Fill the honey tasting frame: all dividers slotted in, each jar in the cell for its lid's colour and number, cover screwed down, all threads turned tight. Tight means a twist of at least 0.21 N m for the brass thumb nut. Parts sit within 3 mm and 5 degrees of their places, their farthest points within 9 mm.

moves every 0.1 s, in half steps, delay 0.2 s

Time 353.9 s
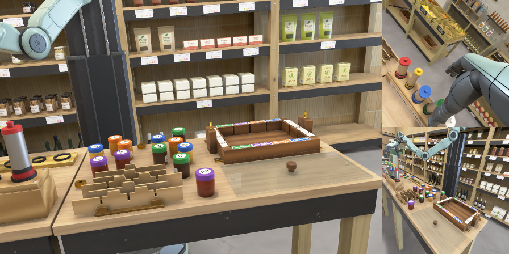C518 R354511413500600500548500412115t519487648i527625649m505626650r484626645e373497500

hold
B500500503
B500500511
B500500522
R504500500 B500500533
B500500542
B500500549
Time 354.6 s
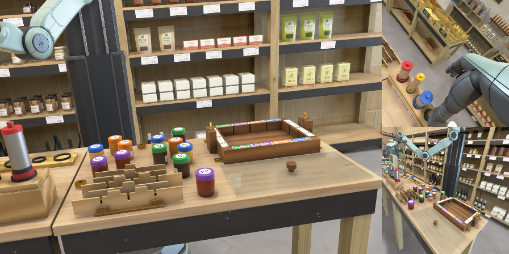C518 R365511410500600500553500415115t519487648i527625649m505626650r484626645e378497498

R503498501 B500500555
B500500559
B500500561
B500500561
B500500559
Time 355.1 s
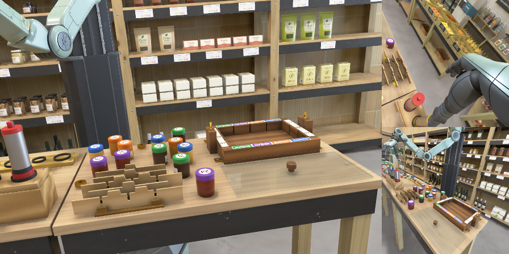C518 R403511406500600500570500429115t519487648i527625649m505626650r484626645e397497495

R500500500 B500500555
B500500550
B500500543
B500500534
R497500499 B500500523
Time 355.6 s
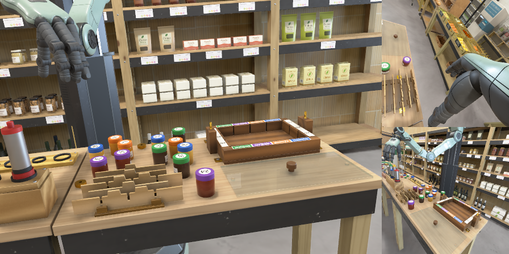C518 R440511410500600500583500445115t519487648i527625649m505626650r484626645e416497496

B500500513
R494500499
hold
hold
hold
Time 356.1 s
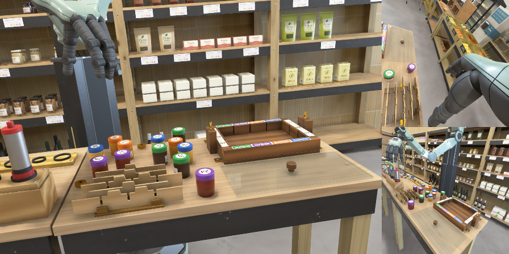C518 R447511411500600500586500449115t519487648i527625649m505626650r484626645e419497496

hold
hold
Ri501500500r500492501
Ri502500500m501500500r500462497
Ri503500500m502500500r502428468
Rm503500500r502437444
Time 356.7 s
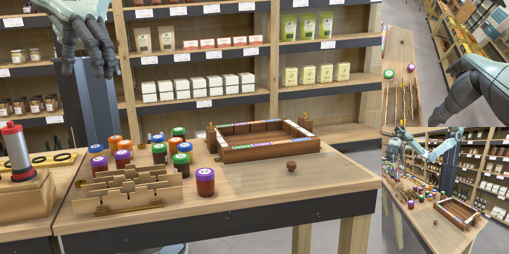C518 R447511411500600500586500449115t519487648i528625649m505626650r484620646e419497496

Rr504467442
Rr501493466
hold
Rr500500496
R500506500500504500500t500503501i500494501m500497500
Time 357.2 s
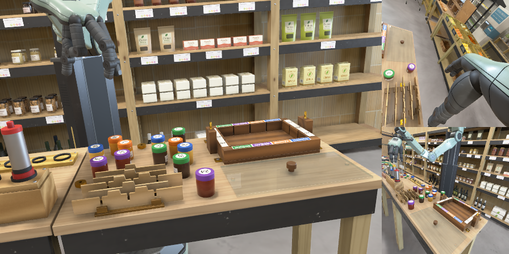C518 R447511411500600500586500449115t519487647i530625649m508626650r486548582e419497496

R502522499500510500500t500506501i500491501m500493500
R503542498499518498500t500509501i500489500m500491500
R505562497497526499500t500510500i500490500m500490500
R507574496497532499500t500510500i500490500m500489500
R506580494496536498500t500511500i500490500m500489500
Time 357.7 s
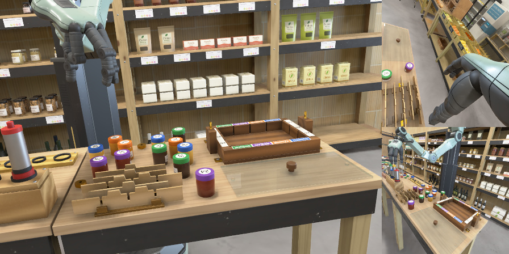C518 R448517411501600500580499440101t520495649i530613650m508618650r486549580e420503502

R506580494496536498500t500511500i500490500m500489500
R507580496496536498500t500511500i500490500m500489500
R507580496496536500500t500511500i500489500m500489500
R504580495496534500500t500510500i500489500m500489500
R507580496496534498500t500510500i500489500m500489500
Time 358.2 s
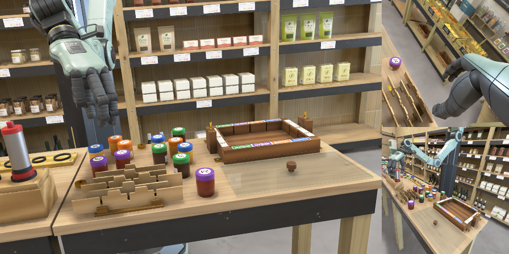C518 R449540409502600497555497417068t520512649i530597650m508600650r486549580e424514515

R506580494496536498500t500509500i500489500m500489500
R506580494494536499500t500509500i500489500m500489500
R507580496496536500500t500510500i500489500m500489500
R505570497497528499500t500510500i500494500m500489500
R502556499497514499500t500511500i500495500m500495500
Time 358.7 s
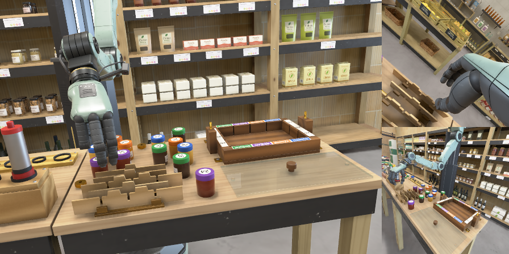C518 R451562407502600494525494403035t520526649i530580650m508582650r486549580e427520524

R502538499t500500499i500498500m500499500
R500518500t500506498i500494498m500496498r500500499
Rt500501500i500499500m500498500r500499500
Rt500503501m500498500
Rt500502501r500500501
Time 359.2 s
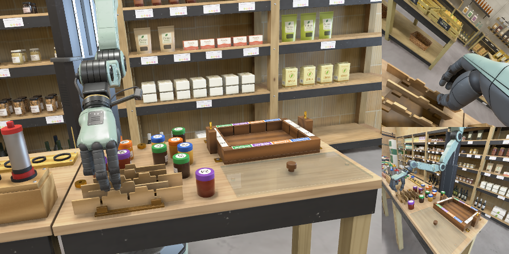C518 R451573407501600493515493401016t520537648i530571649m508573649r486549579e428520525

R500508500t500504499i500497499m500497499r500501499
R500528500t500502500i500496500m500498500r500501500
R499536498t500504500i500495500m500496500
R500528500i500496500m500496500
R500514500t500504500i500494500m500496500
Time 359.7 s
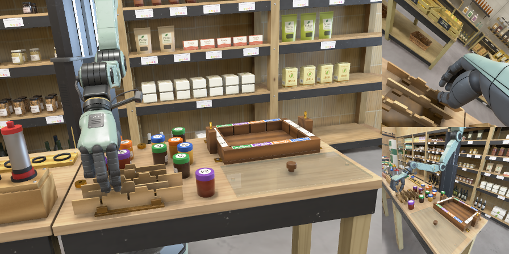C518 R451577407501600493515493401011t520540648i530570650m508571649r486549579e428520525

Rt500504500i500495500m500496500
R500500500t500504500i500496500m500496500
Rt500499500i500499499m500496500
Rt500506498i499495498m500499499r500500499
Rt501514495i498493497m499497497r500500496
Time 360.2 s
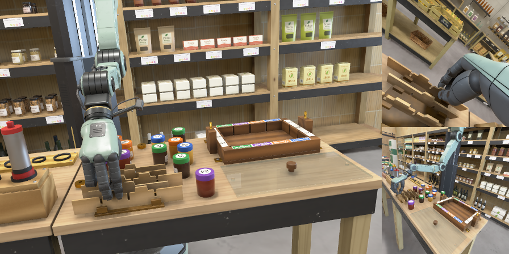C518 R451579407501600493515492401001t520544649i531564651m508565650r486549580e428520525

Rt502521492i498490496m499494496
Rt502519493r500500496
Rr500500497
Rt502517494r500500497
Rr500501497
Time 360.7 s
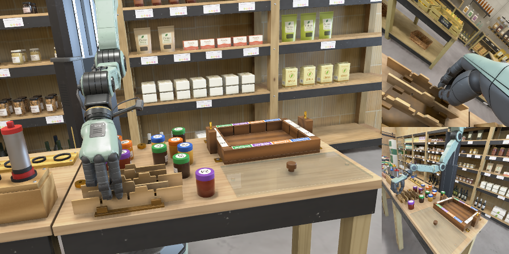C518 R451579407501600493515492401000t520546648i531563650m508564649r486549575e428520525

R501490502
R504470502r500501497
R512446511
R528428525r500501497
R544424538
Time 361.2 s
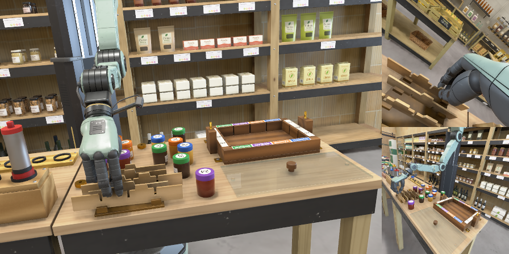C518 R452577407501600492515492401000t520546648i531563650m508564649r486550571e428520525

R560432549
R571448559
R577462564
R578472566
R579480568
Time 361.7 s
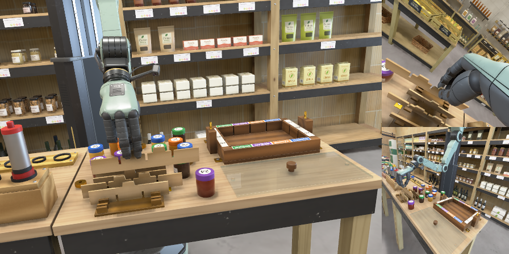C518 R467557420501600492515492401000t520546648i531563650m508564649r486551568e433524534

R581486569502500499500
R582490571
R582492568
R582496568
R582500568502498499500
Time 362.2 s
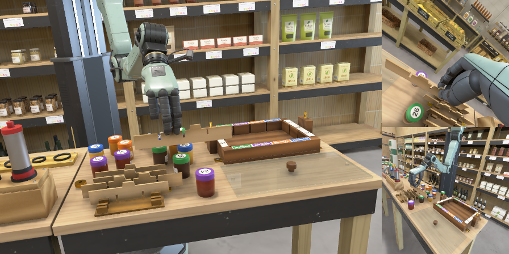C518 R489553439501600492515492401000t520546648i531563650m508564649r486551568e439527543

R581500567
R579502568
R581504569
R581506569502500499500
R581508567501500497500
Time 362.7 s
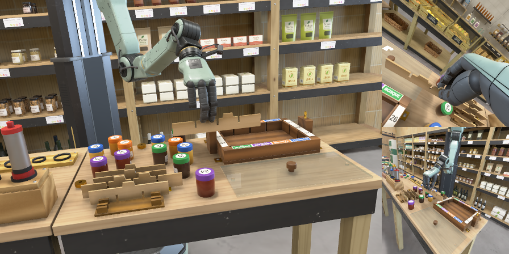C518 R512553458502600492515492402000t520546648i531563650m508564649r486551568e446527549

R581512567
R579516568
R577522567
R573532562
R561538551
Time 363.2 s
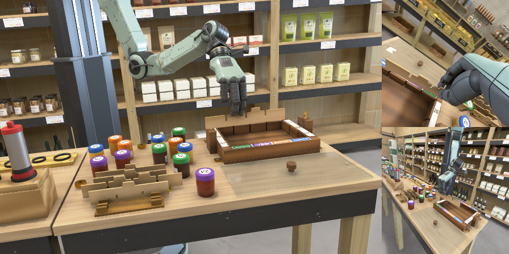C518 R535556477502600492515492401000t520546648i531563650m508564649r486551568e455525554

R537542531
R516532514
R502514503
R497502499
R497500499502500499500
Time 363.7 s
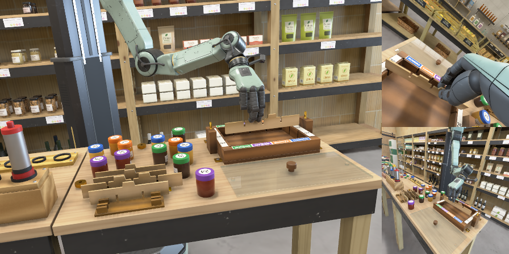C518 R546566486502600492515492401000t520546648i531563650m508564649r486551568e459524556

R500500500
hold
R500502500
R499506498502502499500
R498510497503506498500
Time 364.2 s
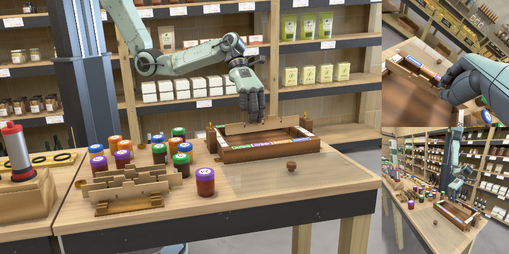C518 R546566486503600493515493401000t520546648i531563650m508564649r486551568e458524556

R498510497502506496500
R497512499502504496500
R498514501
R498512501501502497500i497489496r500501499
R497512499500500496500
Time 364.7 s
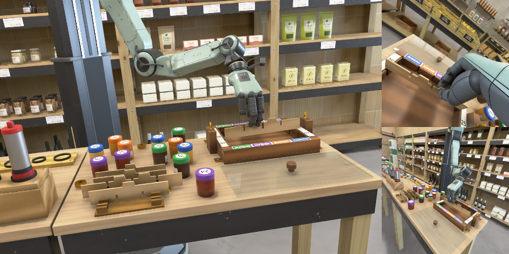C518 R545569486505600495511495401000t520546648i531563650m508564649r486551568e458524556

R494512499501500497500
R494506499
R496506500501500502500
R497512499499500506500
R500512500499500506500
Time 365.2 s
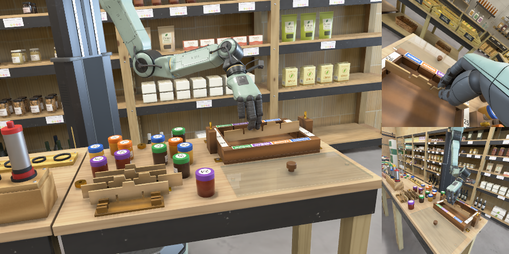C518 R545571486507600496511495401000t520546648i531563650m508564649r486552567e457525556

hold
hold
R497504499
hold
R497508499
R497518499501500497500
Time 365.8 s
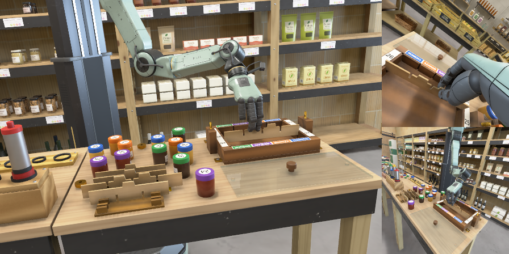C518 R545573486505600495511495401000t520546648i531563650m508564649r486552567e458524556

R497524499
R500526500
R500524500501500502500
R501520502
R501516502
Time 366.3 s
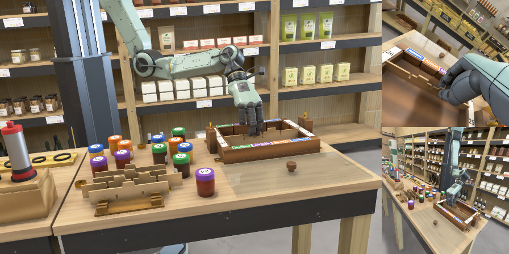C518 R545577486505600495511495401000t520546648i531563650m508564649r486552567e457524556

hold
hold
R500504500t501510497i498494498m500497499
Rt500501500i500499500m500499500
R500502500t500499500i500501500m500501500
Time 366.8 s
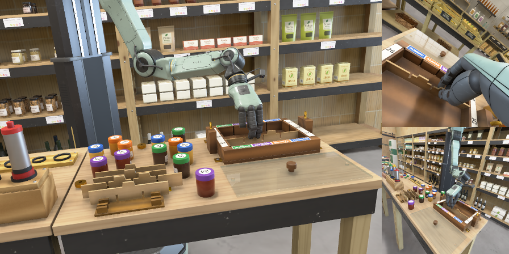C518 R545579486505600496511495401000t520546648i531563650m508564649r486552567e458524556

R500498500
R500482500t500500499i500501499m500501499
R496460498t500499500m500501500
R480438487t500496500i500505500m500504500
R458428472t500495500i500508500m500505501r500498505
R434440457t500497500m500505501r500497508
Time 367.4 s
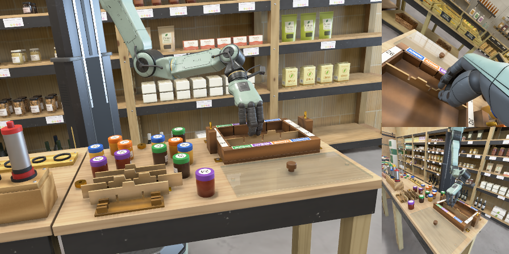C518 R545573485505600496511495401003t519543648i531565650m508566649r486552567e457525556

R420462447499500503500i500504500r500497508
R415478443r500499506
R413486442498498501500m500501500r500500505
R411492443r500500503
R411496443499500503500
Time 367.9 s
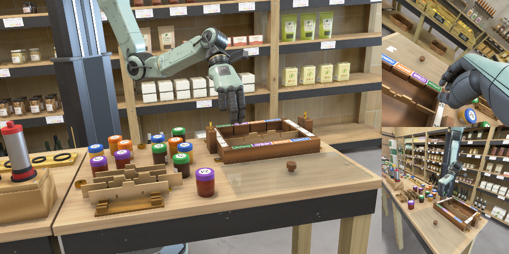C518 R525560472505600495511495401014t519539648i531572650m508572650r486549577e446528554

R411500443498500504500r500500501
R412500440
R413500442
R413500442499498503500
R413502442498498504500
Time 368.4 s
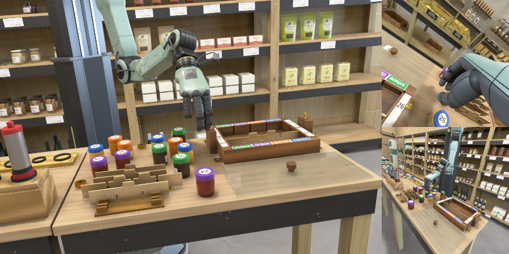C518 R499560456504600494512494401014t519539648i531572650m508573650r486549580e437530553

R410504442
R411506443
R413508442497500502500
R413512442497498502500
R414520444
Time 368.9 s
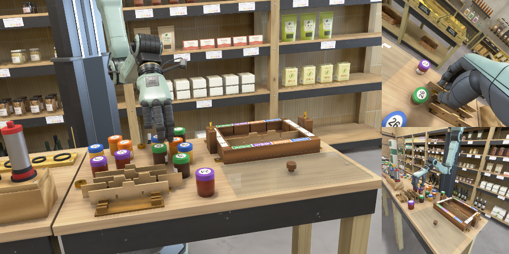C518 R477561442502600494514494401014t519539648i531572650m508573650r486549580e432529549

R418530446
R426538452
R449540469
R474538486
R492522495
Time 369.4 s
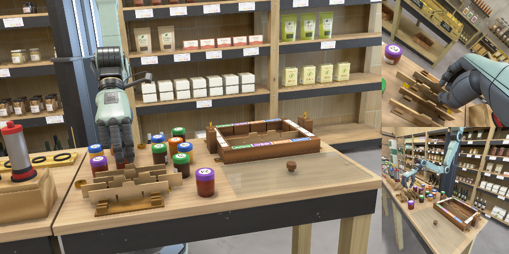C518 R452569426502600493515493401014t519539648i531572650m508573650r486549580e426528542

hold
R500500500
R500500500
R500504500t500501500i500499500m500499500
R502518499t500504500i500496500m500496500
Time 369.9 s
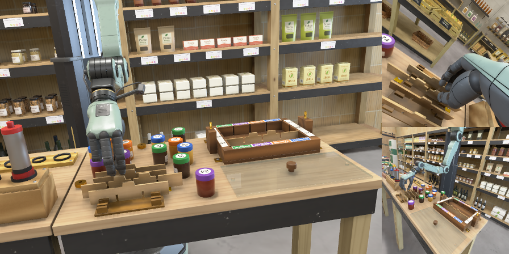C518 R450573424501600493515493401014t519539648i531572650m508573650r486549580e426528542

R502534496
R501530497t500504500i500495500m500495500
R500518500t500503500i500495500m500495500
R500508500t500503500i500495500m500495500
Rt500504500i500495500m500495500
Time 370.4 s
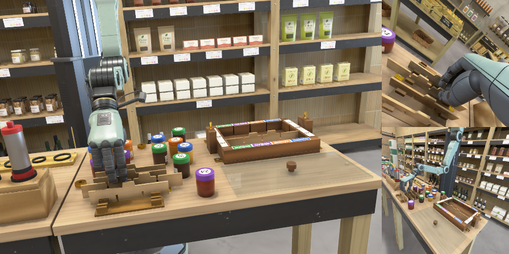C518 R450579424501600493515493401003t520544648i531567650m508567650r486549580e426528542

R500500500t500503499i499499499m500499499r500500499
Rt501511496i498496498m500497497r500500497
Rt502518493i498493496m500494495r500500496
Rm499492496
Rt502516494i498491497m499491496r500500497
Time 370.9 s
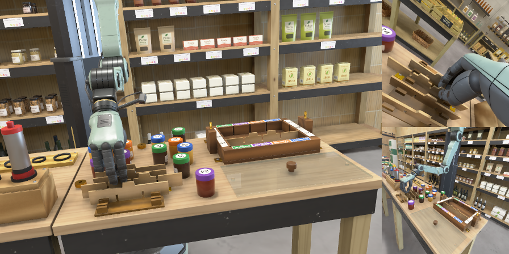C518 R451579424501600493515492401000t520547648i530565650m508565649r486549577e426528542

Rr500500497
Ri498491497r500500497
Rr500501497
R500496500r500501497
R501480502
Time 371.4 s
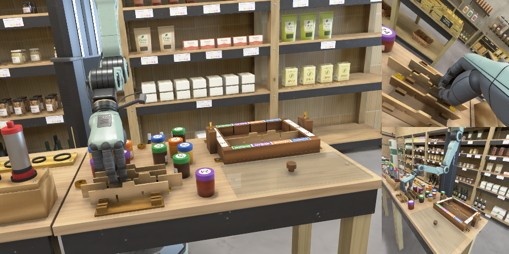C518 R450579424501600493515492401000t520547648i530564650m508565649r486549572e426528542

R505458504r500501497
R516434514
R530420524
R546422537r500501498
R558434549
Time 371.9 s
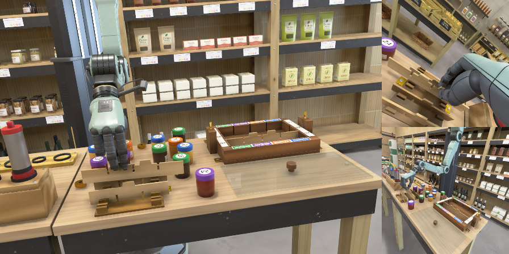C518 R454566426501600492515492401000t520547648i530564650m508564649r486551569e427528543

R565448556
R570458560
R576468563
R578478566
R578484566
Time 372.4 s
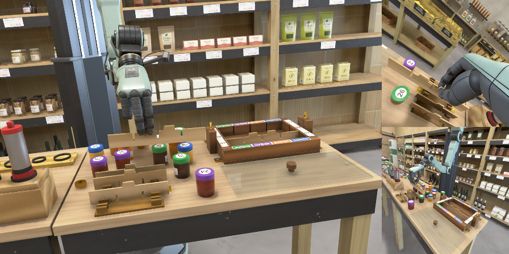C518 R470552440501600492514492401000t520547648i530564650m508564649r486551567e430529547

R578488566
R578492566
R577496564502498499500
R577498564
R578500566
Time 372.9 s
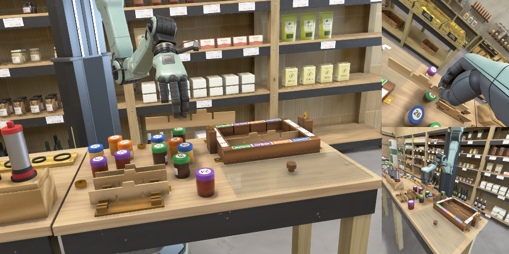C518 R494548460501600492515492401000t520547648i530564650m508564649r486551567e436530555

R578500566
R578500566502500499500
R577500564
R577500564
R577502564
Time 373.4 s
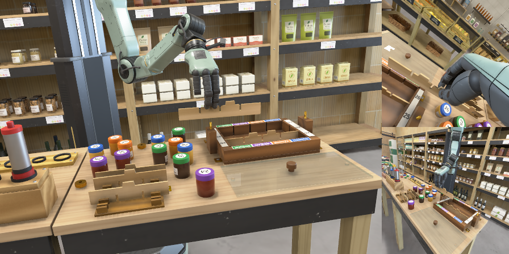C518 R516548478502600492515492401000t520547648i530564650m508564649r486551567e443529558

R577506564501500497500
R575518564
R571534561
R560552549502498499500
R544568536
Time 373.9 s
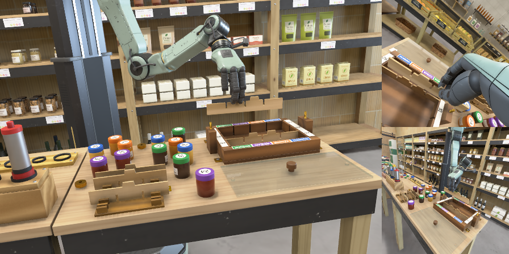C518 R537553496502600492514492401000t520547648i530564650m508564649r486551567e452527561

R523562521
R508546509t501516494m499493497
R500524500
hold
R499500498
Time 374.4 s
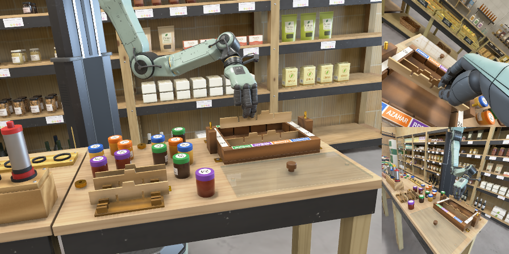C518 R543567501503600493515492401000t519547648i530564650m508565649r486551567e453527563

hold
R500502500
R498506501498500497500
R497510502498502494500
R497514502498502494500
R500514500500500496500
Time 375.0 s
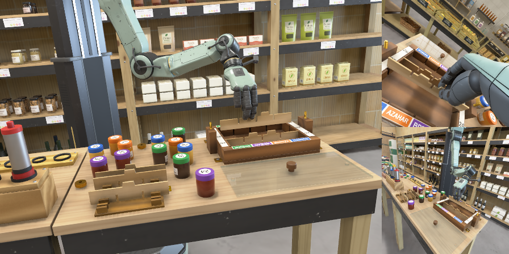C518 R543568501504600492515491401000t519547648i530564650m507565649r486551567e451528563

R497514499501500497500
R497512499501500497500
R494508499
R494506499
R497508499499500503500
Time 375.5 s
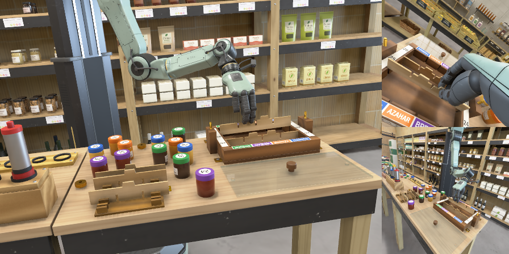C518 R543571501508599492514491401000t519547648i530564650m507565649r486551567e449529564

R500512500499500506500
R500510500
hold
R498504501501500502500
hold
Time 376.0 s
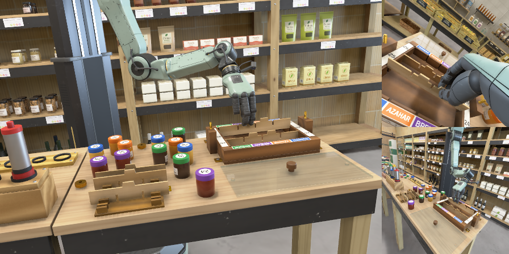C518 R543573501506599491514491401000t519547648i530564650m507565649r486551567e450528564

R497504499
R498512501498500501500
R498522501
R500528500
R500528500498500501500
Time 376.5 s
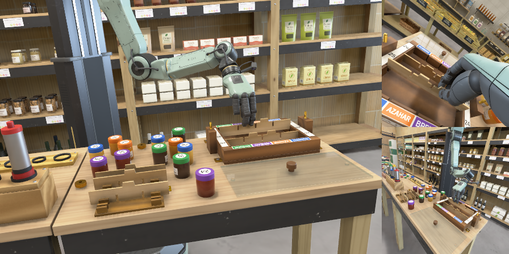C518 R543574501505599491514490402000t519547648i530564650m507565649r486551567e450528564

R501522502
R501518502
hold
R500506500
hold
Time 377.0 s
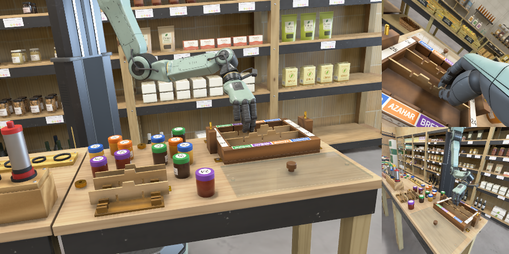C518 R543579501505599490514489402000t519547648i530564650m507565649r486551567e450528564

hold
Rt501508497i499496498m500496498
R500504500t501500500i500499500m500499500
R500502500t500499500i500501500m500501500
R500498500
R501484502t500500499i500501500m500501500
R499464498t500499500i500501500m500501500
R486448485t500496500i500505500m500505500r500500501
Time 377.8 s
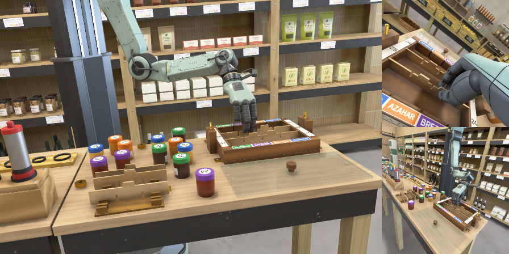C518 R543578501505599490514490402002t519544648i530566650m508566650r486551567e450528564

R469446470t500495501i500507500m500506500r500498506
R449458450t500497501r500497508
R436472434501500502500r500497508
R430484429r500499506
R430490429r500500504
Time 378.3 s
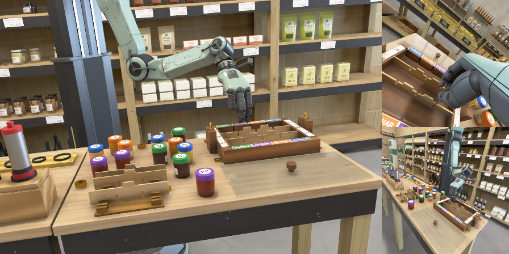C518 R535566493505599490515490402013t519540649i530573650m508572650r486549574e445529562

R430494429t500499500m501500500r500500503
R428498430499500503500
R427498428r500500501
R429498427
R429500427501502502500
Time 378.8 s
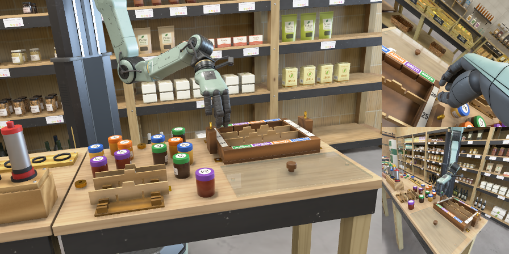C518 R515564473504600491515491402014t519539649i530573650m508572650r487548579e438531559

R427500428
R428500430
R428500430498500501500
R429502427499500503500
R429504427
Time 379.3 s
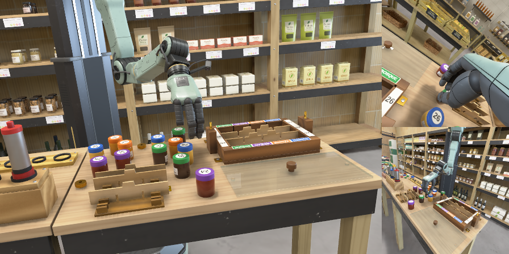C518 R494564453503600492515492401014t519539649i530573650m509572650r486548580e434530553

R428504430
R428504430
R428508430499500503500
R430510429
R432518432
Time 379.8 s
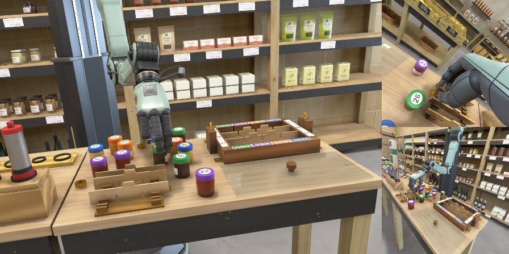C518 R474565433502600493515493401014t519539649i530573650m509572650r486548580e432528543

R437524436
R455526456
R475526476
R490518492
hold
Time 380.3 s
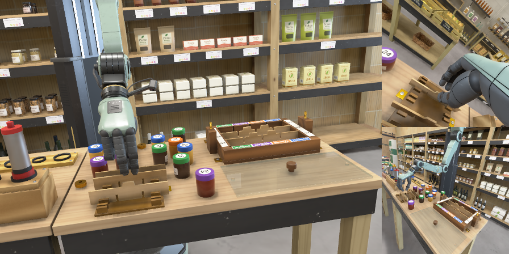C518 R458571417501600493515493401014t519539649i530573650m509572650r486548580e429524533

hold
hold
hold
hold
hold
R502500499
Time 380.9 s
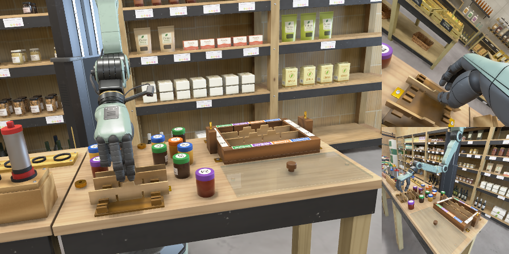C518 R458573416501600493515492401014t519539649i530573650m509572650r486548580e429524534

hold
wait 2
R501518502t500504500i500496500m500497500
R503536501t500506500i500495500m500495500
R502534499i500495500m500495500
R499520498t500505500i500494500m500495500
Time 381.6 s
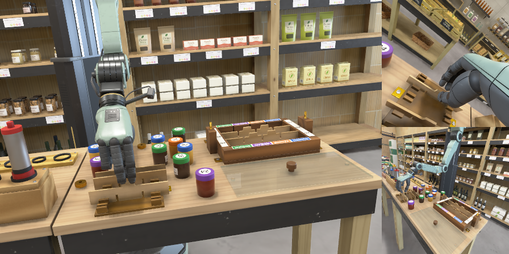C518 R458577416501600493515493401008t519542649i531570650m509570650r486548580e429524534

R500508500t500505500i500495500m500495500
Rt500503500i500494500m500498500
Rt501507497i499497498m499497498r500500499
Rt502515494i498495497m499495496r500500497
Rt503520492i498493496m499492495r500500496
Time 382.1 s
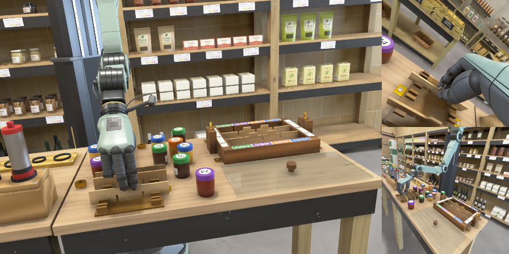C518 R458579416501600493515492401001t519545649i531565651m508565650r486548580e429524533

hold
Ri499491496r500500496
Rt502517494
Ri498491497r500500497
Rr500501497
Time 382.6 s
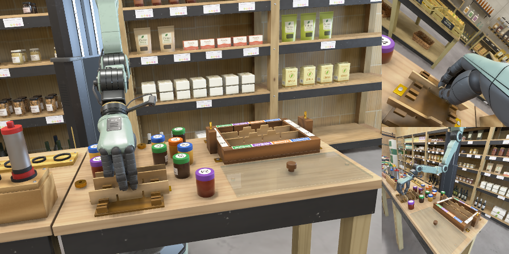C518 R458579416501600493515492401000t519548648i531565649m508565649r487548574e429524534

R500496500
R504478502r500501497
R511458510
R533444526r500501498
R556438542
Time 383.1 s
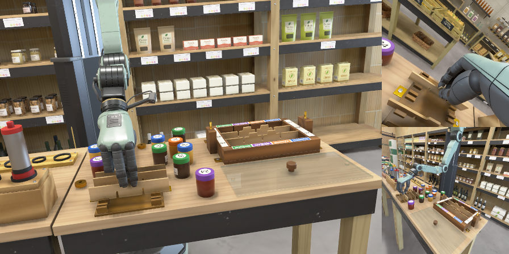C518 R459575417501600492515492401000t519547648i530565650m508565649r486549569e430525534

R569448551500494500500r500502499
R574462555502486499500
R571476554503476501500
R568482549503466501500
R566486548502462499500
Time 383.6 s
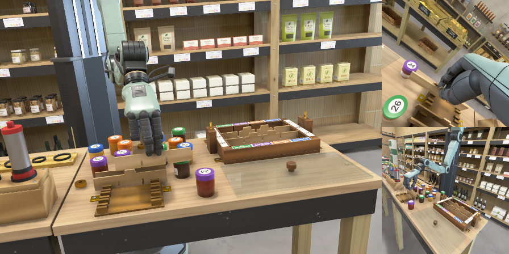C518 R475563429502600492522492403000t519547648i530565650m508565649r486551568e433526540

R568490549502462499500
R567494552502462499500
R566494550503462498500
R568496549503462498500
R568496549502462499500
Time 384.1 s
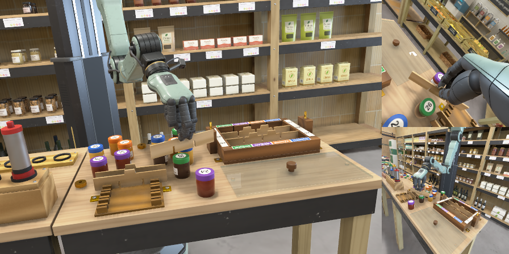C518 R495559444504600495557493418000t519547648i530565650m508565649r486552568e435527543

R569498551502462499500
R568500549503464498500
R568500549503464498500
R568498549501462497500
R566500550501462497500
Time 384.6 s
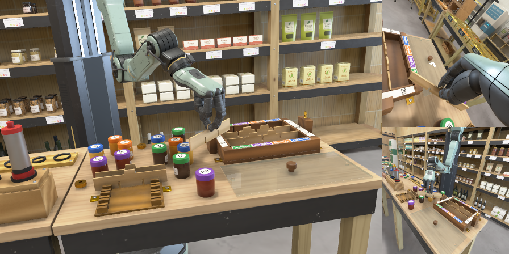C518 R514559458506600498582494443000t519547648i530565650m508565649r486552568e440526543

R566502550502464499500
R568502549502464499500
R566500548502462499500
R566502548503462498500
R568502549503464498500
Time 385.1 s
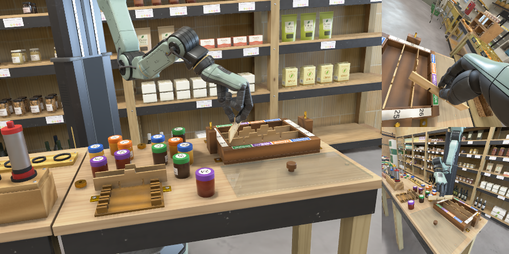C518 R533559472507600501597494476000t519547648i530565650m508565649r486552568e447523540

R568502549502464499500
R568504549502464499500
R569506551501470497500
R572506553501476497500
R575510557
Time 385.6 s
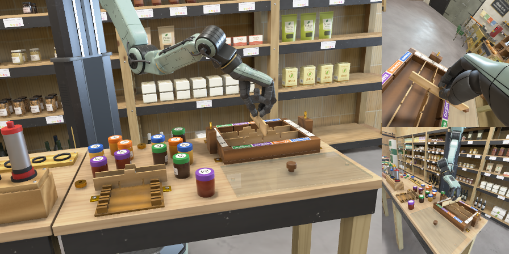C518 R550560484506600504600493507000t519547648i530565650m508565649r486552568e456519536

R571518554500496500500
R548526538
R524528518
R508518505501502497500
hold
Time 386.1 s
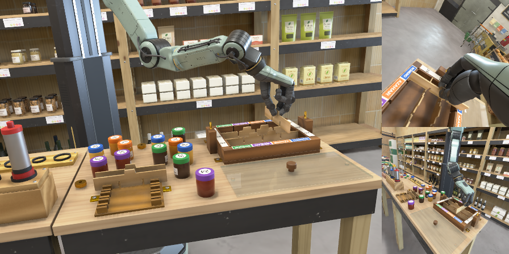C518 R568566497506600505599494515000t519547648i530565650m508565649r486552568e467514538

hold
hold
R498508501
R497514502503502501500
R496520500506502501500
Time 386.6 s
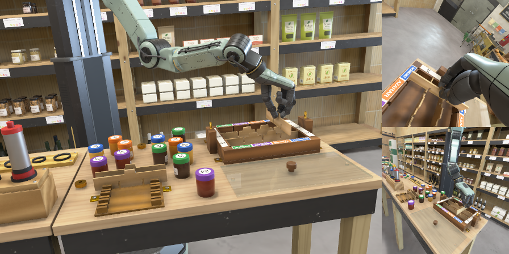C518 R568567497507600505599492515000t519547648i530565650m508565649r486552568e467514538

R498520497507500500500
R501514494
R503508493497500499500
R500510500490500499500
R499514506484500498500
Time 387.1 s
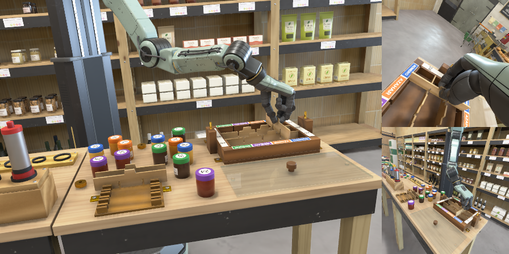C518 R567571497507599508599492514000t520547648i531565650m508565649r486552568e467514537

R498512504489500498500
hold
hold
hold
R501510497507500500500
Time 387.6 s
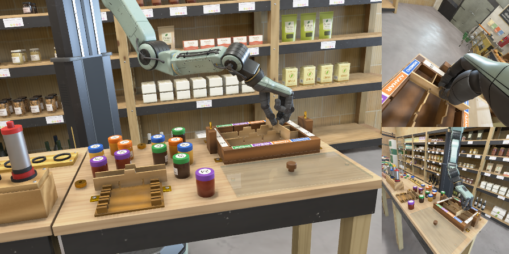C518 R567573498508600501599492515000t519547648i531565650m508565649r486552568e465516540

R501518497512500500500
R501522497
R500526500
R500526500
R500524500t501517494i498490496m499493498r500500499
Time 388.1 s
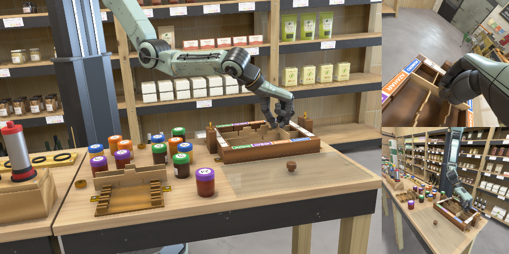C518 R567577498508599506599491514000t519547648i531565650m508565649r486552568e466515538

hold
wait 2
Rt501513495i498493497m500494497
Rt500504499i499498499m500498499
R501504502t500499500i500501500m500501500
R501500502
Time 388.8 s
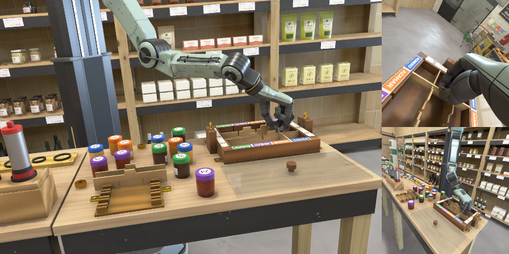C518 R567579497508599506599491514000t519547648i530565650m508566650r486552567e466515538

R500482500i500501500m500501500
R497460499t500500499i500501500m500501500
R481446489t500498500i500503500m500503500
R459446477t500494500i500506500m500505500r500499504
R436460463500502500500m500505500r500499506
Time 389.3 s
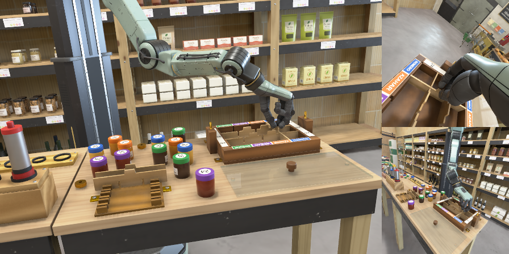C518 R565572497508599506599491514003t519545648i530568650m508568650r486552567e465516538

R420474454500506500500r500499507
R420486454501518502500r500499507
R427490457499530503500r500499506
R430494462499536503500r500498504
R430496462499538503500r500499502
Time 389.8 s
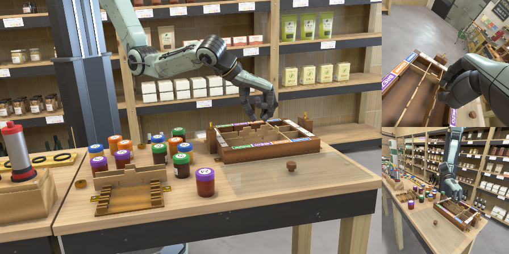C518 R546564485509600504600491501014t519540648i530573650m508573650r487550577e452522540

R432498461499538503500
R431498459498536501500r500500501
R431498459498536501500
R432500461499538503500
R433500462499538503500
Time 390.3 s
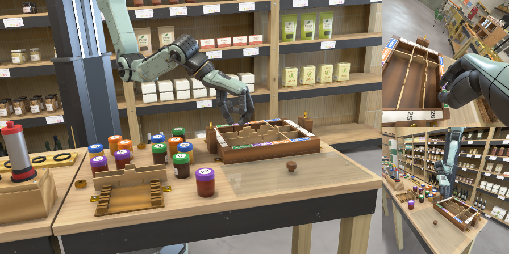C518 R527563474509600500594492466014t519540648i530573650m508573650r487548580e441527547

R432500461499536503500
R432500461499536503500
R432500461498536501500
R432502461498538501500
R433500462499538503500
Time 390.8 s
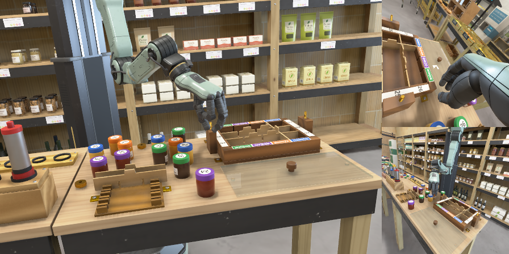C518 R507563463508600497576493435014t519540648i530573650m508573650r487548580e434530552

R433502462499536503500
R433504460498536504500
R433504460498536504500
R432504461498538501500
R433506462498538501500
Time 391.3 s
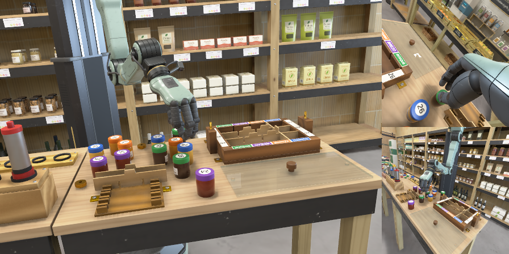C518 R488564452505600495549493413014t519540648i530573650m508573650r487548580e430531554

R432506461499536503500
R432508461499534503500
R431512459499530503500
R423518455499518503500
R422524453
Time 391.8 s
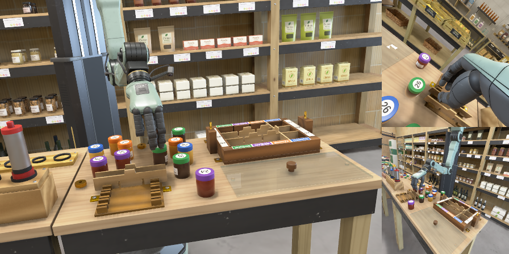C518 R471565443503600493520493402014t519540648i530573650m508573650r487548580e429531553

R441530464
R464530481498500501500
R486520493
R497506499
hold
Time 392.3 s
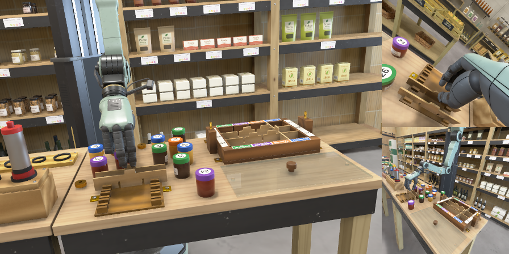C518 R455573433501600493515493401014t519540648i530573650m508573650r487548580e426530549

hold
R502520499i500498500m500498500
R502538499t500504501i500495500m500495500
R502534499m500495500
R502518499t500504500i500495500m500494500
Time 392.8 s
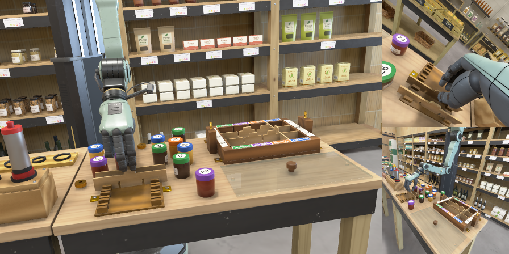C518 R455577433501600493515493401011t519540649i530571650m508571650r487548580e426530550

R500508500t500506500i500495500m500494500
Rt500506500i500495500m500494500
Rt500501499i500499499m500499499
Rt501508496i499497498m500496497r500500498
Rt502515494i499494497m499493496r500500496
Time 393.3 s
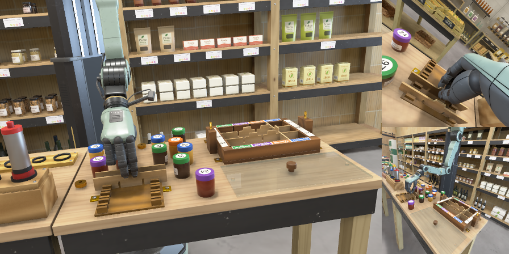C518 R455579433501600492515492401001t519545650i531565651m508565651r487548580e426530550

Rt502519493i498492497m499491496
Rm499491496r500500496
Rr500500497
Rr500500497
Rr500501497
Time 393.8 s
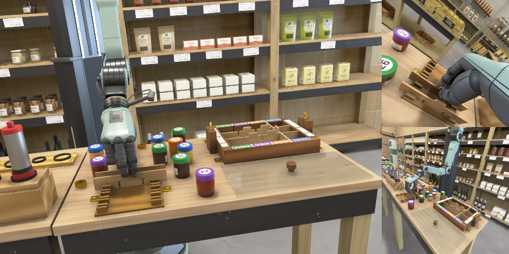C518 R455580433501600493515492401000t519546648i530564649m508564650r487549574e426530550

R500496500
R500478500r500501497
R502454503
R513430509r500501497
R528418518
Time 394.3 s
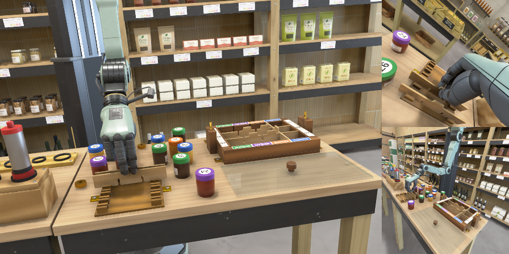C518 R455574433501600492515492401000t519546648i530565649m508564650r487550570e426530550

R551426531
R569444544501498502500r500501499
R571462547503484501500
R566474543502470499500
R561482539502466499500
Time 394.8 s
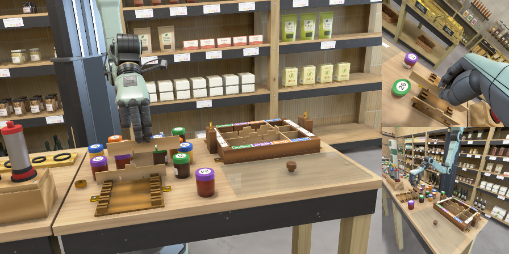C518 R469557442501600493520492402000t519546648i530565649m508564650r486551568e429530551

R561488539502464499500
R564490540502462499500
R565492541503462498500
R565494541503464498500
R564496540501464497500
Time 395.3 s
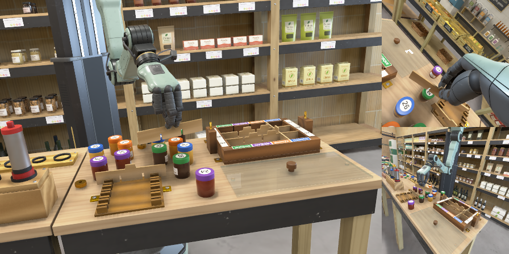C518 R487553454503600494551493414000t519546648i530565649m508564650r486551567e431530552

R564498540501462497500
R564498540502464499500
R564498540502464499500
R564500540502464499500
R564500540503464498500
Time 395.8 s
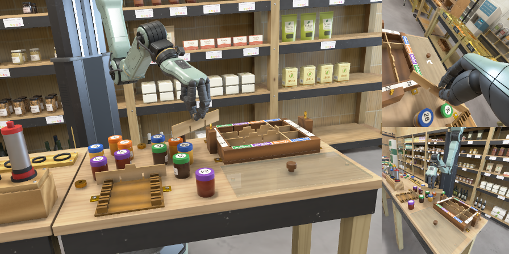C518 R505553465506600497577494437000t519546648i530565649m508564650r486551567e434529551

R562500541503464498500
R562500541501464497500
R564500540501464497500
R564500540502464499500
R564500540502464499500
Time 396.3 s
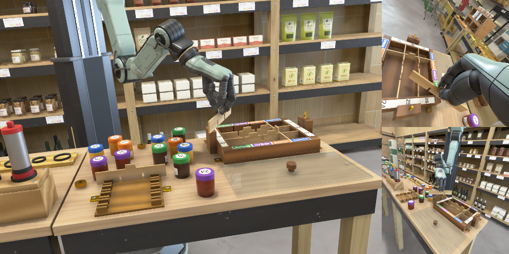C518 R521553475507600500593493464000t519546648i530565649m508564650r486551567e439528547

R564502540502464499500
R561504539502464499500
R561508539502464499500
R561516539503466498500
R560534537501476497500
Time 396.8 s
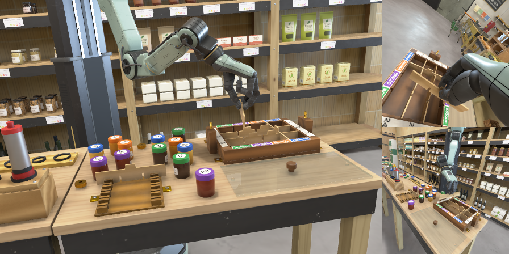C518 R540554487506600503600494502000t519546648i530565649m508564650r486551567e451523541

R555550534501486497500
R535550525
R515542512
R502526503
hold
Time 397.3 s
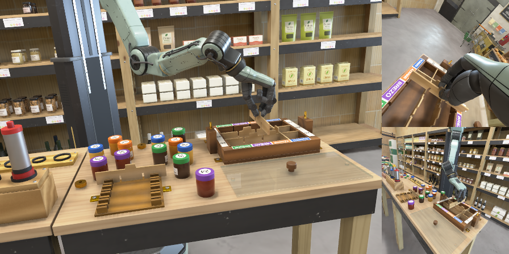C518 R552565495507600505599493515000t519546648i530565649m508564650r486551567e457520541

hold
R499500498
hold
hold
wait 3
R498506501500496500500
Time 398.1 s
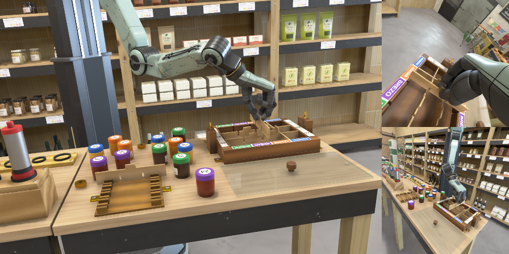C518 R552566495507600505599492514000t519546648i530565649m508564650r486551567e456521541

R498512501500494500500
R500518500503496501500
R501520497504498500500
R500514496
R501508494498500501500
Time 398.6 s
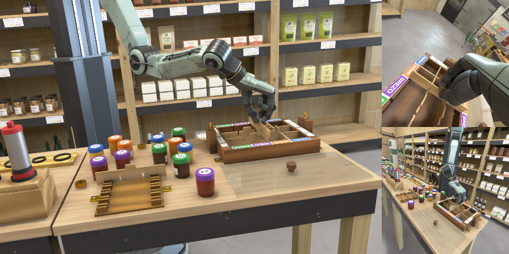C518 R552570495507600507598492517000t519546648i530565649m508564650r486551567e457520540

R500510500490500499500t501517494m499491495
R499512506484500498500
R499510506489500498500
hold
hold
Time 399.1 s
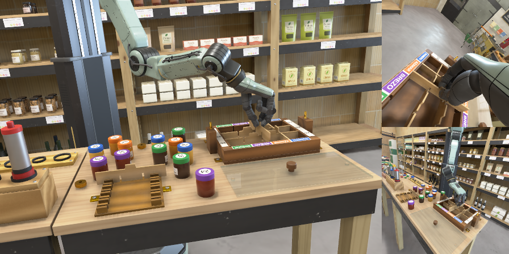C518 R552572495508600500598492518000t519546648i530565649m508564649r486551567e455522543

hold
R501510497506500501500
R501518497509500503500
R501524497
R501526497
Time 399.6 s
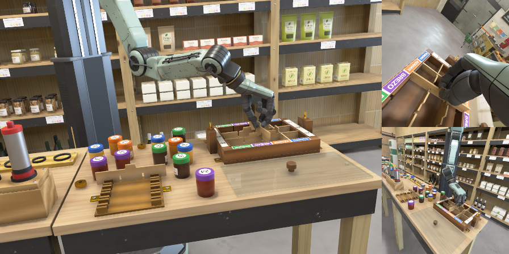C518 R552574496507600503598493518000t519546648i530565649m508564649r486551567e456521541

R500526500500500500500
R500524500
R499516498
hold
R498506501
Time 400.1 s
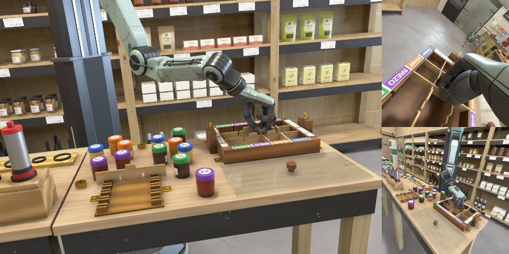C518 R552579495507600503598493518000t519547648i530565649m508564649r486551567e456521541

hold
Rt500513496i500495498m500494497
Rt500504499i500498500m500498499
R500504500t500499500i500501500m499500500
Rm500501500
R500498500t500499500m500501500
R498480501i500501500
R494460499t500498500i500503500m500503500
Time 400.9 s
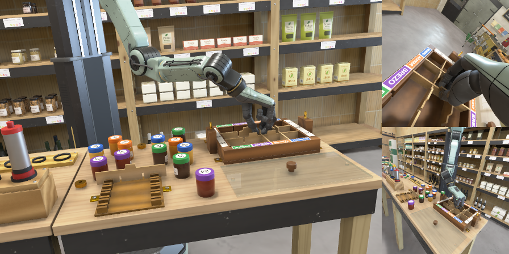C518 R552579495507600503598493518002t519544648i530566650m508565650r486551567e456521541

R479438490t500495500i500506500m500506500r500499503
R460428478500502500500r500497507
R444442469500510500500t501497500m500504500r500497508
R437462465500520500500r500499507
R437478465501528502500r500500505
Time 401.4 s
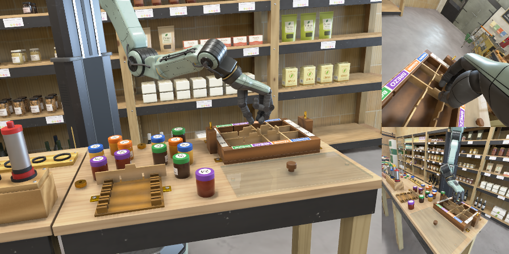C518 R546565492507600502598492516012t519540648i530572650m508571650r487549572e452523541

R438486466501532502500
R439490468499536503500r500500502
R441494467498536501500
R441496467498536501500r500500501
R439498468501536502500
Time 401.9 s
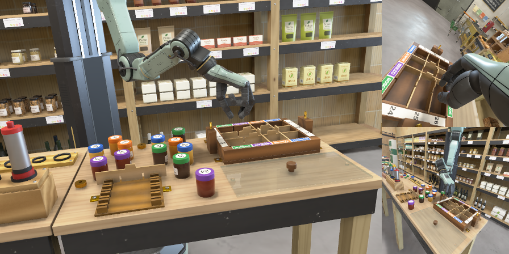C518 R530560483507600501599493491014t520540648i530572650m508572650r487548579e443527546

R441500467500536500500
R441500467498536501500
R439500468499536503500
R441500467499536503500
R441502467498536501500
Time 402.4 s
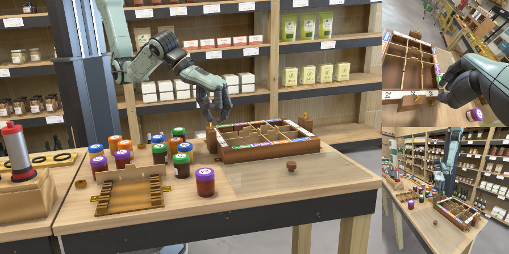C518 R511559473507600498588493454014t520540648i530572650m508572650r487548580e433530553

R441500467498536501500
R442502469498534501500
R441502467498536501500
R441504467499536503500
R441502467499536503500
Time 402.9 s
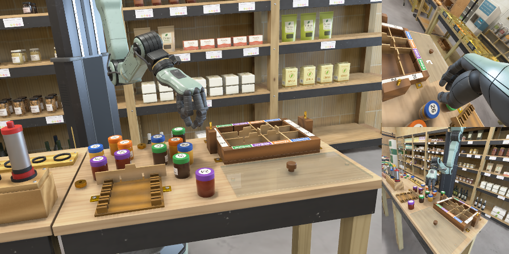C518 R496559465506600495570492429014t520540648i530572650m508572650r487548580e429531557

R441502467498536501500
R441506467498536501500
R442508469498536501500
R442510469499536503500
R439512465501534502500
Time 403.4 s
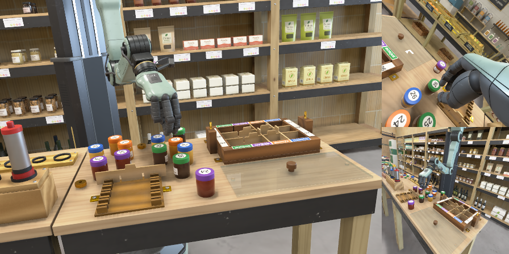C518 R477561455504600493538492408014t520540648i530572650m508572650r487548580e426532560

R437516465500528500500
R430528462498516501500
R429538460
R448540472
R473538484
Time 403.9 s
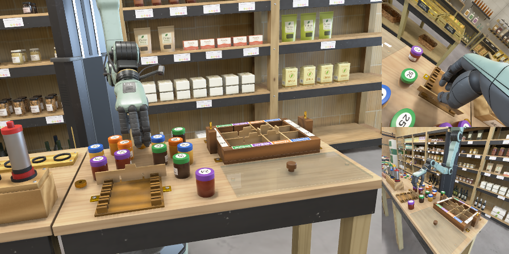C518 R459566445502600493515493401014t520540648i530572650m508572650r487548580e425532558

R492524495
hold
hold
hold
R500520500t500501500i500499500m500499500
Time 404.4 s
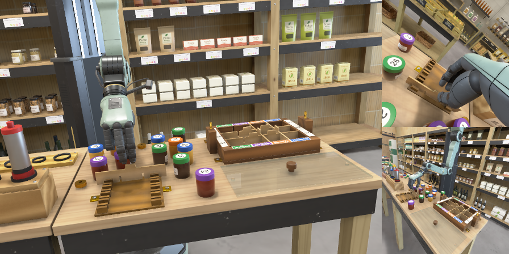C518 R454573442501600493515493401014t520540648i530572650m508572650r487548580e424532558

R502536499t500504500i500496500m500496500
R502532499
R500520500t500504500i500496500m500496500
Rt500504500i500495500m500495500
R500502500
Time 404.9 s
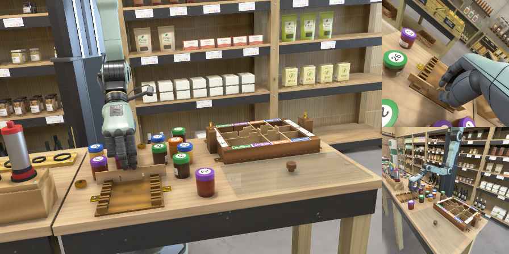C518 R454579441501600493515492401007t520543648i530569650m508569650r487548580e424532558

Rt500504500i500495500m500495500
Rt500503499i500499499m500499499
Rt501510496i499496498m500496497r500500497
Rt502517493i498493497m500494496r500500496
Rt502518493i498492497m499492496
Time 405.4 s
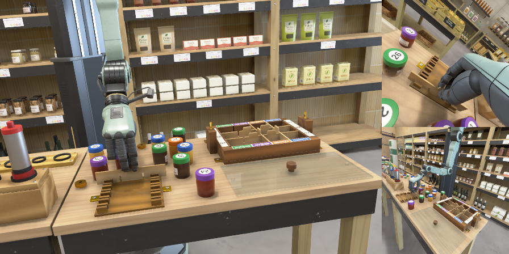C518 R454579441501600492515492401001t520545649i531565650m508565650r487548580e424532558

Rr500500497
Ri499491496r500500497
Rt502516494r500500497
R500496500i498492497r500501497
R500478500r500501497
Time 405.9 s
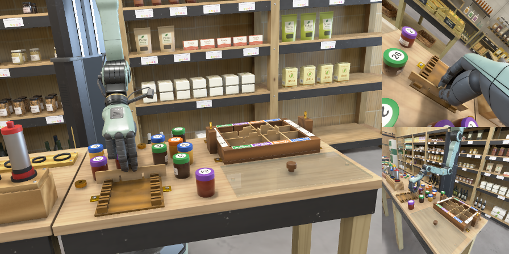C518 R454579441501600493515492401000t520547648i531565649m507565649r487549574e424532558

R501454502
R509428506r500501497
R519412511
R536416522501496502500
R551432531501490502500r500501498
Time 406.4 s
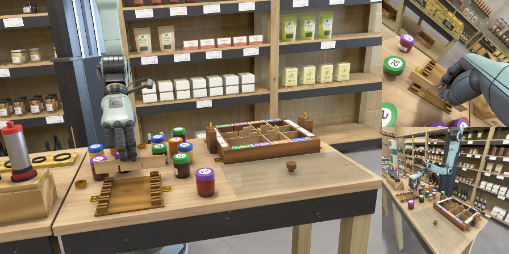C518 R455567442501600492515492401000t520547648i530565650m507565649r487550569e425532557

R555454534502480499500
R552472533502468499500
R551482531502464499500
R551486531502462499500
R552492533503462498500
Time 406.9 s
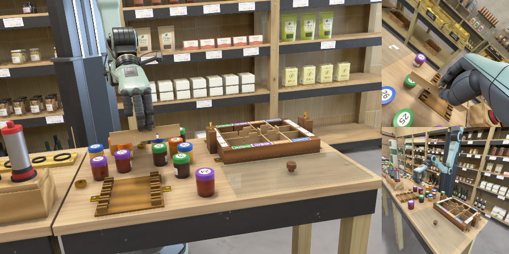C518 R468553451502600493533492406000t520547648i530565650m507565649r486551567e427531556

R553496535503464498500
R554498532502464499500
R554498532502462499500
R552500533502462499500
R552500533502464499500
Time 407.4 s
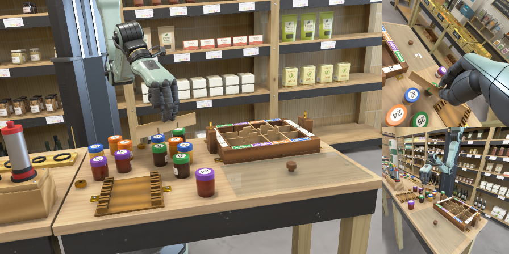C518 R482551459505600495561493421000t520547648i530565650m507565649r486551567e428531555

R552500533502464499500
R552500533502464499500
R552502533503464498500
R553500530502464496500
R553502530502464499500
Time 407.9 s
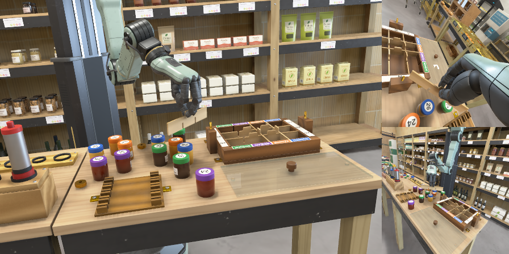C518 R498551469506600498586494450000t520547648i530565650m507565649r486551567e432530551

R554502532502464499500
R552504533502464499500
R552506533502464499500
R552508533502464499500
R551508531501464497500
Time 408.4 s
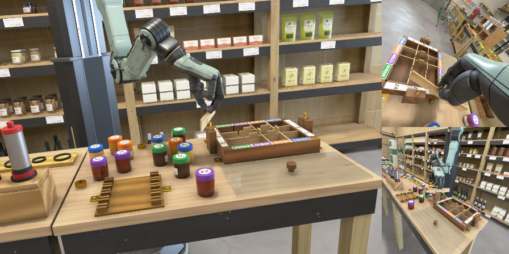C518 R513552478507600502598494483000t520547648i530565650m507565649r486551567e438528545

R552512533501466497500t501516494i499491496
R555518534502470499500
R563534538502482499500
R565546541
R543548529
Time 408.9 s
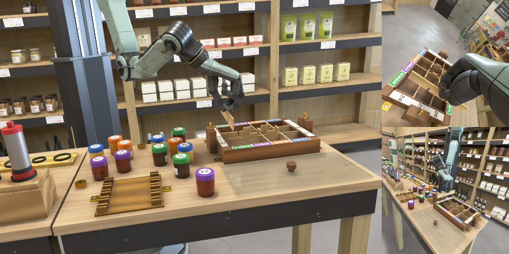C518 R528556487506600504599493514000t519547648i531565649m507565649r486551567e446524542

R520542513
R505526504
hold
hold
hold
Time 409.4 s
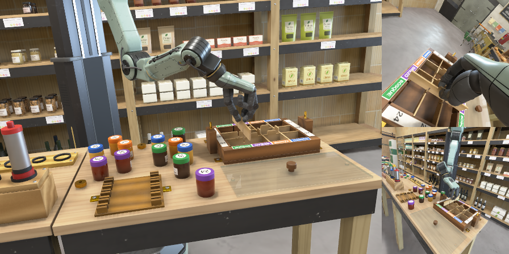C518 R536567493507600505599493515000t519547648i531565649m507565649r486551567e447525544

R500506500
R499512498501500497500
R499518498503500498500
R501520497504500500500
R501514494
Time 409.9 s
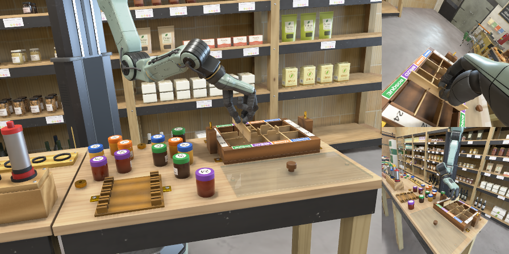C518 R536568493508600505599491515000t519547648i531565649m507565649r486551567e447525544

R501508494
R500510500492500498500
R499514506484500498500
R499510506487500499500
hold
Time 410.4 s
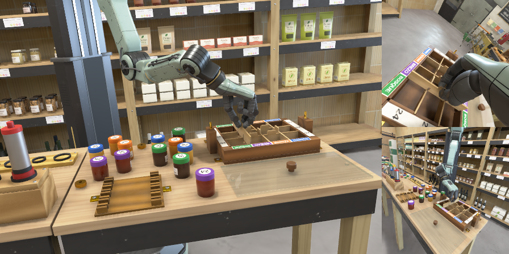C518 R536572492509600503598491515000t520547648i531565649m507565649r486551567e445526546

R500502500
hold
R500502500
R500508500501500502500
R501516502504500502500
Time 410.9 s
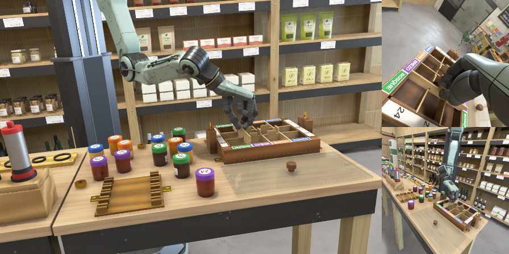C518 R536573492509600499598491515000t520547648i531565649m507565649r486551567e445526547

R501522502501500502500
R500526500
R499526498
R500524500
R500516500497500499500
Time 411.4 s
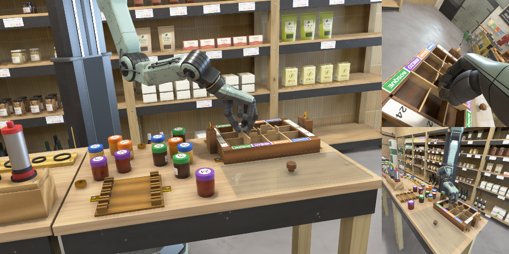C518 R536577493508600500599492515000t520547648i531565649m507565649r486551567e445526547

hold
R500506500500500500500
hold
Rt501512496i498493498m500494497
Rt500504499i499498499m500498499
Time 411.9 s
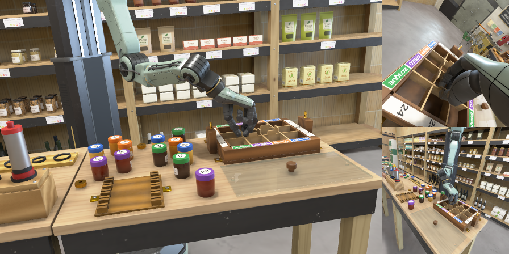C518 R536579493508600499598492515000t519547648i531565649m507565649r486551567e445526547

R500504500t500499500i500501500m500501500
hold
R500500500t500499500i500501500m500501500
R500478500m500501500
R500458500t500498500i500503500m500503500
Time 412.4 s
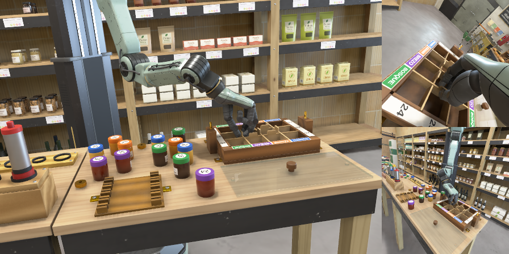C518 R536579493508600499598492515002t519545648i531566649m507567649r486551567e445526547

R501450502t500496500i500503500m500503500
R501454502i500504500m500504500r500499503
R500472500i500503500m500503500r500499506
Rr500499508
Rt500499500i500502500m501501500r500499507
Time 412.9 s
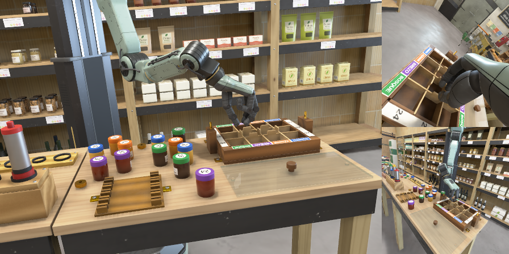C518 R536568493508600499598492515011t519541648i531571649m507571649r487550570e445526547

Rt500499501i500501501r500499506
Ri500501501r500499504
Rt500494502i500508503m499497497
Rt500479503i498525504m498485483
Rt500464502i495539501m499480462
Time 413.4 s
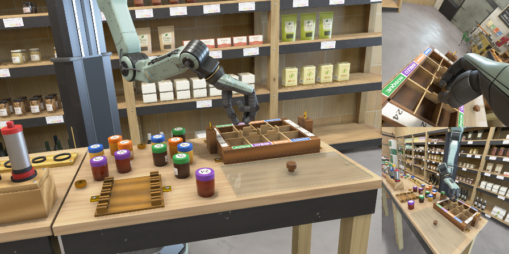C518 R536568493508600499598492515015t519539649i531575651m508571649r487549579e445526546

Rt501456497i492540496m500487452r500500501
Rt501467496i493528495m501497463
Ri494514496m501501480
Rm501500492
hold
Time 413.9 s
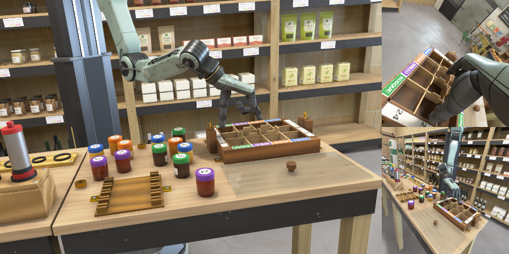C518 R536568493508600499598492515081t520489648i522625649m507553593r487549580e445526546

R498500497t499506501i499498500
R493500481501504502500t500510501i500495501
R484500460501510502500t500512501i500492502
R471500433501516502500t500511500i500491501
R462500415502520503500t500510500i500490501
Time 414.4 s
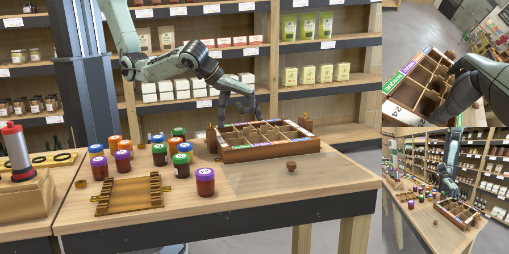C518 R535568488507600499599493512070t520497649i520620649m508553590r487549580e445526545

R458498406500522504500t500510500i500490500
R458498406499524503500t500511500i500490500
R459498407499524503500t500511500i500490500
R459500407500522504500t500503500i500490500
R458500406500522504500t500502500i500491500
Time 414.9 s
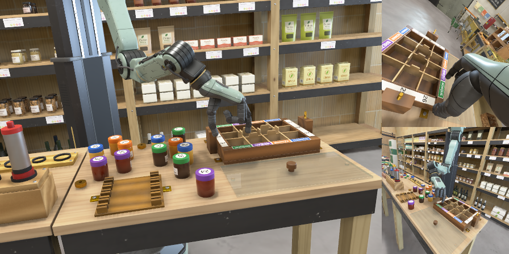C518 R523568463505600500599495491045t520514649i520603650m508553590r487549580e445522534

R457500404499524503500t500502500i500496500
R458500406499524503500i500497500
R458502406499522506500t500501500i500497500
R459504407499518506500t500507499i500491499m500500498r500500498
R462506412499512503500t499500500i500499500m499500500r500499500
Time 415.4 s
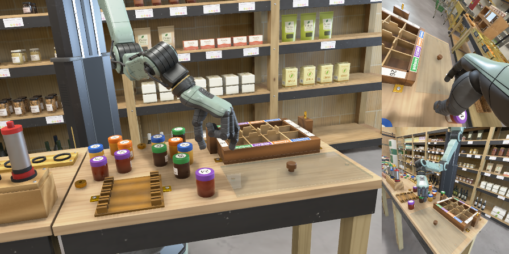C518 R511569437501600500595499469037t520517649i520594650m508553590r487549580e445514519

R471510433498506501500t499500500i500502500
R480512458t500498500m500500501r500500501
R491506482
R498500497
hold
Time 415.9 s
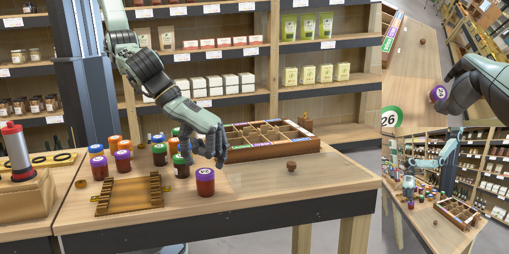C518 R504571421500600501593501464035t519518648i520593650m508552590r487548580e444504507

hold
hold
hold
R502500499
R503500501
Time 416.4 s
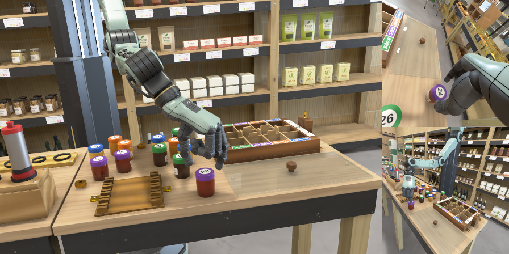C518 R504571421500600500593500464036t520518648i520594650m508552590r487548580e445505508

hold
hold
hold
R499520498t500504500i500496500
R499538498t500505500i500495500
R499532498t500505500i500495500
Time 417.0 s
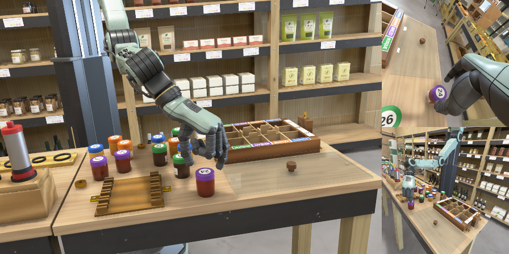C518 R504572421500600500593500464035t520518648i520593650m508552590r487548580e445504507

R500520500t500504500i500495500
Rt500503500i500495500
Rt500503500i500495500
Rt500499500i500499499
R500500500t500504500i500495499m500500499r500500499
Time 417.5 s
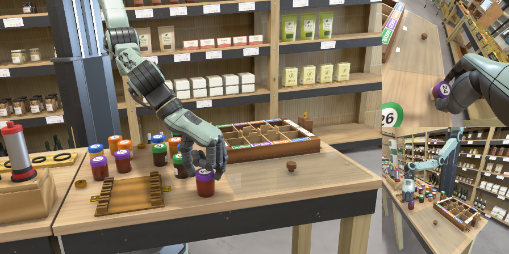C518 R504578421500600500593500464026t520524649i520587650m508552590r487548580e445503506

Rt501510499i501490498m500500496r500500496
Rt501513498i501487498
Rm500500496r500500496
Rt501513497i502487497m500500496r500500497
R500496500m500500496r500500497
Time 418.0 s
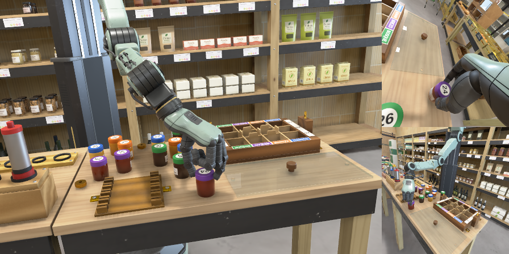C518 R504578421500600500593500464024t520525649i520585650m508553586r487548576e445503506

R501480502m500500496r500500497
R504460507m500500496r500501497
R509444521
R513434535m500500497r500501497
R521436551
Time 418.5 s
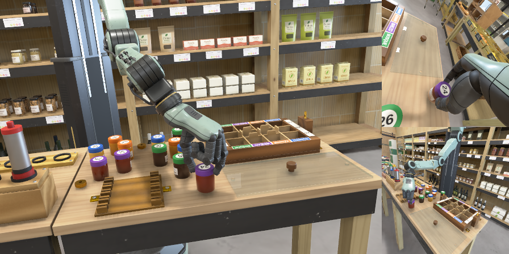C518 R505572422500600500593500464024t520525648i520584650m508553579r487549571e445506509

R529446567500502500500m500501498r500501498
R535458580502506499500
R539470587503508501500m500501499r500502499
R540478591503510501500
R538484592500510500500
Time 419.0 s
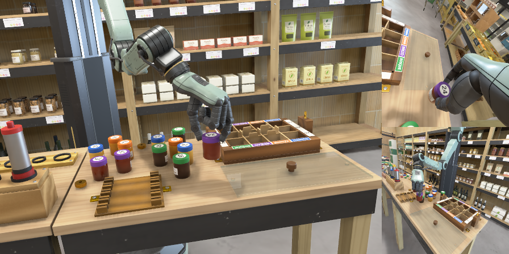C518 R511558436500600499592499461025t520525648i520584650m508554577r487550569e445515521

R538490592500510500500
R541494593502510499500
R541498593503510501500
R538500592501508502500
R538502592500508500500
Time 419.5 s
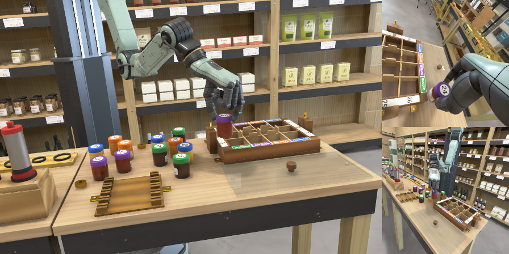C518 R523554464500600499587500451025t520525648i520584650m508554576r487552568e445525542

R538502592502510499500
R540504591502510499500
R541506593500510500500
R540512591500508500500
R538516588
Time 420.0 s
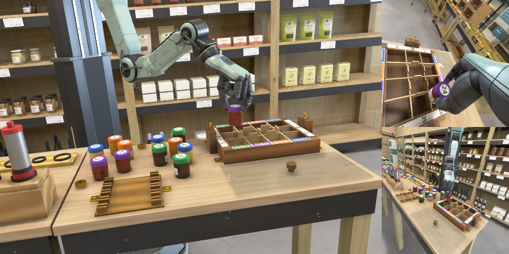C518 R533555487500600500583500444025t520525648i520584650m508554576r487552568e444528553

R529520571
R518524546502500499500
R508520523
R503510508
hold
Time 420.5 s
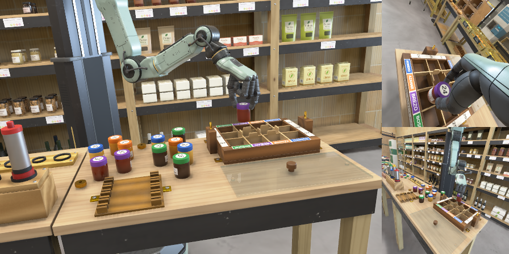C518 R542561509500600500581500441025t520525648i520584650m508554576r487552568e442530562

hold
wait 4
R498498501
hold
hold
hold
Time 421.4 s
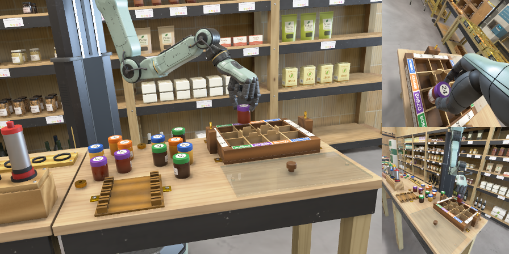C518 R542561509500600500581500441025t520525648i520584650m508554576r487552568e442530562

R499516498
R501534497499500498500
R499548498
R499552498
R500542500
R500526500
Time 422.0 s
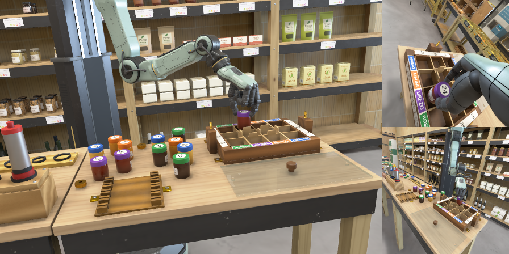C518 R542570509501600500581499441025t520525648i520584650m508554576r487552568e440531563

R498512501
hold
hold
hold
R500500500t500507499i500494499
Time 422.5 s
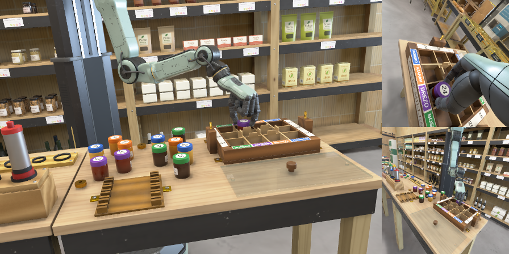C518 R542575509501600500581499441025t520525648i520585650m508554576r487552568e439531564

Rt499500500i500499500
R500500500t500499500i500501500
R500494500
R500476500t501500500i500501500
R496456498t500499500i500501500
R474440486t500495500i500505500m500500501r500500501
R446436475500498500500i500507500m500499506r500498505
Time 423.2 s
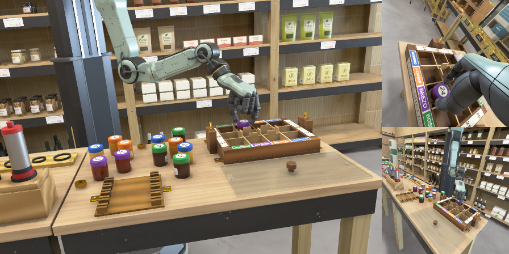C518 R541570509501600499581499441028t520523648i520586650m508554576r487552568e440531564

R425450465500488500500m500500507r500497508
R411468458501474502500m500500507r500497508
R403484453501468502500m500500507r500499506
R405492452501468502500m500499506r500500504
R406500454501468502500
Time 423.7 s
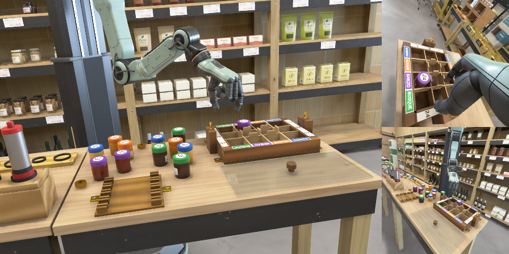C518 R523558500502600499588498452036t520518648i520593650m508553584r487548576e434532563

R406504454499468503500
R403510453499468503500
R406520454500470504500
R412536457502478503500
R426548462501488502500
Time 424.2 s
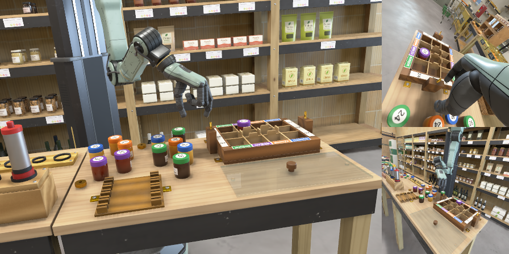C518 R494560486501600499599499483035t520518648i520593650m508552589r487549579e427532559

R452550477
R477544491
R493526497499500503500
hold
R500500500
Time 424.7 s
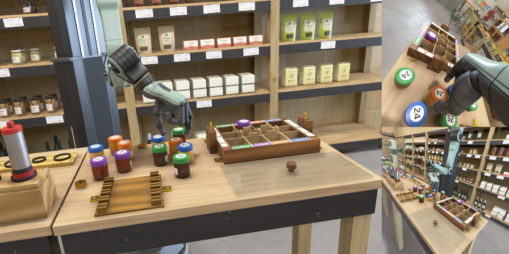C518 R483571481500600500599500489035t520518648i520593650m508552589r487549579e425532559

hold
R500502500t500502500i500499500
R500520500t500505500i500495500
R501536497
R501532497t500504500i500496500
R500518500t500504500i500496500
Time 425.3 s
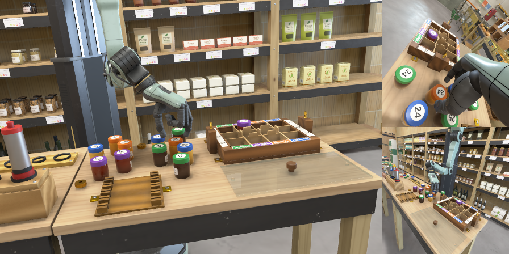C518 R483574481500600500599500489031t520521649i520591650m508552589r487549579e425532559

R500508500i500496500
Rt500504500i500496500
R500500500t500501500i500499500
Rt500506499i500494499m500500498r500500498
Rt501511498i501489498m500500496r500500496
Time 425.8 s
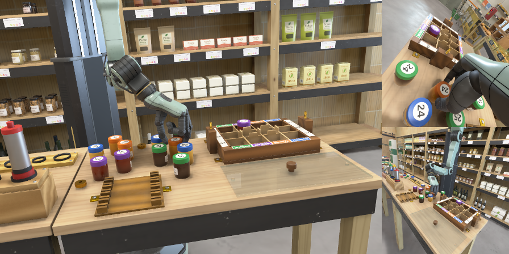C518 R483578480500600500599500489026t520525649i520587650m508552589r487549579e425532559

Rt500512498i501488498
Rt501513498i502487498m500500496r500500497
Rm500500496r500500497
R501496502m500500496r500500497
R501480502m500500496r500501497
R504456502m500500496r500501497
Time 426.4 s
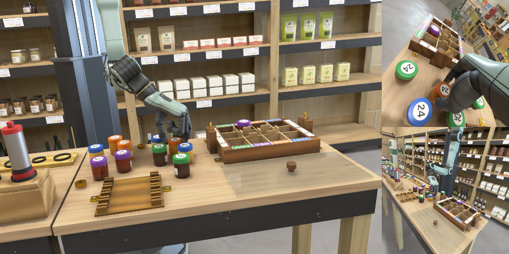C518 R483578480500600500599500489024t520526649i520585650m508553583r487549574e425532559

R512428504
R525412510m500501497r500501497
R545414518500504500500
R562424526502510499500
R577444534503516501500m500501499r500501498
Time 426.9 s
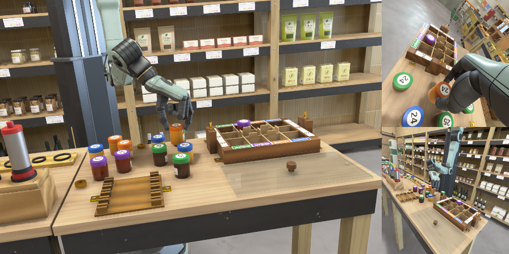C518 R487561482500600499599500488024t520526649i520585650m508553577r487550569e427531557

R588464536500522500500
R593480537499524498500
R595492541501524497500
R595498541502524499500
R595500541500524500500
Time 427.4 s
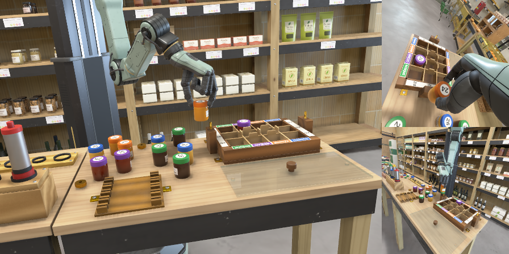C518 R507550491499600500596501472025t520526649i520585650m508554576r487552567e433531557

R595502541499524498500
R595506541499522498500
R593510540499522498500
R593514540499522498500
R590526537499516498500
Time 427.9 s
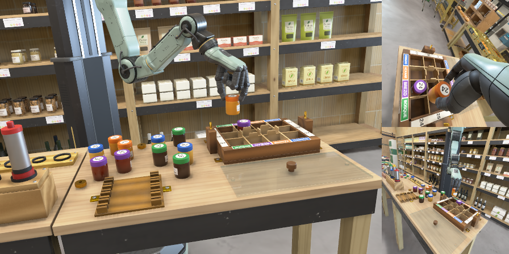C518 R534551502499600500587501451025t520526649i520585650m508555576r487552567e443529558

R581538533499508498500
R553542523
R525538510
R506524501
hold
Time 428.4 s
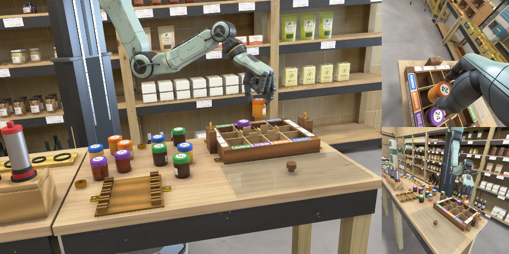C518 R557560512499600500580501441025t520526649i520585650m508555576r487552567e454526559

hold
hold
R500516500
R500534500499500498500
R500548500
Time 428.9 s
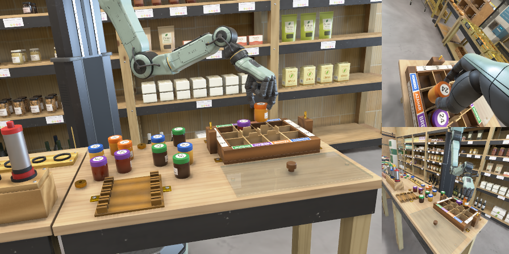C518 R557562511500600500581500441025t520526649i520585650m508555576r487552567e454526559

R500552500
R498544501
R498528501
hold
R500502500
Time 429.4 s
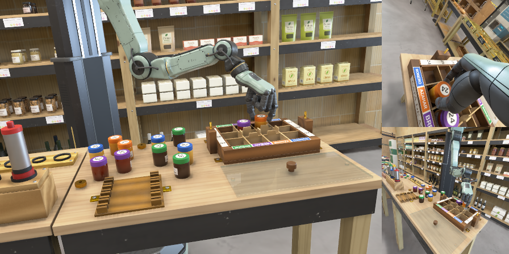C518 R557574512500600500581500441025t520526649i520585650m508555576r487552567e451527560

hold
hold
R500500500t501510498i500491498
Rt500503500i500497500
Rt500499500i501500500
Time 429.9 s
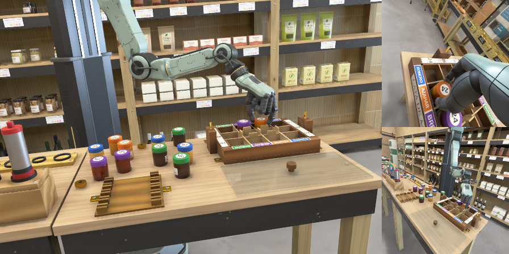C518 R557575512500600499581499441025t520526649i520585650m508555576r487552567e451527560

R500494500i501500500
R499476498t500499500i500501500
R494454494t500499500
R476438477t500497500i500503500
R453436457t500494500i500507500m500499505r500498505
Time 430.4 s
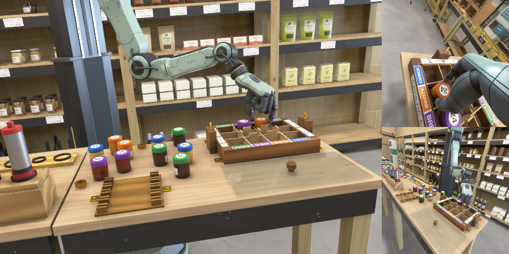C518 R557572511501600499581499441028t520524649i520587650m508555576r487552567e452527560

R434452438m500498509r500498506
R424470427m500498509r500499506
R421484425m500500507r500499507
R421494425501500502500i499501500m500500505r500499506
R421498425r500499505
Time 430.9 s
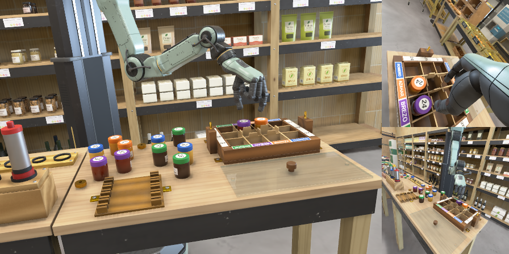C518 R541559496501600499581499441035t519518649i520594650m508552585r487550573e445529556

R421500425
R420502423m500500501
R420502423
R422504424
R423506426
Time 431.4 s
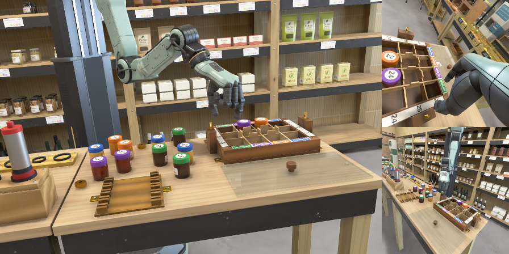C518 R519558476501600500581499441036t520518649i519594650m508552589r487548579e438529551

R422512427
R422518427
R426530429
R433540436
R456544457
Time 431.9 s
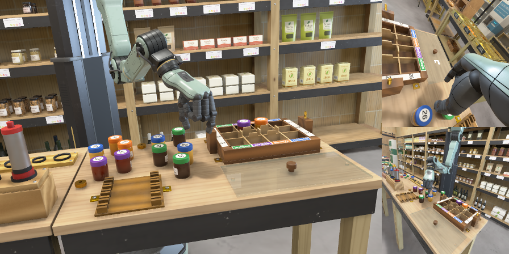C518 R499561457501600500581499441036t520518649i519594650m508552589r487548579e435528545

R478540481
R492524495
R500508500
hold
hold
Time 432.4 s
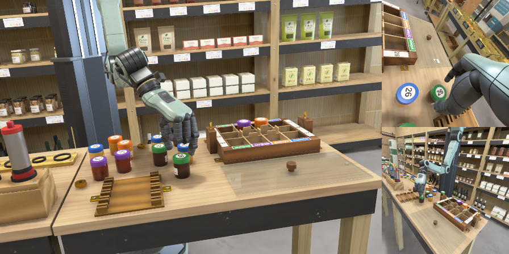C518 R488571447501600500581500441036t519518649i519594650m508552589r487548579e432527541

R502518499t500502500i500497500
R501536497t500505500i500494500
R500534500501500502500i500494500
R500520500t500505500i500493500
R500508500t500504500i501493500
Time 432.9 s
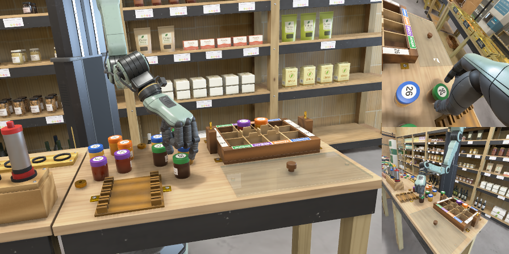C518 R488575447500600500581500441033t520520649i519592650m508552589r487548579e432527541

Rt500504500i501493500
Rt500500499i500496499
Rt500505499i500493498m500500499r500500499
Rt501511498i501489497m500500496r500500497
Rt501515498i502487497r500500496
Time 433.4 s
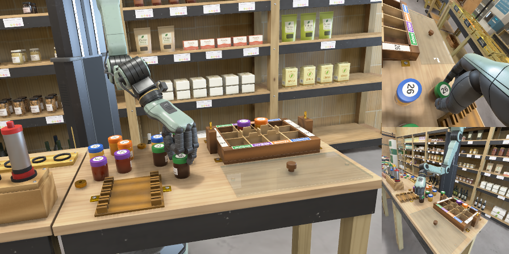C518 R488578447500600500581500441026t519523649i520585650m508552589r487548579e432527541

Rm500500496
Rm500500496r500500497
R500496500m500500496r500500497
R501480502m500500496r500500497
R505458504m500500496r500501497
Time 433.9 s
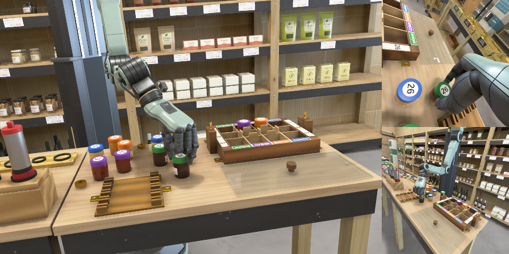C518 R488578447500600500581500441025t520524649i520583650m508553583r487548574e432527541

R518434512
R533418522m500500497r500501497
R552428536
R569446548m500501498r500501497
R579468556
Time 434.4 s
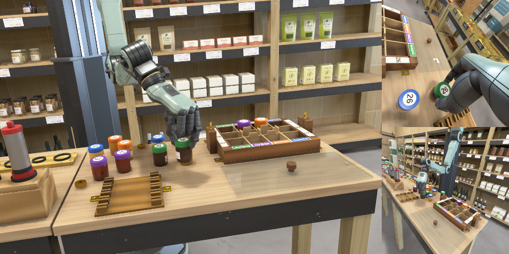C518 R494563450500600500581500441025t519524649i520583650m508553578r487550570e435527541

R582482557
R583494558t502513498m500501499r500501499
R582502557
R582508557
R577512553
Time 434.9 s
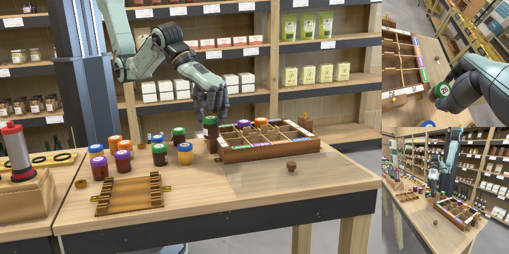C518 R516557466499600500581501441025t520524649i520583650m508554576r487551567e442527546

R555518538
R531522523
R512514511
hold
hold
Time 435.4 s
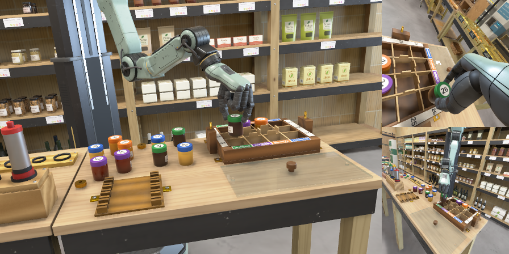C518 R531562476499600500581501441026t520524649i520583650m508554576r487551567e446527549

R501516497
R502534496501500502500
R501548497
R502552499
R500544500500500500500
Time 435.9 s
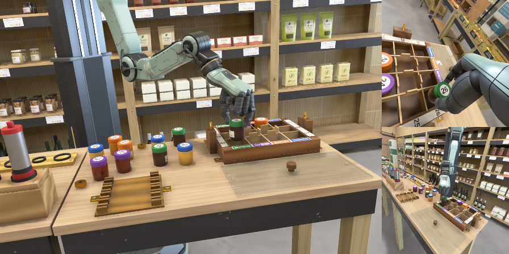C518 R532567476499600501581501441026t520524649i520583650m508554576r487551567e445527549

R498526501
R498510501
hold
hold
R500502500t500510498i501491498
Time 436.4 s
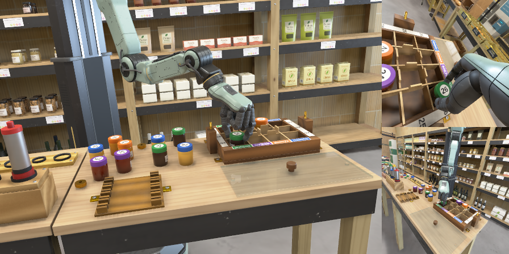C518 R531575476499600501581502441026t520524649i520583650m508554576r487551567e445527550

Rt500503500i500497500
Rt500499500i500501500
R500494500
R500478500t500499500i500501500
R497458499
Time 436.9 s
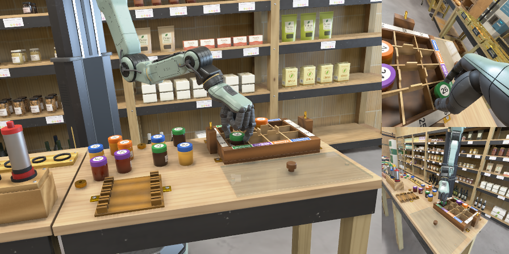C518 R531575476499600501581502441028t520522649i520585650m508554576r487551567e445527550

R478440495t500497500i500503500
R455432489t500494500i500508500m500499505r500499504
R430444483t500495500i500508500m500499507r500497507
R412462478t500498500m500500507r500498509
R404476476m500500507r500499507
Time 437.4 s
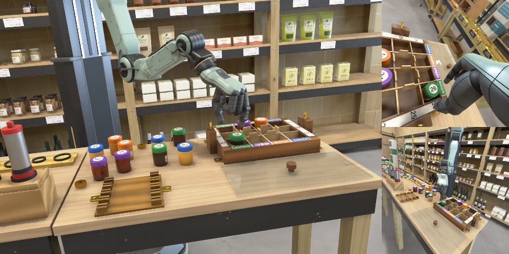C518 R522560474499600500581501441036t520517649i520592650m508553580r487550571e442528549

R401486476m500499506r500500505
R402494473m500499505r500500503
R400498474
R401500476t499501500r500500501
R401502476500500500500
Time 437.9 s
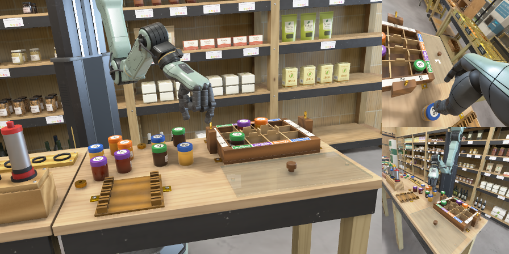C518 R495556467499600501581501441037t520517649i520594650m508552589r487549579e432530552

R401502476
R403502475
R403504475
R401506476
R401508476
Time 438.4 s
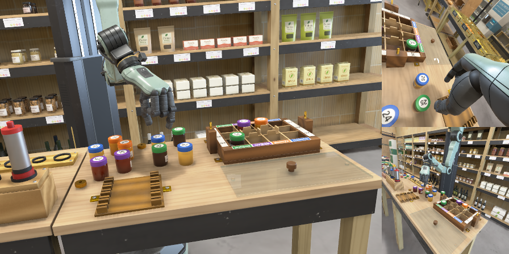C518 R471557461500600500581500441036t519518649i520594650m508553589r487549579e426531553

R404510476498500501500
R405516475
R407524477
R414536477
R425546480
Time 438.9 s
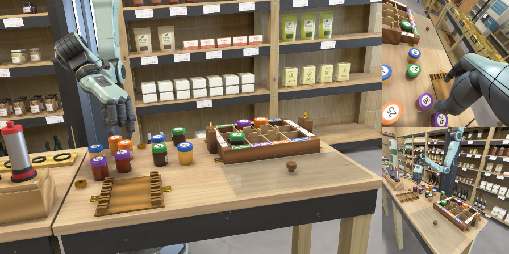C518 R441561454500600500581500441036t519518649i520594650m508553589r487549579e419530549

R452546488
R478538495
R494522499
hold
hold
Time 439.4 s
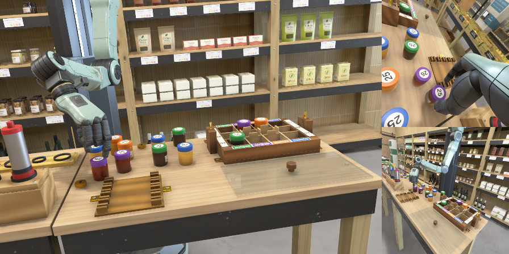C518 R429571451500600500581500441036t519518649i520594650m508553589r487549579e416530548

hold
R500518500t500502500i500498500
R501536497t500505500i500495500
R502534499i500495500
R502520499t500505500i500495500
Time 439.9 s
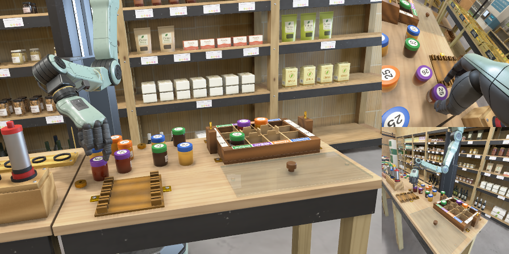C518 R429575451500600500581500441033t519520649i520592650m508553589r487549579e416530548

Rt500504500i500495500
Rt500504500i500495500
Rt500500499i500498500
Rt500504499i500495499
Rt501509498i501490498m500500497r500500497
Rt501514498i502487497m500500496
Rr500500496
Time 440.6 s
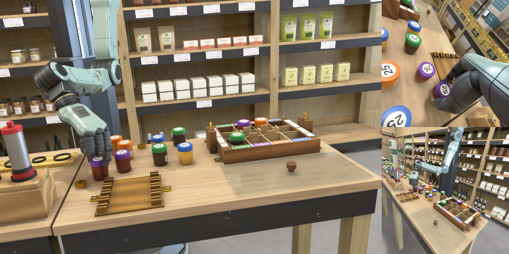C518 R429578450500600500581500441026t519524648i520586650m508552589r487549579e416530549

Rm500500496r500500497
R500496500m500500496r500500497
R500480500i501488498m500500496r500500497
R501456502m500500496r500501497
R507430503
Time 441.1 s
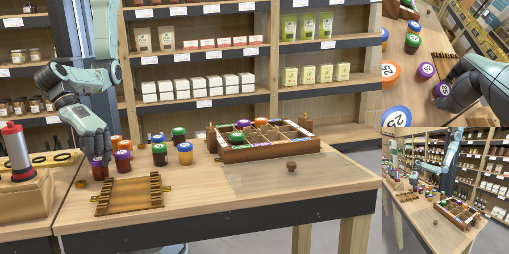C518 R429577451500600500581500441024t520525649i520585650m508553582r487549574e416530549

R515410505m500500497r500501497
R535410513502500499500m500501497r500501497
R556424521
R576446529m500501498r500501498
R587464535
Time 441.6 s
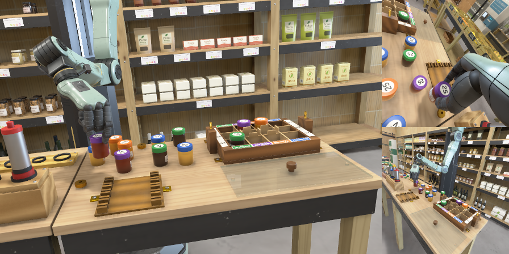C518 R435557453500600500581500441024t520526649i520585650m508553577r487550569e418529547

R592482536
R595492536
R595496536
R595498536
R595500536
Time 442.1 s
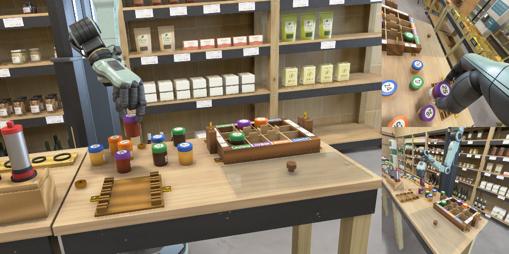C518 R460550462499600500581501441025t520526649i520585650m508554576r487551568e424531553

R595500536
R595498536
R595498536
R593500537
R595500536
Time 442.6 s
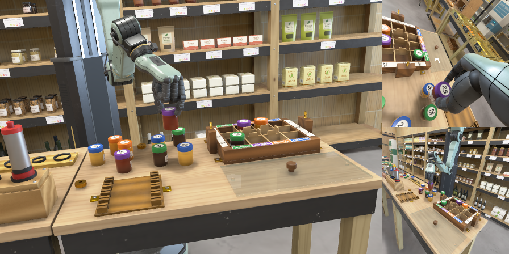C518 R487550472499600500581501441025t520526649i520585650m508554576r487551568e429531556

R595498536
R595498536
R595502536
R594506535
R592510536
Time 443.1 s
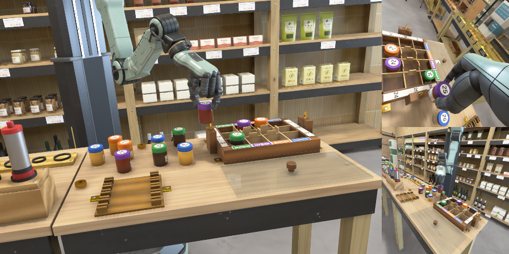C518 R513550482499600500581501441025t520526649i520585650m508554576r487551568e437530555

R592514536
R588524533
R579534530
R552538521
R525536510
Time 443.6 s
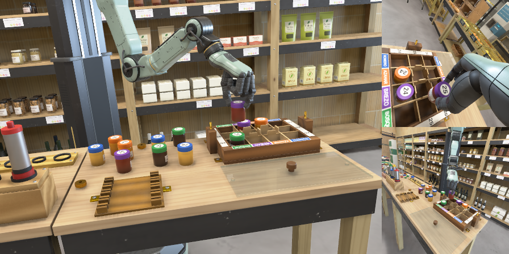C518 R539555492499600500581501441025t520526649i520585650m508554576r487551568e448527554

R506522501
hold
hold
hold
R500516500
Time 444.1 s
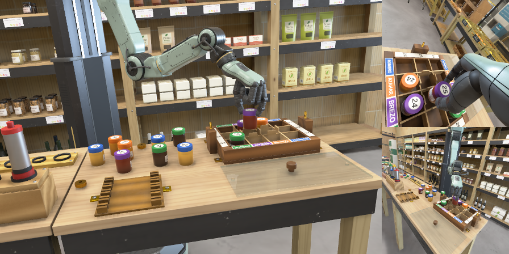C518 R544561494500600500581500441025t520526649i520585650m508554576r487551568e449527555

R500534500
R498548501
R497552499
R499542498
R500526500
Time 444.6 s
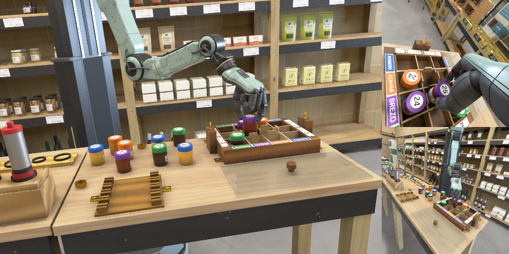C518 R544570494500600500581500441025t520526649i520585650m508554576r487551568e447528556

R500512500
hold
hold
R500500500t500509498i502490498
Rt500503500i501497500
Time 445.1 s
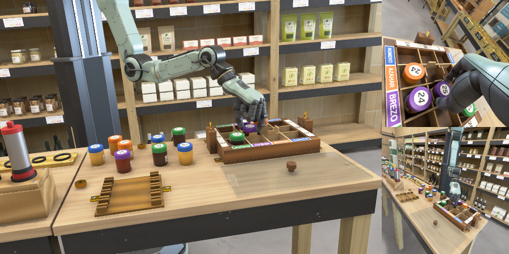C518 R544575494500600500581500441025t520526649i520585650m508554576r487551568e447528556

Rt500499500i500501500
R498494501
R498476501i499501500
R494456499t500499500i500501500
R473440491t500497500i500503500
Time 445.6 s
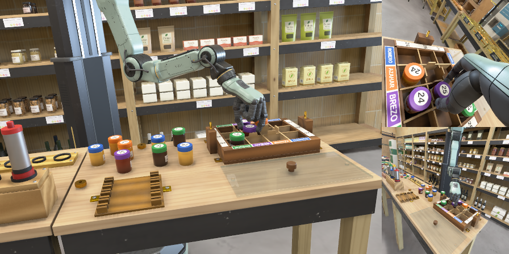C518 R544574494500600500581500441027t519524649i520587650m508554576r487551568e446528556

R448434481t500494500i500506500m500499505r500499504
R423448473500500500500i500506500m500499507r500499506
R407468467m500500507r500499506
R400486467m499500507r500499507
R399494465m499500506r500499506
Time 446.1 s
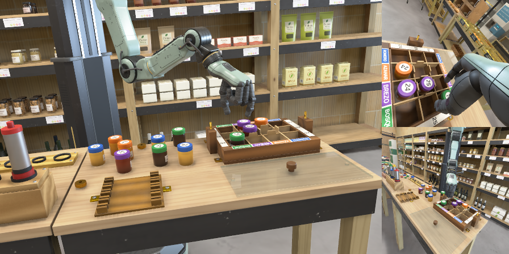C518 R528559488501600499581499441035t519519649i519594650m508553582r487550573e440530557

R399500465m500499505
R398502464
R398504464m500500502
R399506465
R402512466
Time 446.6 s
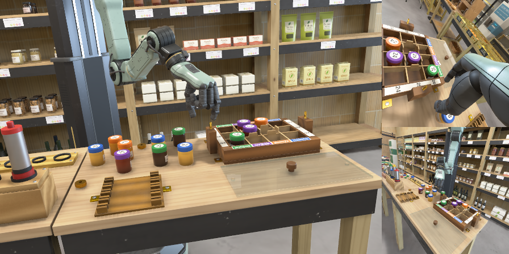C518 R500558479501600500581499441036t519518649i519594650m508552589r487549579e429532561

R402520466
R407532467
R419544471
R448548481r500499501
R476542492
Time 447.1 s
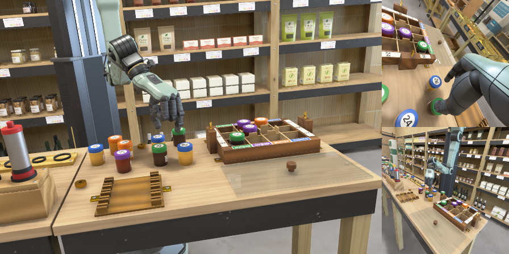C518 R474565470501600500581499441036t519518649i520594650m508553590r487549579e423533563

R492524498
hold
hold
hold
R502520499t500503500i500496500
R503538498t500505500i500494500
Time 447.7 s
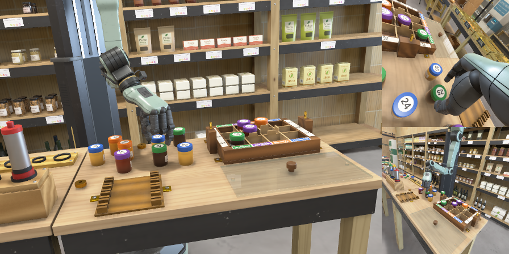C518 R471571469500600500581500441036t519518649i520594650m508553590r487548580e423533564

R502532499
R500518500t500504500i500494500
R498510501t500504500i500494500
Ri500494500
Rt500499500i500497499
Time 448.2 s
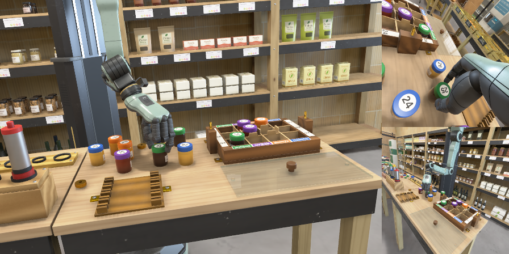C518 R471578468500600500581500441027t520523649i520587650m508553590r487548580e423533565

Rt500504499i500493498m500500499r500501499
Rt501510498i502489497m500500496r500500496
Rt501514498i502488498
Rm500500496r500500496
Ri501488498m500500496r500500497
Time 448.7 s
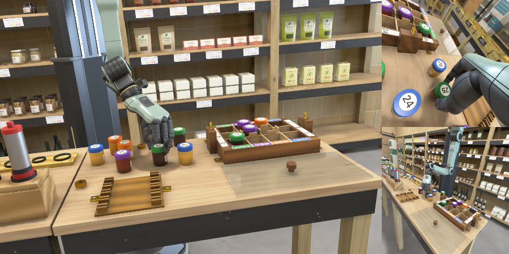C518 R471578468500600500581500441025t519524649i520584650m508553588r487549579e423533565

R500496500m500500496r500500497
R503478501m500500496r500500497
R504456500
R512432504m500500496r500501497
R521414510
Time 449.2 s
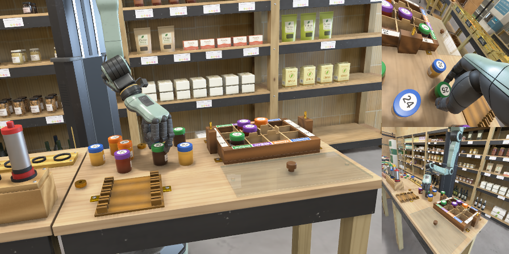C518 R471575468500600500581499441024t520525649i520584650m508553581r487548572e423533564

R536412515501500502500m500500497r500501497
R554420520m500501498r500501498
R572438527
R583454532m500501499r500502499
R588472536
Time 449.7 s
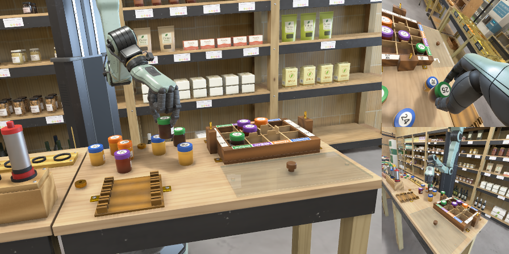C518 R481553473500600500581500441025t520525649i520584650m508553577r487550569e427532559

R592484536
R593492537
R593498537
R593506537
R590516537
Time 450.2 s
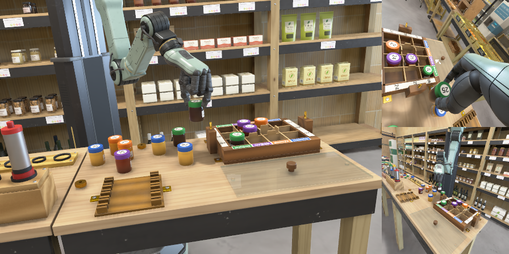C518 R504548481499600500581501441025t520525649i520584650m508554576r487552568e433531557

R581536533
R563552528
R537552517
R513542506
R500526500
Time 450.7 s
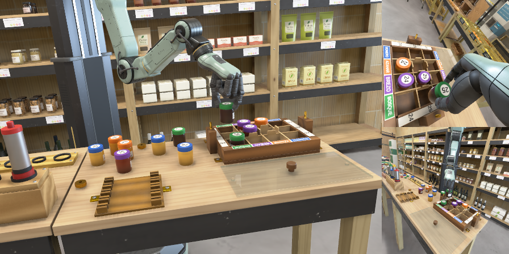C518 R528557491499600500581501441025t520525649i520584650m508554576r487552568e440530557

hold
R500500500
hold
hold
hold
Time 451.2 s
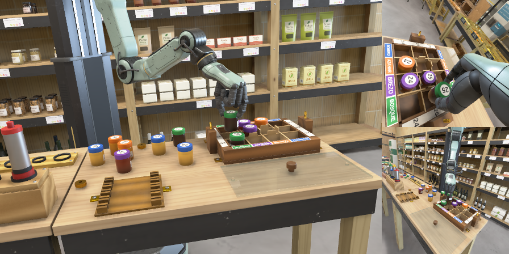C518 R529562492500600500581500441025t520525649i520584650m508554576r487552568e439530558

R499516498
R500534500
R500548500
R502552499
R500544500
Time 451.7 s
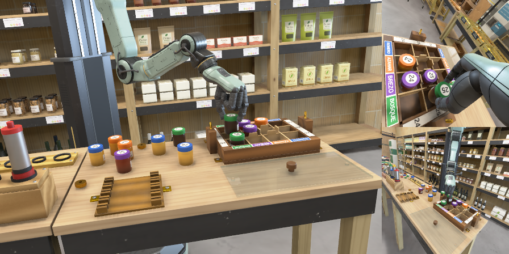C518 R529567491500600500581500441025t520525649i520584650m508554576r487552568e438531559

R498528501
hold
R500502500
hold
hold
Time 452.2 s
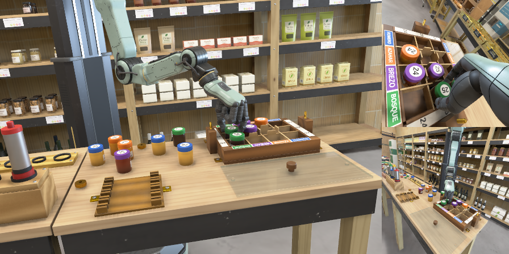C518 R529575491500600500581500441025t520525649i520584650m508554576r487552568e437531560

R500500500t500509498i501490498
Rt500503500i500497500
Rt500499500i500501500
R498496501
R500480500i500501500
R497458499t500499500
R485436491t500497500i500503500
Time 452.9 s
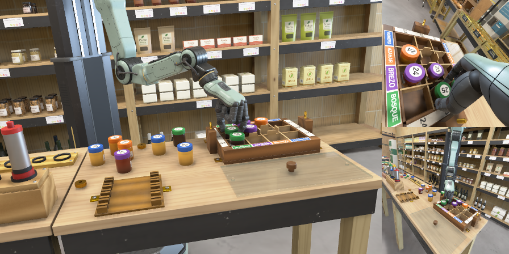C518 R529574491500600500581500441028t519523649i519586650m508554576r487552568e437531560

R468428480t500494500i500507500m500499504r500499503
R447444465i500507500m500500507r500498507
R427466454t500497500m500500507r500497508
R419486448m500500507r500498507
R416498447m500499506r500499505
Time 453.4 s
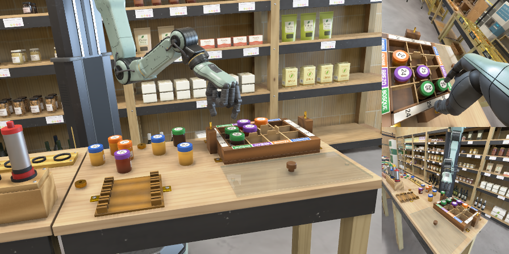C518 R518559484500600500581500441036t519518649i519593650m508554582r487549574e435531558

R416508447m500499505
R420516449
R429536456t500501500r500500501
R440550463m500500501
R463550476
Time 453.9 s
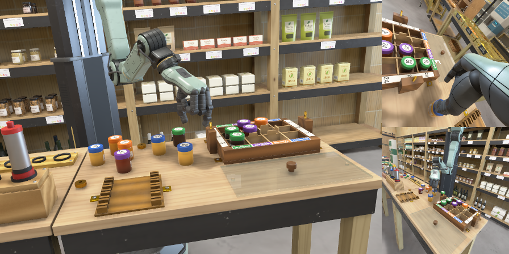C518 R496562471500600500581500441036t519518649i519594650m508552589r487548579e430531557

R487540491
R497524499
hold
hold
hold
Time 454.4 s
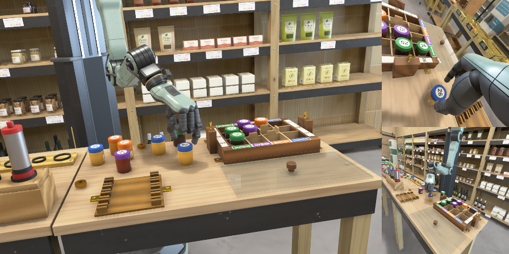C518 R490571467500600500581500441036t519518649i519594650m508552590r487548580e428532557

R500520500t500503500i500496500
R502538499t500505500i500494500
R502532499
R500518500t500504500i500494500
R500508500t500504500i500494500
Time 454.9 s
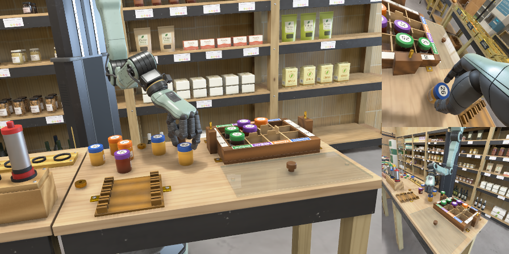C518 R491577467500600500581500441029t519522649i520589650m508552590r487548580e428532558

R500502500t500504500i500494500
Rt500501500i500497500
Rt501505499i501493499m500500499r500500499
Rt501510498i502489497m500500496r500500496
Rt501514498i502486497
Rt501513498m500500496r500500496
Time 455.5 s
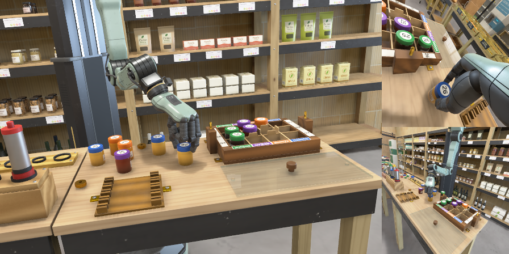C518 R490578467500600500581500441025t520524649i520584650m508552588r487548578e428532558

Rt501515497m500500496r500500497
R500496500i502486497m500500496r500500497
R503480501m500500496r500500497
R508458502t501513498m500500496r500501497
R527436504
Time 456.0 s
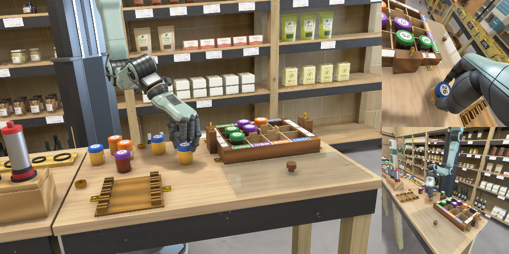C518 R491576467500600500581500441024t520525649i520584650m508552581r487548573e428532558

R549426509m500500497r500501497
R570434512
R585448514i501486497m500501498r500501498
R593464519
R597476521m500501499r500502499
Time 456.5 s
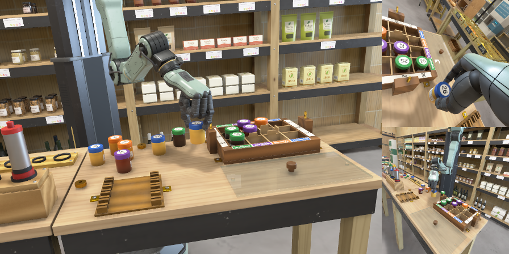C518 R506559470500600500581500441024t520525649i520584650m508553577r487550569e435530552

R598484520
R600488519
R600494519
R600498519
R600500519
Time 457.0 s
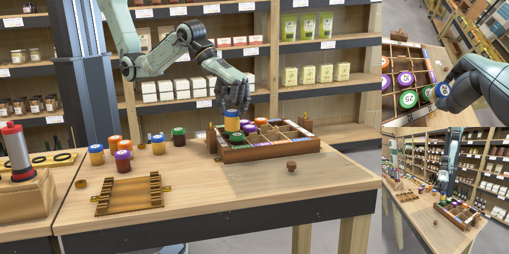C518 R533556475499600500581501441025t520525649i520584650m508554576r487552568e449525546

R600500519
R598502520
R598506520
R597512518
R591516515
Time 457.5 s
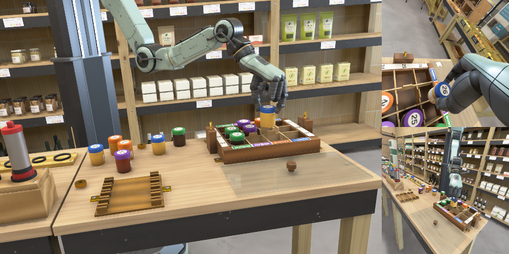C518 R559556480499600500581501441025t520525649i520584650m508554576r487552568e462519543

R567520512
R538520507
R516512502
R502504499
hold
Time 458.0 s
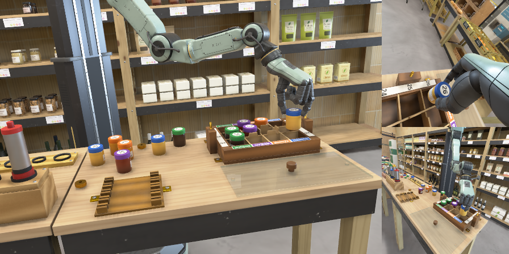C518 R578561483499600500581501441025t520525649i520584650m508554576r487552568e477509541

hold
R499516498
R499534498
R500550500
R500554500
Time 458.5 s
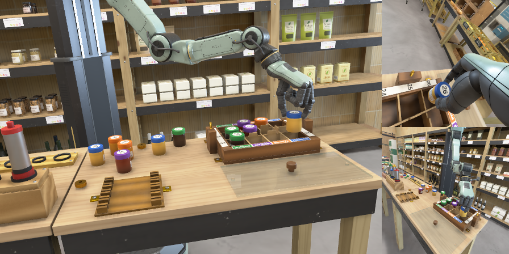C518 R577565483500600500581500441025t520525649i520584650m508554576r487552568e476510541

R500542500
R500526500
R500510500
hold
hold
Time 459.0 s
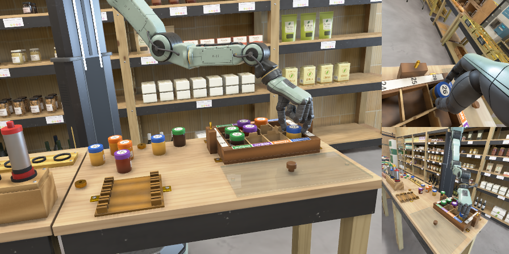C518 R577575483500600500581501441025t520525649i520584650m508554576r487552568e477509541

hold
R500500500t501511498i502490498
R500502500t500504500i500497500
Rt500499500i500501500
R500496500
R498478501t500499500
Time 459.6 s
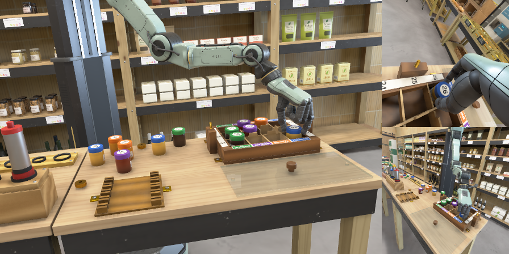C518 R577575483500600500581500441026t519524649i519585651m508554576r487552568e477509541

R494458499t500499500i500501500
R473450496t500497500i500503500
R447452491t500494500i500508500m500499504r500499503
R422466486i500508500m500499508r500499506
R404482484t500497500i500505500m500498509r500499506
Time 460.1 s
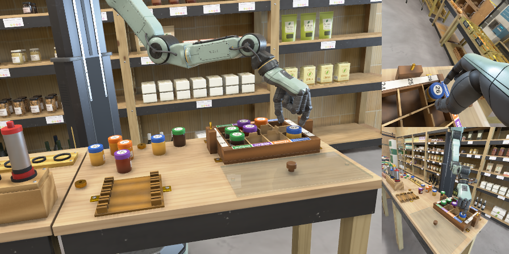C518 R572565482500600500581500441032t519520649i520589650m508553577r487551568e472513542

R398492482m500500507r500499506
R397496481t500501500m500500505r500498505
R398500482m500501504r500498505
R396502484
R396502484
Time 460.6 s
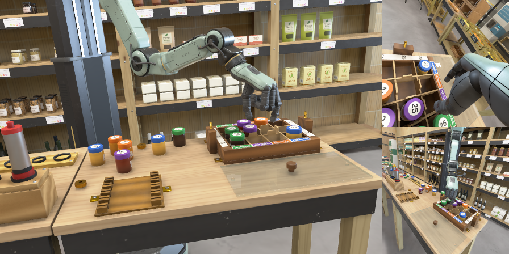C518 R544562477501600500581499441036t519518649i519594650m508552588r487549578e453524546

R398502482
R397502481
R395502482
R397502481
R398502482
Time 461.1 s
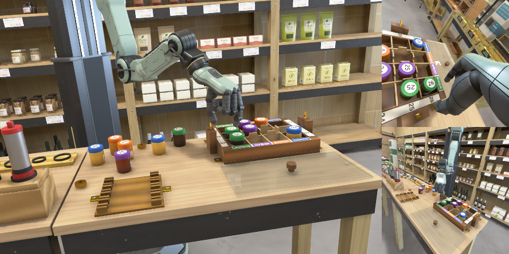C518 R516562473501600500581499441036t519518649i519594650m508553589r487548579e438529552

R398502482
R398504482
R398504482
R398504482
R398506482
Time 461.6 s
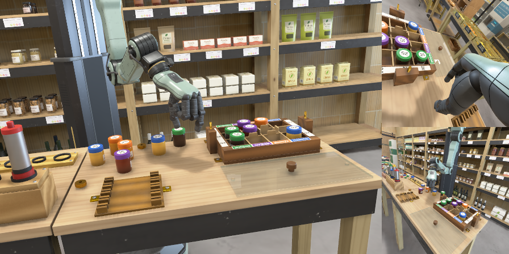C518 R488562468501600500581499441036t519518649i519594650m508553589r487548579e428532557

R398508482
R398510482
R400514481
R403518482
R411524484
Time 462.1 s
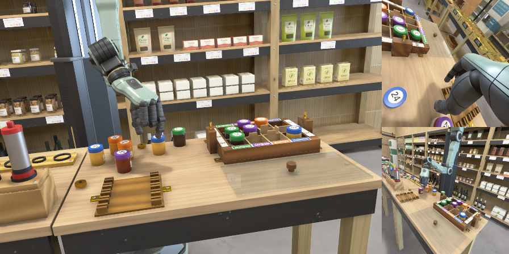C518 R459565463501600500581499441036t519518649i519594650m508553589r487548579e422532559

R436528489
R462528493
R483518496
hold
hold
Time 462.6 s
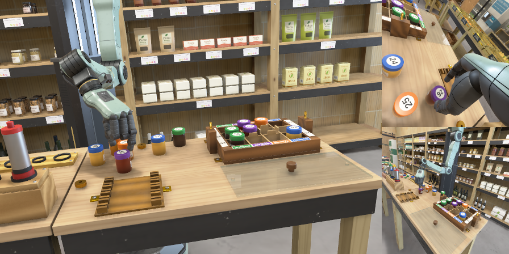C518 R444571461500600500581500441036t519518649i519594650m508553590r487548579e420532559

hold
hold
R500520500t500503500i500496500
R502538499t500505500i500494500
R502534499t500505500i500494500
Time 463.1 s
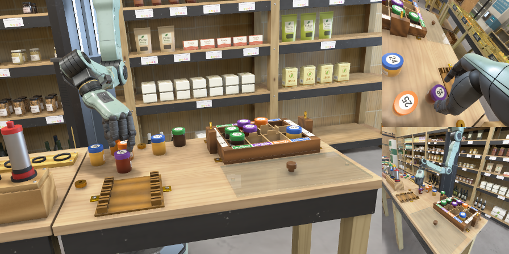C518 R444572461500600500581500441036t519518649i519594650m508553589r487548579e420532558

R502518499t500504500i500494500
R500508500t500504500i500493500
Rt500504500i500493500
Rt500502499i500496499
Rt500507498i501492498m500500498r500500498
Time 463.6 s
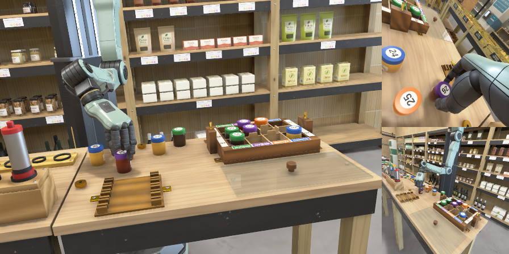C518 R444578461500600500581500441026t519524649i519585651m508553589r487548579e420532559

Rt501513498i502488497m500499496r500500496
Rt501514498i502487497
Rt501514498m500500496r500500496
Rm500500496r500500497
R500496500m500500496r500500497
R503480501m500500496r500501497
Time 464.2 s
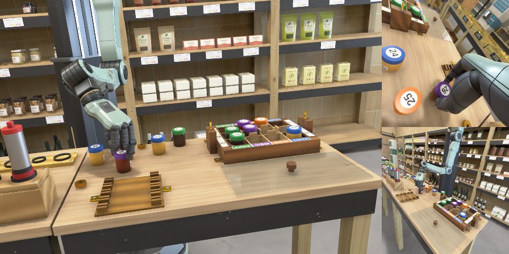C518 R444578461500600500581500441024t519525649i520584650m508552584r487548574e420532559

R508458502
R522436505m500500496r500501497
R540422507
R561428510m500501497r500501497
R578442514
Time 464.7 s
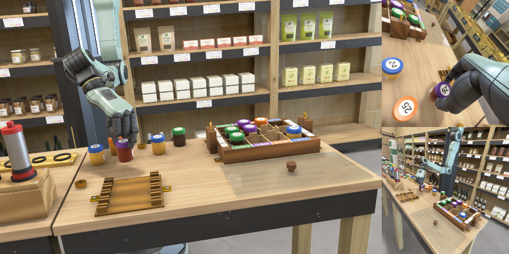C518 R449565461500600500581500441024t519524649i520584650m508552578r487550570e421532558

R589456516
R594468516m500501499r499502499
R596476516
R597484518
R598488520
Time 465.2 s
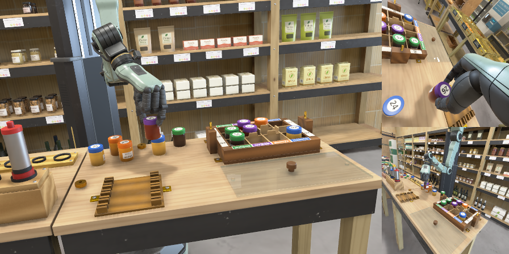C518 R474554466499600500581501441025t520524649i520584650m508554576r486552567e426531555

R597492518
R597496518
R599498517
R599500517
R597502518
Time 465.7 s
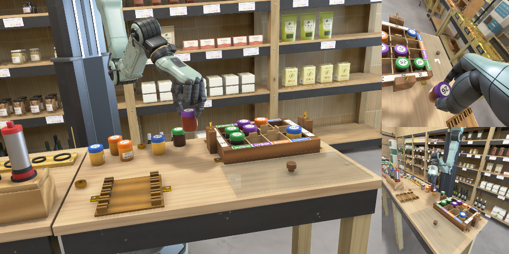C518 R501552471499600500581501441025t519524649i520584650m508554576r486552567e434530551

R597502518
R599502517
R597506518
R597510518
R592518517
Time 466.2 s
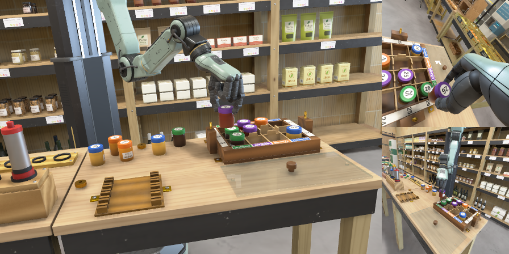C518 R529553475499600500581501441025t520524649i520584650m508554576r486552567e446526547

R581526514
R550532508
R520532501
R502520499
hold
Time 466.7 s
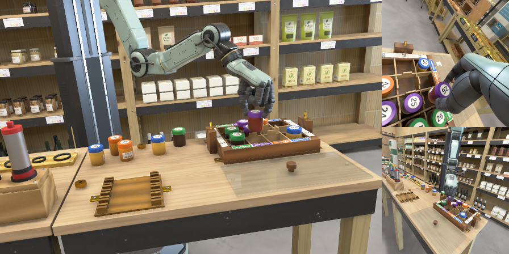C518 R547561479499600500581501441025t520524649i520584650m508554576r486552567e455523546

hold
R500498500499500498500
hold
R500502500
R499516498
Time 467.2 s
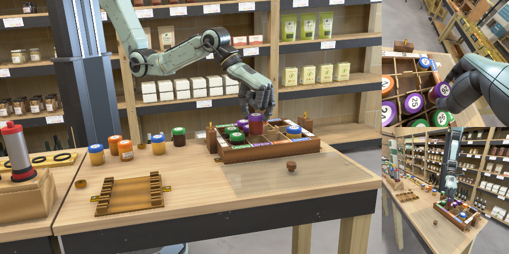C518 R547562479500600500581500441025t520524649i520584650m508554576r486552567e454523546

R500534500
R502548499
R502554499
R500544500
R498526501
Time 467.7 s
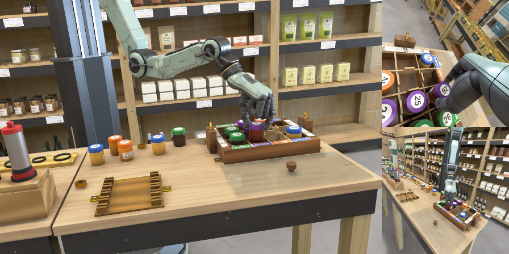C518 R547572478500600500581500441025t520524649i520584650m508554576r486552567e454524547

R498510501
hold
hold
R500500500t501511498i501491498
R500502500501500502500t500504500i500497500
R500500500t500499500i500501500
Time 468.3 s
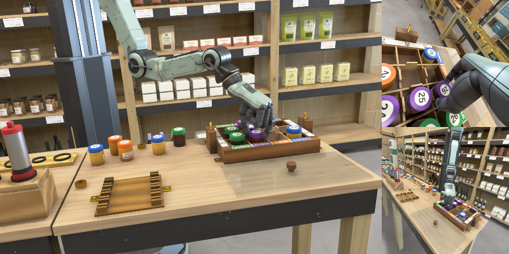C518 R547575478500600500581500441025t520524649i520584650m508554576r486552567e453524547

R500494500
R500478500t500499500
R496460500t500499500i500501500
R476442504t500497500i500503500
R455434508t500494500i500508500m500499505r500498504
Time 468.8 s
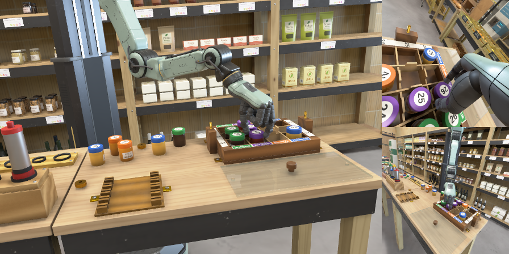C518 R547572478500600500581500441028t519523649i520586650m508554576r486552567e454524547

R431444511500500500500t500495500m500499507r501497507
R413460513t500498500m500500507r501497508
R404476514m500500507r500498508
R402486514m500499506
R400492515m500499505r500500503
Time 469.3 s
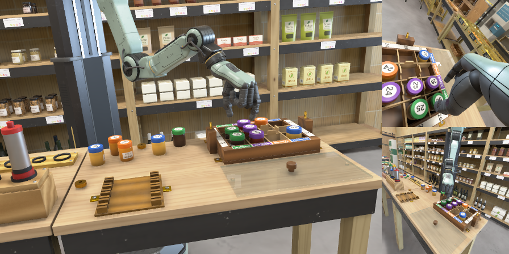C518 R530558481500600499581499441037t519518649i520594650m508553583r487549575e442529553

R400496515r500500502
R400500515
R400504515
R400508515
R400512515
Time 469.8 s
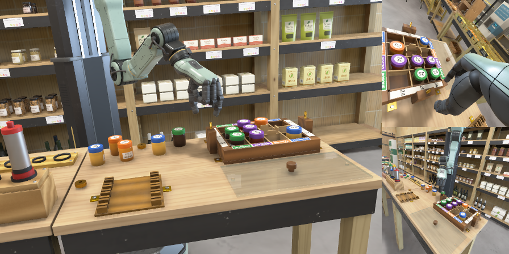C518 R502556485500600500581499441036t519518649i520594650m508552589r486548580e427533565

R402518514
R406526513500500500500
R413540513
R427552512
R455552508
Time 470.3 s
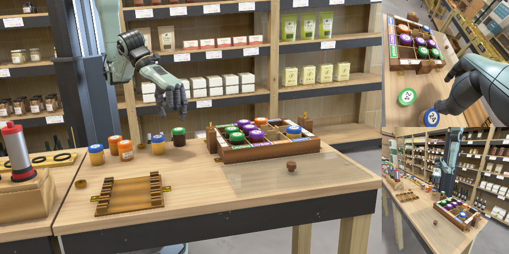C518 R476561489501600499581499441036t519518649i520594650m508552589r486548580e418533580

R481542503
R496524500
hold
R500500500
hold
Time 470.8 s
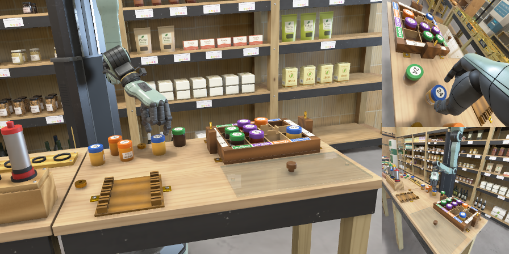C518 R467572490501600500581499441036t519518649i520594650m508552589r486548580e417533585

R500502500t500502500i500498500
R501518497t500505500i500495500
R501534497t500505500i500495500
R500532500t500505500i500495500
R500520500t500504500i500495500
R500508500t500504500i500495500
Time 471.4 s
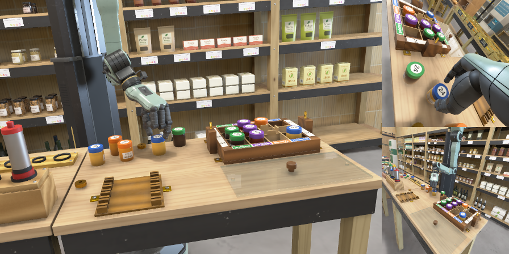C518 R467576490500600500581500441029t519522649i520589650m508552589r486548580e417532586

Rt500499500i500495500
Rt500504499i500496499r500500499
Rt501509498i501491498m500500497r500500497
Rt501514497i502488497m500500496r500500496
Rr500500496
Rt501513498i502488498m500500496r500500496
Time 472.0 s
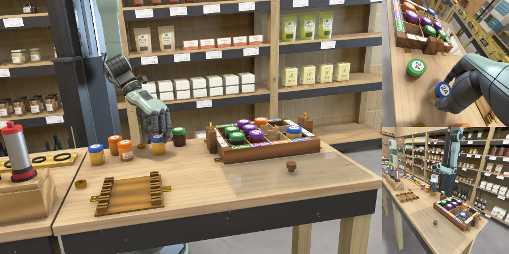C518 R467578490500600500581499441025t520524649i520585650m508552588r486548579e417532586

R500500500m500500496r500500497
R500496500m500500496r500501497
R503480501m500500496r500501497
R508458502
R525434505i501487497m500500496r500501497
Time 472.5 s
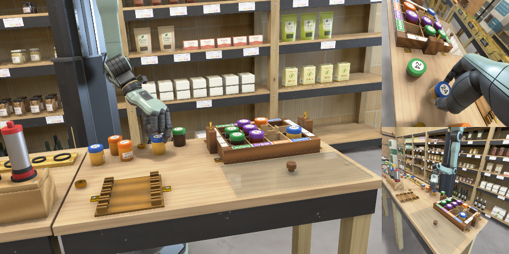C518 R467577490500600500581499441024t520526648i520585650m508552581r486549572e417532586

R544422510
R565428515
R581442519m500502499r500502498
R591456520
R595468522
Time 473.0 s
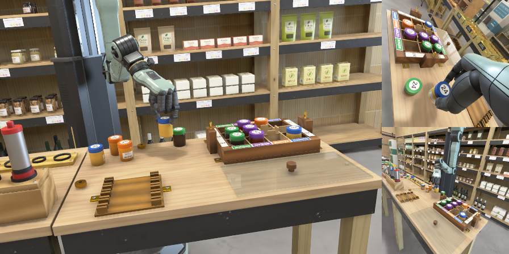C518 R479560493500600499581500441024t520525649i520585650m508553576r486550569e418533579

R598478522
R598484522
R599488524
R601492523
R600496521
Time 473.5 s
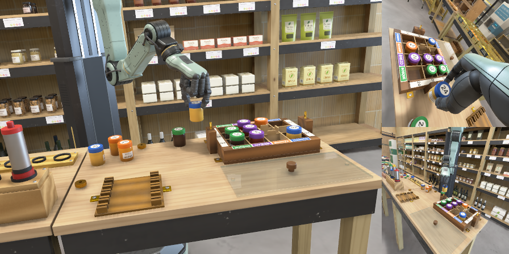C518 R506553499500600500581500441025t520525649i520585650m508554576r486552567e427533568

R600498521
R599498524
R601498523
R600498521
R598500522
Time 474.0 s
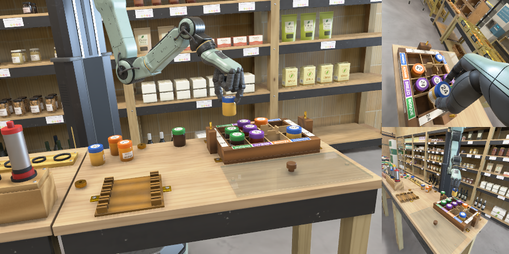C518 R534552505500600500581500441025t520525649i520585650m508554576r486552567e443530561

R598502522
R600506521
R594520520
R583532518
R555538512t500513498
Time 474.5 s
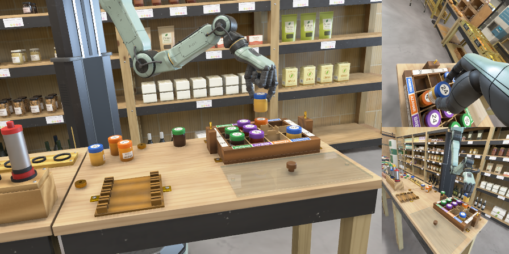C518 R562553512500600500581500441025t520525649i520585650m508554576r486552567e462523557

R525536505
R504522500
hold
hold
hold
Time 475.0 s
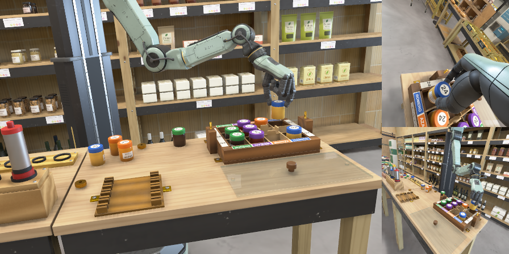C518 R573561514500600500581500441025t519525649i520585650m508554576r486552567e466521557

R500518500
R499536498
R499548498
R499550498502500499500
R500542500
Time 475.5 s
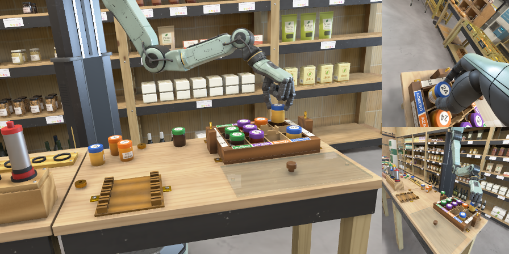C518 R572567514500600500581500441025t519525649i520585650m508554576r486552567e465521558

R500526500
R500512500
R498502501
hold
hold
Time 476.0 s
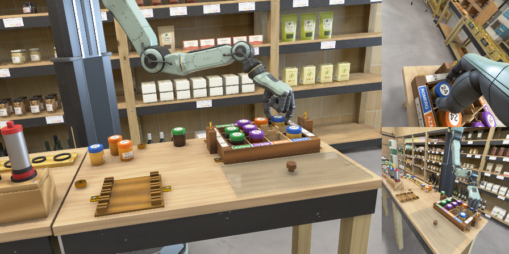C518 R573575514500600501581500441025t519525649i520585650m508554576r486552567e465522558

R500502500t500510498i502491498
Rt500503500i501497500
Rt500499500i500501500
R500494500
R500476500t500499500
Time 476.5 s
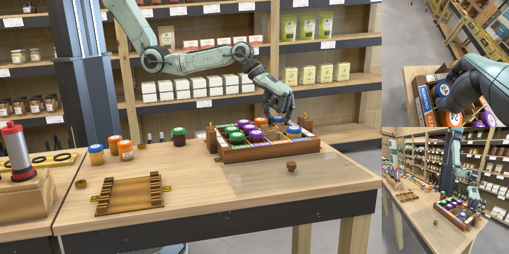C518 R573575514501600500581500441026t519525649i520586650m508554576r486552567e464522558

R494456499t500499500i500501500
R470438498t500497500i500503500
R443432496t500494500i500507500m500499505r500498505
R419446493500492500500t500495500m500499507r500499506
R404468491501482502500i500504500m500500507r500499506
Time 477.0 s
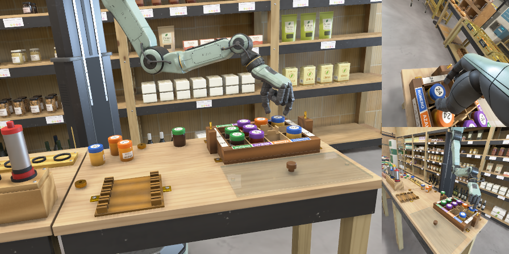C518 R568565513501600500581499441030t519522649i520589650m508554576r486552567e460524558

R395484489501478502500m499500507r500499506
R394494490499476503500m499499506r500499506
R392500491499476503500m500499505r500499505
R392500491501478502500r500499503
R392502491501478502500
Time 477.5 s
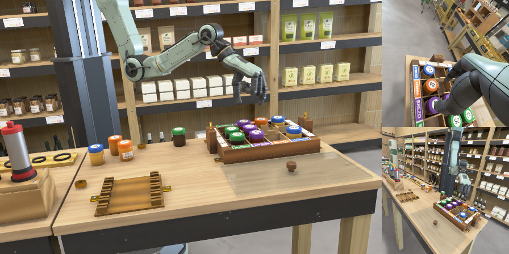C518 R541557511501600499590499456036t519518649i520594650m508553588r486549578e440531562

R392504491501476502500
R394506490501476502500
R394510490500478504500
R394516490500478504500
R396524491501478502500
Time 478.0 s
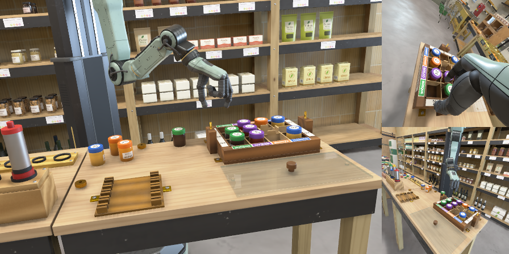C518 R512558509501600500597499476036t519518649i520594650m508553589r486548580e424533570

R402536492501486502500
R412546493
R442550495
R473544498
R490526499
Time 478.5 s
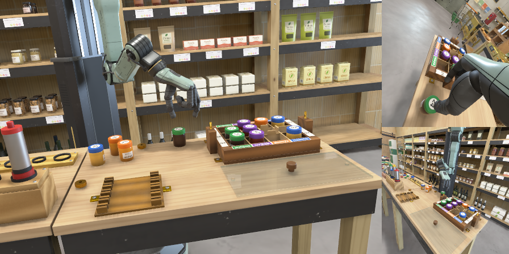C518 R487565507501600500599499489036t519518649i520594650m508553589r486548580e418533578

R497510499
hold
hold
R500518500t500502500i500498500
R500536500t500505500i500495500
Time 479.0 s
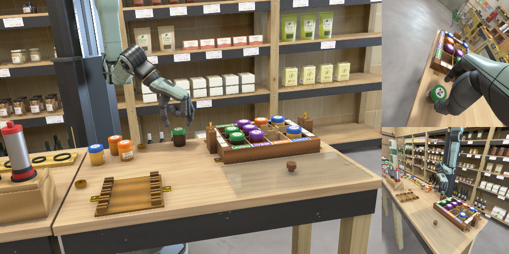C518 R484571507500600500599500489036t519518649i520594650m508553589r486548580e417533581

R500534500t500505500
R500520500t500505500i500495500
R500508500t500504500i500495500
Rt500504500i500495500
R500500500t500504500i500499500
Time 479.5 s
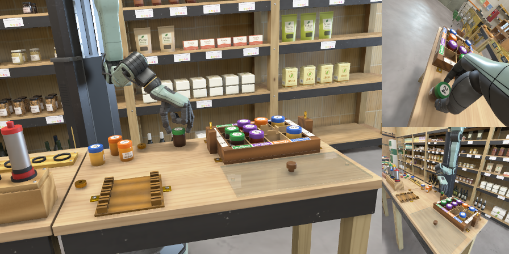C518 R484578507500600500599500489028t519523649i520588650m508553589r486548580e417533582

Rt500502499i500497499
Rt501507499i501492499m500500498r500500498
Rt501511498i502487498m500499496r500500496
Rt501513498
Rt501514497i501487497m500500496r500500496
R500496500m500500496r500500497
R502478499m500500496r500500497
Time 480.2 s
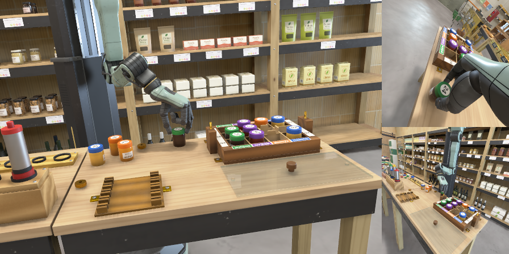C518 R484578506500600500599500489024t519525649i520585650m508552586r486548576e417533582

R506456498m500500496r500501497
R521430499
R536416501500502500500m500500496r500501497
R553430501500514500500
R565452501500528500500m500501497r500501497
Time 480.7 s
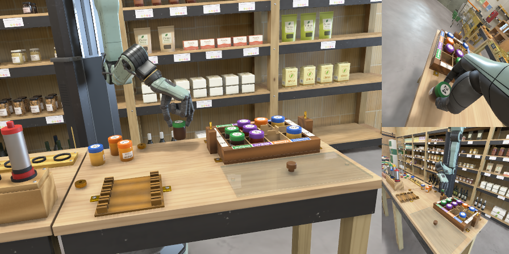C518 R487566506500600500599500488024t520526648i520585650m508552580r486549571e419533577

R573470503500534500500
R578484502502534499500
R579494501501536497500m500501499r500501499
R579500501499536498500
R579506501499532498500
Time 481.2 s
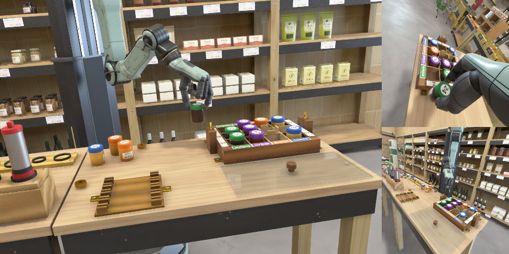C518 R506557507499600501592501462024t520526648i520585650m508553576r486551568e424533571

R577512501499528498500
R558520501499516498500
R536524501
R516518499
hold
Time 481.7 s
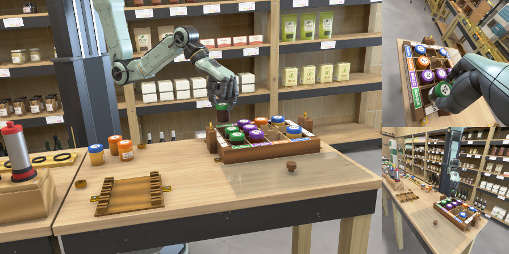C518 R525560507500600500581500441024t520526648i520585650m508554575r486551567e432532566

hold
hold
R500516500
R500534500
R498550501499500498500
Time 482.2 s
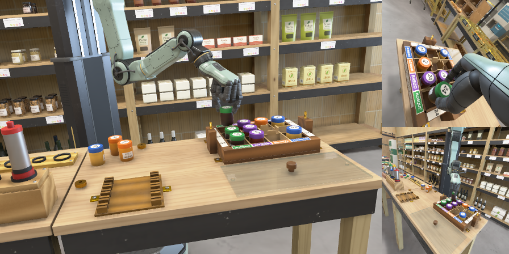C518 R527562507500600500581500441024t520526648i520585650m508554575r486551567e432532567

R498554501
R498544501
R500526500
R500512500
hold
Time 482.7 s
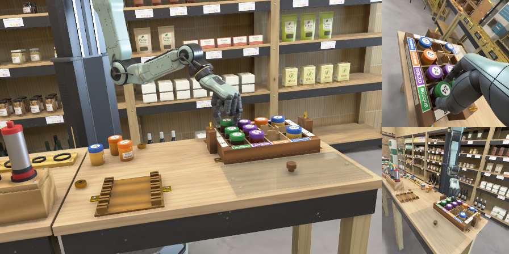C518 R527574507501600500581499441024t520526648i520585650m508554575r486551567e429533568

hold
R500500500t500510498i501490498
Rt500503500i500497500
Rt500499500i500501500
R498494501
R498478501i500501500
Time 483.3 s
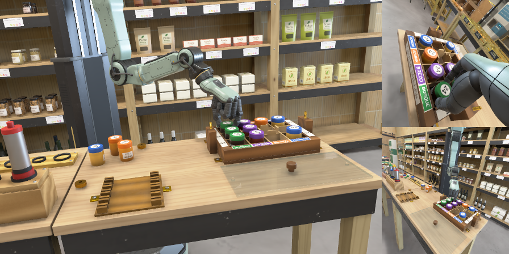C518 R527576507501600500581499441026t519525649i519586650m508554575r486551567e429533569

R494456499t500499500
R473438491t500497500i500503500
R447434484t500494500i500507500m500499505r500499504
R424450478501496502500m500499507r500499506
R407468474501492502500m500500507r500499506
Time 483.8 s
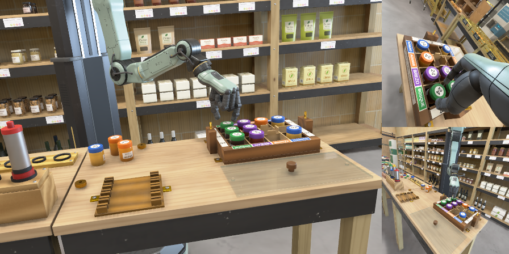C518 R524567506501600499581499441028t519523649i519588650m508554575r486551567e428533568

R401482471501490502500m500500507r500499506
R399492470501488502500m500500507r500499506
R398498468499488503500r500499505
R397502469499490503500
R398504471501490502500
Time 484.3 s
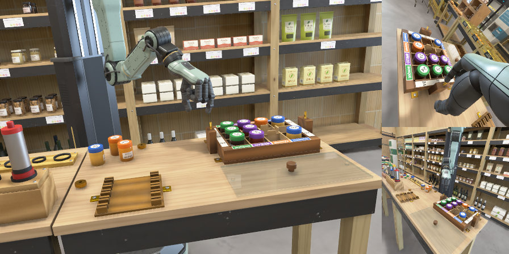C518 R497558498501600500586499448036t519518648i519594650m508553588r486549578e420533575

R397504469501488502500
R397506469501488502500m500499501
R398508468499488503500
R399514470500488504500
R401520471502490503500
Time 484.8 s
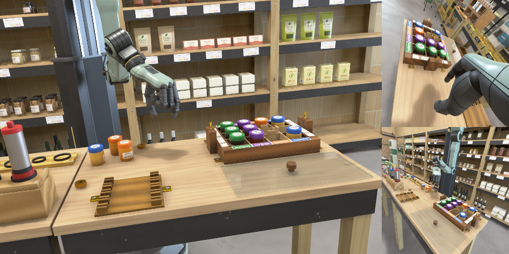C518 R468559490502600500591498458036t519518648i519594650m508552589r486549579e420533576

R405534471501494502500
R416544473
R444546484
R472542494
R490526499
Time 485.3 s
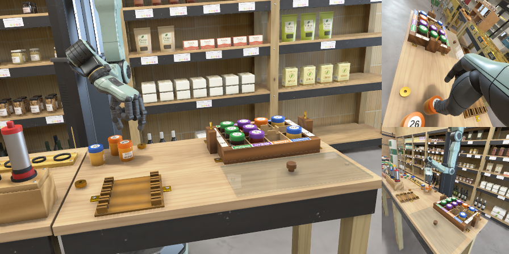C518 R444567483501600500593499464036t519518648i519594650m508552590r486549579e420533571

hold
hold
hold
R501520497t500503500i500496500
R501538497t500505500i500495500
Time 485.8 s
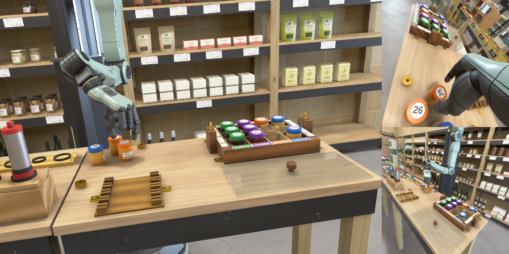C518 R441571482500600500593500464036t519518648i519594650m508552590r486549579e420533572

R502534499i500495500
R500520500t500504500i500494500
R500508500t500504500i500494500
Ri500494500
Rt500499500i500498500
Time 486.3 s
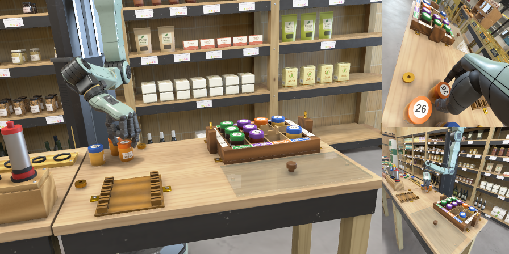C518 R441578482500600500593500464027t519523649i519587650m508552590r486549579e420533573

Rt501505499i501494499m500500499r500500499
Rt501510499i502490498m500500496r500500496
Rt501514498i502488497
Rm500500496r500500496
Rt501514497i501487497m500500496r500500497
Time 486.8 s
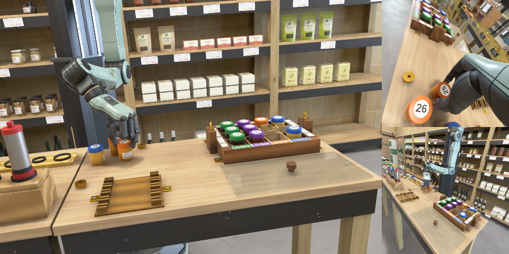C518 R442578482500600500593500463024t520524649i520584650m508552586r486549576e420533573

R500496500m500500496r500500497
R503478501t501514498m500500496r500501497
R507456500t501513498m500500496r500501497
R524434501
R544420505t501514498m500500497r500501497
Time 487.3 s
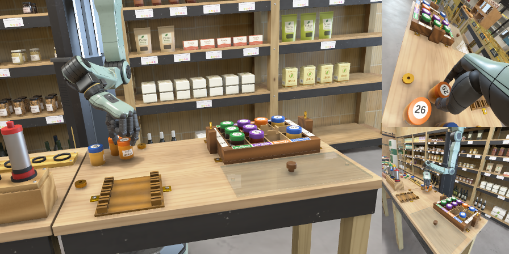C518 R442573482500600500593500463024t519525649i520584650m508552580r486550571e420533572

R566424510
R581440512m500501498r500501498
R591454512500504500500
R597464511500508500500
R600474511501508497500m500501499r500501499
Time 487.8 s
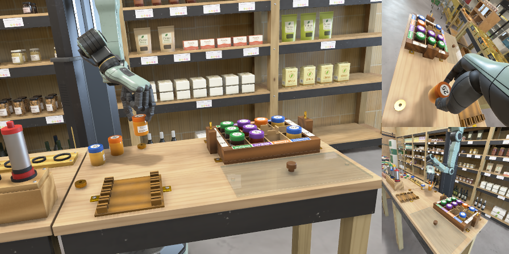C518 R461555484499600500593501462025t519525649i520584650m508553577r486551568e421533569

R600480511501508497500
R601486513501508497500
R603490512499510498500
R604496514499510498500
R604498514501508497500
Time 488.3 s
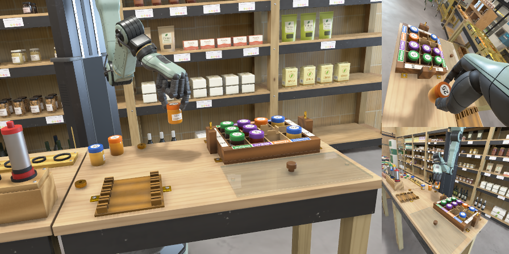C518 R489550488499600500589501455025t519525649i520584650m508554576r486552567e425533564

R603500512501508497500
R602500510499508498500
R603502512499508498500
R604504514499510498500
R603506512499510498500
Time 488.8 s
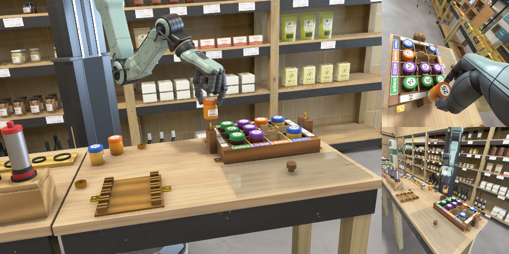C518 R518550491499600500585501448025t519525649i520584650m508554576r486552567e436531558

R605508511499508498500
R603510512499506498500
R600514511499506498500
R596524509
R585532510
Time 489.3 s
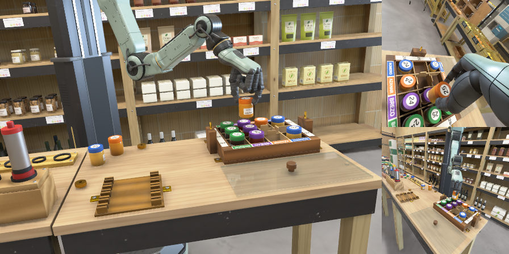C518 R547553495499600500581501441025t519525649i520584650m508554576r486552567e453525553

R551538505
R519538500
R501524497
R496508498
hold
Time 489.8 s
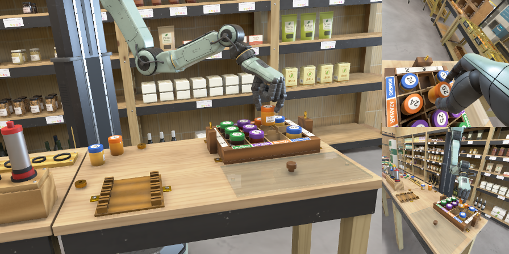C518 R560561496499600500581501441025t519525649i520584650m508554576r486552567e460523552

hold
R502516499
R502534499502500499500
R500550500503500501500
R502554499
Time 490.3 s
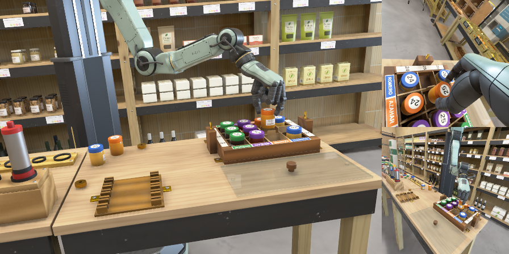C518 R560565496500600500581500441025t519525649i520584650m508554576r486552567e459523552

R500542500
R500526500
R498512501
hold
hold
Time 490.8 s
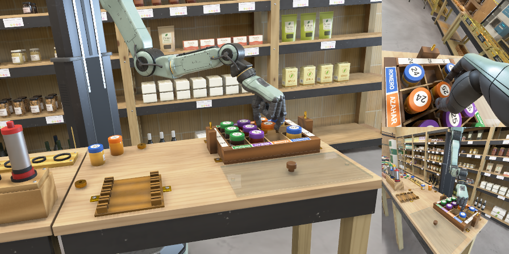C518 R560575496499600501581501441025t519525649i520584650m508554576r486552567e458523552

R500498500
R500500500t501511498i501490498
Rt500504500i500497500
R500500500t500499500i500501500
hold
R500496500t500499500
R499476498t500499500i500501500
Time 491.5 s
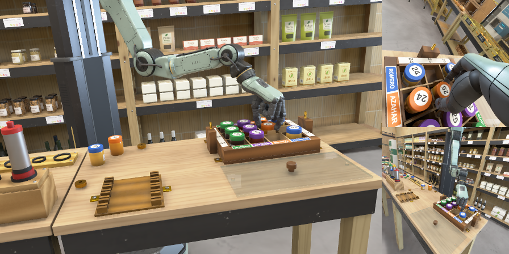C518 R560576496500600501581501441027t519523649i519586650m508554576r486552567e458523552

R494454499t500497500i500503500
R469438496t500494500i500507500m500499504r500498503
R440434491t500495500i500507500m500499507r500497507
R414448489t500498500m500500507r500497508
R400468486m499500507r500499507
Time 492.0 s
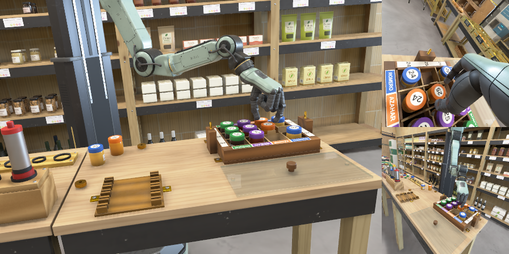C518 R555565495500600501581500441034t519519649i519591650m508553578r486551569e455525553

R393486486m499500506r500500505
R392494484m500499505r500500504
R390498485
R390502485m500500502
R389502483
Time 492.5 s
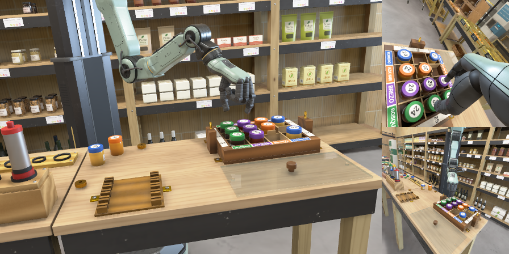C518 R527558492500600501581500441036t519518649i519594650m508552588r486549579e437531559

R389502483
R392502484
R392502484
R392502484
R390502485
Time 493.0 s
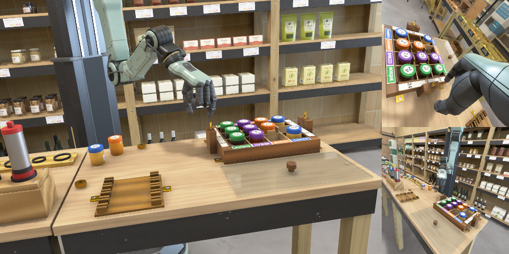C518 R497558487501600501581500441036t519518649i520594650m508553590r486549580e424533568

R390502485498500501500
R390504485
R392506484
R392508484
R391510482
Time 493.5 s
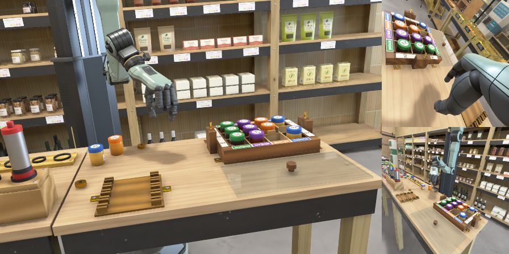C518 R467558483501600500581499441036t519518649i520594650m508553590r486549580e420533575

R389512483
R389516483
R392522484
R398530485
R405538485
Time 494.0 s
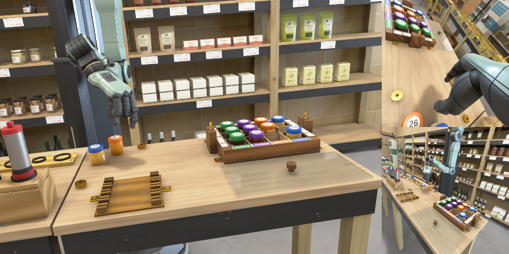C518 R437561479501600500581499441036t519518649i520594650m508553590r486549580e420533573

R434542490
R463538495
R486524497
R497508499
hold
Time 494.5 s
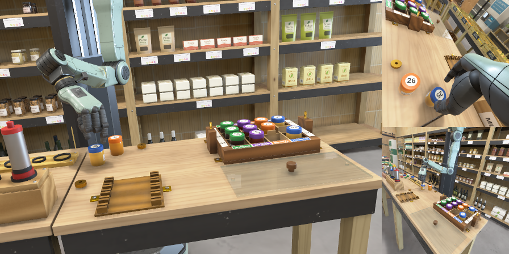C518 R419571477501600500581499441036t519518649i520594650m508553590r486549580e419533570

hold
R499520498t500504500i500496500
R501536497t500505500i500495500
R502532499t500505500i500495500
R500520500t500505500i500495500
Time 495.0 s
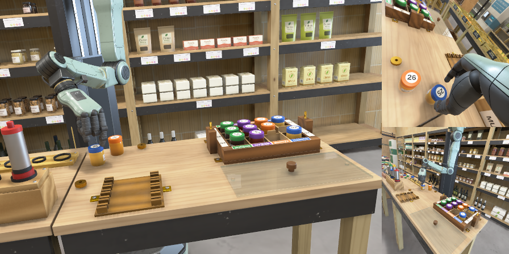C518 R419574477500600500581500441033t519520649i520592650m508553590r486549580e419533570

R501510502t500505500i500495500
Rt500505500i500495500
Rt500500499i500498500
R500500500t501505499i501495499m500500499
Rt501510498i501490498m500500496r500500497
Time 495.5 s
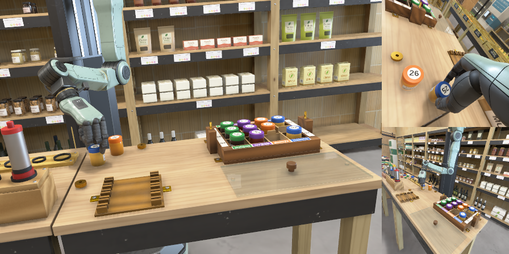C518 R419578476500600500581500441026t519525649i520587650m508552589r486549580e419533571

Rt501514497i501487497r500500496
Rm500500496
Rt501513498m500500496r500500497
R500496500m500500496r500500497
R503478501m500500496r500500497
R510456501m500500496r500501497
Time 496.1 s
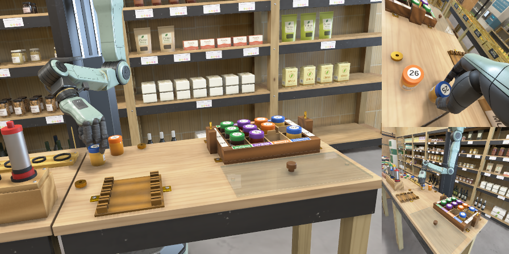C518 R419578477500600500581500441024t520526649i520586650m508553583r486549574e419533571

R531436504m500500496r500501497
R553424509
R572430513m500501497r500501497
R587444513
R594458513
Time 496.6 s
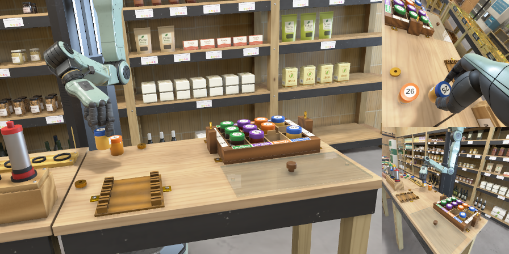C518 R430561478499600500581500441024t520526649i520586650m508553577r486550570e420533571

R598466515i502487498r500501499
R601474516
R602480515
R602484515
R604488514
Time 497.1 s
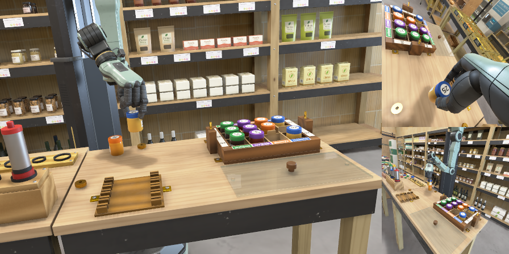C518 R458553482499600500581501441024t520526649i520586650m508554576r486551568e421533572

R604492514
R604494514
R604494514
R604496514
R604498514
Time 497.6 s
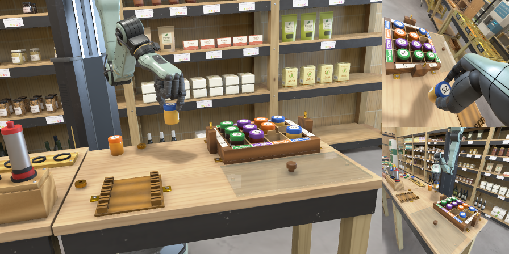C518 R487550486499600500581501441024t520526649i520585650m508554576r486551568e424533567

R604500514
R605502515
R607502514
R606500513
R604502514
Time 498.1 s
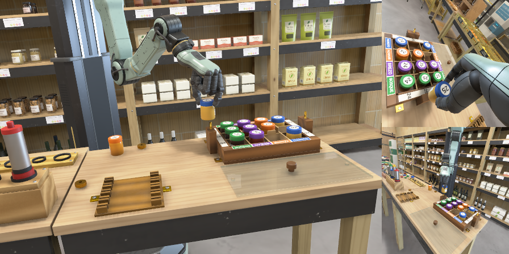C518 R516550490499600500581501441024t520526649i520585650m508554576r486551568e435531559

R604504514
R604504514
R604504514
R606506513
R603510512
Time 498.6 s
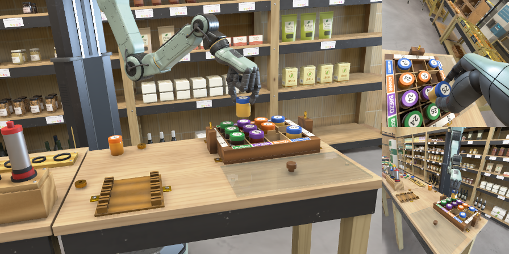C518 R545551495499600500581501441024t520526649i520585650m508554576r486551568e452526553

R603514512
R599522513
R586528511
R554534506
R521536499
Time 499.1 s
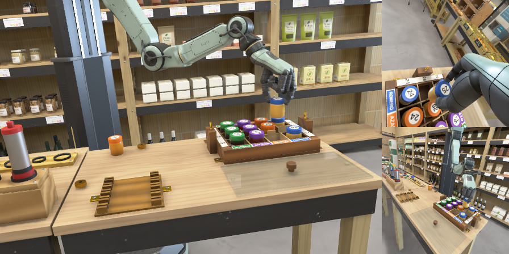C518 R572557499499600501581501441024t520526649i520585650m508554576r486551568e470517550

R502524496
hold
hold
hold
R500516500
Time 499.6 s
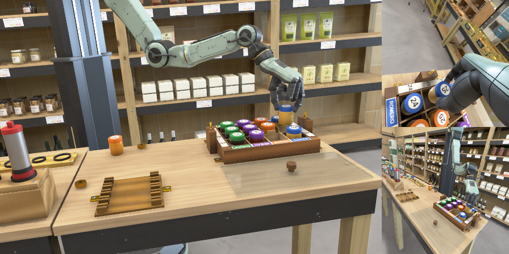C518 R575562498500600500581500441024t520526649i520585650m508554576r486551568e471516550

R498534501
R498548501t500513497
R500552500499500498500
R500544500
R498528501
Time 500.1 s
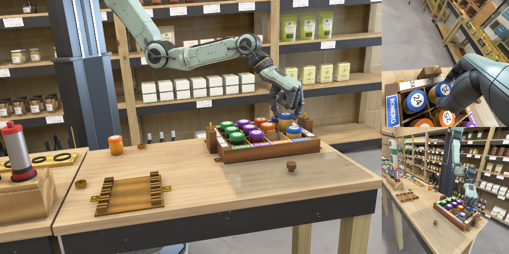C518 R575572498500600500581500441024t519526648i520586650m508554576r486551568e470517550

hold
hold
R500498500
hold
R500500500t500509499i501490498
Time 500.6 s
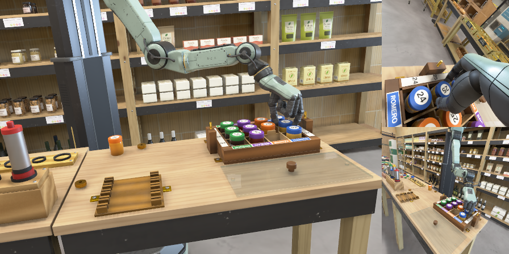C518 R575575499501600500581499441024t519526648i520586650m508554576r486551568e470517550

R500500500t500503500i500497500
Rt500499500i500501500
hold
R500496500i500501500
R500478500t500499500i500501500
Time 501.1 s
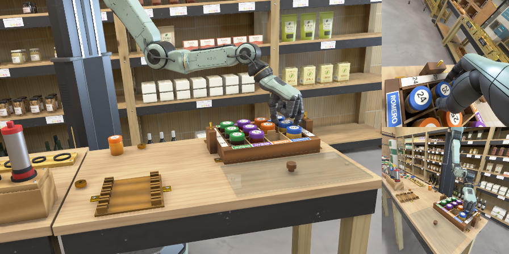C518 R575575499501600500581499441027t519524649i520587650m508554576r486551568e470517550

R496458500t500497500i500503500
R473442498t500493500i500506500m500499504r500499503
R445436500t501494500i500506500m500498508r500498507
R421446499t501497500m500498509r500497508
R405466497m500500508r500499507
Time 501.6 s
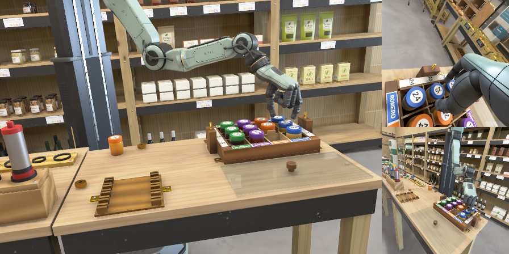C518 R569563499501600499581499441035t519519649i520593650m508552580r486550571e465520551

R398484497m500501505r500500505
R397494495m500501504r500500503
R397498495
R395500496
R394502497
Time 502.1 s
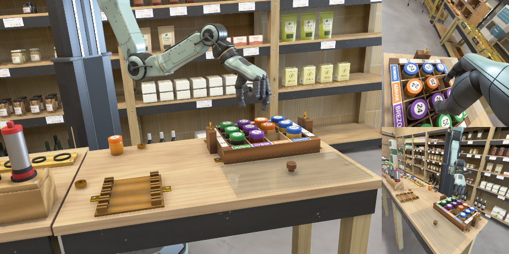C518 R542558498502600499581498441036t520518649i520594650m508552589r486548579e446529557

R395502496r500500501
R395502496
R396502498
R396502498
R395502496
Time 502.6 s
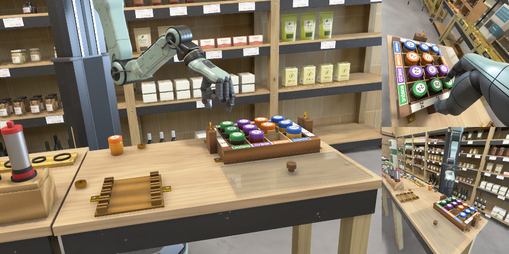C518 R513558497502600499581498441036t520518649i520594650m508552589r486548580e427533567

R395504496
R395504496
R395504496500500504500
R395506496
R398508497
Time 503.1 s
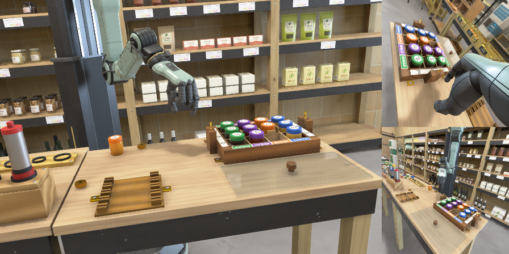C518 R484558497501600499581499441036t520518649i520594650m508552589r486548580e417533580

R401508497
R402508496
R402512496
R405516497
R405518497
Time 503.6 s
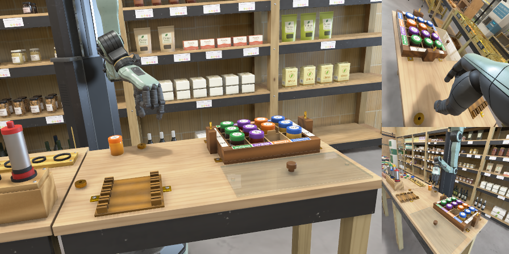C518 R457560496501600499581499441036t520518649i520594650m508552589r486548580e418532590

R407524496
R410534496
R424540497
R451540498
R477532498
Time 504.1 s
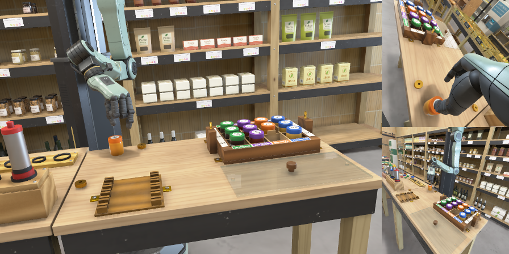C518 R433567496501600499581499441036t520518649i520594650m508552589r486548580e424532591

hold
hold
hold
R500520500t500503500i500496500
R500538500t500505500i500495500
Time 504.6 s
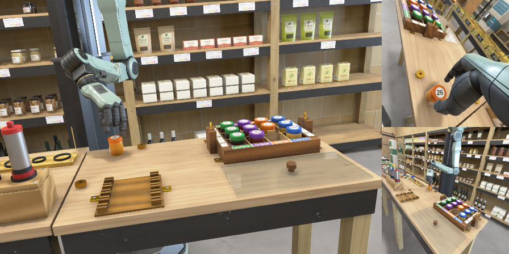C518 R430571495500600500581500441036t520518649i520594650m508552590r486548580e425532590

R502532499i500494500
R500518500t500504500i500494500
R500510500t500504500i500494500
Ri500494500
Rt499500500i500497500
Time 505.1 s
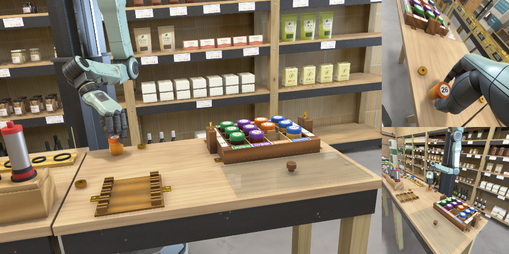C518 R430578495500600500581500441027t520524649i520587650m508552589r486548580e425532591

Rt500505499i501494498m500500499r500500499
Rt500510498i501489497m500500496r500500496
Rt501513498i502487497
Rt501513498m500500496r500500496
Rt501513498m500500496r500500497
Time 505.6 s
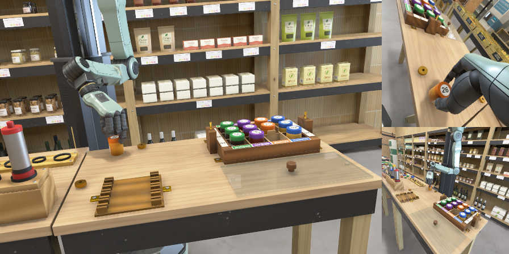C518 R430578495500600500581500441025t520524649i520584650m508553586r486548577e425532592

R500496500m500500496r500500497
R502478499m500500496r500501497
R507456500m500500496r500501497
R525436498
R544422495m500500497r500501497
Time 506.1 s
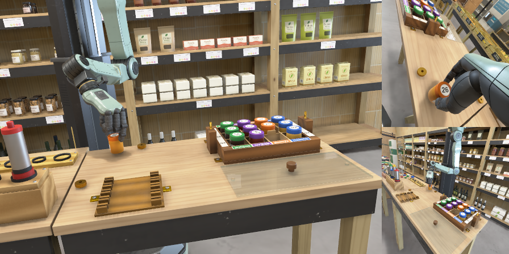C518 R431573495500600500581500441024t520525649i520584650m508553580r486549572e425532591

R562426493
R576438492m500501498r500501497
R586450490
R593458490
R596466490
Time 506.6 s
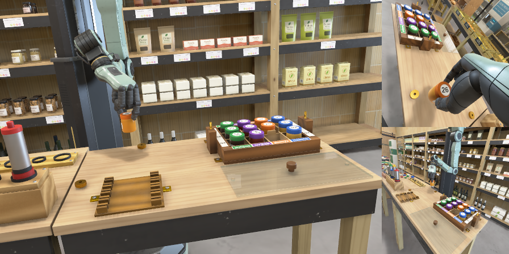C518 R449555493499600500581501441025t520525649i520584650m508554577r486551568e420533585

R599474491
R601478490
R599482488
R601486487501500497500
R602490489
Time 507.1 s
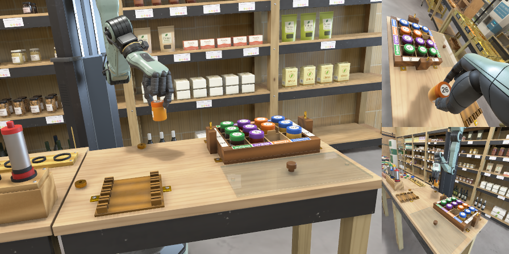C518 R476548490499600500581501441025t520525649i520584650m508554576r486551568e421533573

R602492489
R602492489
R602494489
R599494488t502513498i501488498m500500499r500501500
R601494487
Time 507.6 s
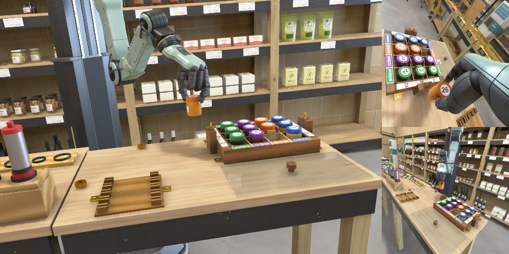C518 R505546487499600500581501441025t520525649i520584650m508554576r486551568e432531559

R601494487
R601494487
R601494487
R601494487
R601494487
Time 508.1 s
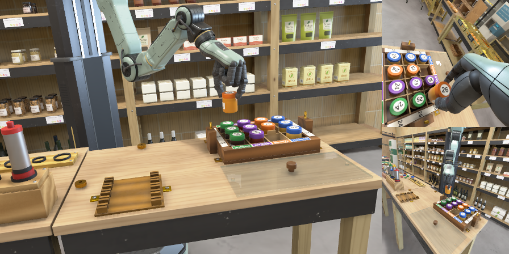C518 R533544484499600501581501441025t520525649i520584650m508554576r486552568e449526549

R599494488
R593494490
R572496489
R549498492
R522498493
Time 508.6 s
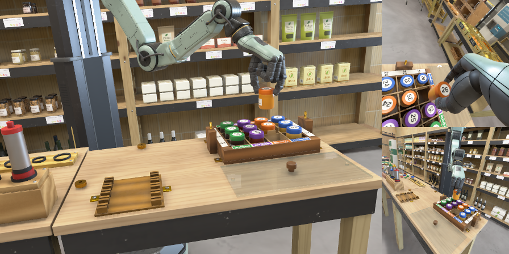C518 R559542482499600501581501441025t521525649i520584650m508554576r486552568e467516541

hold
R499500498
hold
hold
R500508500e498510501
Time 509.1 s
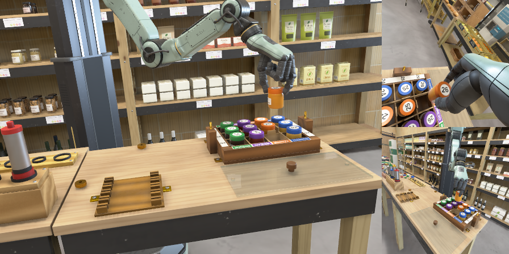C518 R562542481500600500581500441025t521525649i520584650m508554576r486552568e469515541

R497524499e500526500
R497540499e498540501
R500548500e498544501
R500550500e498544501
R500542500e500542500
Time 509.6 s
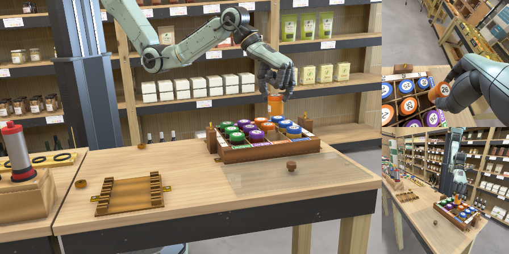C518 R562551481500600500581500441025t521525649i520584650m508554576r486552568e468522541

R500538500e500540500
R500534500e502538499
R500526500e503536498
Rt500513497i502487497e503520498
hold
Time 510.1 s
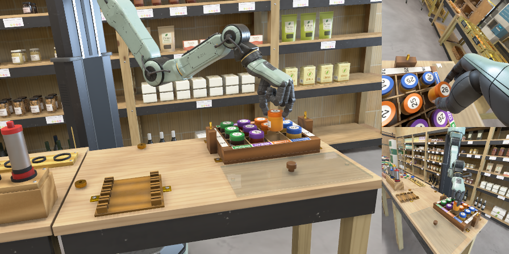C518 R562562481500600500581500441025t521525649i520584650m508554576r486552568e468533541

hold
hold
hold
R500518500
R500536500498500501500
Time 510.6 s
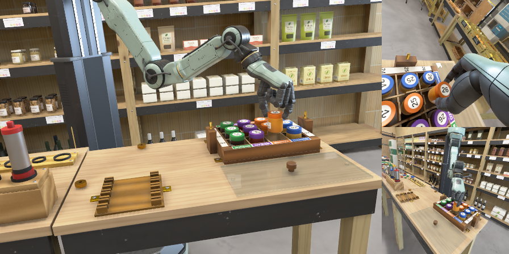C518 R562562481500600500581500441025t520525648i520584650m508554576r486552568e469534541

R501548502
R501554502
R498546501
R498528501
R500510500
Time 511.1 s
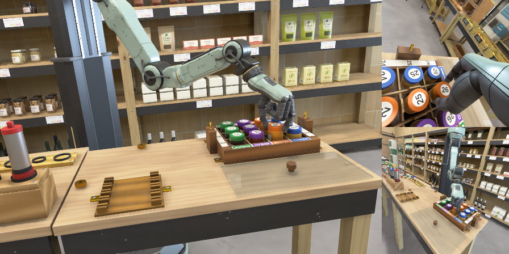C518 R562574481499600499581500441025t520525648i520584650m508554576r486552568e466536543

R500502500
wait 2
R500500500t500506499i501494499
Rt500501500i500499500
Rt500499500i500501500
R500496500
R500478500t500499500i500501500
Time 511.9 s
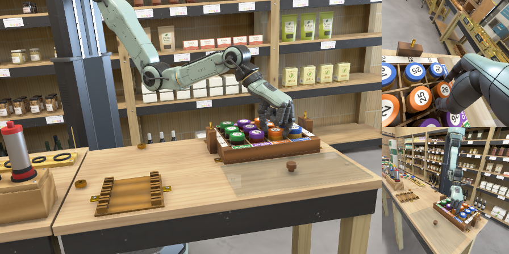C518 R562576481499600499581500441027t520524649i520586650m508554576r486552568e466536543

R498456501t500499500
R498448501t500495500i500505500m500500501r500500501
R500452500t500494500i500508500m500499506r500498505
R502472499t500496500m500498509r500497508
R500492500m500498509r500497508
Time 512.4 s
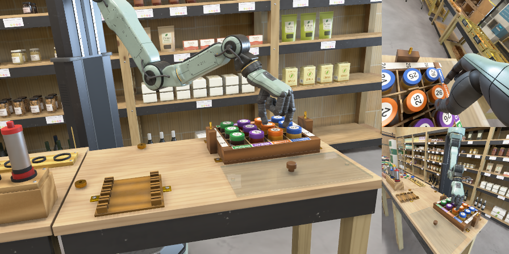C518 R562565481500600499581500441034t520519649i520591650m508553577r486551569e468535542

Rm500500507r500499506
Rm500501505r500500504
hold
Rt500497501i501505501m499500506
Rt499488502i504512502m499504525
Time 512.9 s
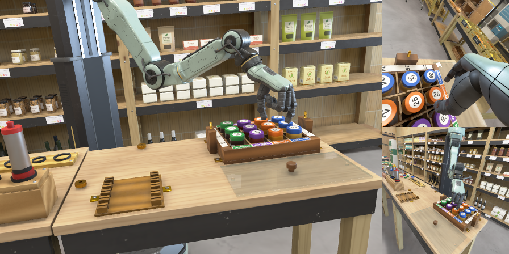C518 R562564481499600499581500441036t520518649i520594650m508552589r486548579e468534541

Rt500478501i505524500m498529550
Rt500475498i507524498m500557551
Rt500482497i507514498m501566532r500500501
Ri506508498m502539511
Rm501521501
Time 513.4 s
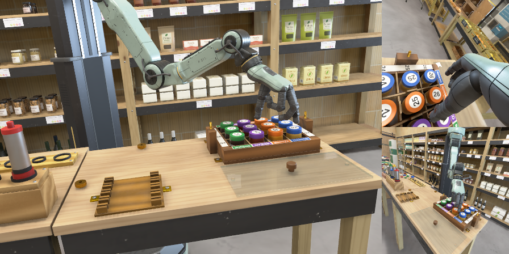C518 R562564481499600499581500441103t519491648i528622650m507604649r486548579e468534541

hold
R500500496500502500500t500501500i500496501m501499499
R500502478500506500500t500505501i500492501m500492499
R501504454500510500500t500508501i500489501m500488500
R502506425500514500500t500510501i500489500m500489500
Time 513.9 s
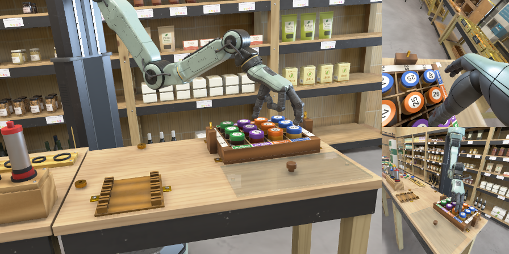C518 R562564479499600499579500439112t519489648i531621650m508620650r486548580e468534541

R502508404500520500500t500510500i500490499m500489500
R502512396499522498500t500510500i500490500m500489500
R502516396499522498500t500510500i500490500m500489500
R501530409499518498500t500511500i500490500m500489500
R499542422499514498500t500511500i500489500m500489500
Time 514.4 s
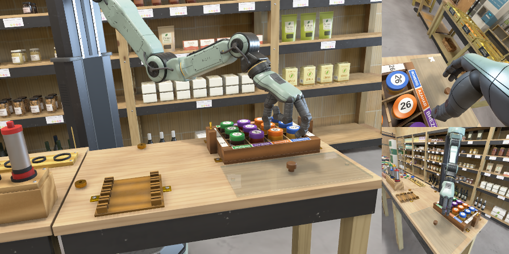C518 R562568454499600501567501426078t519505649i531603650m508602650r486549580e474524528

R500546445t500510500i500489500m500489500
R500544471t500510500i500489500m500489500
R499532491t500510500i500490500m500495500
Rt500510500i500495500m500495500
Rt500499500i500499500m500499500
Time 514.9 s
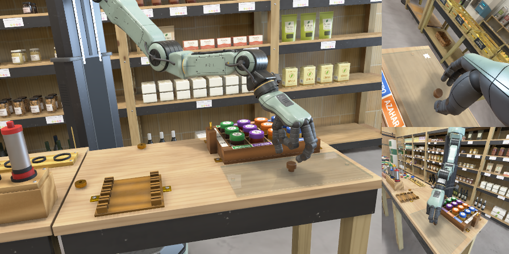C518 R562579441500600501563501422045t519521649i531586650m508585650r486549580e477516520

Rt501503499i500497499m500495499r500500498
Rt500502500i500498500m500499500r500500499
Rt500505500r501500500
R502500499t500501500i500501500m500500501r500500501
Rt500506499i500497499m500498499r500500499
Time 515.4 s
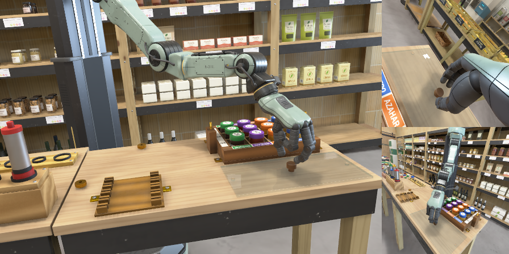C518 R562579441500600500563500422036t520526649i531582650m508582649r486549579e477516521

Rt500502500i500500501m500501500r500500501
Rt500503499i500499500m500499499r500500499
Rt500499501i500501501m500502501r500500501
Ri500501500
R500506500t500500501i500498500m500499501
R500524500t500505500i500494500m500495500
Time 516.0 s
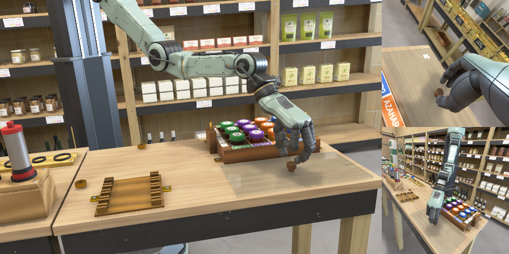C518 R563579441500600500563500422033t520530649i531582650m508583650r487548580e477516520

R500536500t500506500m500494500
R500530500t500506500i500494500m500494500
R500518500t500505500i500494500m500495500
Rt500501500i500494500m500494500
Rt500502499i500498499m500499499
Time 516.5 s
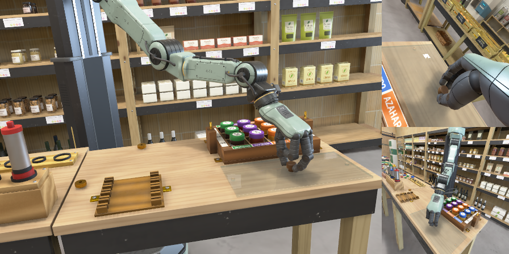C518 R563586441500600500563500422020t520535649i531574650m508575650r487548580e478515520

R500500500500502500500t501511497i499495498m500496498r500500498
Rt502520494i498492497m500493496r500500496
Rt502524493i498490497m500490496
Rt502522493r500500496
Ri498489496r500500497
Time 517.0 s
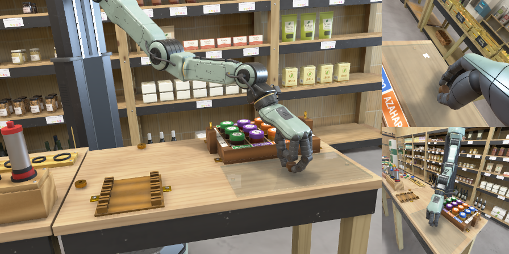C518 R563586441500600500562500422017t519537649i531573650m508574650r487549576e478515520

Rr500500497
Rr500501497
hold
Rr500501497
hold
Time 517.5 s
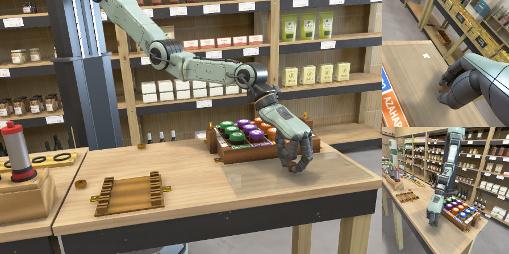C518 R563586441500600500562500422016t520538649i531573650m508574650r487549572e478515520

Rr500501497
hold
hold
Rr500501499
hold
hold
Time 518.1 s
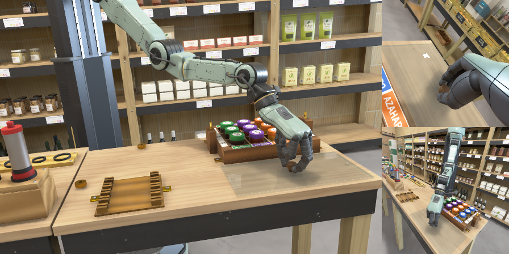C518 R563586441500600500562500422016t520538649i531573650m508574650r487551568e478515520

R500484500
R500468500
R500446500
R499430503
R499418506
R498416511
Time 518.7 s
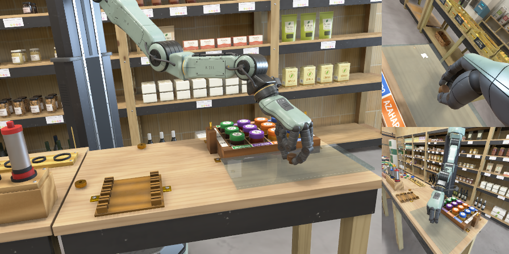C518 R563576441500600500562500422016t520538649i531573650m508574650r487551567e477516521

R495418522
R493422533
R490430547
R489440560
R486456571
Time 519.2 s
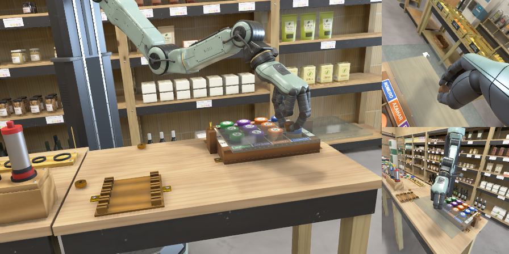C518 R561557447500600500562500422016t520538649i531573650m508574650r487551567e476519523

R485470576
R486484581
R484492582
R482498583
R485502584
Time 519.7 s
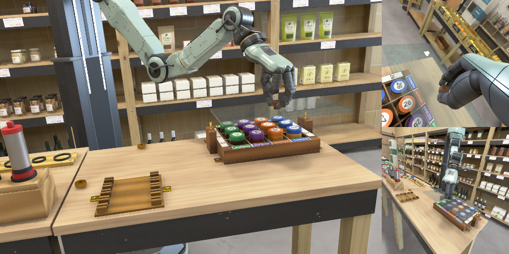C518 R558548467500600499562499422016t520538649i531573650m508574650r487551567e473527533

R484508582
R484514579
R486524571
R489532557
R493530533
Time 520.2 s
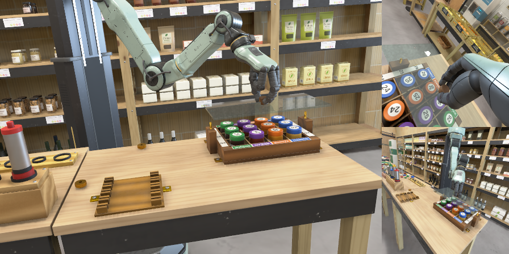C518 R553552491500600500562500422016t520538649i531573650m508574650r487551567e466538548

R497524514
R499514503t503521493m499489495
hold
hold
hold
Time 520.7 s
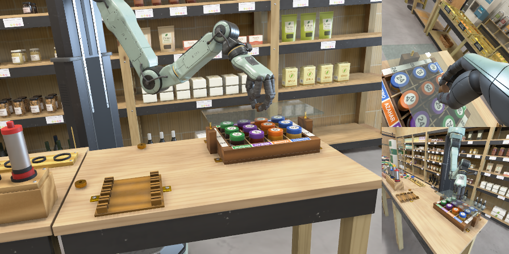C518 R552558495500600500562500422016t520538649i531573650m508574650r487551567e462541552

hold
R498502501500498500500
R498506501500496500500
R498508501500496500500
R498508501
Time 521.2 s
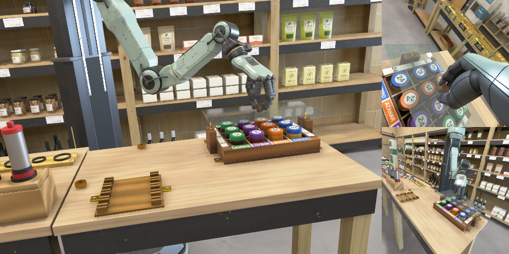C518 R552559495500600500563500423016t520538649i531573650m508574650r487551567e462541552

R498508501
R500508500
R500508500
R498508501
R498514501
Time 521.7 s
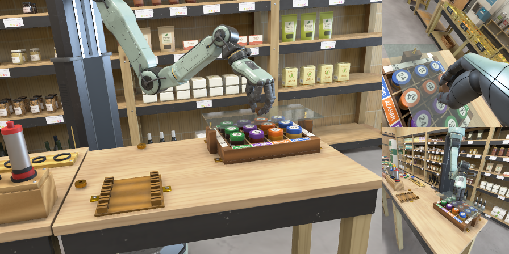C518 R552561495500600500564500423016t520538649i531573650m508574649r487551567e461541552

R500498500500500500500
hold
hold
hold
hold
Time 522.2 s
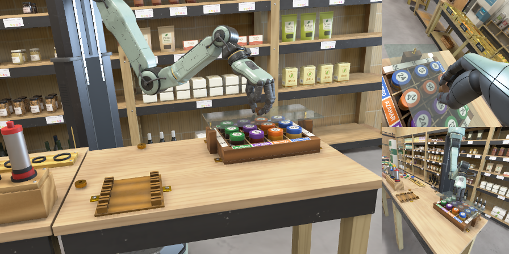C518 R552561495500600500564500423016t520538648i531573650m508573649r487551567e461541552

hold
R498494501
R498488501
R500486500t501521493m500491496
R500486500
R500490500
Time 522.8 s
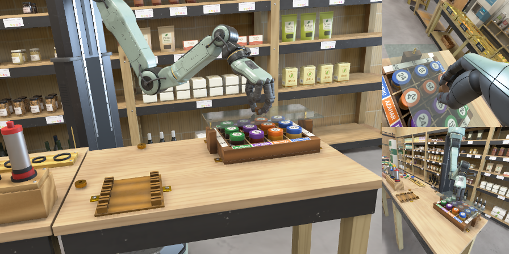C518 R552560495500600500564500423016t520538649i531573650m508573649r487551567e461541552

hold
R500496500
hold
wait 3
R497498499
hold
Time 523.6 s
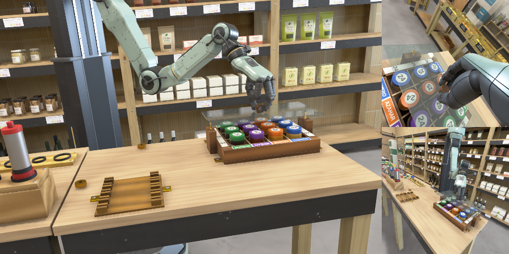C518 R552559495500600500564500423016t520538648i531573650m508574649r487551567e462541552

hold
hold
R500498500500498500500
R498502501
R498504501
R498506501
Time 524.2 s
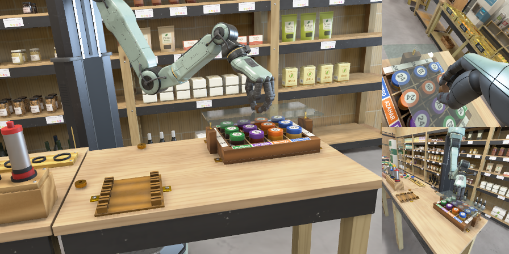C518 R552559495500600500565500424016t520538648i531573650m508574649r487551567e461541552

R500508500
R500510500
R500508500
R498506501
R498506501
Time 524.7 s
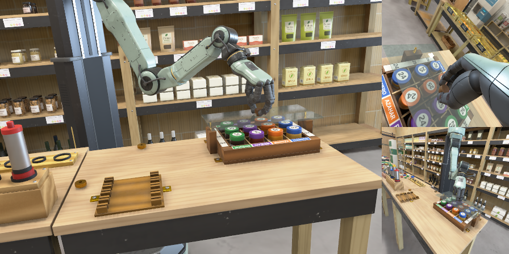C518 R552562495500600500565500424016t520538648i531573650m508574649r487551567e460542552

R500508500
R500508500
R500508500
R500508500
R498508501
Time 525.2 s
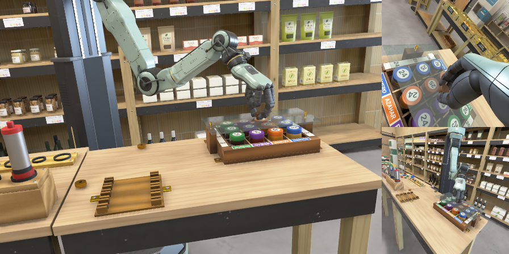C518 R552565495500600500565500424016t520538648i531573650m508574649r487551567e459542553

R498506501
hold
hold
R500504500t500513497i499493498m500494498
Rt500502500i500499500m500499500
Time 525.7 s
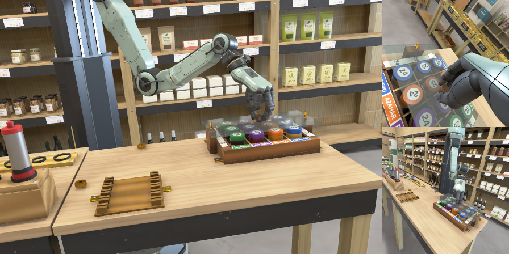C518 R552567495500600500565500424017t520537649i531573650m508574650r487551567e458543553

Rt500499500i500501500m500501500
R498500501
R498482501i500501500m500501500
R496460500t500499500i500501500m500501500
R475446502t500496500i500504500m500504500
R448446505500498500500t500493500i499509500m500508500r500498505
R423462507500496500500t500493500r500499506
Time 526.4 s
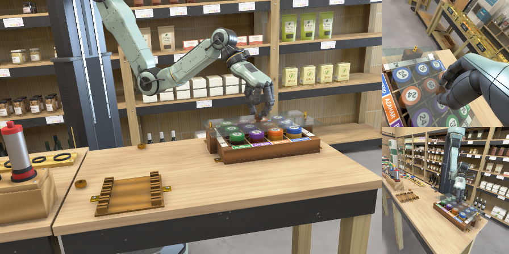C518 R549560496500600500565500424023t520535649i531576650m508577650r487551567e459542553

R403476508501492502500t500496500i500505500r500499506
R394486509501486502500r500499506
R393492507501482502500r500499506
R393496507501480502500r500499505
R394498509501480502500
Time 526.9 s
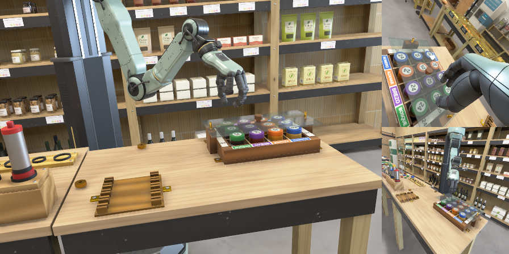C518 R524553498501600500572499431036t520528649i531584650m508584650r487549577e444548557

R392500510501480502500
R391502508501482502500
R391504508499482503500
R394508509499480503500
R398512509501480502500
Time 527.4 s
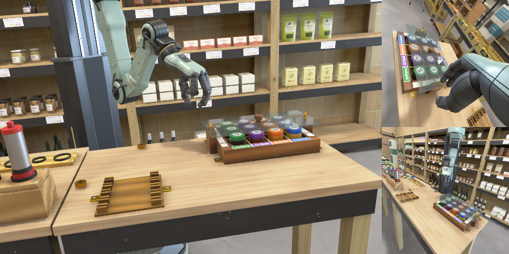C518 R494552500501600499584499445037t520528649i531584650m508584650r487549580e427552565

R403518508502482503500
R406524506502482503500
R407532508501482502500
R412546507501488502500
R414560508499494503500
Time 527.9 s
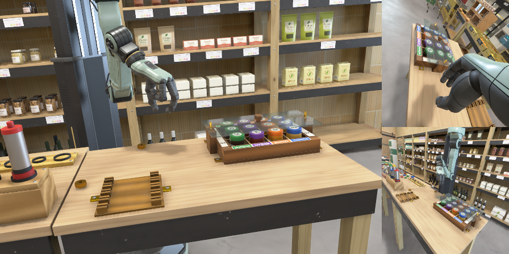C518 R467558503501600500592499461037t520528649i531584650m508584650r487549580e420552577

R429576505
R448590505
R468584502
R484564501
R494538502501500502500
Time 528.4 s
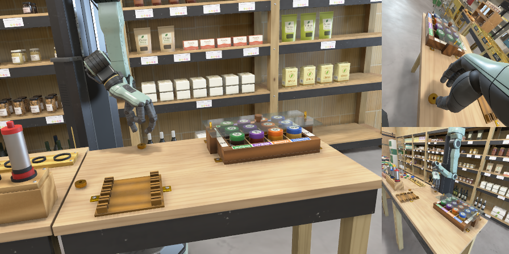C518 R451578504501600499593499463037t520528649i531584650m508584650r487549580e420551591

R498514501
R500502500
hold
Rt500501500i500499500
R500508500t500504500i500495500m500496500
R500522500t500506500i500494500m500495500
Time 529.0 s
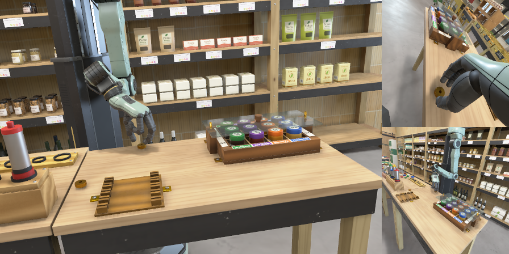C518 R450583504500600500593500463037t520528649i531584650m508584650r487549580e421551593

R501528502i500494500m500495500
R501522502t500505500i500494500m500495500
R500512500t500504500i500494500m500495500
Rt500500499i500499500m500499500
Rt500504499i499498499m500499499r500500499
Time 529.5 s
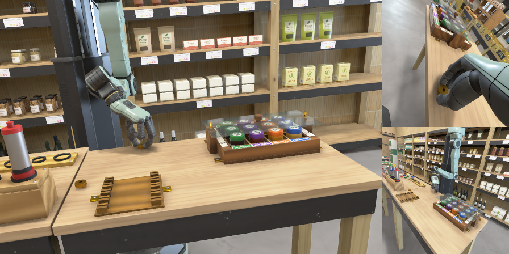C518 R450588504500600500593500463023t520534649i531576650m508578650r487549580e421550594

Rt500509497i499497498m500498498r500500496
Rt501511497i499496498m500496498
Rr500500496
Rt501509498i499495499r500500497
Rr500500497
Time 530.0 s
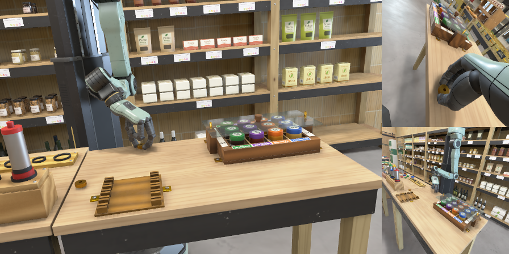C518 R450588504500600500593500463021t520536648i531576650m508577649r487549576e421550594

Rr500500497
Rr500501497
hold
R502488499r500501497
R503468501
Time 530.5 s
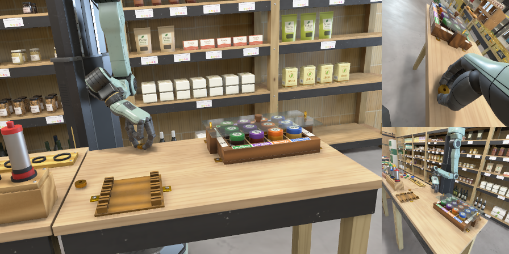C518 R450588504500600500593500463021t520535648i531575650m508577649r487549571e421550594

R506442498
R512418497r500501498
R526410493
R541412490
R558422486
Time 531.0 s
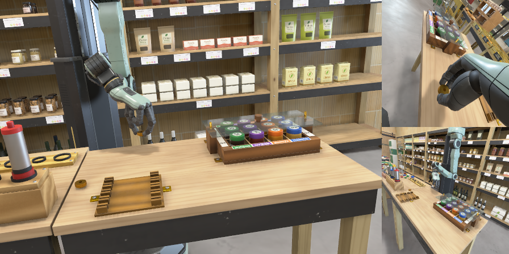C518 R453571503500600499593500463021t520535648i531575650m508577649r487551568e420552587

R572436482
R584454479
R592470476
R596484476
R599494476
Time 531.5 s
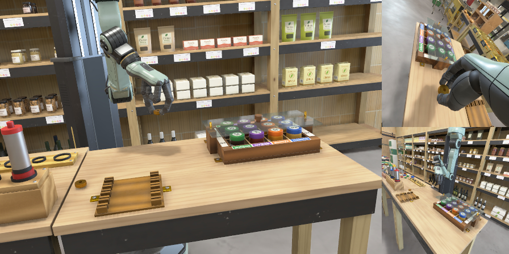C518 R474555498499600500593501463021t520536648i531575650m508577649r487551567e423552568

R599498476
R598500475
R595508477
R590520477
R569530482
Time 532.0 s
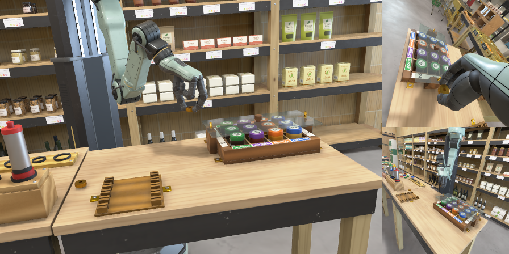C518 R501555492499600501593501463021t520536648i531576650m508577649r487551567e433550554

R538534489
R514528496
hold
hold
hold
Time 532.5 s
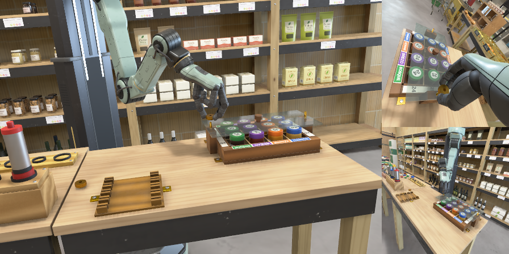C518 R511561489500600500593500464021t520536648i531576650m508577649r487551567e436549553

hold
hold
R500506500499500498500
R500510500500500496500
R500512500
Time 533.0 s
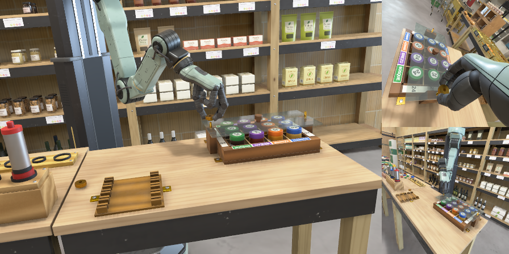C518 R511562489501600500593499463021t520536648i531576650m508577649r487551567e436549554

R498512501
R500514500
R500514500
R500514500
R500512500
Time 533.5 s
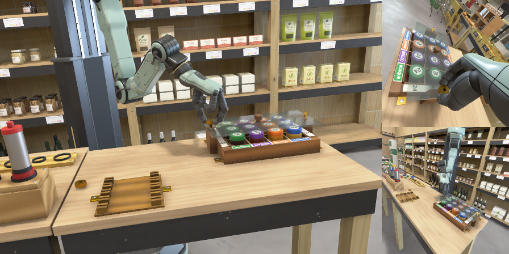C518 R511566489502600500593498463021t520536648i531575650m508577649r487551567e434550556

R500506500
hold
hold
R502504499499500503500t501504499i500498499m500498499
R502504499500500504500t500501500i500501500m500500501
R502502499t500499500m500501500
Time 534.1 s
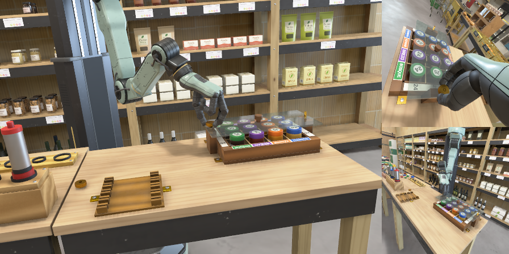C518 R511567489502600500593498463021t520535648i531575650m508577649r487551567e434550556

R503502498i500501500m500501500
R515502493t500499500i500501500m500501500
R526500493i500502500m500502500
R532498505t500501499i500503500m500503500
R527502523
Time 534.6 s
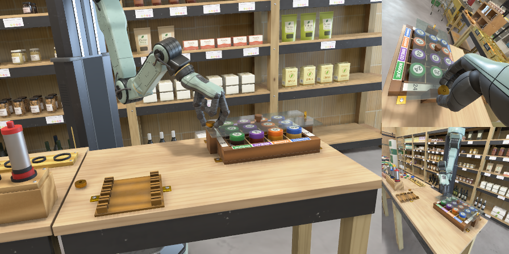C518 R513567488500600500593500463030t520528649i531577650m508578650r487551567e436549554

R494502535t502511498
R458500534t501512498
R458498508500498500500t500505499i500502500r500499503
R475498480t500500501r500499506
R484502465t500498501r500499506
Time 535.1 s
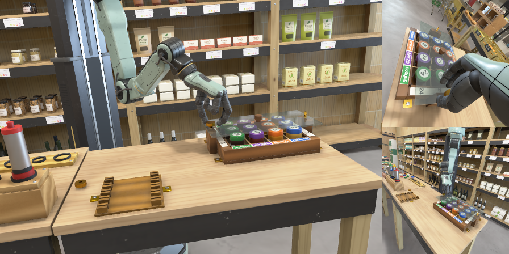C518 R511567495501600500593499464030t520533647i531580650m508584650r487551567e432551559

R484502460m499491498r500499504
R481500463t500499500m499490497
R482500464m499493498
R518500472i498492499m500499500
R552500485i498490499m500502501
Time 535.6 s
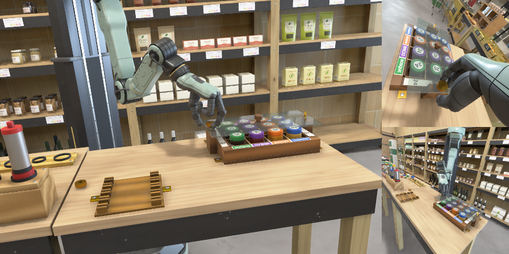C518 R507567486500600500594500465033t520531648i532589651m508580649r487549574e434550554

R547500510i499496499m500503501r500500501
R523500533i501500500r500500503
R517500541i501502500
R520500542t509507500
R495500544t511512500
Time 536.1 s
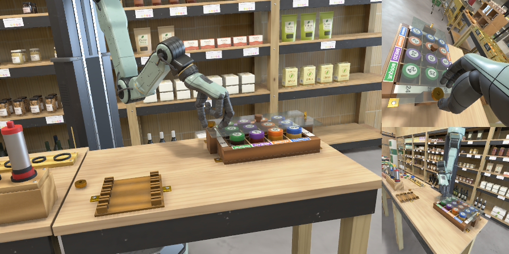C518 R515567487499600500593501464038t511523648i531580650m508581650r487549576e437549554

R462502537t507514499
R458502508t501505499r500500501
R473498477t498499500r500500502
R483500463t497497500
R484502460m499492498
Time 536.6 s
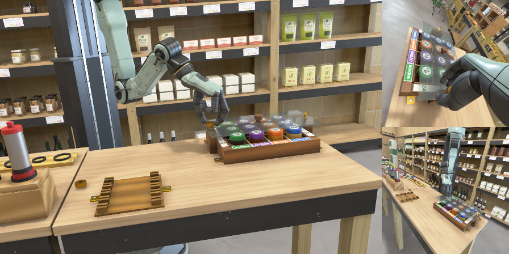C518 R510567494501600499594499465031t522534648i531581650m509587651r487549578e433550559

R479502461m500491497
R482500464m500493498
R517500475i498492499m500499500
R552500485i498490499m500502501
R547500510i499496499
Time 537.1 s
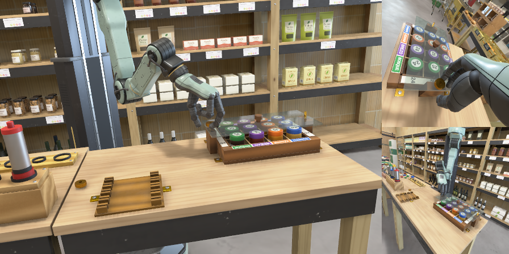C518 R507567485500600500593500464032t520531648i532587651m508579649r487549579e435549553

R522500531i500501500
R517500541
R520500542t510506500
R495500544t511512500
R462502537t508514499
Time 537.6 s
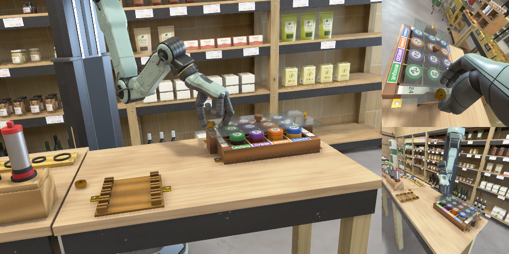C518 R515567488499600500593501464040t511522649i530581650m508581650r487549579e437549554

R458500508t501505500
R473498477t498499500
R483500463t497497500
R484502460m499492498
R479502461m499490497
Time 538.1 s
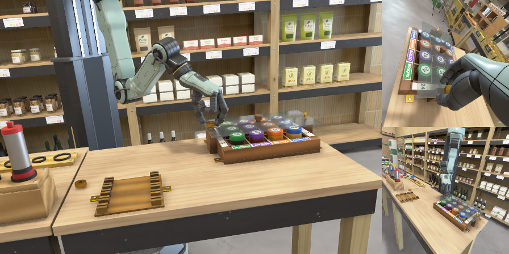C518 R510567492500600500594499465033t521533649i531582650m509589652r487549579e433550557

R481500463m499493498
R516500473i499492499m500499500
R553500487i499490499m500502501
R547500510i500496499r500499501
R522500531i500501500
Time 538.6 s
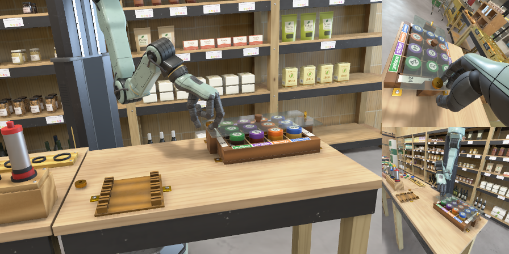C518 R510567483500600500593500464030t520531649i531582650m508579649r487549579e437548551

R519500540m500501500
R520500542t509507500
R495500544t511513499
R462502537t507514498
R457500507t501504499
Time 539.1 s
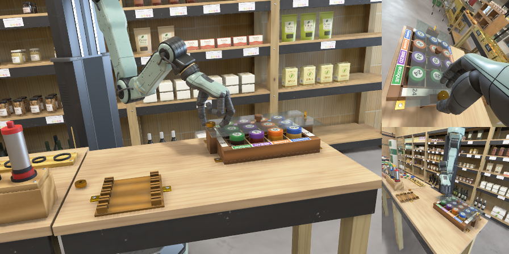C518 R516567490500600500593500464041t516521649i531581650m508581650r487548580e437549555

R471498478t498499500
R482500464t497497501
R484502460m499491498
R479502461m499490498
R479500464m500493498
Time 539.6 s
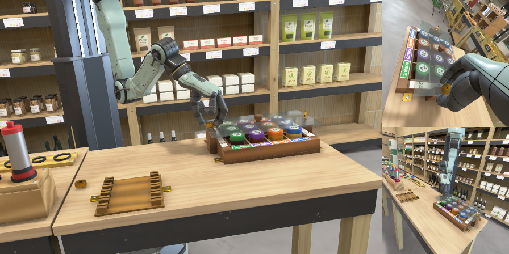C518 R509567490500600500594500465035t520531648i531583650m508587651r487548580e433550556

R501500476i498491499m500499500
R523500488i498490498m500502500
R521500496i499492499m500503501
Ri500499500
Ri501502500
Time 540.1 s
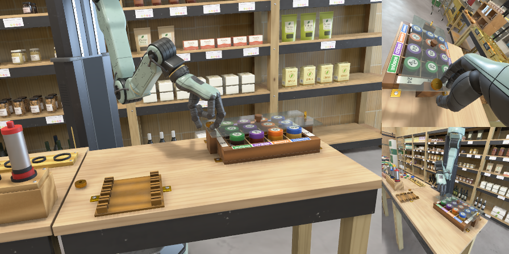C518 R509567484500600500593500464030t520531649i530581650m508580649r487548580e435549553

hold
R502500499i500502500
R518500498
R531500499
R526500514
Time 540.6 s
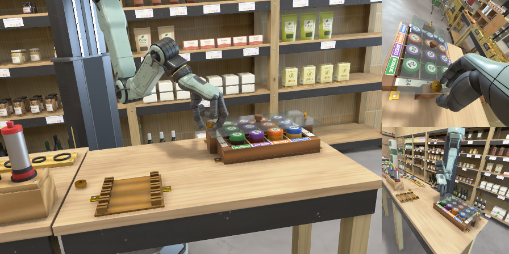C518 R510567483500600500593500464031t520531649i531581650m508582650r487548580e436549552

R515500531
R519500540
R521500544t509507500
R492500543t512513499
R459502536t508515498
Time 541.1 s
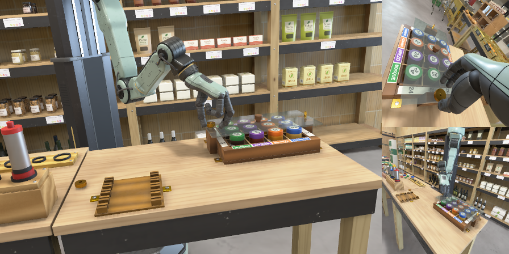C518 R516567489499600500593500464043t513520649i530581650m508582650r487548580e437549555

R458502508t502505499
R474500479t498499500
R483500463t497497501
R485502462501502502500m499491497
R481502463t499498500m499490497
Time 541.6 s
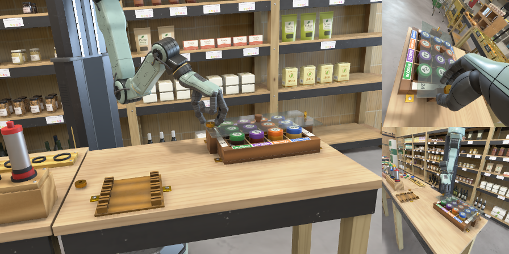C518 R510567492501600500594499465033t521533648i530581650m509589652r487548580e433550557

R481500463t499499500m500493498
R518500472i499492499m500499500
R552500485i499490499m500502501
R547500510i500496500m500503501
R523500533i500501500
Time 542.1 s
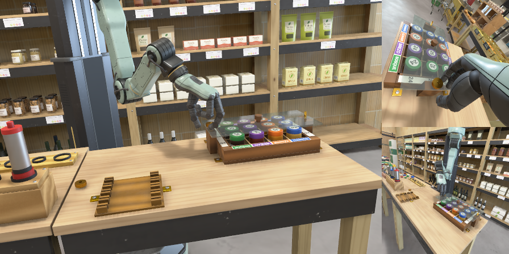C518 R510567483500600500593500464031t520530649i531582650m508579649r487548580e437548551

R517500541
R518500543t510508500
R494500542t511512499
R462502537t508514498
R458500508t501504499
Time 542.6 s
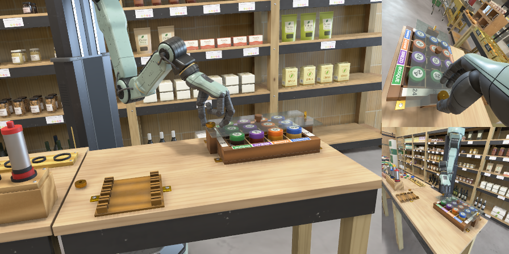C518 R516567492500600500593500464037t519526649i531582650m508581650r487548580e435550557

R473498477t498499500
R482502461t497497501
R484502460m499491498
R481500463m499490497
R483500463m500493498
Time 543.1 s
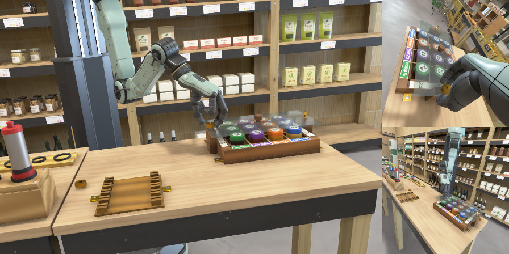C518 R509567490500600500593500464035t520532649i531584650m508587651r487548580e433550556

R518500472i498492499m500499500
R551500486i498490499m500502501
R545500511i499496500m500503501
R524500530i501500500
R519500540i501502500
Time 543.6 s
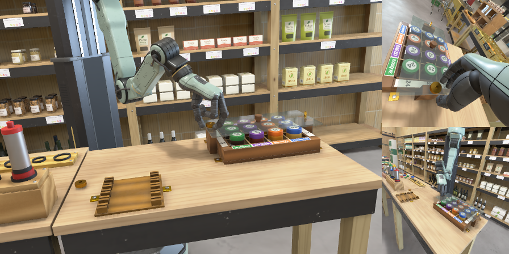C518 R513567484500600500593500464033t518528649i530580650m508580650r487548580e438548552

R520500542t509507499
R494500542t511512499
R462502537t507514498
R458502508t501504499
R473498480t498499500
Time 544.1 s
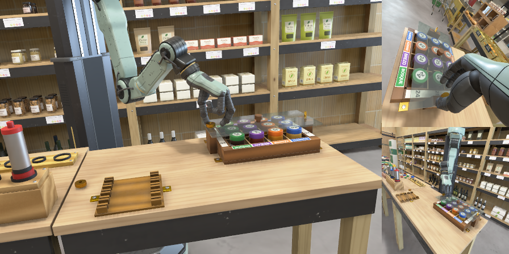C518 R514567494500600500593500464031t521531649i531581650m508582650r487548580e433550559

R483500463t497497501
R484502460m499491498
R479502461m499490497
R479500461m499492498
R500500474i498491499m500499500
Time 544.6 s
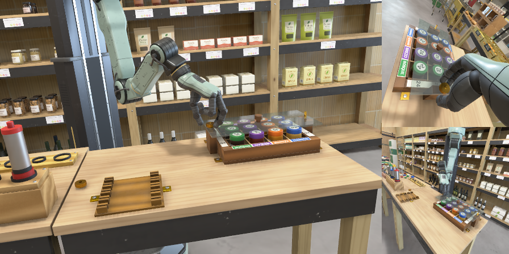C518 R509567488500600500593500464035t520531649i532587651m508583650r487548580e433550556

R522500490i498490499m500502501
R525500517i498493499
R517502537i499499499m500502500
R507502529i500502500
hold
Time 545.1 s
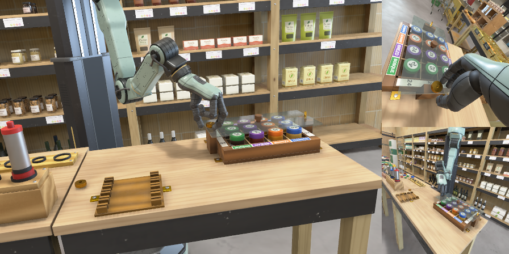C518 R511568487500600500593500464030t520530649i530579650m508581650r487548580e435550555

hold
Ri501501500
hold
hold
R501500502
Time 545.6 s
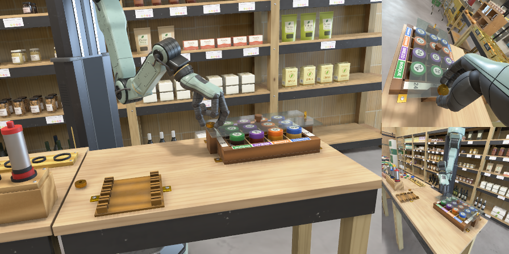C518 R511568489500600500593500464032t520531649i531581650m508582650r487548580e435550556

hold
hold
hold
R500478500t500499500i500502500m500502500
R496456498t500498500i500503500
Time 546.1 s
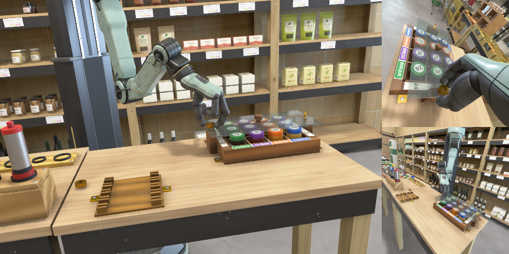C518 R511568489500600500593500464032t520531649i531582650m508582650r487548580e435550556

R473448484m500502500
R445454471t500498500i500501500
R423470459
R412488452
R408498450
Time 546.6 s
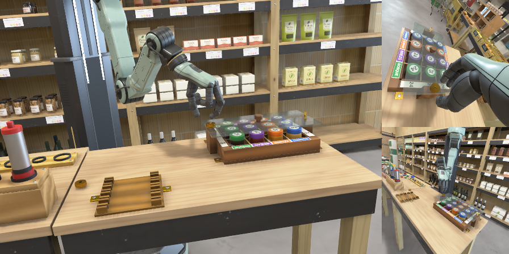C518 R503557485500600500593500464036t519528649i531584650m508584650r487548580e434549550

R408502450
R408502450
R408500450
R406500451
R408500450
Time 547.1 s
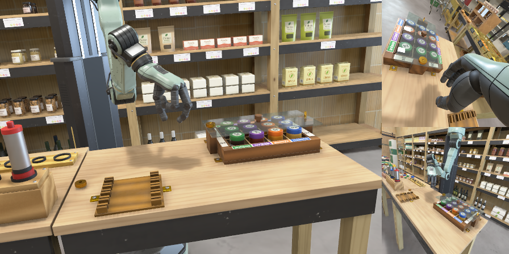C518 R478556471501600500593499464037t519528649i531584650m508584650r487548580e427548545

R408502450
R408504450
R409510452
R409514452
R409520452
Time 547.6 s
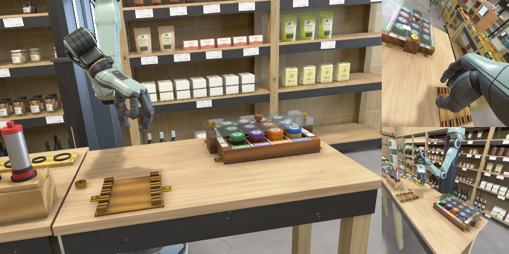C518 R452557457501600500593499464037t519528649i531584650m508584650r487548580e420545535

R412528452
R417540456
R423554459
R439568465
R456578476
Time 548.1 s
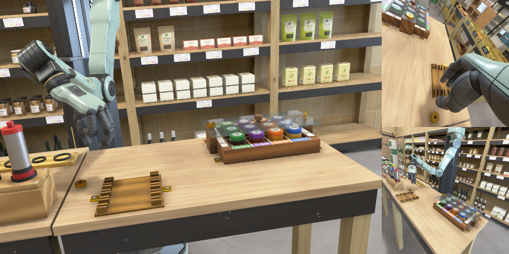C518 R427566444501600500593499464037t519528649i531584650m508584650r487548580e411541528

R475568487
R491550494
R499526498
R501508502
hold
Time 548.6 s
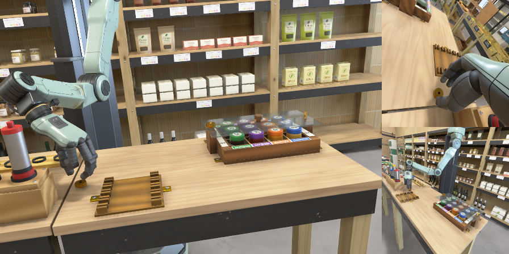C518 R418583440500600501593500464037t519528649i531584650m508584650r487548580e408540527

hold
hold
hold
R500514500t500505500i500497500m500497500
R502526499t500506500i500496500m500495500
R500526500t500506500i500496500
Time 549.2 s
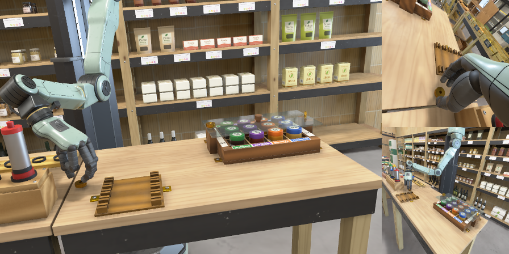C518 R418583440500600500593500464037t519528649i531584650m508584650r487548580e409541528

R500518500t500505500i500495500m500495500
Rt500500499i500495500m500495500
Rt500499500i500495500m500499500
Ri500495500m500501500
Ri500495500
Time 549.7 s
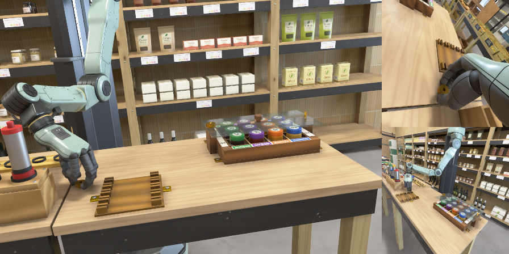C518 R418588440500600500593500464025t520533649i531577650m508577650r487548580e409541528

Rt500504499i499499499m500497499r500500499
Rt501507498i499499499m500495499r500500497
Rt501506498i499500499m500497499r500500496
Rt500506499i500498500m500497500r500500496
R500500500t500506499i500496499m500496499r500500496
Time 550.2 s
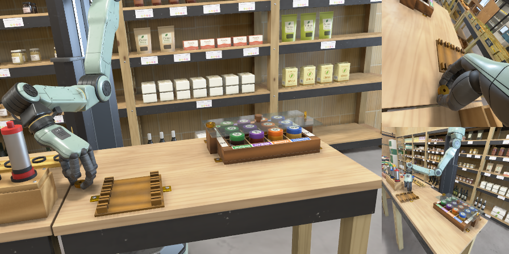C518 R418588440500600500593500464023t520534648i531575650m508577650r487548578e409541528

Rt500507499r500500497
R500498500i499496499r500500497
R503478501t500508498r500501497
R508454502r500501497
R524430508r500501497
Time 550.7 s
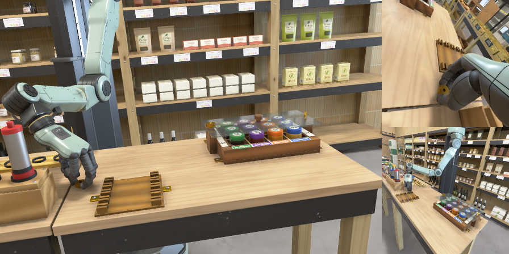C518 R419588440500600500593500464022t520534649i531575650m508576650r487548572e409541528

R541414516t500509498m500495498r500501498
R560418523i499495499r500501498
R575430528t500510498r500502499
R587444532502498499500
R593454533502496499500r499501499
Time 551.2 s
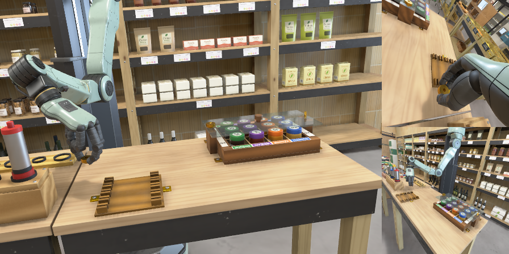C518 R429567443500600499593500464022t520534648i531575650m508576650r487550568e413542529

R595464534502494499500
R598472534500490500500
R602476536499488498500
R600480538501490497500
R600484538502490499500
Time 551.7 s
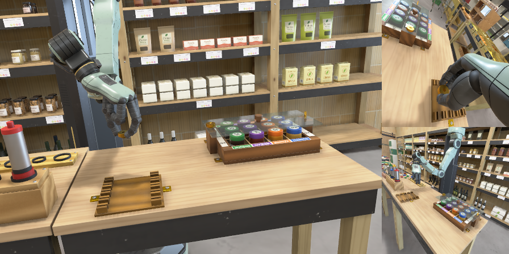C518 R456556453499600499595501469022t520534649i531575650m508576650r486551567e423543531

R599488536502490499500
R601490535501490497500
R602492536501488497500
R602494536499488498500
R600496538499490498500
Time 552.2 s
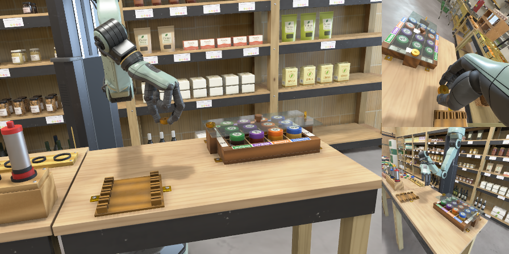C518 R484553463499600500598501479022t520534649i531575650m508576650r486551567e434543533

R600498538501490497500
R602498536501490497500
R602498536499490498500
R602500536500490500500
R602498536499490498500
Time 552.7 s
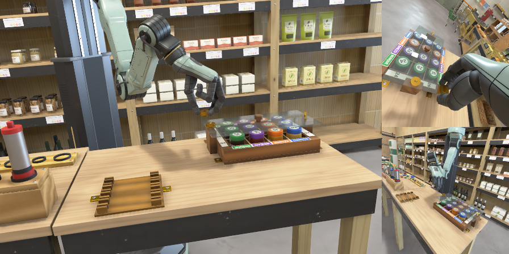C518 R513552473499600500599500489022t520535649i531575650m508576650r486551567e446540534

R599500536501490497500
R601500535501490497500
R601498535499490498500
R602498536499490498500
R602500536499490498500
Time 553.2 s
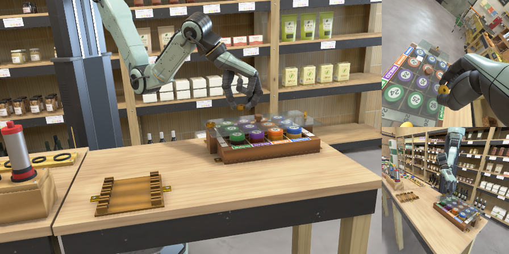C518 R541552483499600500600501499022t520535649i531575650m508576650r486551567e461535533

R601500535499488498500
R601498535501488497500
R601500535501490497500
R601504535499492498500
R598516534498492497500
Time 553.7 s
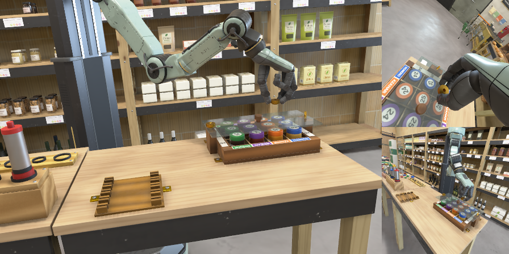C518 R570552494499600500600501510022t520535649i531575650m508576650r486551567e478524533

R589530531500494496500
R558540520501496497500t499510497
R528538506
R506524498
R501506497
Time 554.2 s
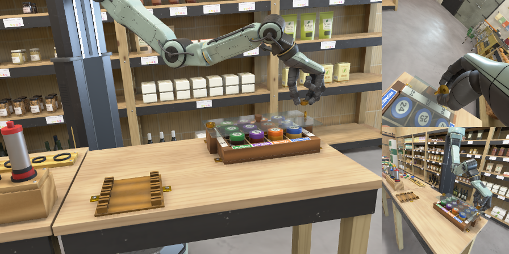C518 R592560502499600500599501516022t519535648i531575650m508576650r486551567e489514534

R499500498
R499500498
hold
hold
hold
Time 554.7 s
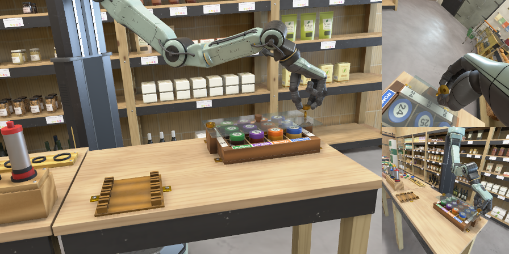C518 R592562502500600500599500516022t519535648i531575650m508576650r486551567e489515534

R498498497
hold
hold
hold
R499504503500500496500
R499506503498500494500
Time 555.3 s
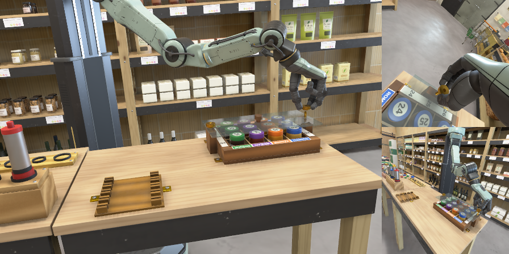C518 R592562501500600500599500515022t519535648i531575650m508576650r486551567e489515534

R498510501t501509498i500496498m500494498
R500510500
R500514500
R500516500
R498514501
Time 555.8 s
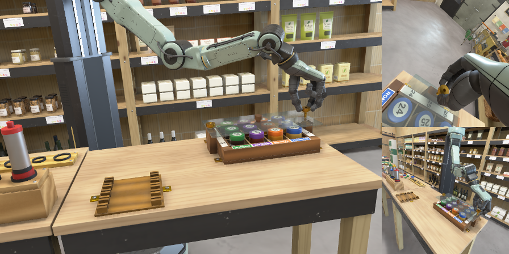C518 R592564501503600499599497516022t519534648i531574649m508576650r486551567e487517535

R498510501
R500506500
hold
hold
R502502499501500502500t500505499i500498500m500497499
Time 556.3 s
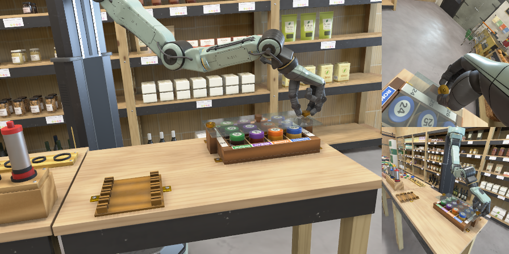C518 R592567501503600499599497516022t519535648i531575649m508576650r486551567e487517535

R503502498502500506500t500499500i500499500m500499500
Ri500501500m500501500
R503502498
R513502501t499500500i500502500m500502500
R526498507i500502500m500502500
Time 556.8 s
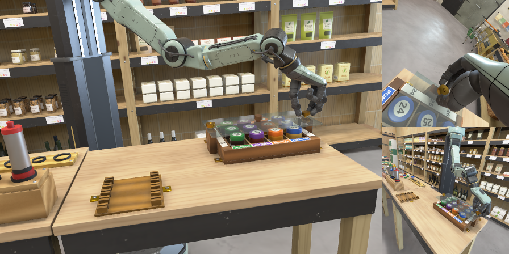C518 R592567501500600500599500516025t520532649i531575650m508577650r486551567e489515534

R524498523t500499499i500503500m500504500
R513500535t501504499m500503500
R479500530t502509498i500502500
R448500512t502511498
R456500488t501505499i500501500m500501500r500499502
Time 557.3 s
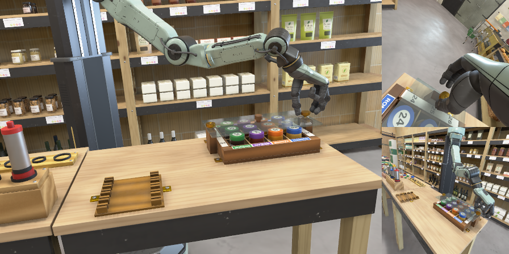C518 R594567506500600500599500516034t519527649i531579650m508581650r486551567e489516537

R486500471t500501501i500502500r500499506
R501502461r500499506
R504502459m499492498r501499504
R501500457m499491497
R501498457i498497500m499494498r500499501
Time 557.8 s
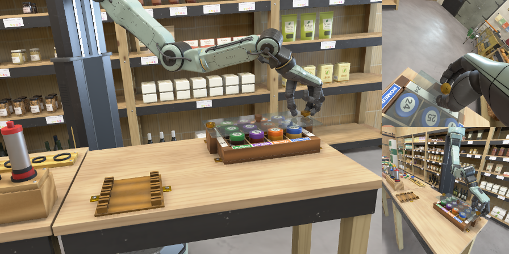C518 R590567500500600500599500516034t520531649i532584650m509585651r486550573e487517534

R525500479i498492499m500499500
R550500511i498490499m500502501
R538500533i499496499r500500501
R508500542i500501500r500500503
R496500545
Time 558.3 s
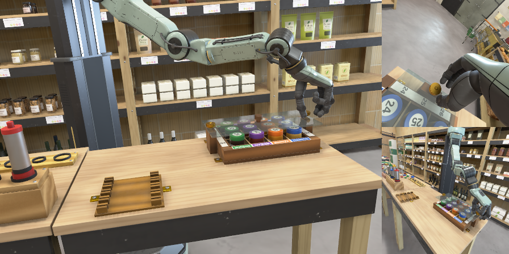C518 R597567498500600500599500515032t517529649i530579650m508581650r486549574e493508531

R498500549t508505499
R478500540t510509499
R452500521t509513498
R457502492t503506499r500500501
R482500469t499500500r500499502
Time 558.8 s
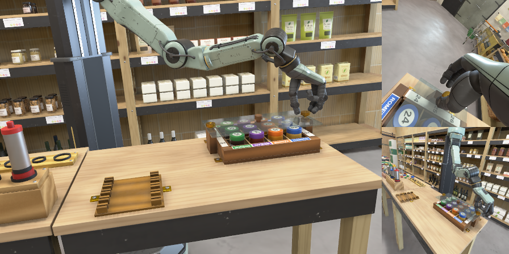C518 R591567507500600500599500516030t521531648i531581650m508581650r486549577e486520538

R499500458t497498501
R503502457m499494498
R501500457m499492498
R500500455498502501500m499494498
R521500474m500498500
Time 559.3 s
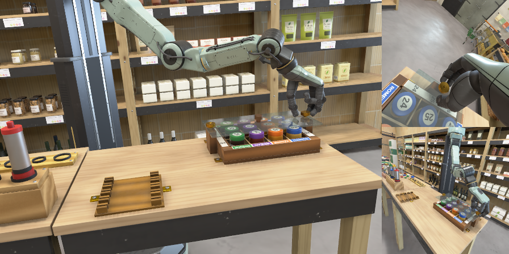C518 R590567499500600500599500516034t520531649i532587651m508582650r486548579e487516533

R548500507i498491499m500501501
R541498533
R510500541i500499500
R495502544i500502500m500501500
R499500550t507504500
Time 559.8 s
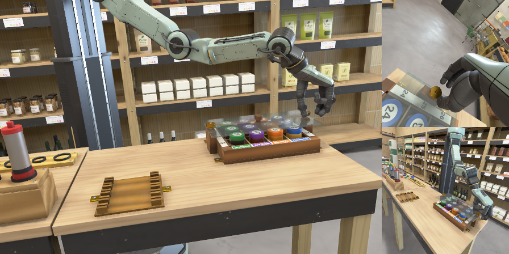C518 R596567499499600499599501515034t513527649i530579650m508581650r486548579e492510533

R481500541t510508499
R453500523t509513499
R456502495
R479500468t499501500
R499500458t497498500r500500501
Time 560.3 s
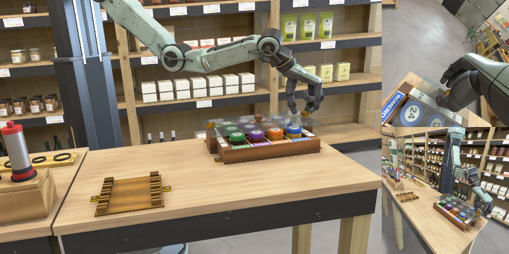C518 R589567507500600499599500515030t522533648i530582650m508583650r486548579e485521538

R503502457m500494498
R501500457m500492497
R498500456i500497500m500494498
R519500474i499493499m500498500
R545500504i499491499m500501501
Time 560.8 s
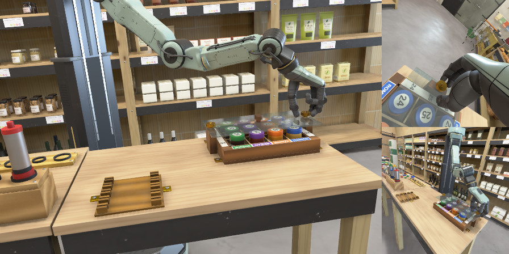C518 R590567497500600500599500516034t520531648i531588651m508581649r486548580e487516533

R541498531
R513500542i500500499
R498500544i500502500
R500500548t507504500
R484502541t510508500
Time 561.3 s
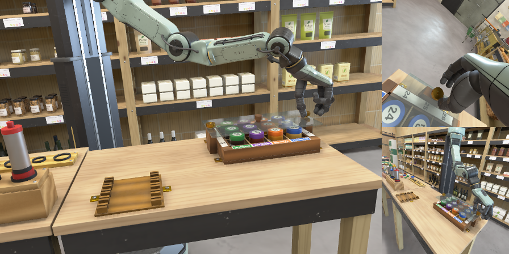C518 R596567501499600499599501515038t512524649i531581649m508581650r486548580e492511534

R454502525t510513499
R454502499t504508499
R477500472t499501500
R497498459t497498500
R504500455
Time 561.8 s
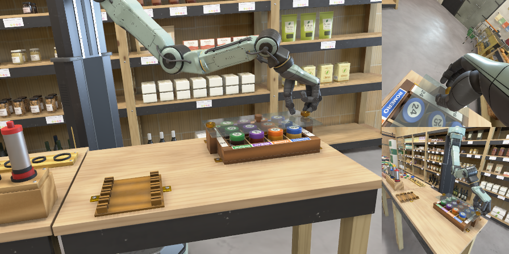C518 R589567505500600500599500516032t522533648i531582650m509586651r486548580e485520537

R502502456m498492498
R497500454m499493498
R505500468i499494499m500498499
R521500491i499491498m500501500
R523500509i499493499
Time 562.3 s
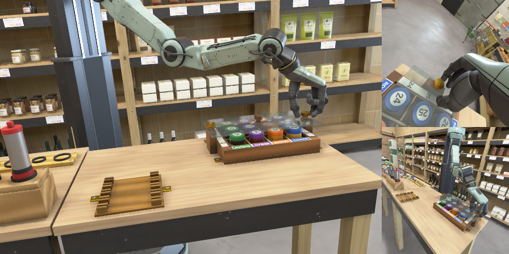C518 R590567495500600500599500515033t520531648i531586651m508580649r486548580e489513531

R513498509i500498500
R502500503i500501500
Ri500502500
hold
hold
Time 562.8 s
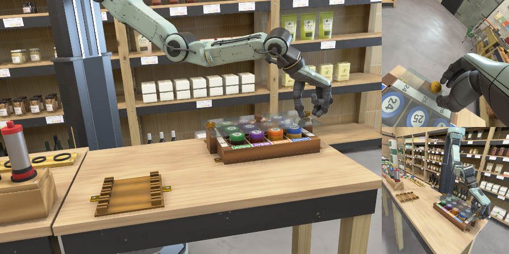C518 R593567496500600500599500515031t520531648i530581649m508581650r486548580e491510531

hold
R502500503
hold
hold
R503500501
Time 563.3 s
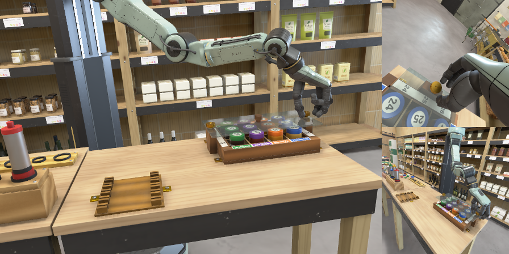C518 R594567496500600500599500515031t520531648i530581649m508581650r486548580e491510531

R516500506
R526500514
R515498526
R497500535t501503500
R496500545t504506500
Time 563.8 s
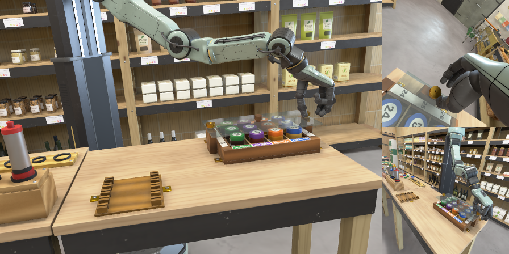C518 R597567498500600499599501515036t516526649i530581649m508581650r486548580e493508532

R498500549t508507500
R477500539t511512499
R450500515t508515498
R458502487t502505499
R484500468t498499500
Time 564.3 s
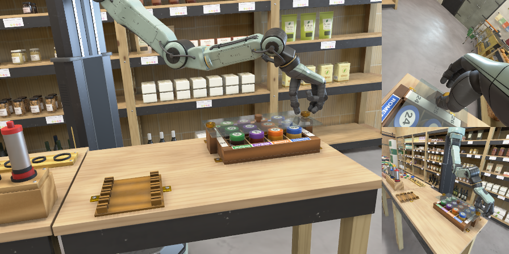C518 R591567507500600499599500515029t522533648i530581649m508581650r486548580e486520539

R500500460t497497501
R502502456
R500500455m500493498
R501500457t499499500i500498500m500495499
R523500480i499494500m500499500
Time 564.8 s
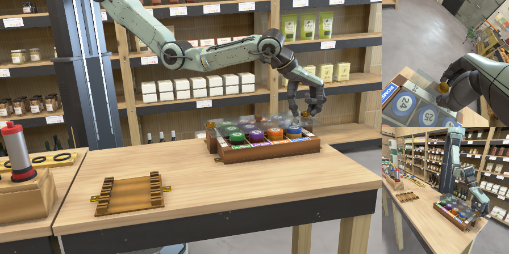C518 R590567498500600500599500516034t520531649i531587650m508582650r486548580e487515533

R550500511i499492499
R538500533i500497500
R507500541m500501500
R496500545t504504500i500501500
R498500552t509506500
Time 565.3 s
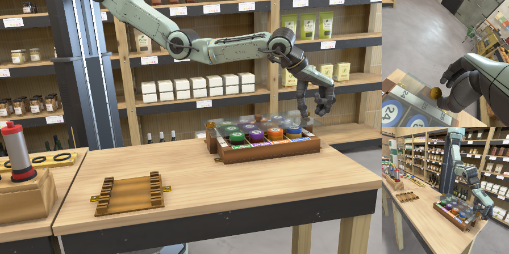C518 R596567500499600499599501515035t512526649i531581650m508581650r486548580e492510533

R478500540t512511499
R453502519t509515498
R456502490t502505499
R481500467t498499500
R499500458t497497501
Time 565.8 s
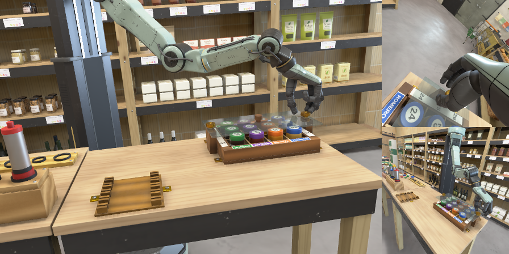C518 R589567507500600499599500515029t523534648i531581650m508582650r486548580e485521538

R503502457
R501500457m499493498
R498498456t499500500m500495499
R521500477m500499500
R548502507i499493499
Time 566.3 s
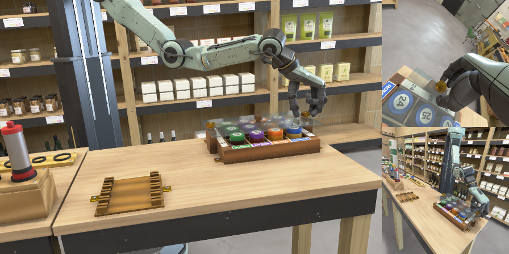C518 R590567497500600500599500515034t520531649i532587651m508581649r486548580e488514532

R539500532
R510498541i500499500m500501500
R496500545i500501500
R501500549t508505500
R494500535t511510499
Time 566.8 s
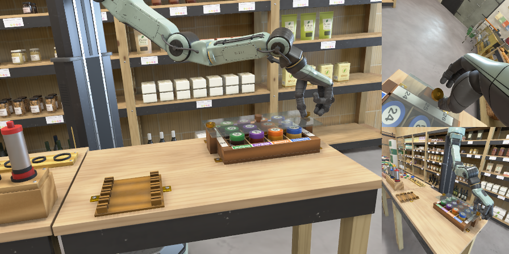C518 R596567501500600499599501515039t511523649i531581650m508581650r486548580e492512534

R480500510t510515498
R477504484t505512498
R484504468t500502500
R492500472t497498501
Rt496496501
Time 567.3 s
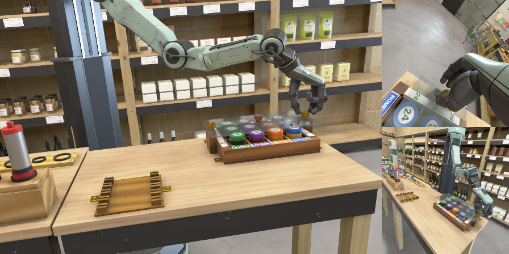C518 R592568503500600500599500515028t524534648i531582650m508582650r486548580e488516536

Rt497497500
Rt499499500
hold
hold
R499500498
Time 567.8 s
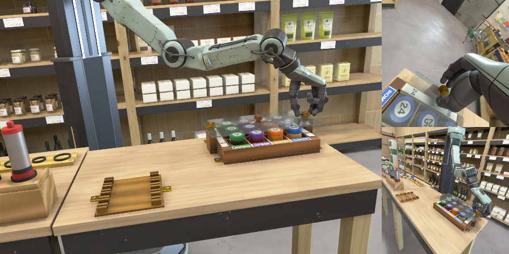C518 R592567502500600500599500515032t520530649i531582650m508582650r486548580e488515535

R499500498
hold
hold
Rt500503500i500497500m500498500
Rt500505500i500495500m500496500
Ri500495500m500496500
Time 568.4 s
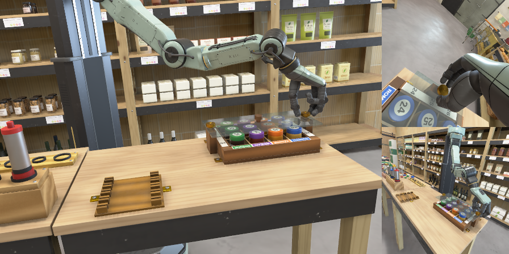C518 R592567501500600500599500515032t520531649i531582650m508582650r486548580e488515535

Rt500504500i500495500m500496500
Rt500499500i500499500m500496500
Rt500501500i500499500m501500500
R494502499t501512497i499494498m500496498r500501498
R492502498500504500500t502523493i498489496m499491496r501500496
R493500500500524500500t502522493i498488496m499489496
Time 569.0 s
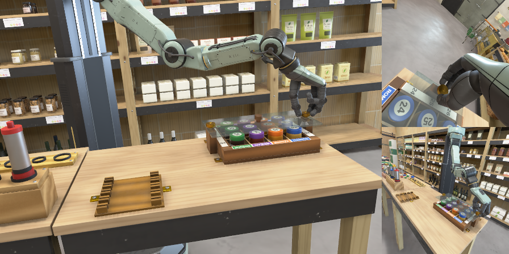C518 R592567501500600500599500515024t520534649i531577650m508577650r486548580e488516535

R496500500500546500500t502522493i498485496m499487495r500500496
R497500502500554500500t503524491i498484495m500486494r500500497
R497500502500556500500t504525491i497483495m500485494r500500497
R497500502498558501500r500501497
R498500504498558501500r500501497
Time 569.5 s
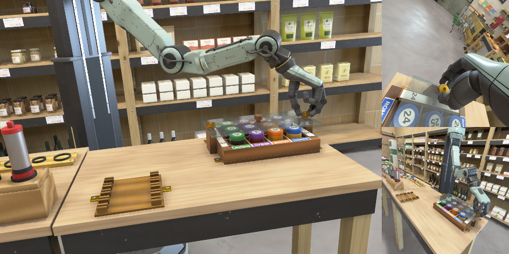C518 R591568501500600500598500482019t519539648i532577650m508578650r487548574e484523542

R498500504498558501500
R498500504500558500500r500501497
R498500504501558502500
R498500504499554503500
R497500502498534501500t507525491m499484493r500502498
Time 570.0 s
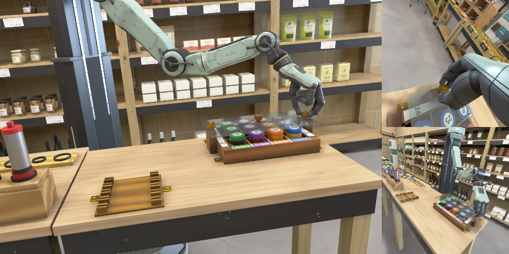C518 R591568502501600500575500433019t518539648i531577650m509578650r487550569e487524549

hold
hold
R497500502499524503500
R497500502499544503500t510525491m498483493
R497500502500532500500
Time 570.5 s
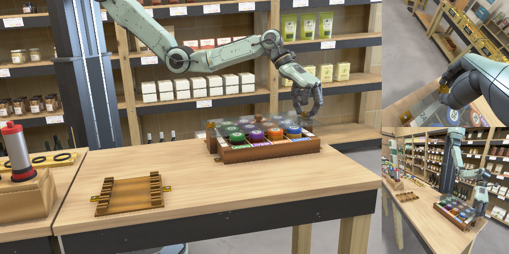C518 R592568502501600500560499420019t516539648i531576650m509579650r487552567e489523551

R497498502500514500500
hold
hold
R497500502501524502500t512525491i497484494
R499500503501544502500
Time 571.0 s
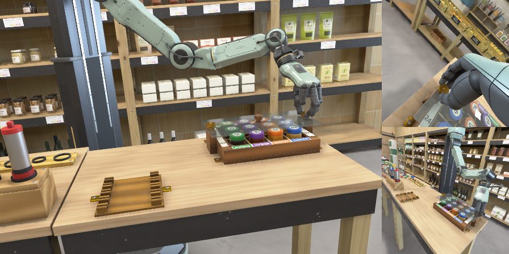C518 R592568502501600500542499409019t516539648i532576650m507578650r487552567e492519553

R499498503498534501500
hold
R494498502501504502500
R494498502
hold
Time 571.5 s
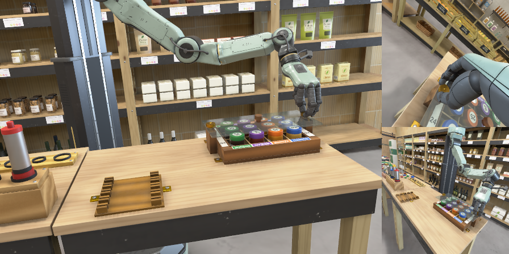C518 R592568502500600499523499403018t522539648i532574649m507578650r487552567e498514553

Rt503519494i497489497m500488495
R496498498t501506498i499496499m500496498
R497498495t500499500i500501500m500499500
R497496495m500501500
Rt501500500i500501500
Ri500500499m500502500
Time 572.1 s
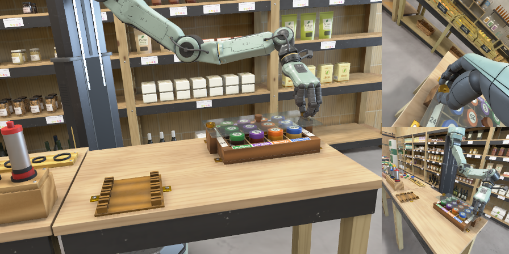C518 R592568502500600500523500403022t522536648i533576650m507578650r487552567e498513553

Rt500499499i500502499m500503500
Rt498494500i499508500m500506500r500498504
Rt497492500i498508501m501505500r500497507
Ri498505500m501502500r500497508
Rt498498500i499501500r500499507
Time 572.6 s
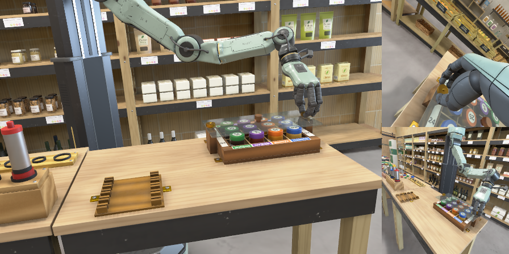C518 R592567501500600500522500402031t522532648i532582649m507583650r487551569e498513553

R501500502r500500505
R502500503r500500504
hold
hold
hold
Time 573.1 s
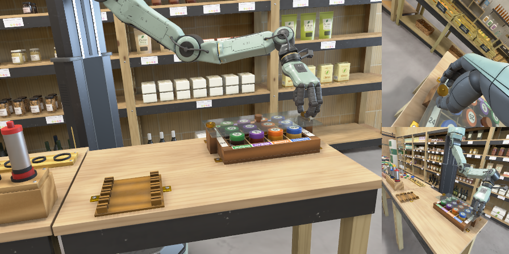C518 R592567502500600500522500402037t519528648i531584650m508584650r487549579e498513553

R499478498t500499500i500501500
R494458499t500505500i500498500m500498500r500500499
R473452496t500501500i500499500m500499500r500499500
R450456492t500503500m500498500r500499500
R441462490500494500500t500499500i500499500m501500500r500500501
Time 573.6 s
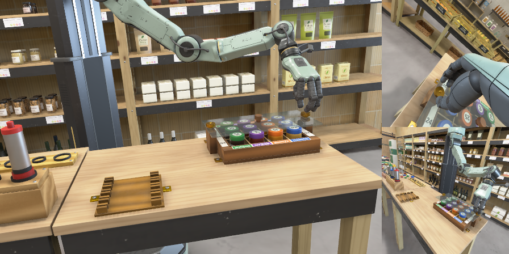C518 R590560501500600500522500402033t520531648i531583650m508583650r487548579e497515553

R440476489500482500500
R440488489501472502500
R443492489501466502500
R444494491501464502500m499500500
R444496491501466502500
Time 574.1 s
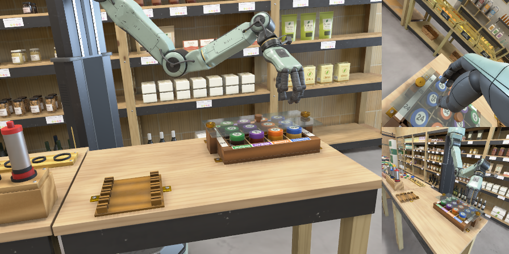C518 R574553499500600500540500408034t519530648i531582650m509583650r487548580e482528552

R447496491500466500500
R447496491500466500500
R446498490501466502500
R446498490501464502500
R446500490500464500500
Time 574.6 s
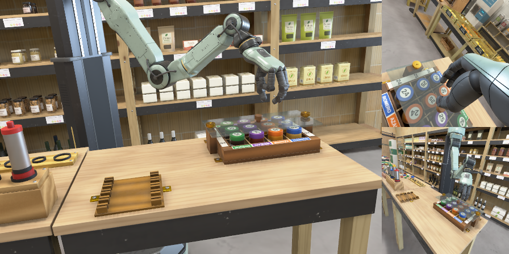C518 R558552496500600500568500427034t519530648i531582650m508583650r487548580e468537550

R447500491500466500500
R447500491500466500500
R446500490501466502500
R446502490501466502500
R446500490501466502500
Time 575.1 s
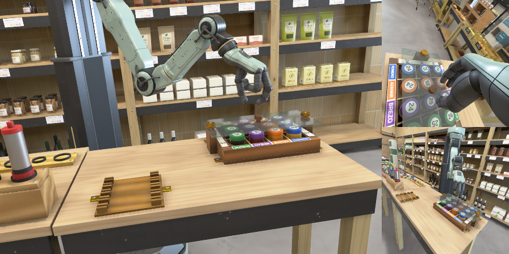C518 R543552494500600499589499454034t519530648i531582650m508583650r487548580e456542547

R446500490503466501500
R445500493503464501500
R447502491501464502500
R446504490500466500500
R446506490500466500500
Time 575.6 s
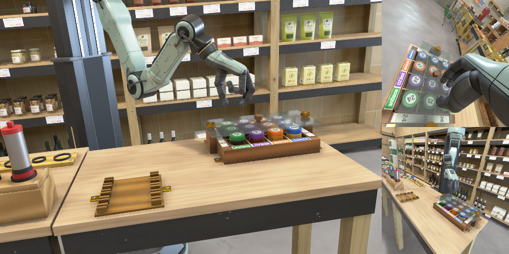C518 R528552492500600499599500487034t519530648i531582650m508583650r487548580e449543543

R449512490501466502500
R451528491501472502500
R454552492501484502500
R462562493501492502500
R482554498
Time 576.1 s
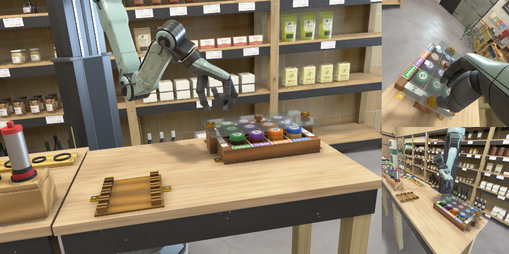C518 R514559489501600500599499514034t519530648i531582650m508583650r487548580e442545542

R496538500
R500518500
hold
hold
hold
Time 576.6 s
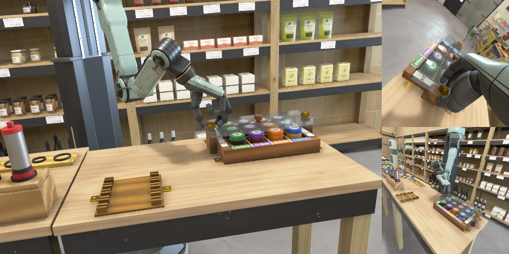C518 R511568489500600500599500516034t519530648i531582650m508583650r487548580e439546545

hold
R500498500t500502500i500498500m500497500
R500496500t500504500i500496500m500495500
R500498500
Rt500504500i500496500m500495500
Rt500500501i500496500m500495500
Rt500498500i500496500m500495500
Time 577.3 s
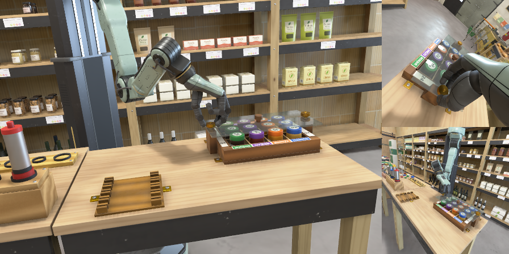C518 R511567489500600500599500516025t520533648i531578650m508578650r487548580e439546545

R496502500i500496500m501500500
R493502500500504500500t500507499i499498500m500497499r500500499
R493500500501524502500t501519496i499493498m500492497r500500497
R494502502501546502500t503528491i498488495m499486494r500500496
R495502503498556501500t504528490i498485495m499483493r500500496
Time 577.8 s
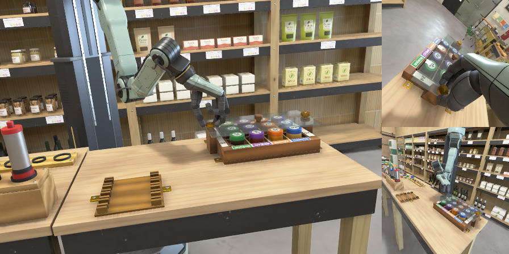C518 R511567489500600500599500512023t519535648i531576650m508577650r487548580e439546545

R496500505498558501500i497485495r500500496
R498500504500558500500r500500497
R498500504500556500500t504525491r500500497
R498500504500556500500r500501497
R498500504500558500500
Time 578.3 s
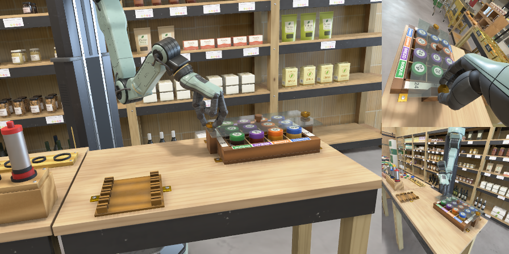C518 R511567489500600500590500456019t519538648i531576650m508577650r487548573e434550557

R499500506498558501500m499483492r500501497
R499500506498552501500
R498500504500532500500m500482492r500501497
R497500502501512502500
hold
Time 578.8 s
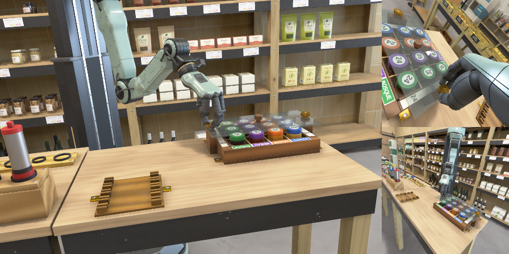C518 R511567490501600500561499421019t516538648i531575650m507578650r487550569e433551562

Rt508525491r500502499
R496500505500506500500
R498500504500524500500
R499500506501540502500
R499500506501532502500t509525491m498481492
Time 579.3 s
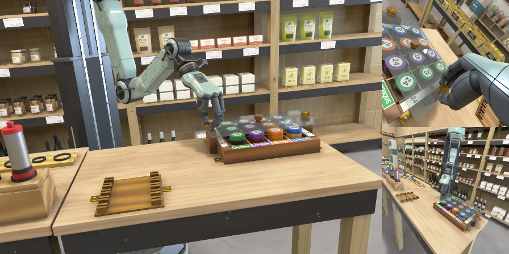C518 R511567490500600500554500416019t516538648i531575650m509578650r487552567e434551563

R498500504
hold
Rt511525491
R498500504500506500500
R498500504500526500500
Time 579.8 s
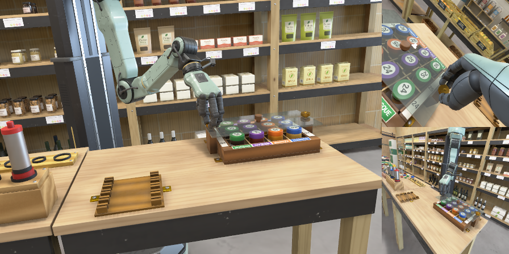C518 R512567490500600500543500410019t516538648i531575650m508578651r487552567e435551562

R498500504501542502500
R498500504501532502500
hold
Rt512526491m499480491
hold
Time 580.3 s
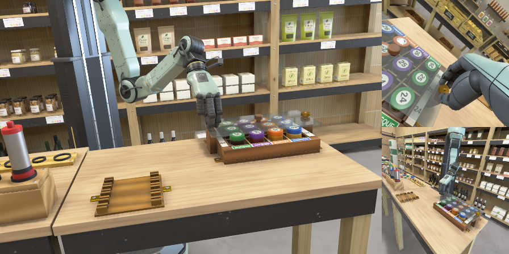C518 R512567490500600500523500403019t516538648i531575650m508579651r487552567e438550562

R498500504500506500500
R498500504500526500500
R498500504501544502500
R496500505501534502500t503523491m500478490
Rt499520492
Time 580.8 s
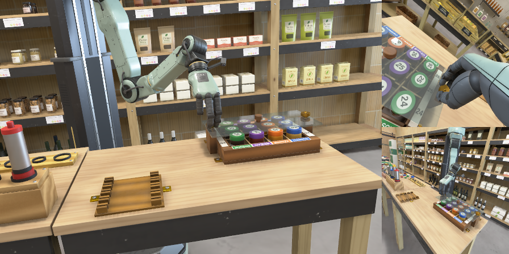C518 R513567490501600500507500400015t527542647i531573649m507579651r487552567e441549561

Rt496517493i498490496m500477489
hold
Rt496513495i498492497m500482493
R489500502t499505499i499498499m500494498
R490500499t501500500i500501500m500500501
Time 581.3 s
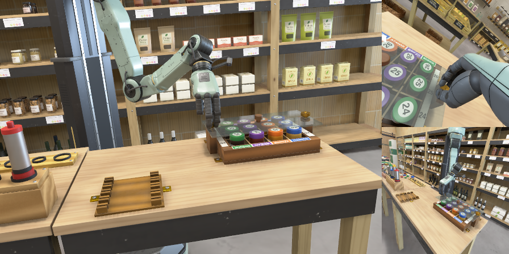C518 R513567490500600500502500400013t528543647i530571649m507579651r487552567e442549561

R490500499m500501500
Rt500500499i500501500m500501500
hold
Rt498498500i499502500m500503500
Rt495491501i499507500m500506499r500498504
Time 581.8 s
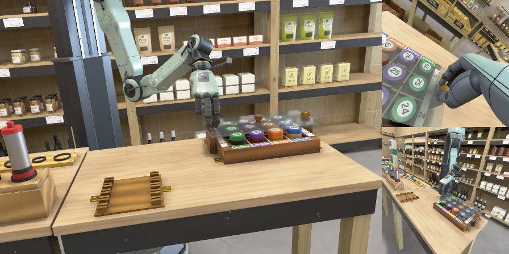C518 R512567489500600500502500400018t530541647i531575649m507581651r487552567e442549560

Rt491487502i499509500m501504499r500498506
R497498499t489486501i500509500m501501499r500499506
Rt494494501i500504501m501498500r500499507
Rt498499500i501500500r500499506
Ri500498500r500498505
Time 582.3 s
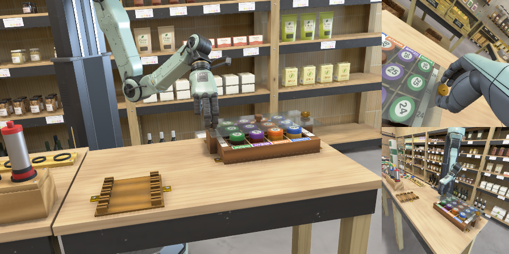C518 R512567489500600500501500400040t519526648i530586650m508585650r487550574e442549560

hold
hold
R500480500500496500500t500496500i500504500m500504499r500500501
R500458500500490500500t500493500i500508500m500508499
R494434499500484500500t500490500i500510500m500510500
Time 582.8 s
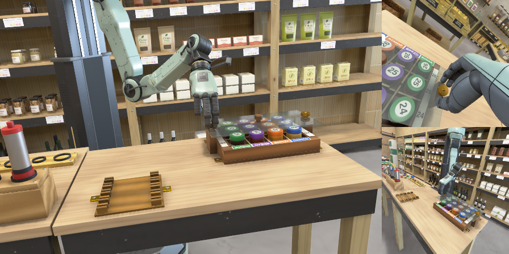C518 R512566489500600500502500400038t519527648i530585650m508585650r487548579e443549560

R486418497500480500500t500492500i500508500m500508500
R465420494500478500500i500504500
R444434491501478502500
R448454493501484502500
R465470494500490500500
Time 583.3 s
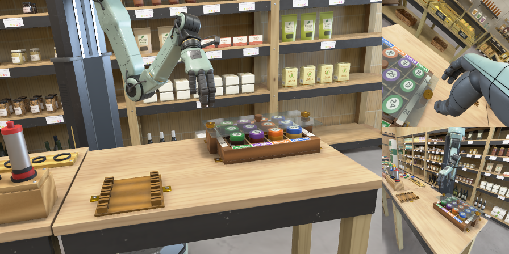C518 R504546488500600500521500402059t519517648i531595650m508596650r487548580e444548555

R483486496500494500500
hold
hold
R500500500
hold
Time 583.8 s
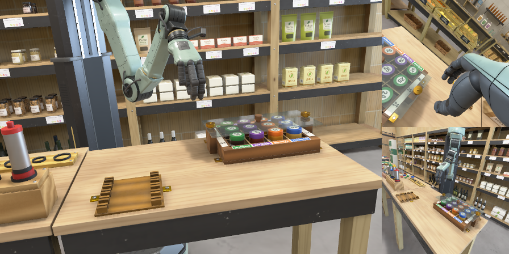C518 R499542487500600500526500403060t519517648i531595650m508596650r487548580e443548554

hold
hold
hold
hold
hold
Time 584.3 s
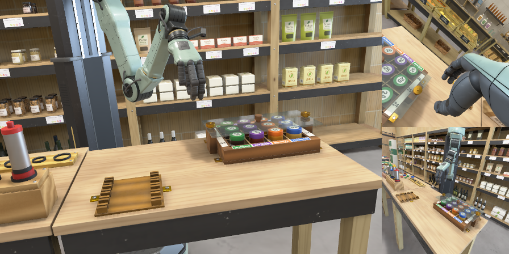C518 R499542487500600500526500403060t519517648i531595650m508596650r487548580e443548554

hold
hold
hold
hold
hold
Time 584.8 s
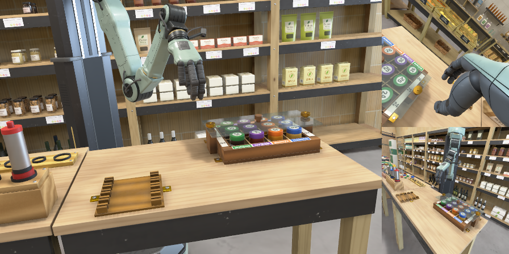C518 R499542487500600500526500403060t519517648i531595650m508596650r487548580e443548554

done
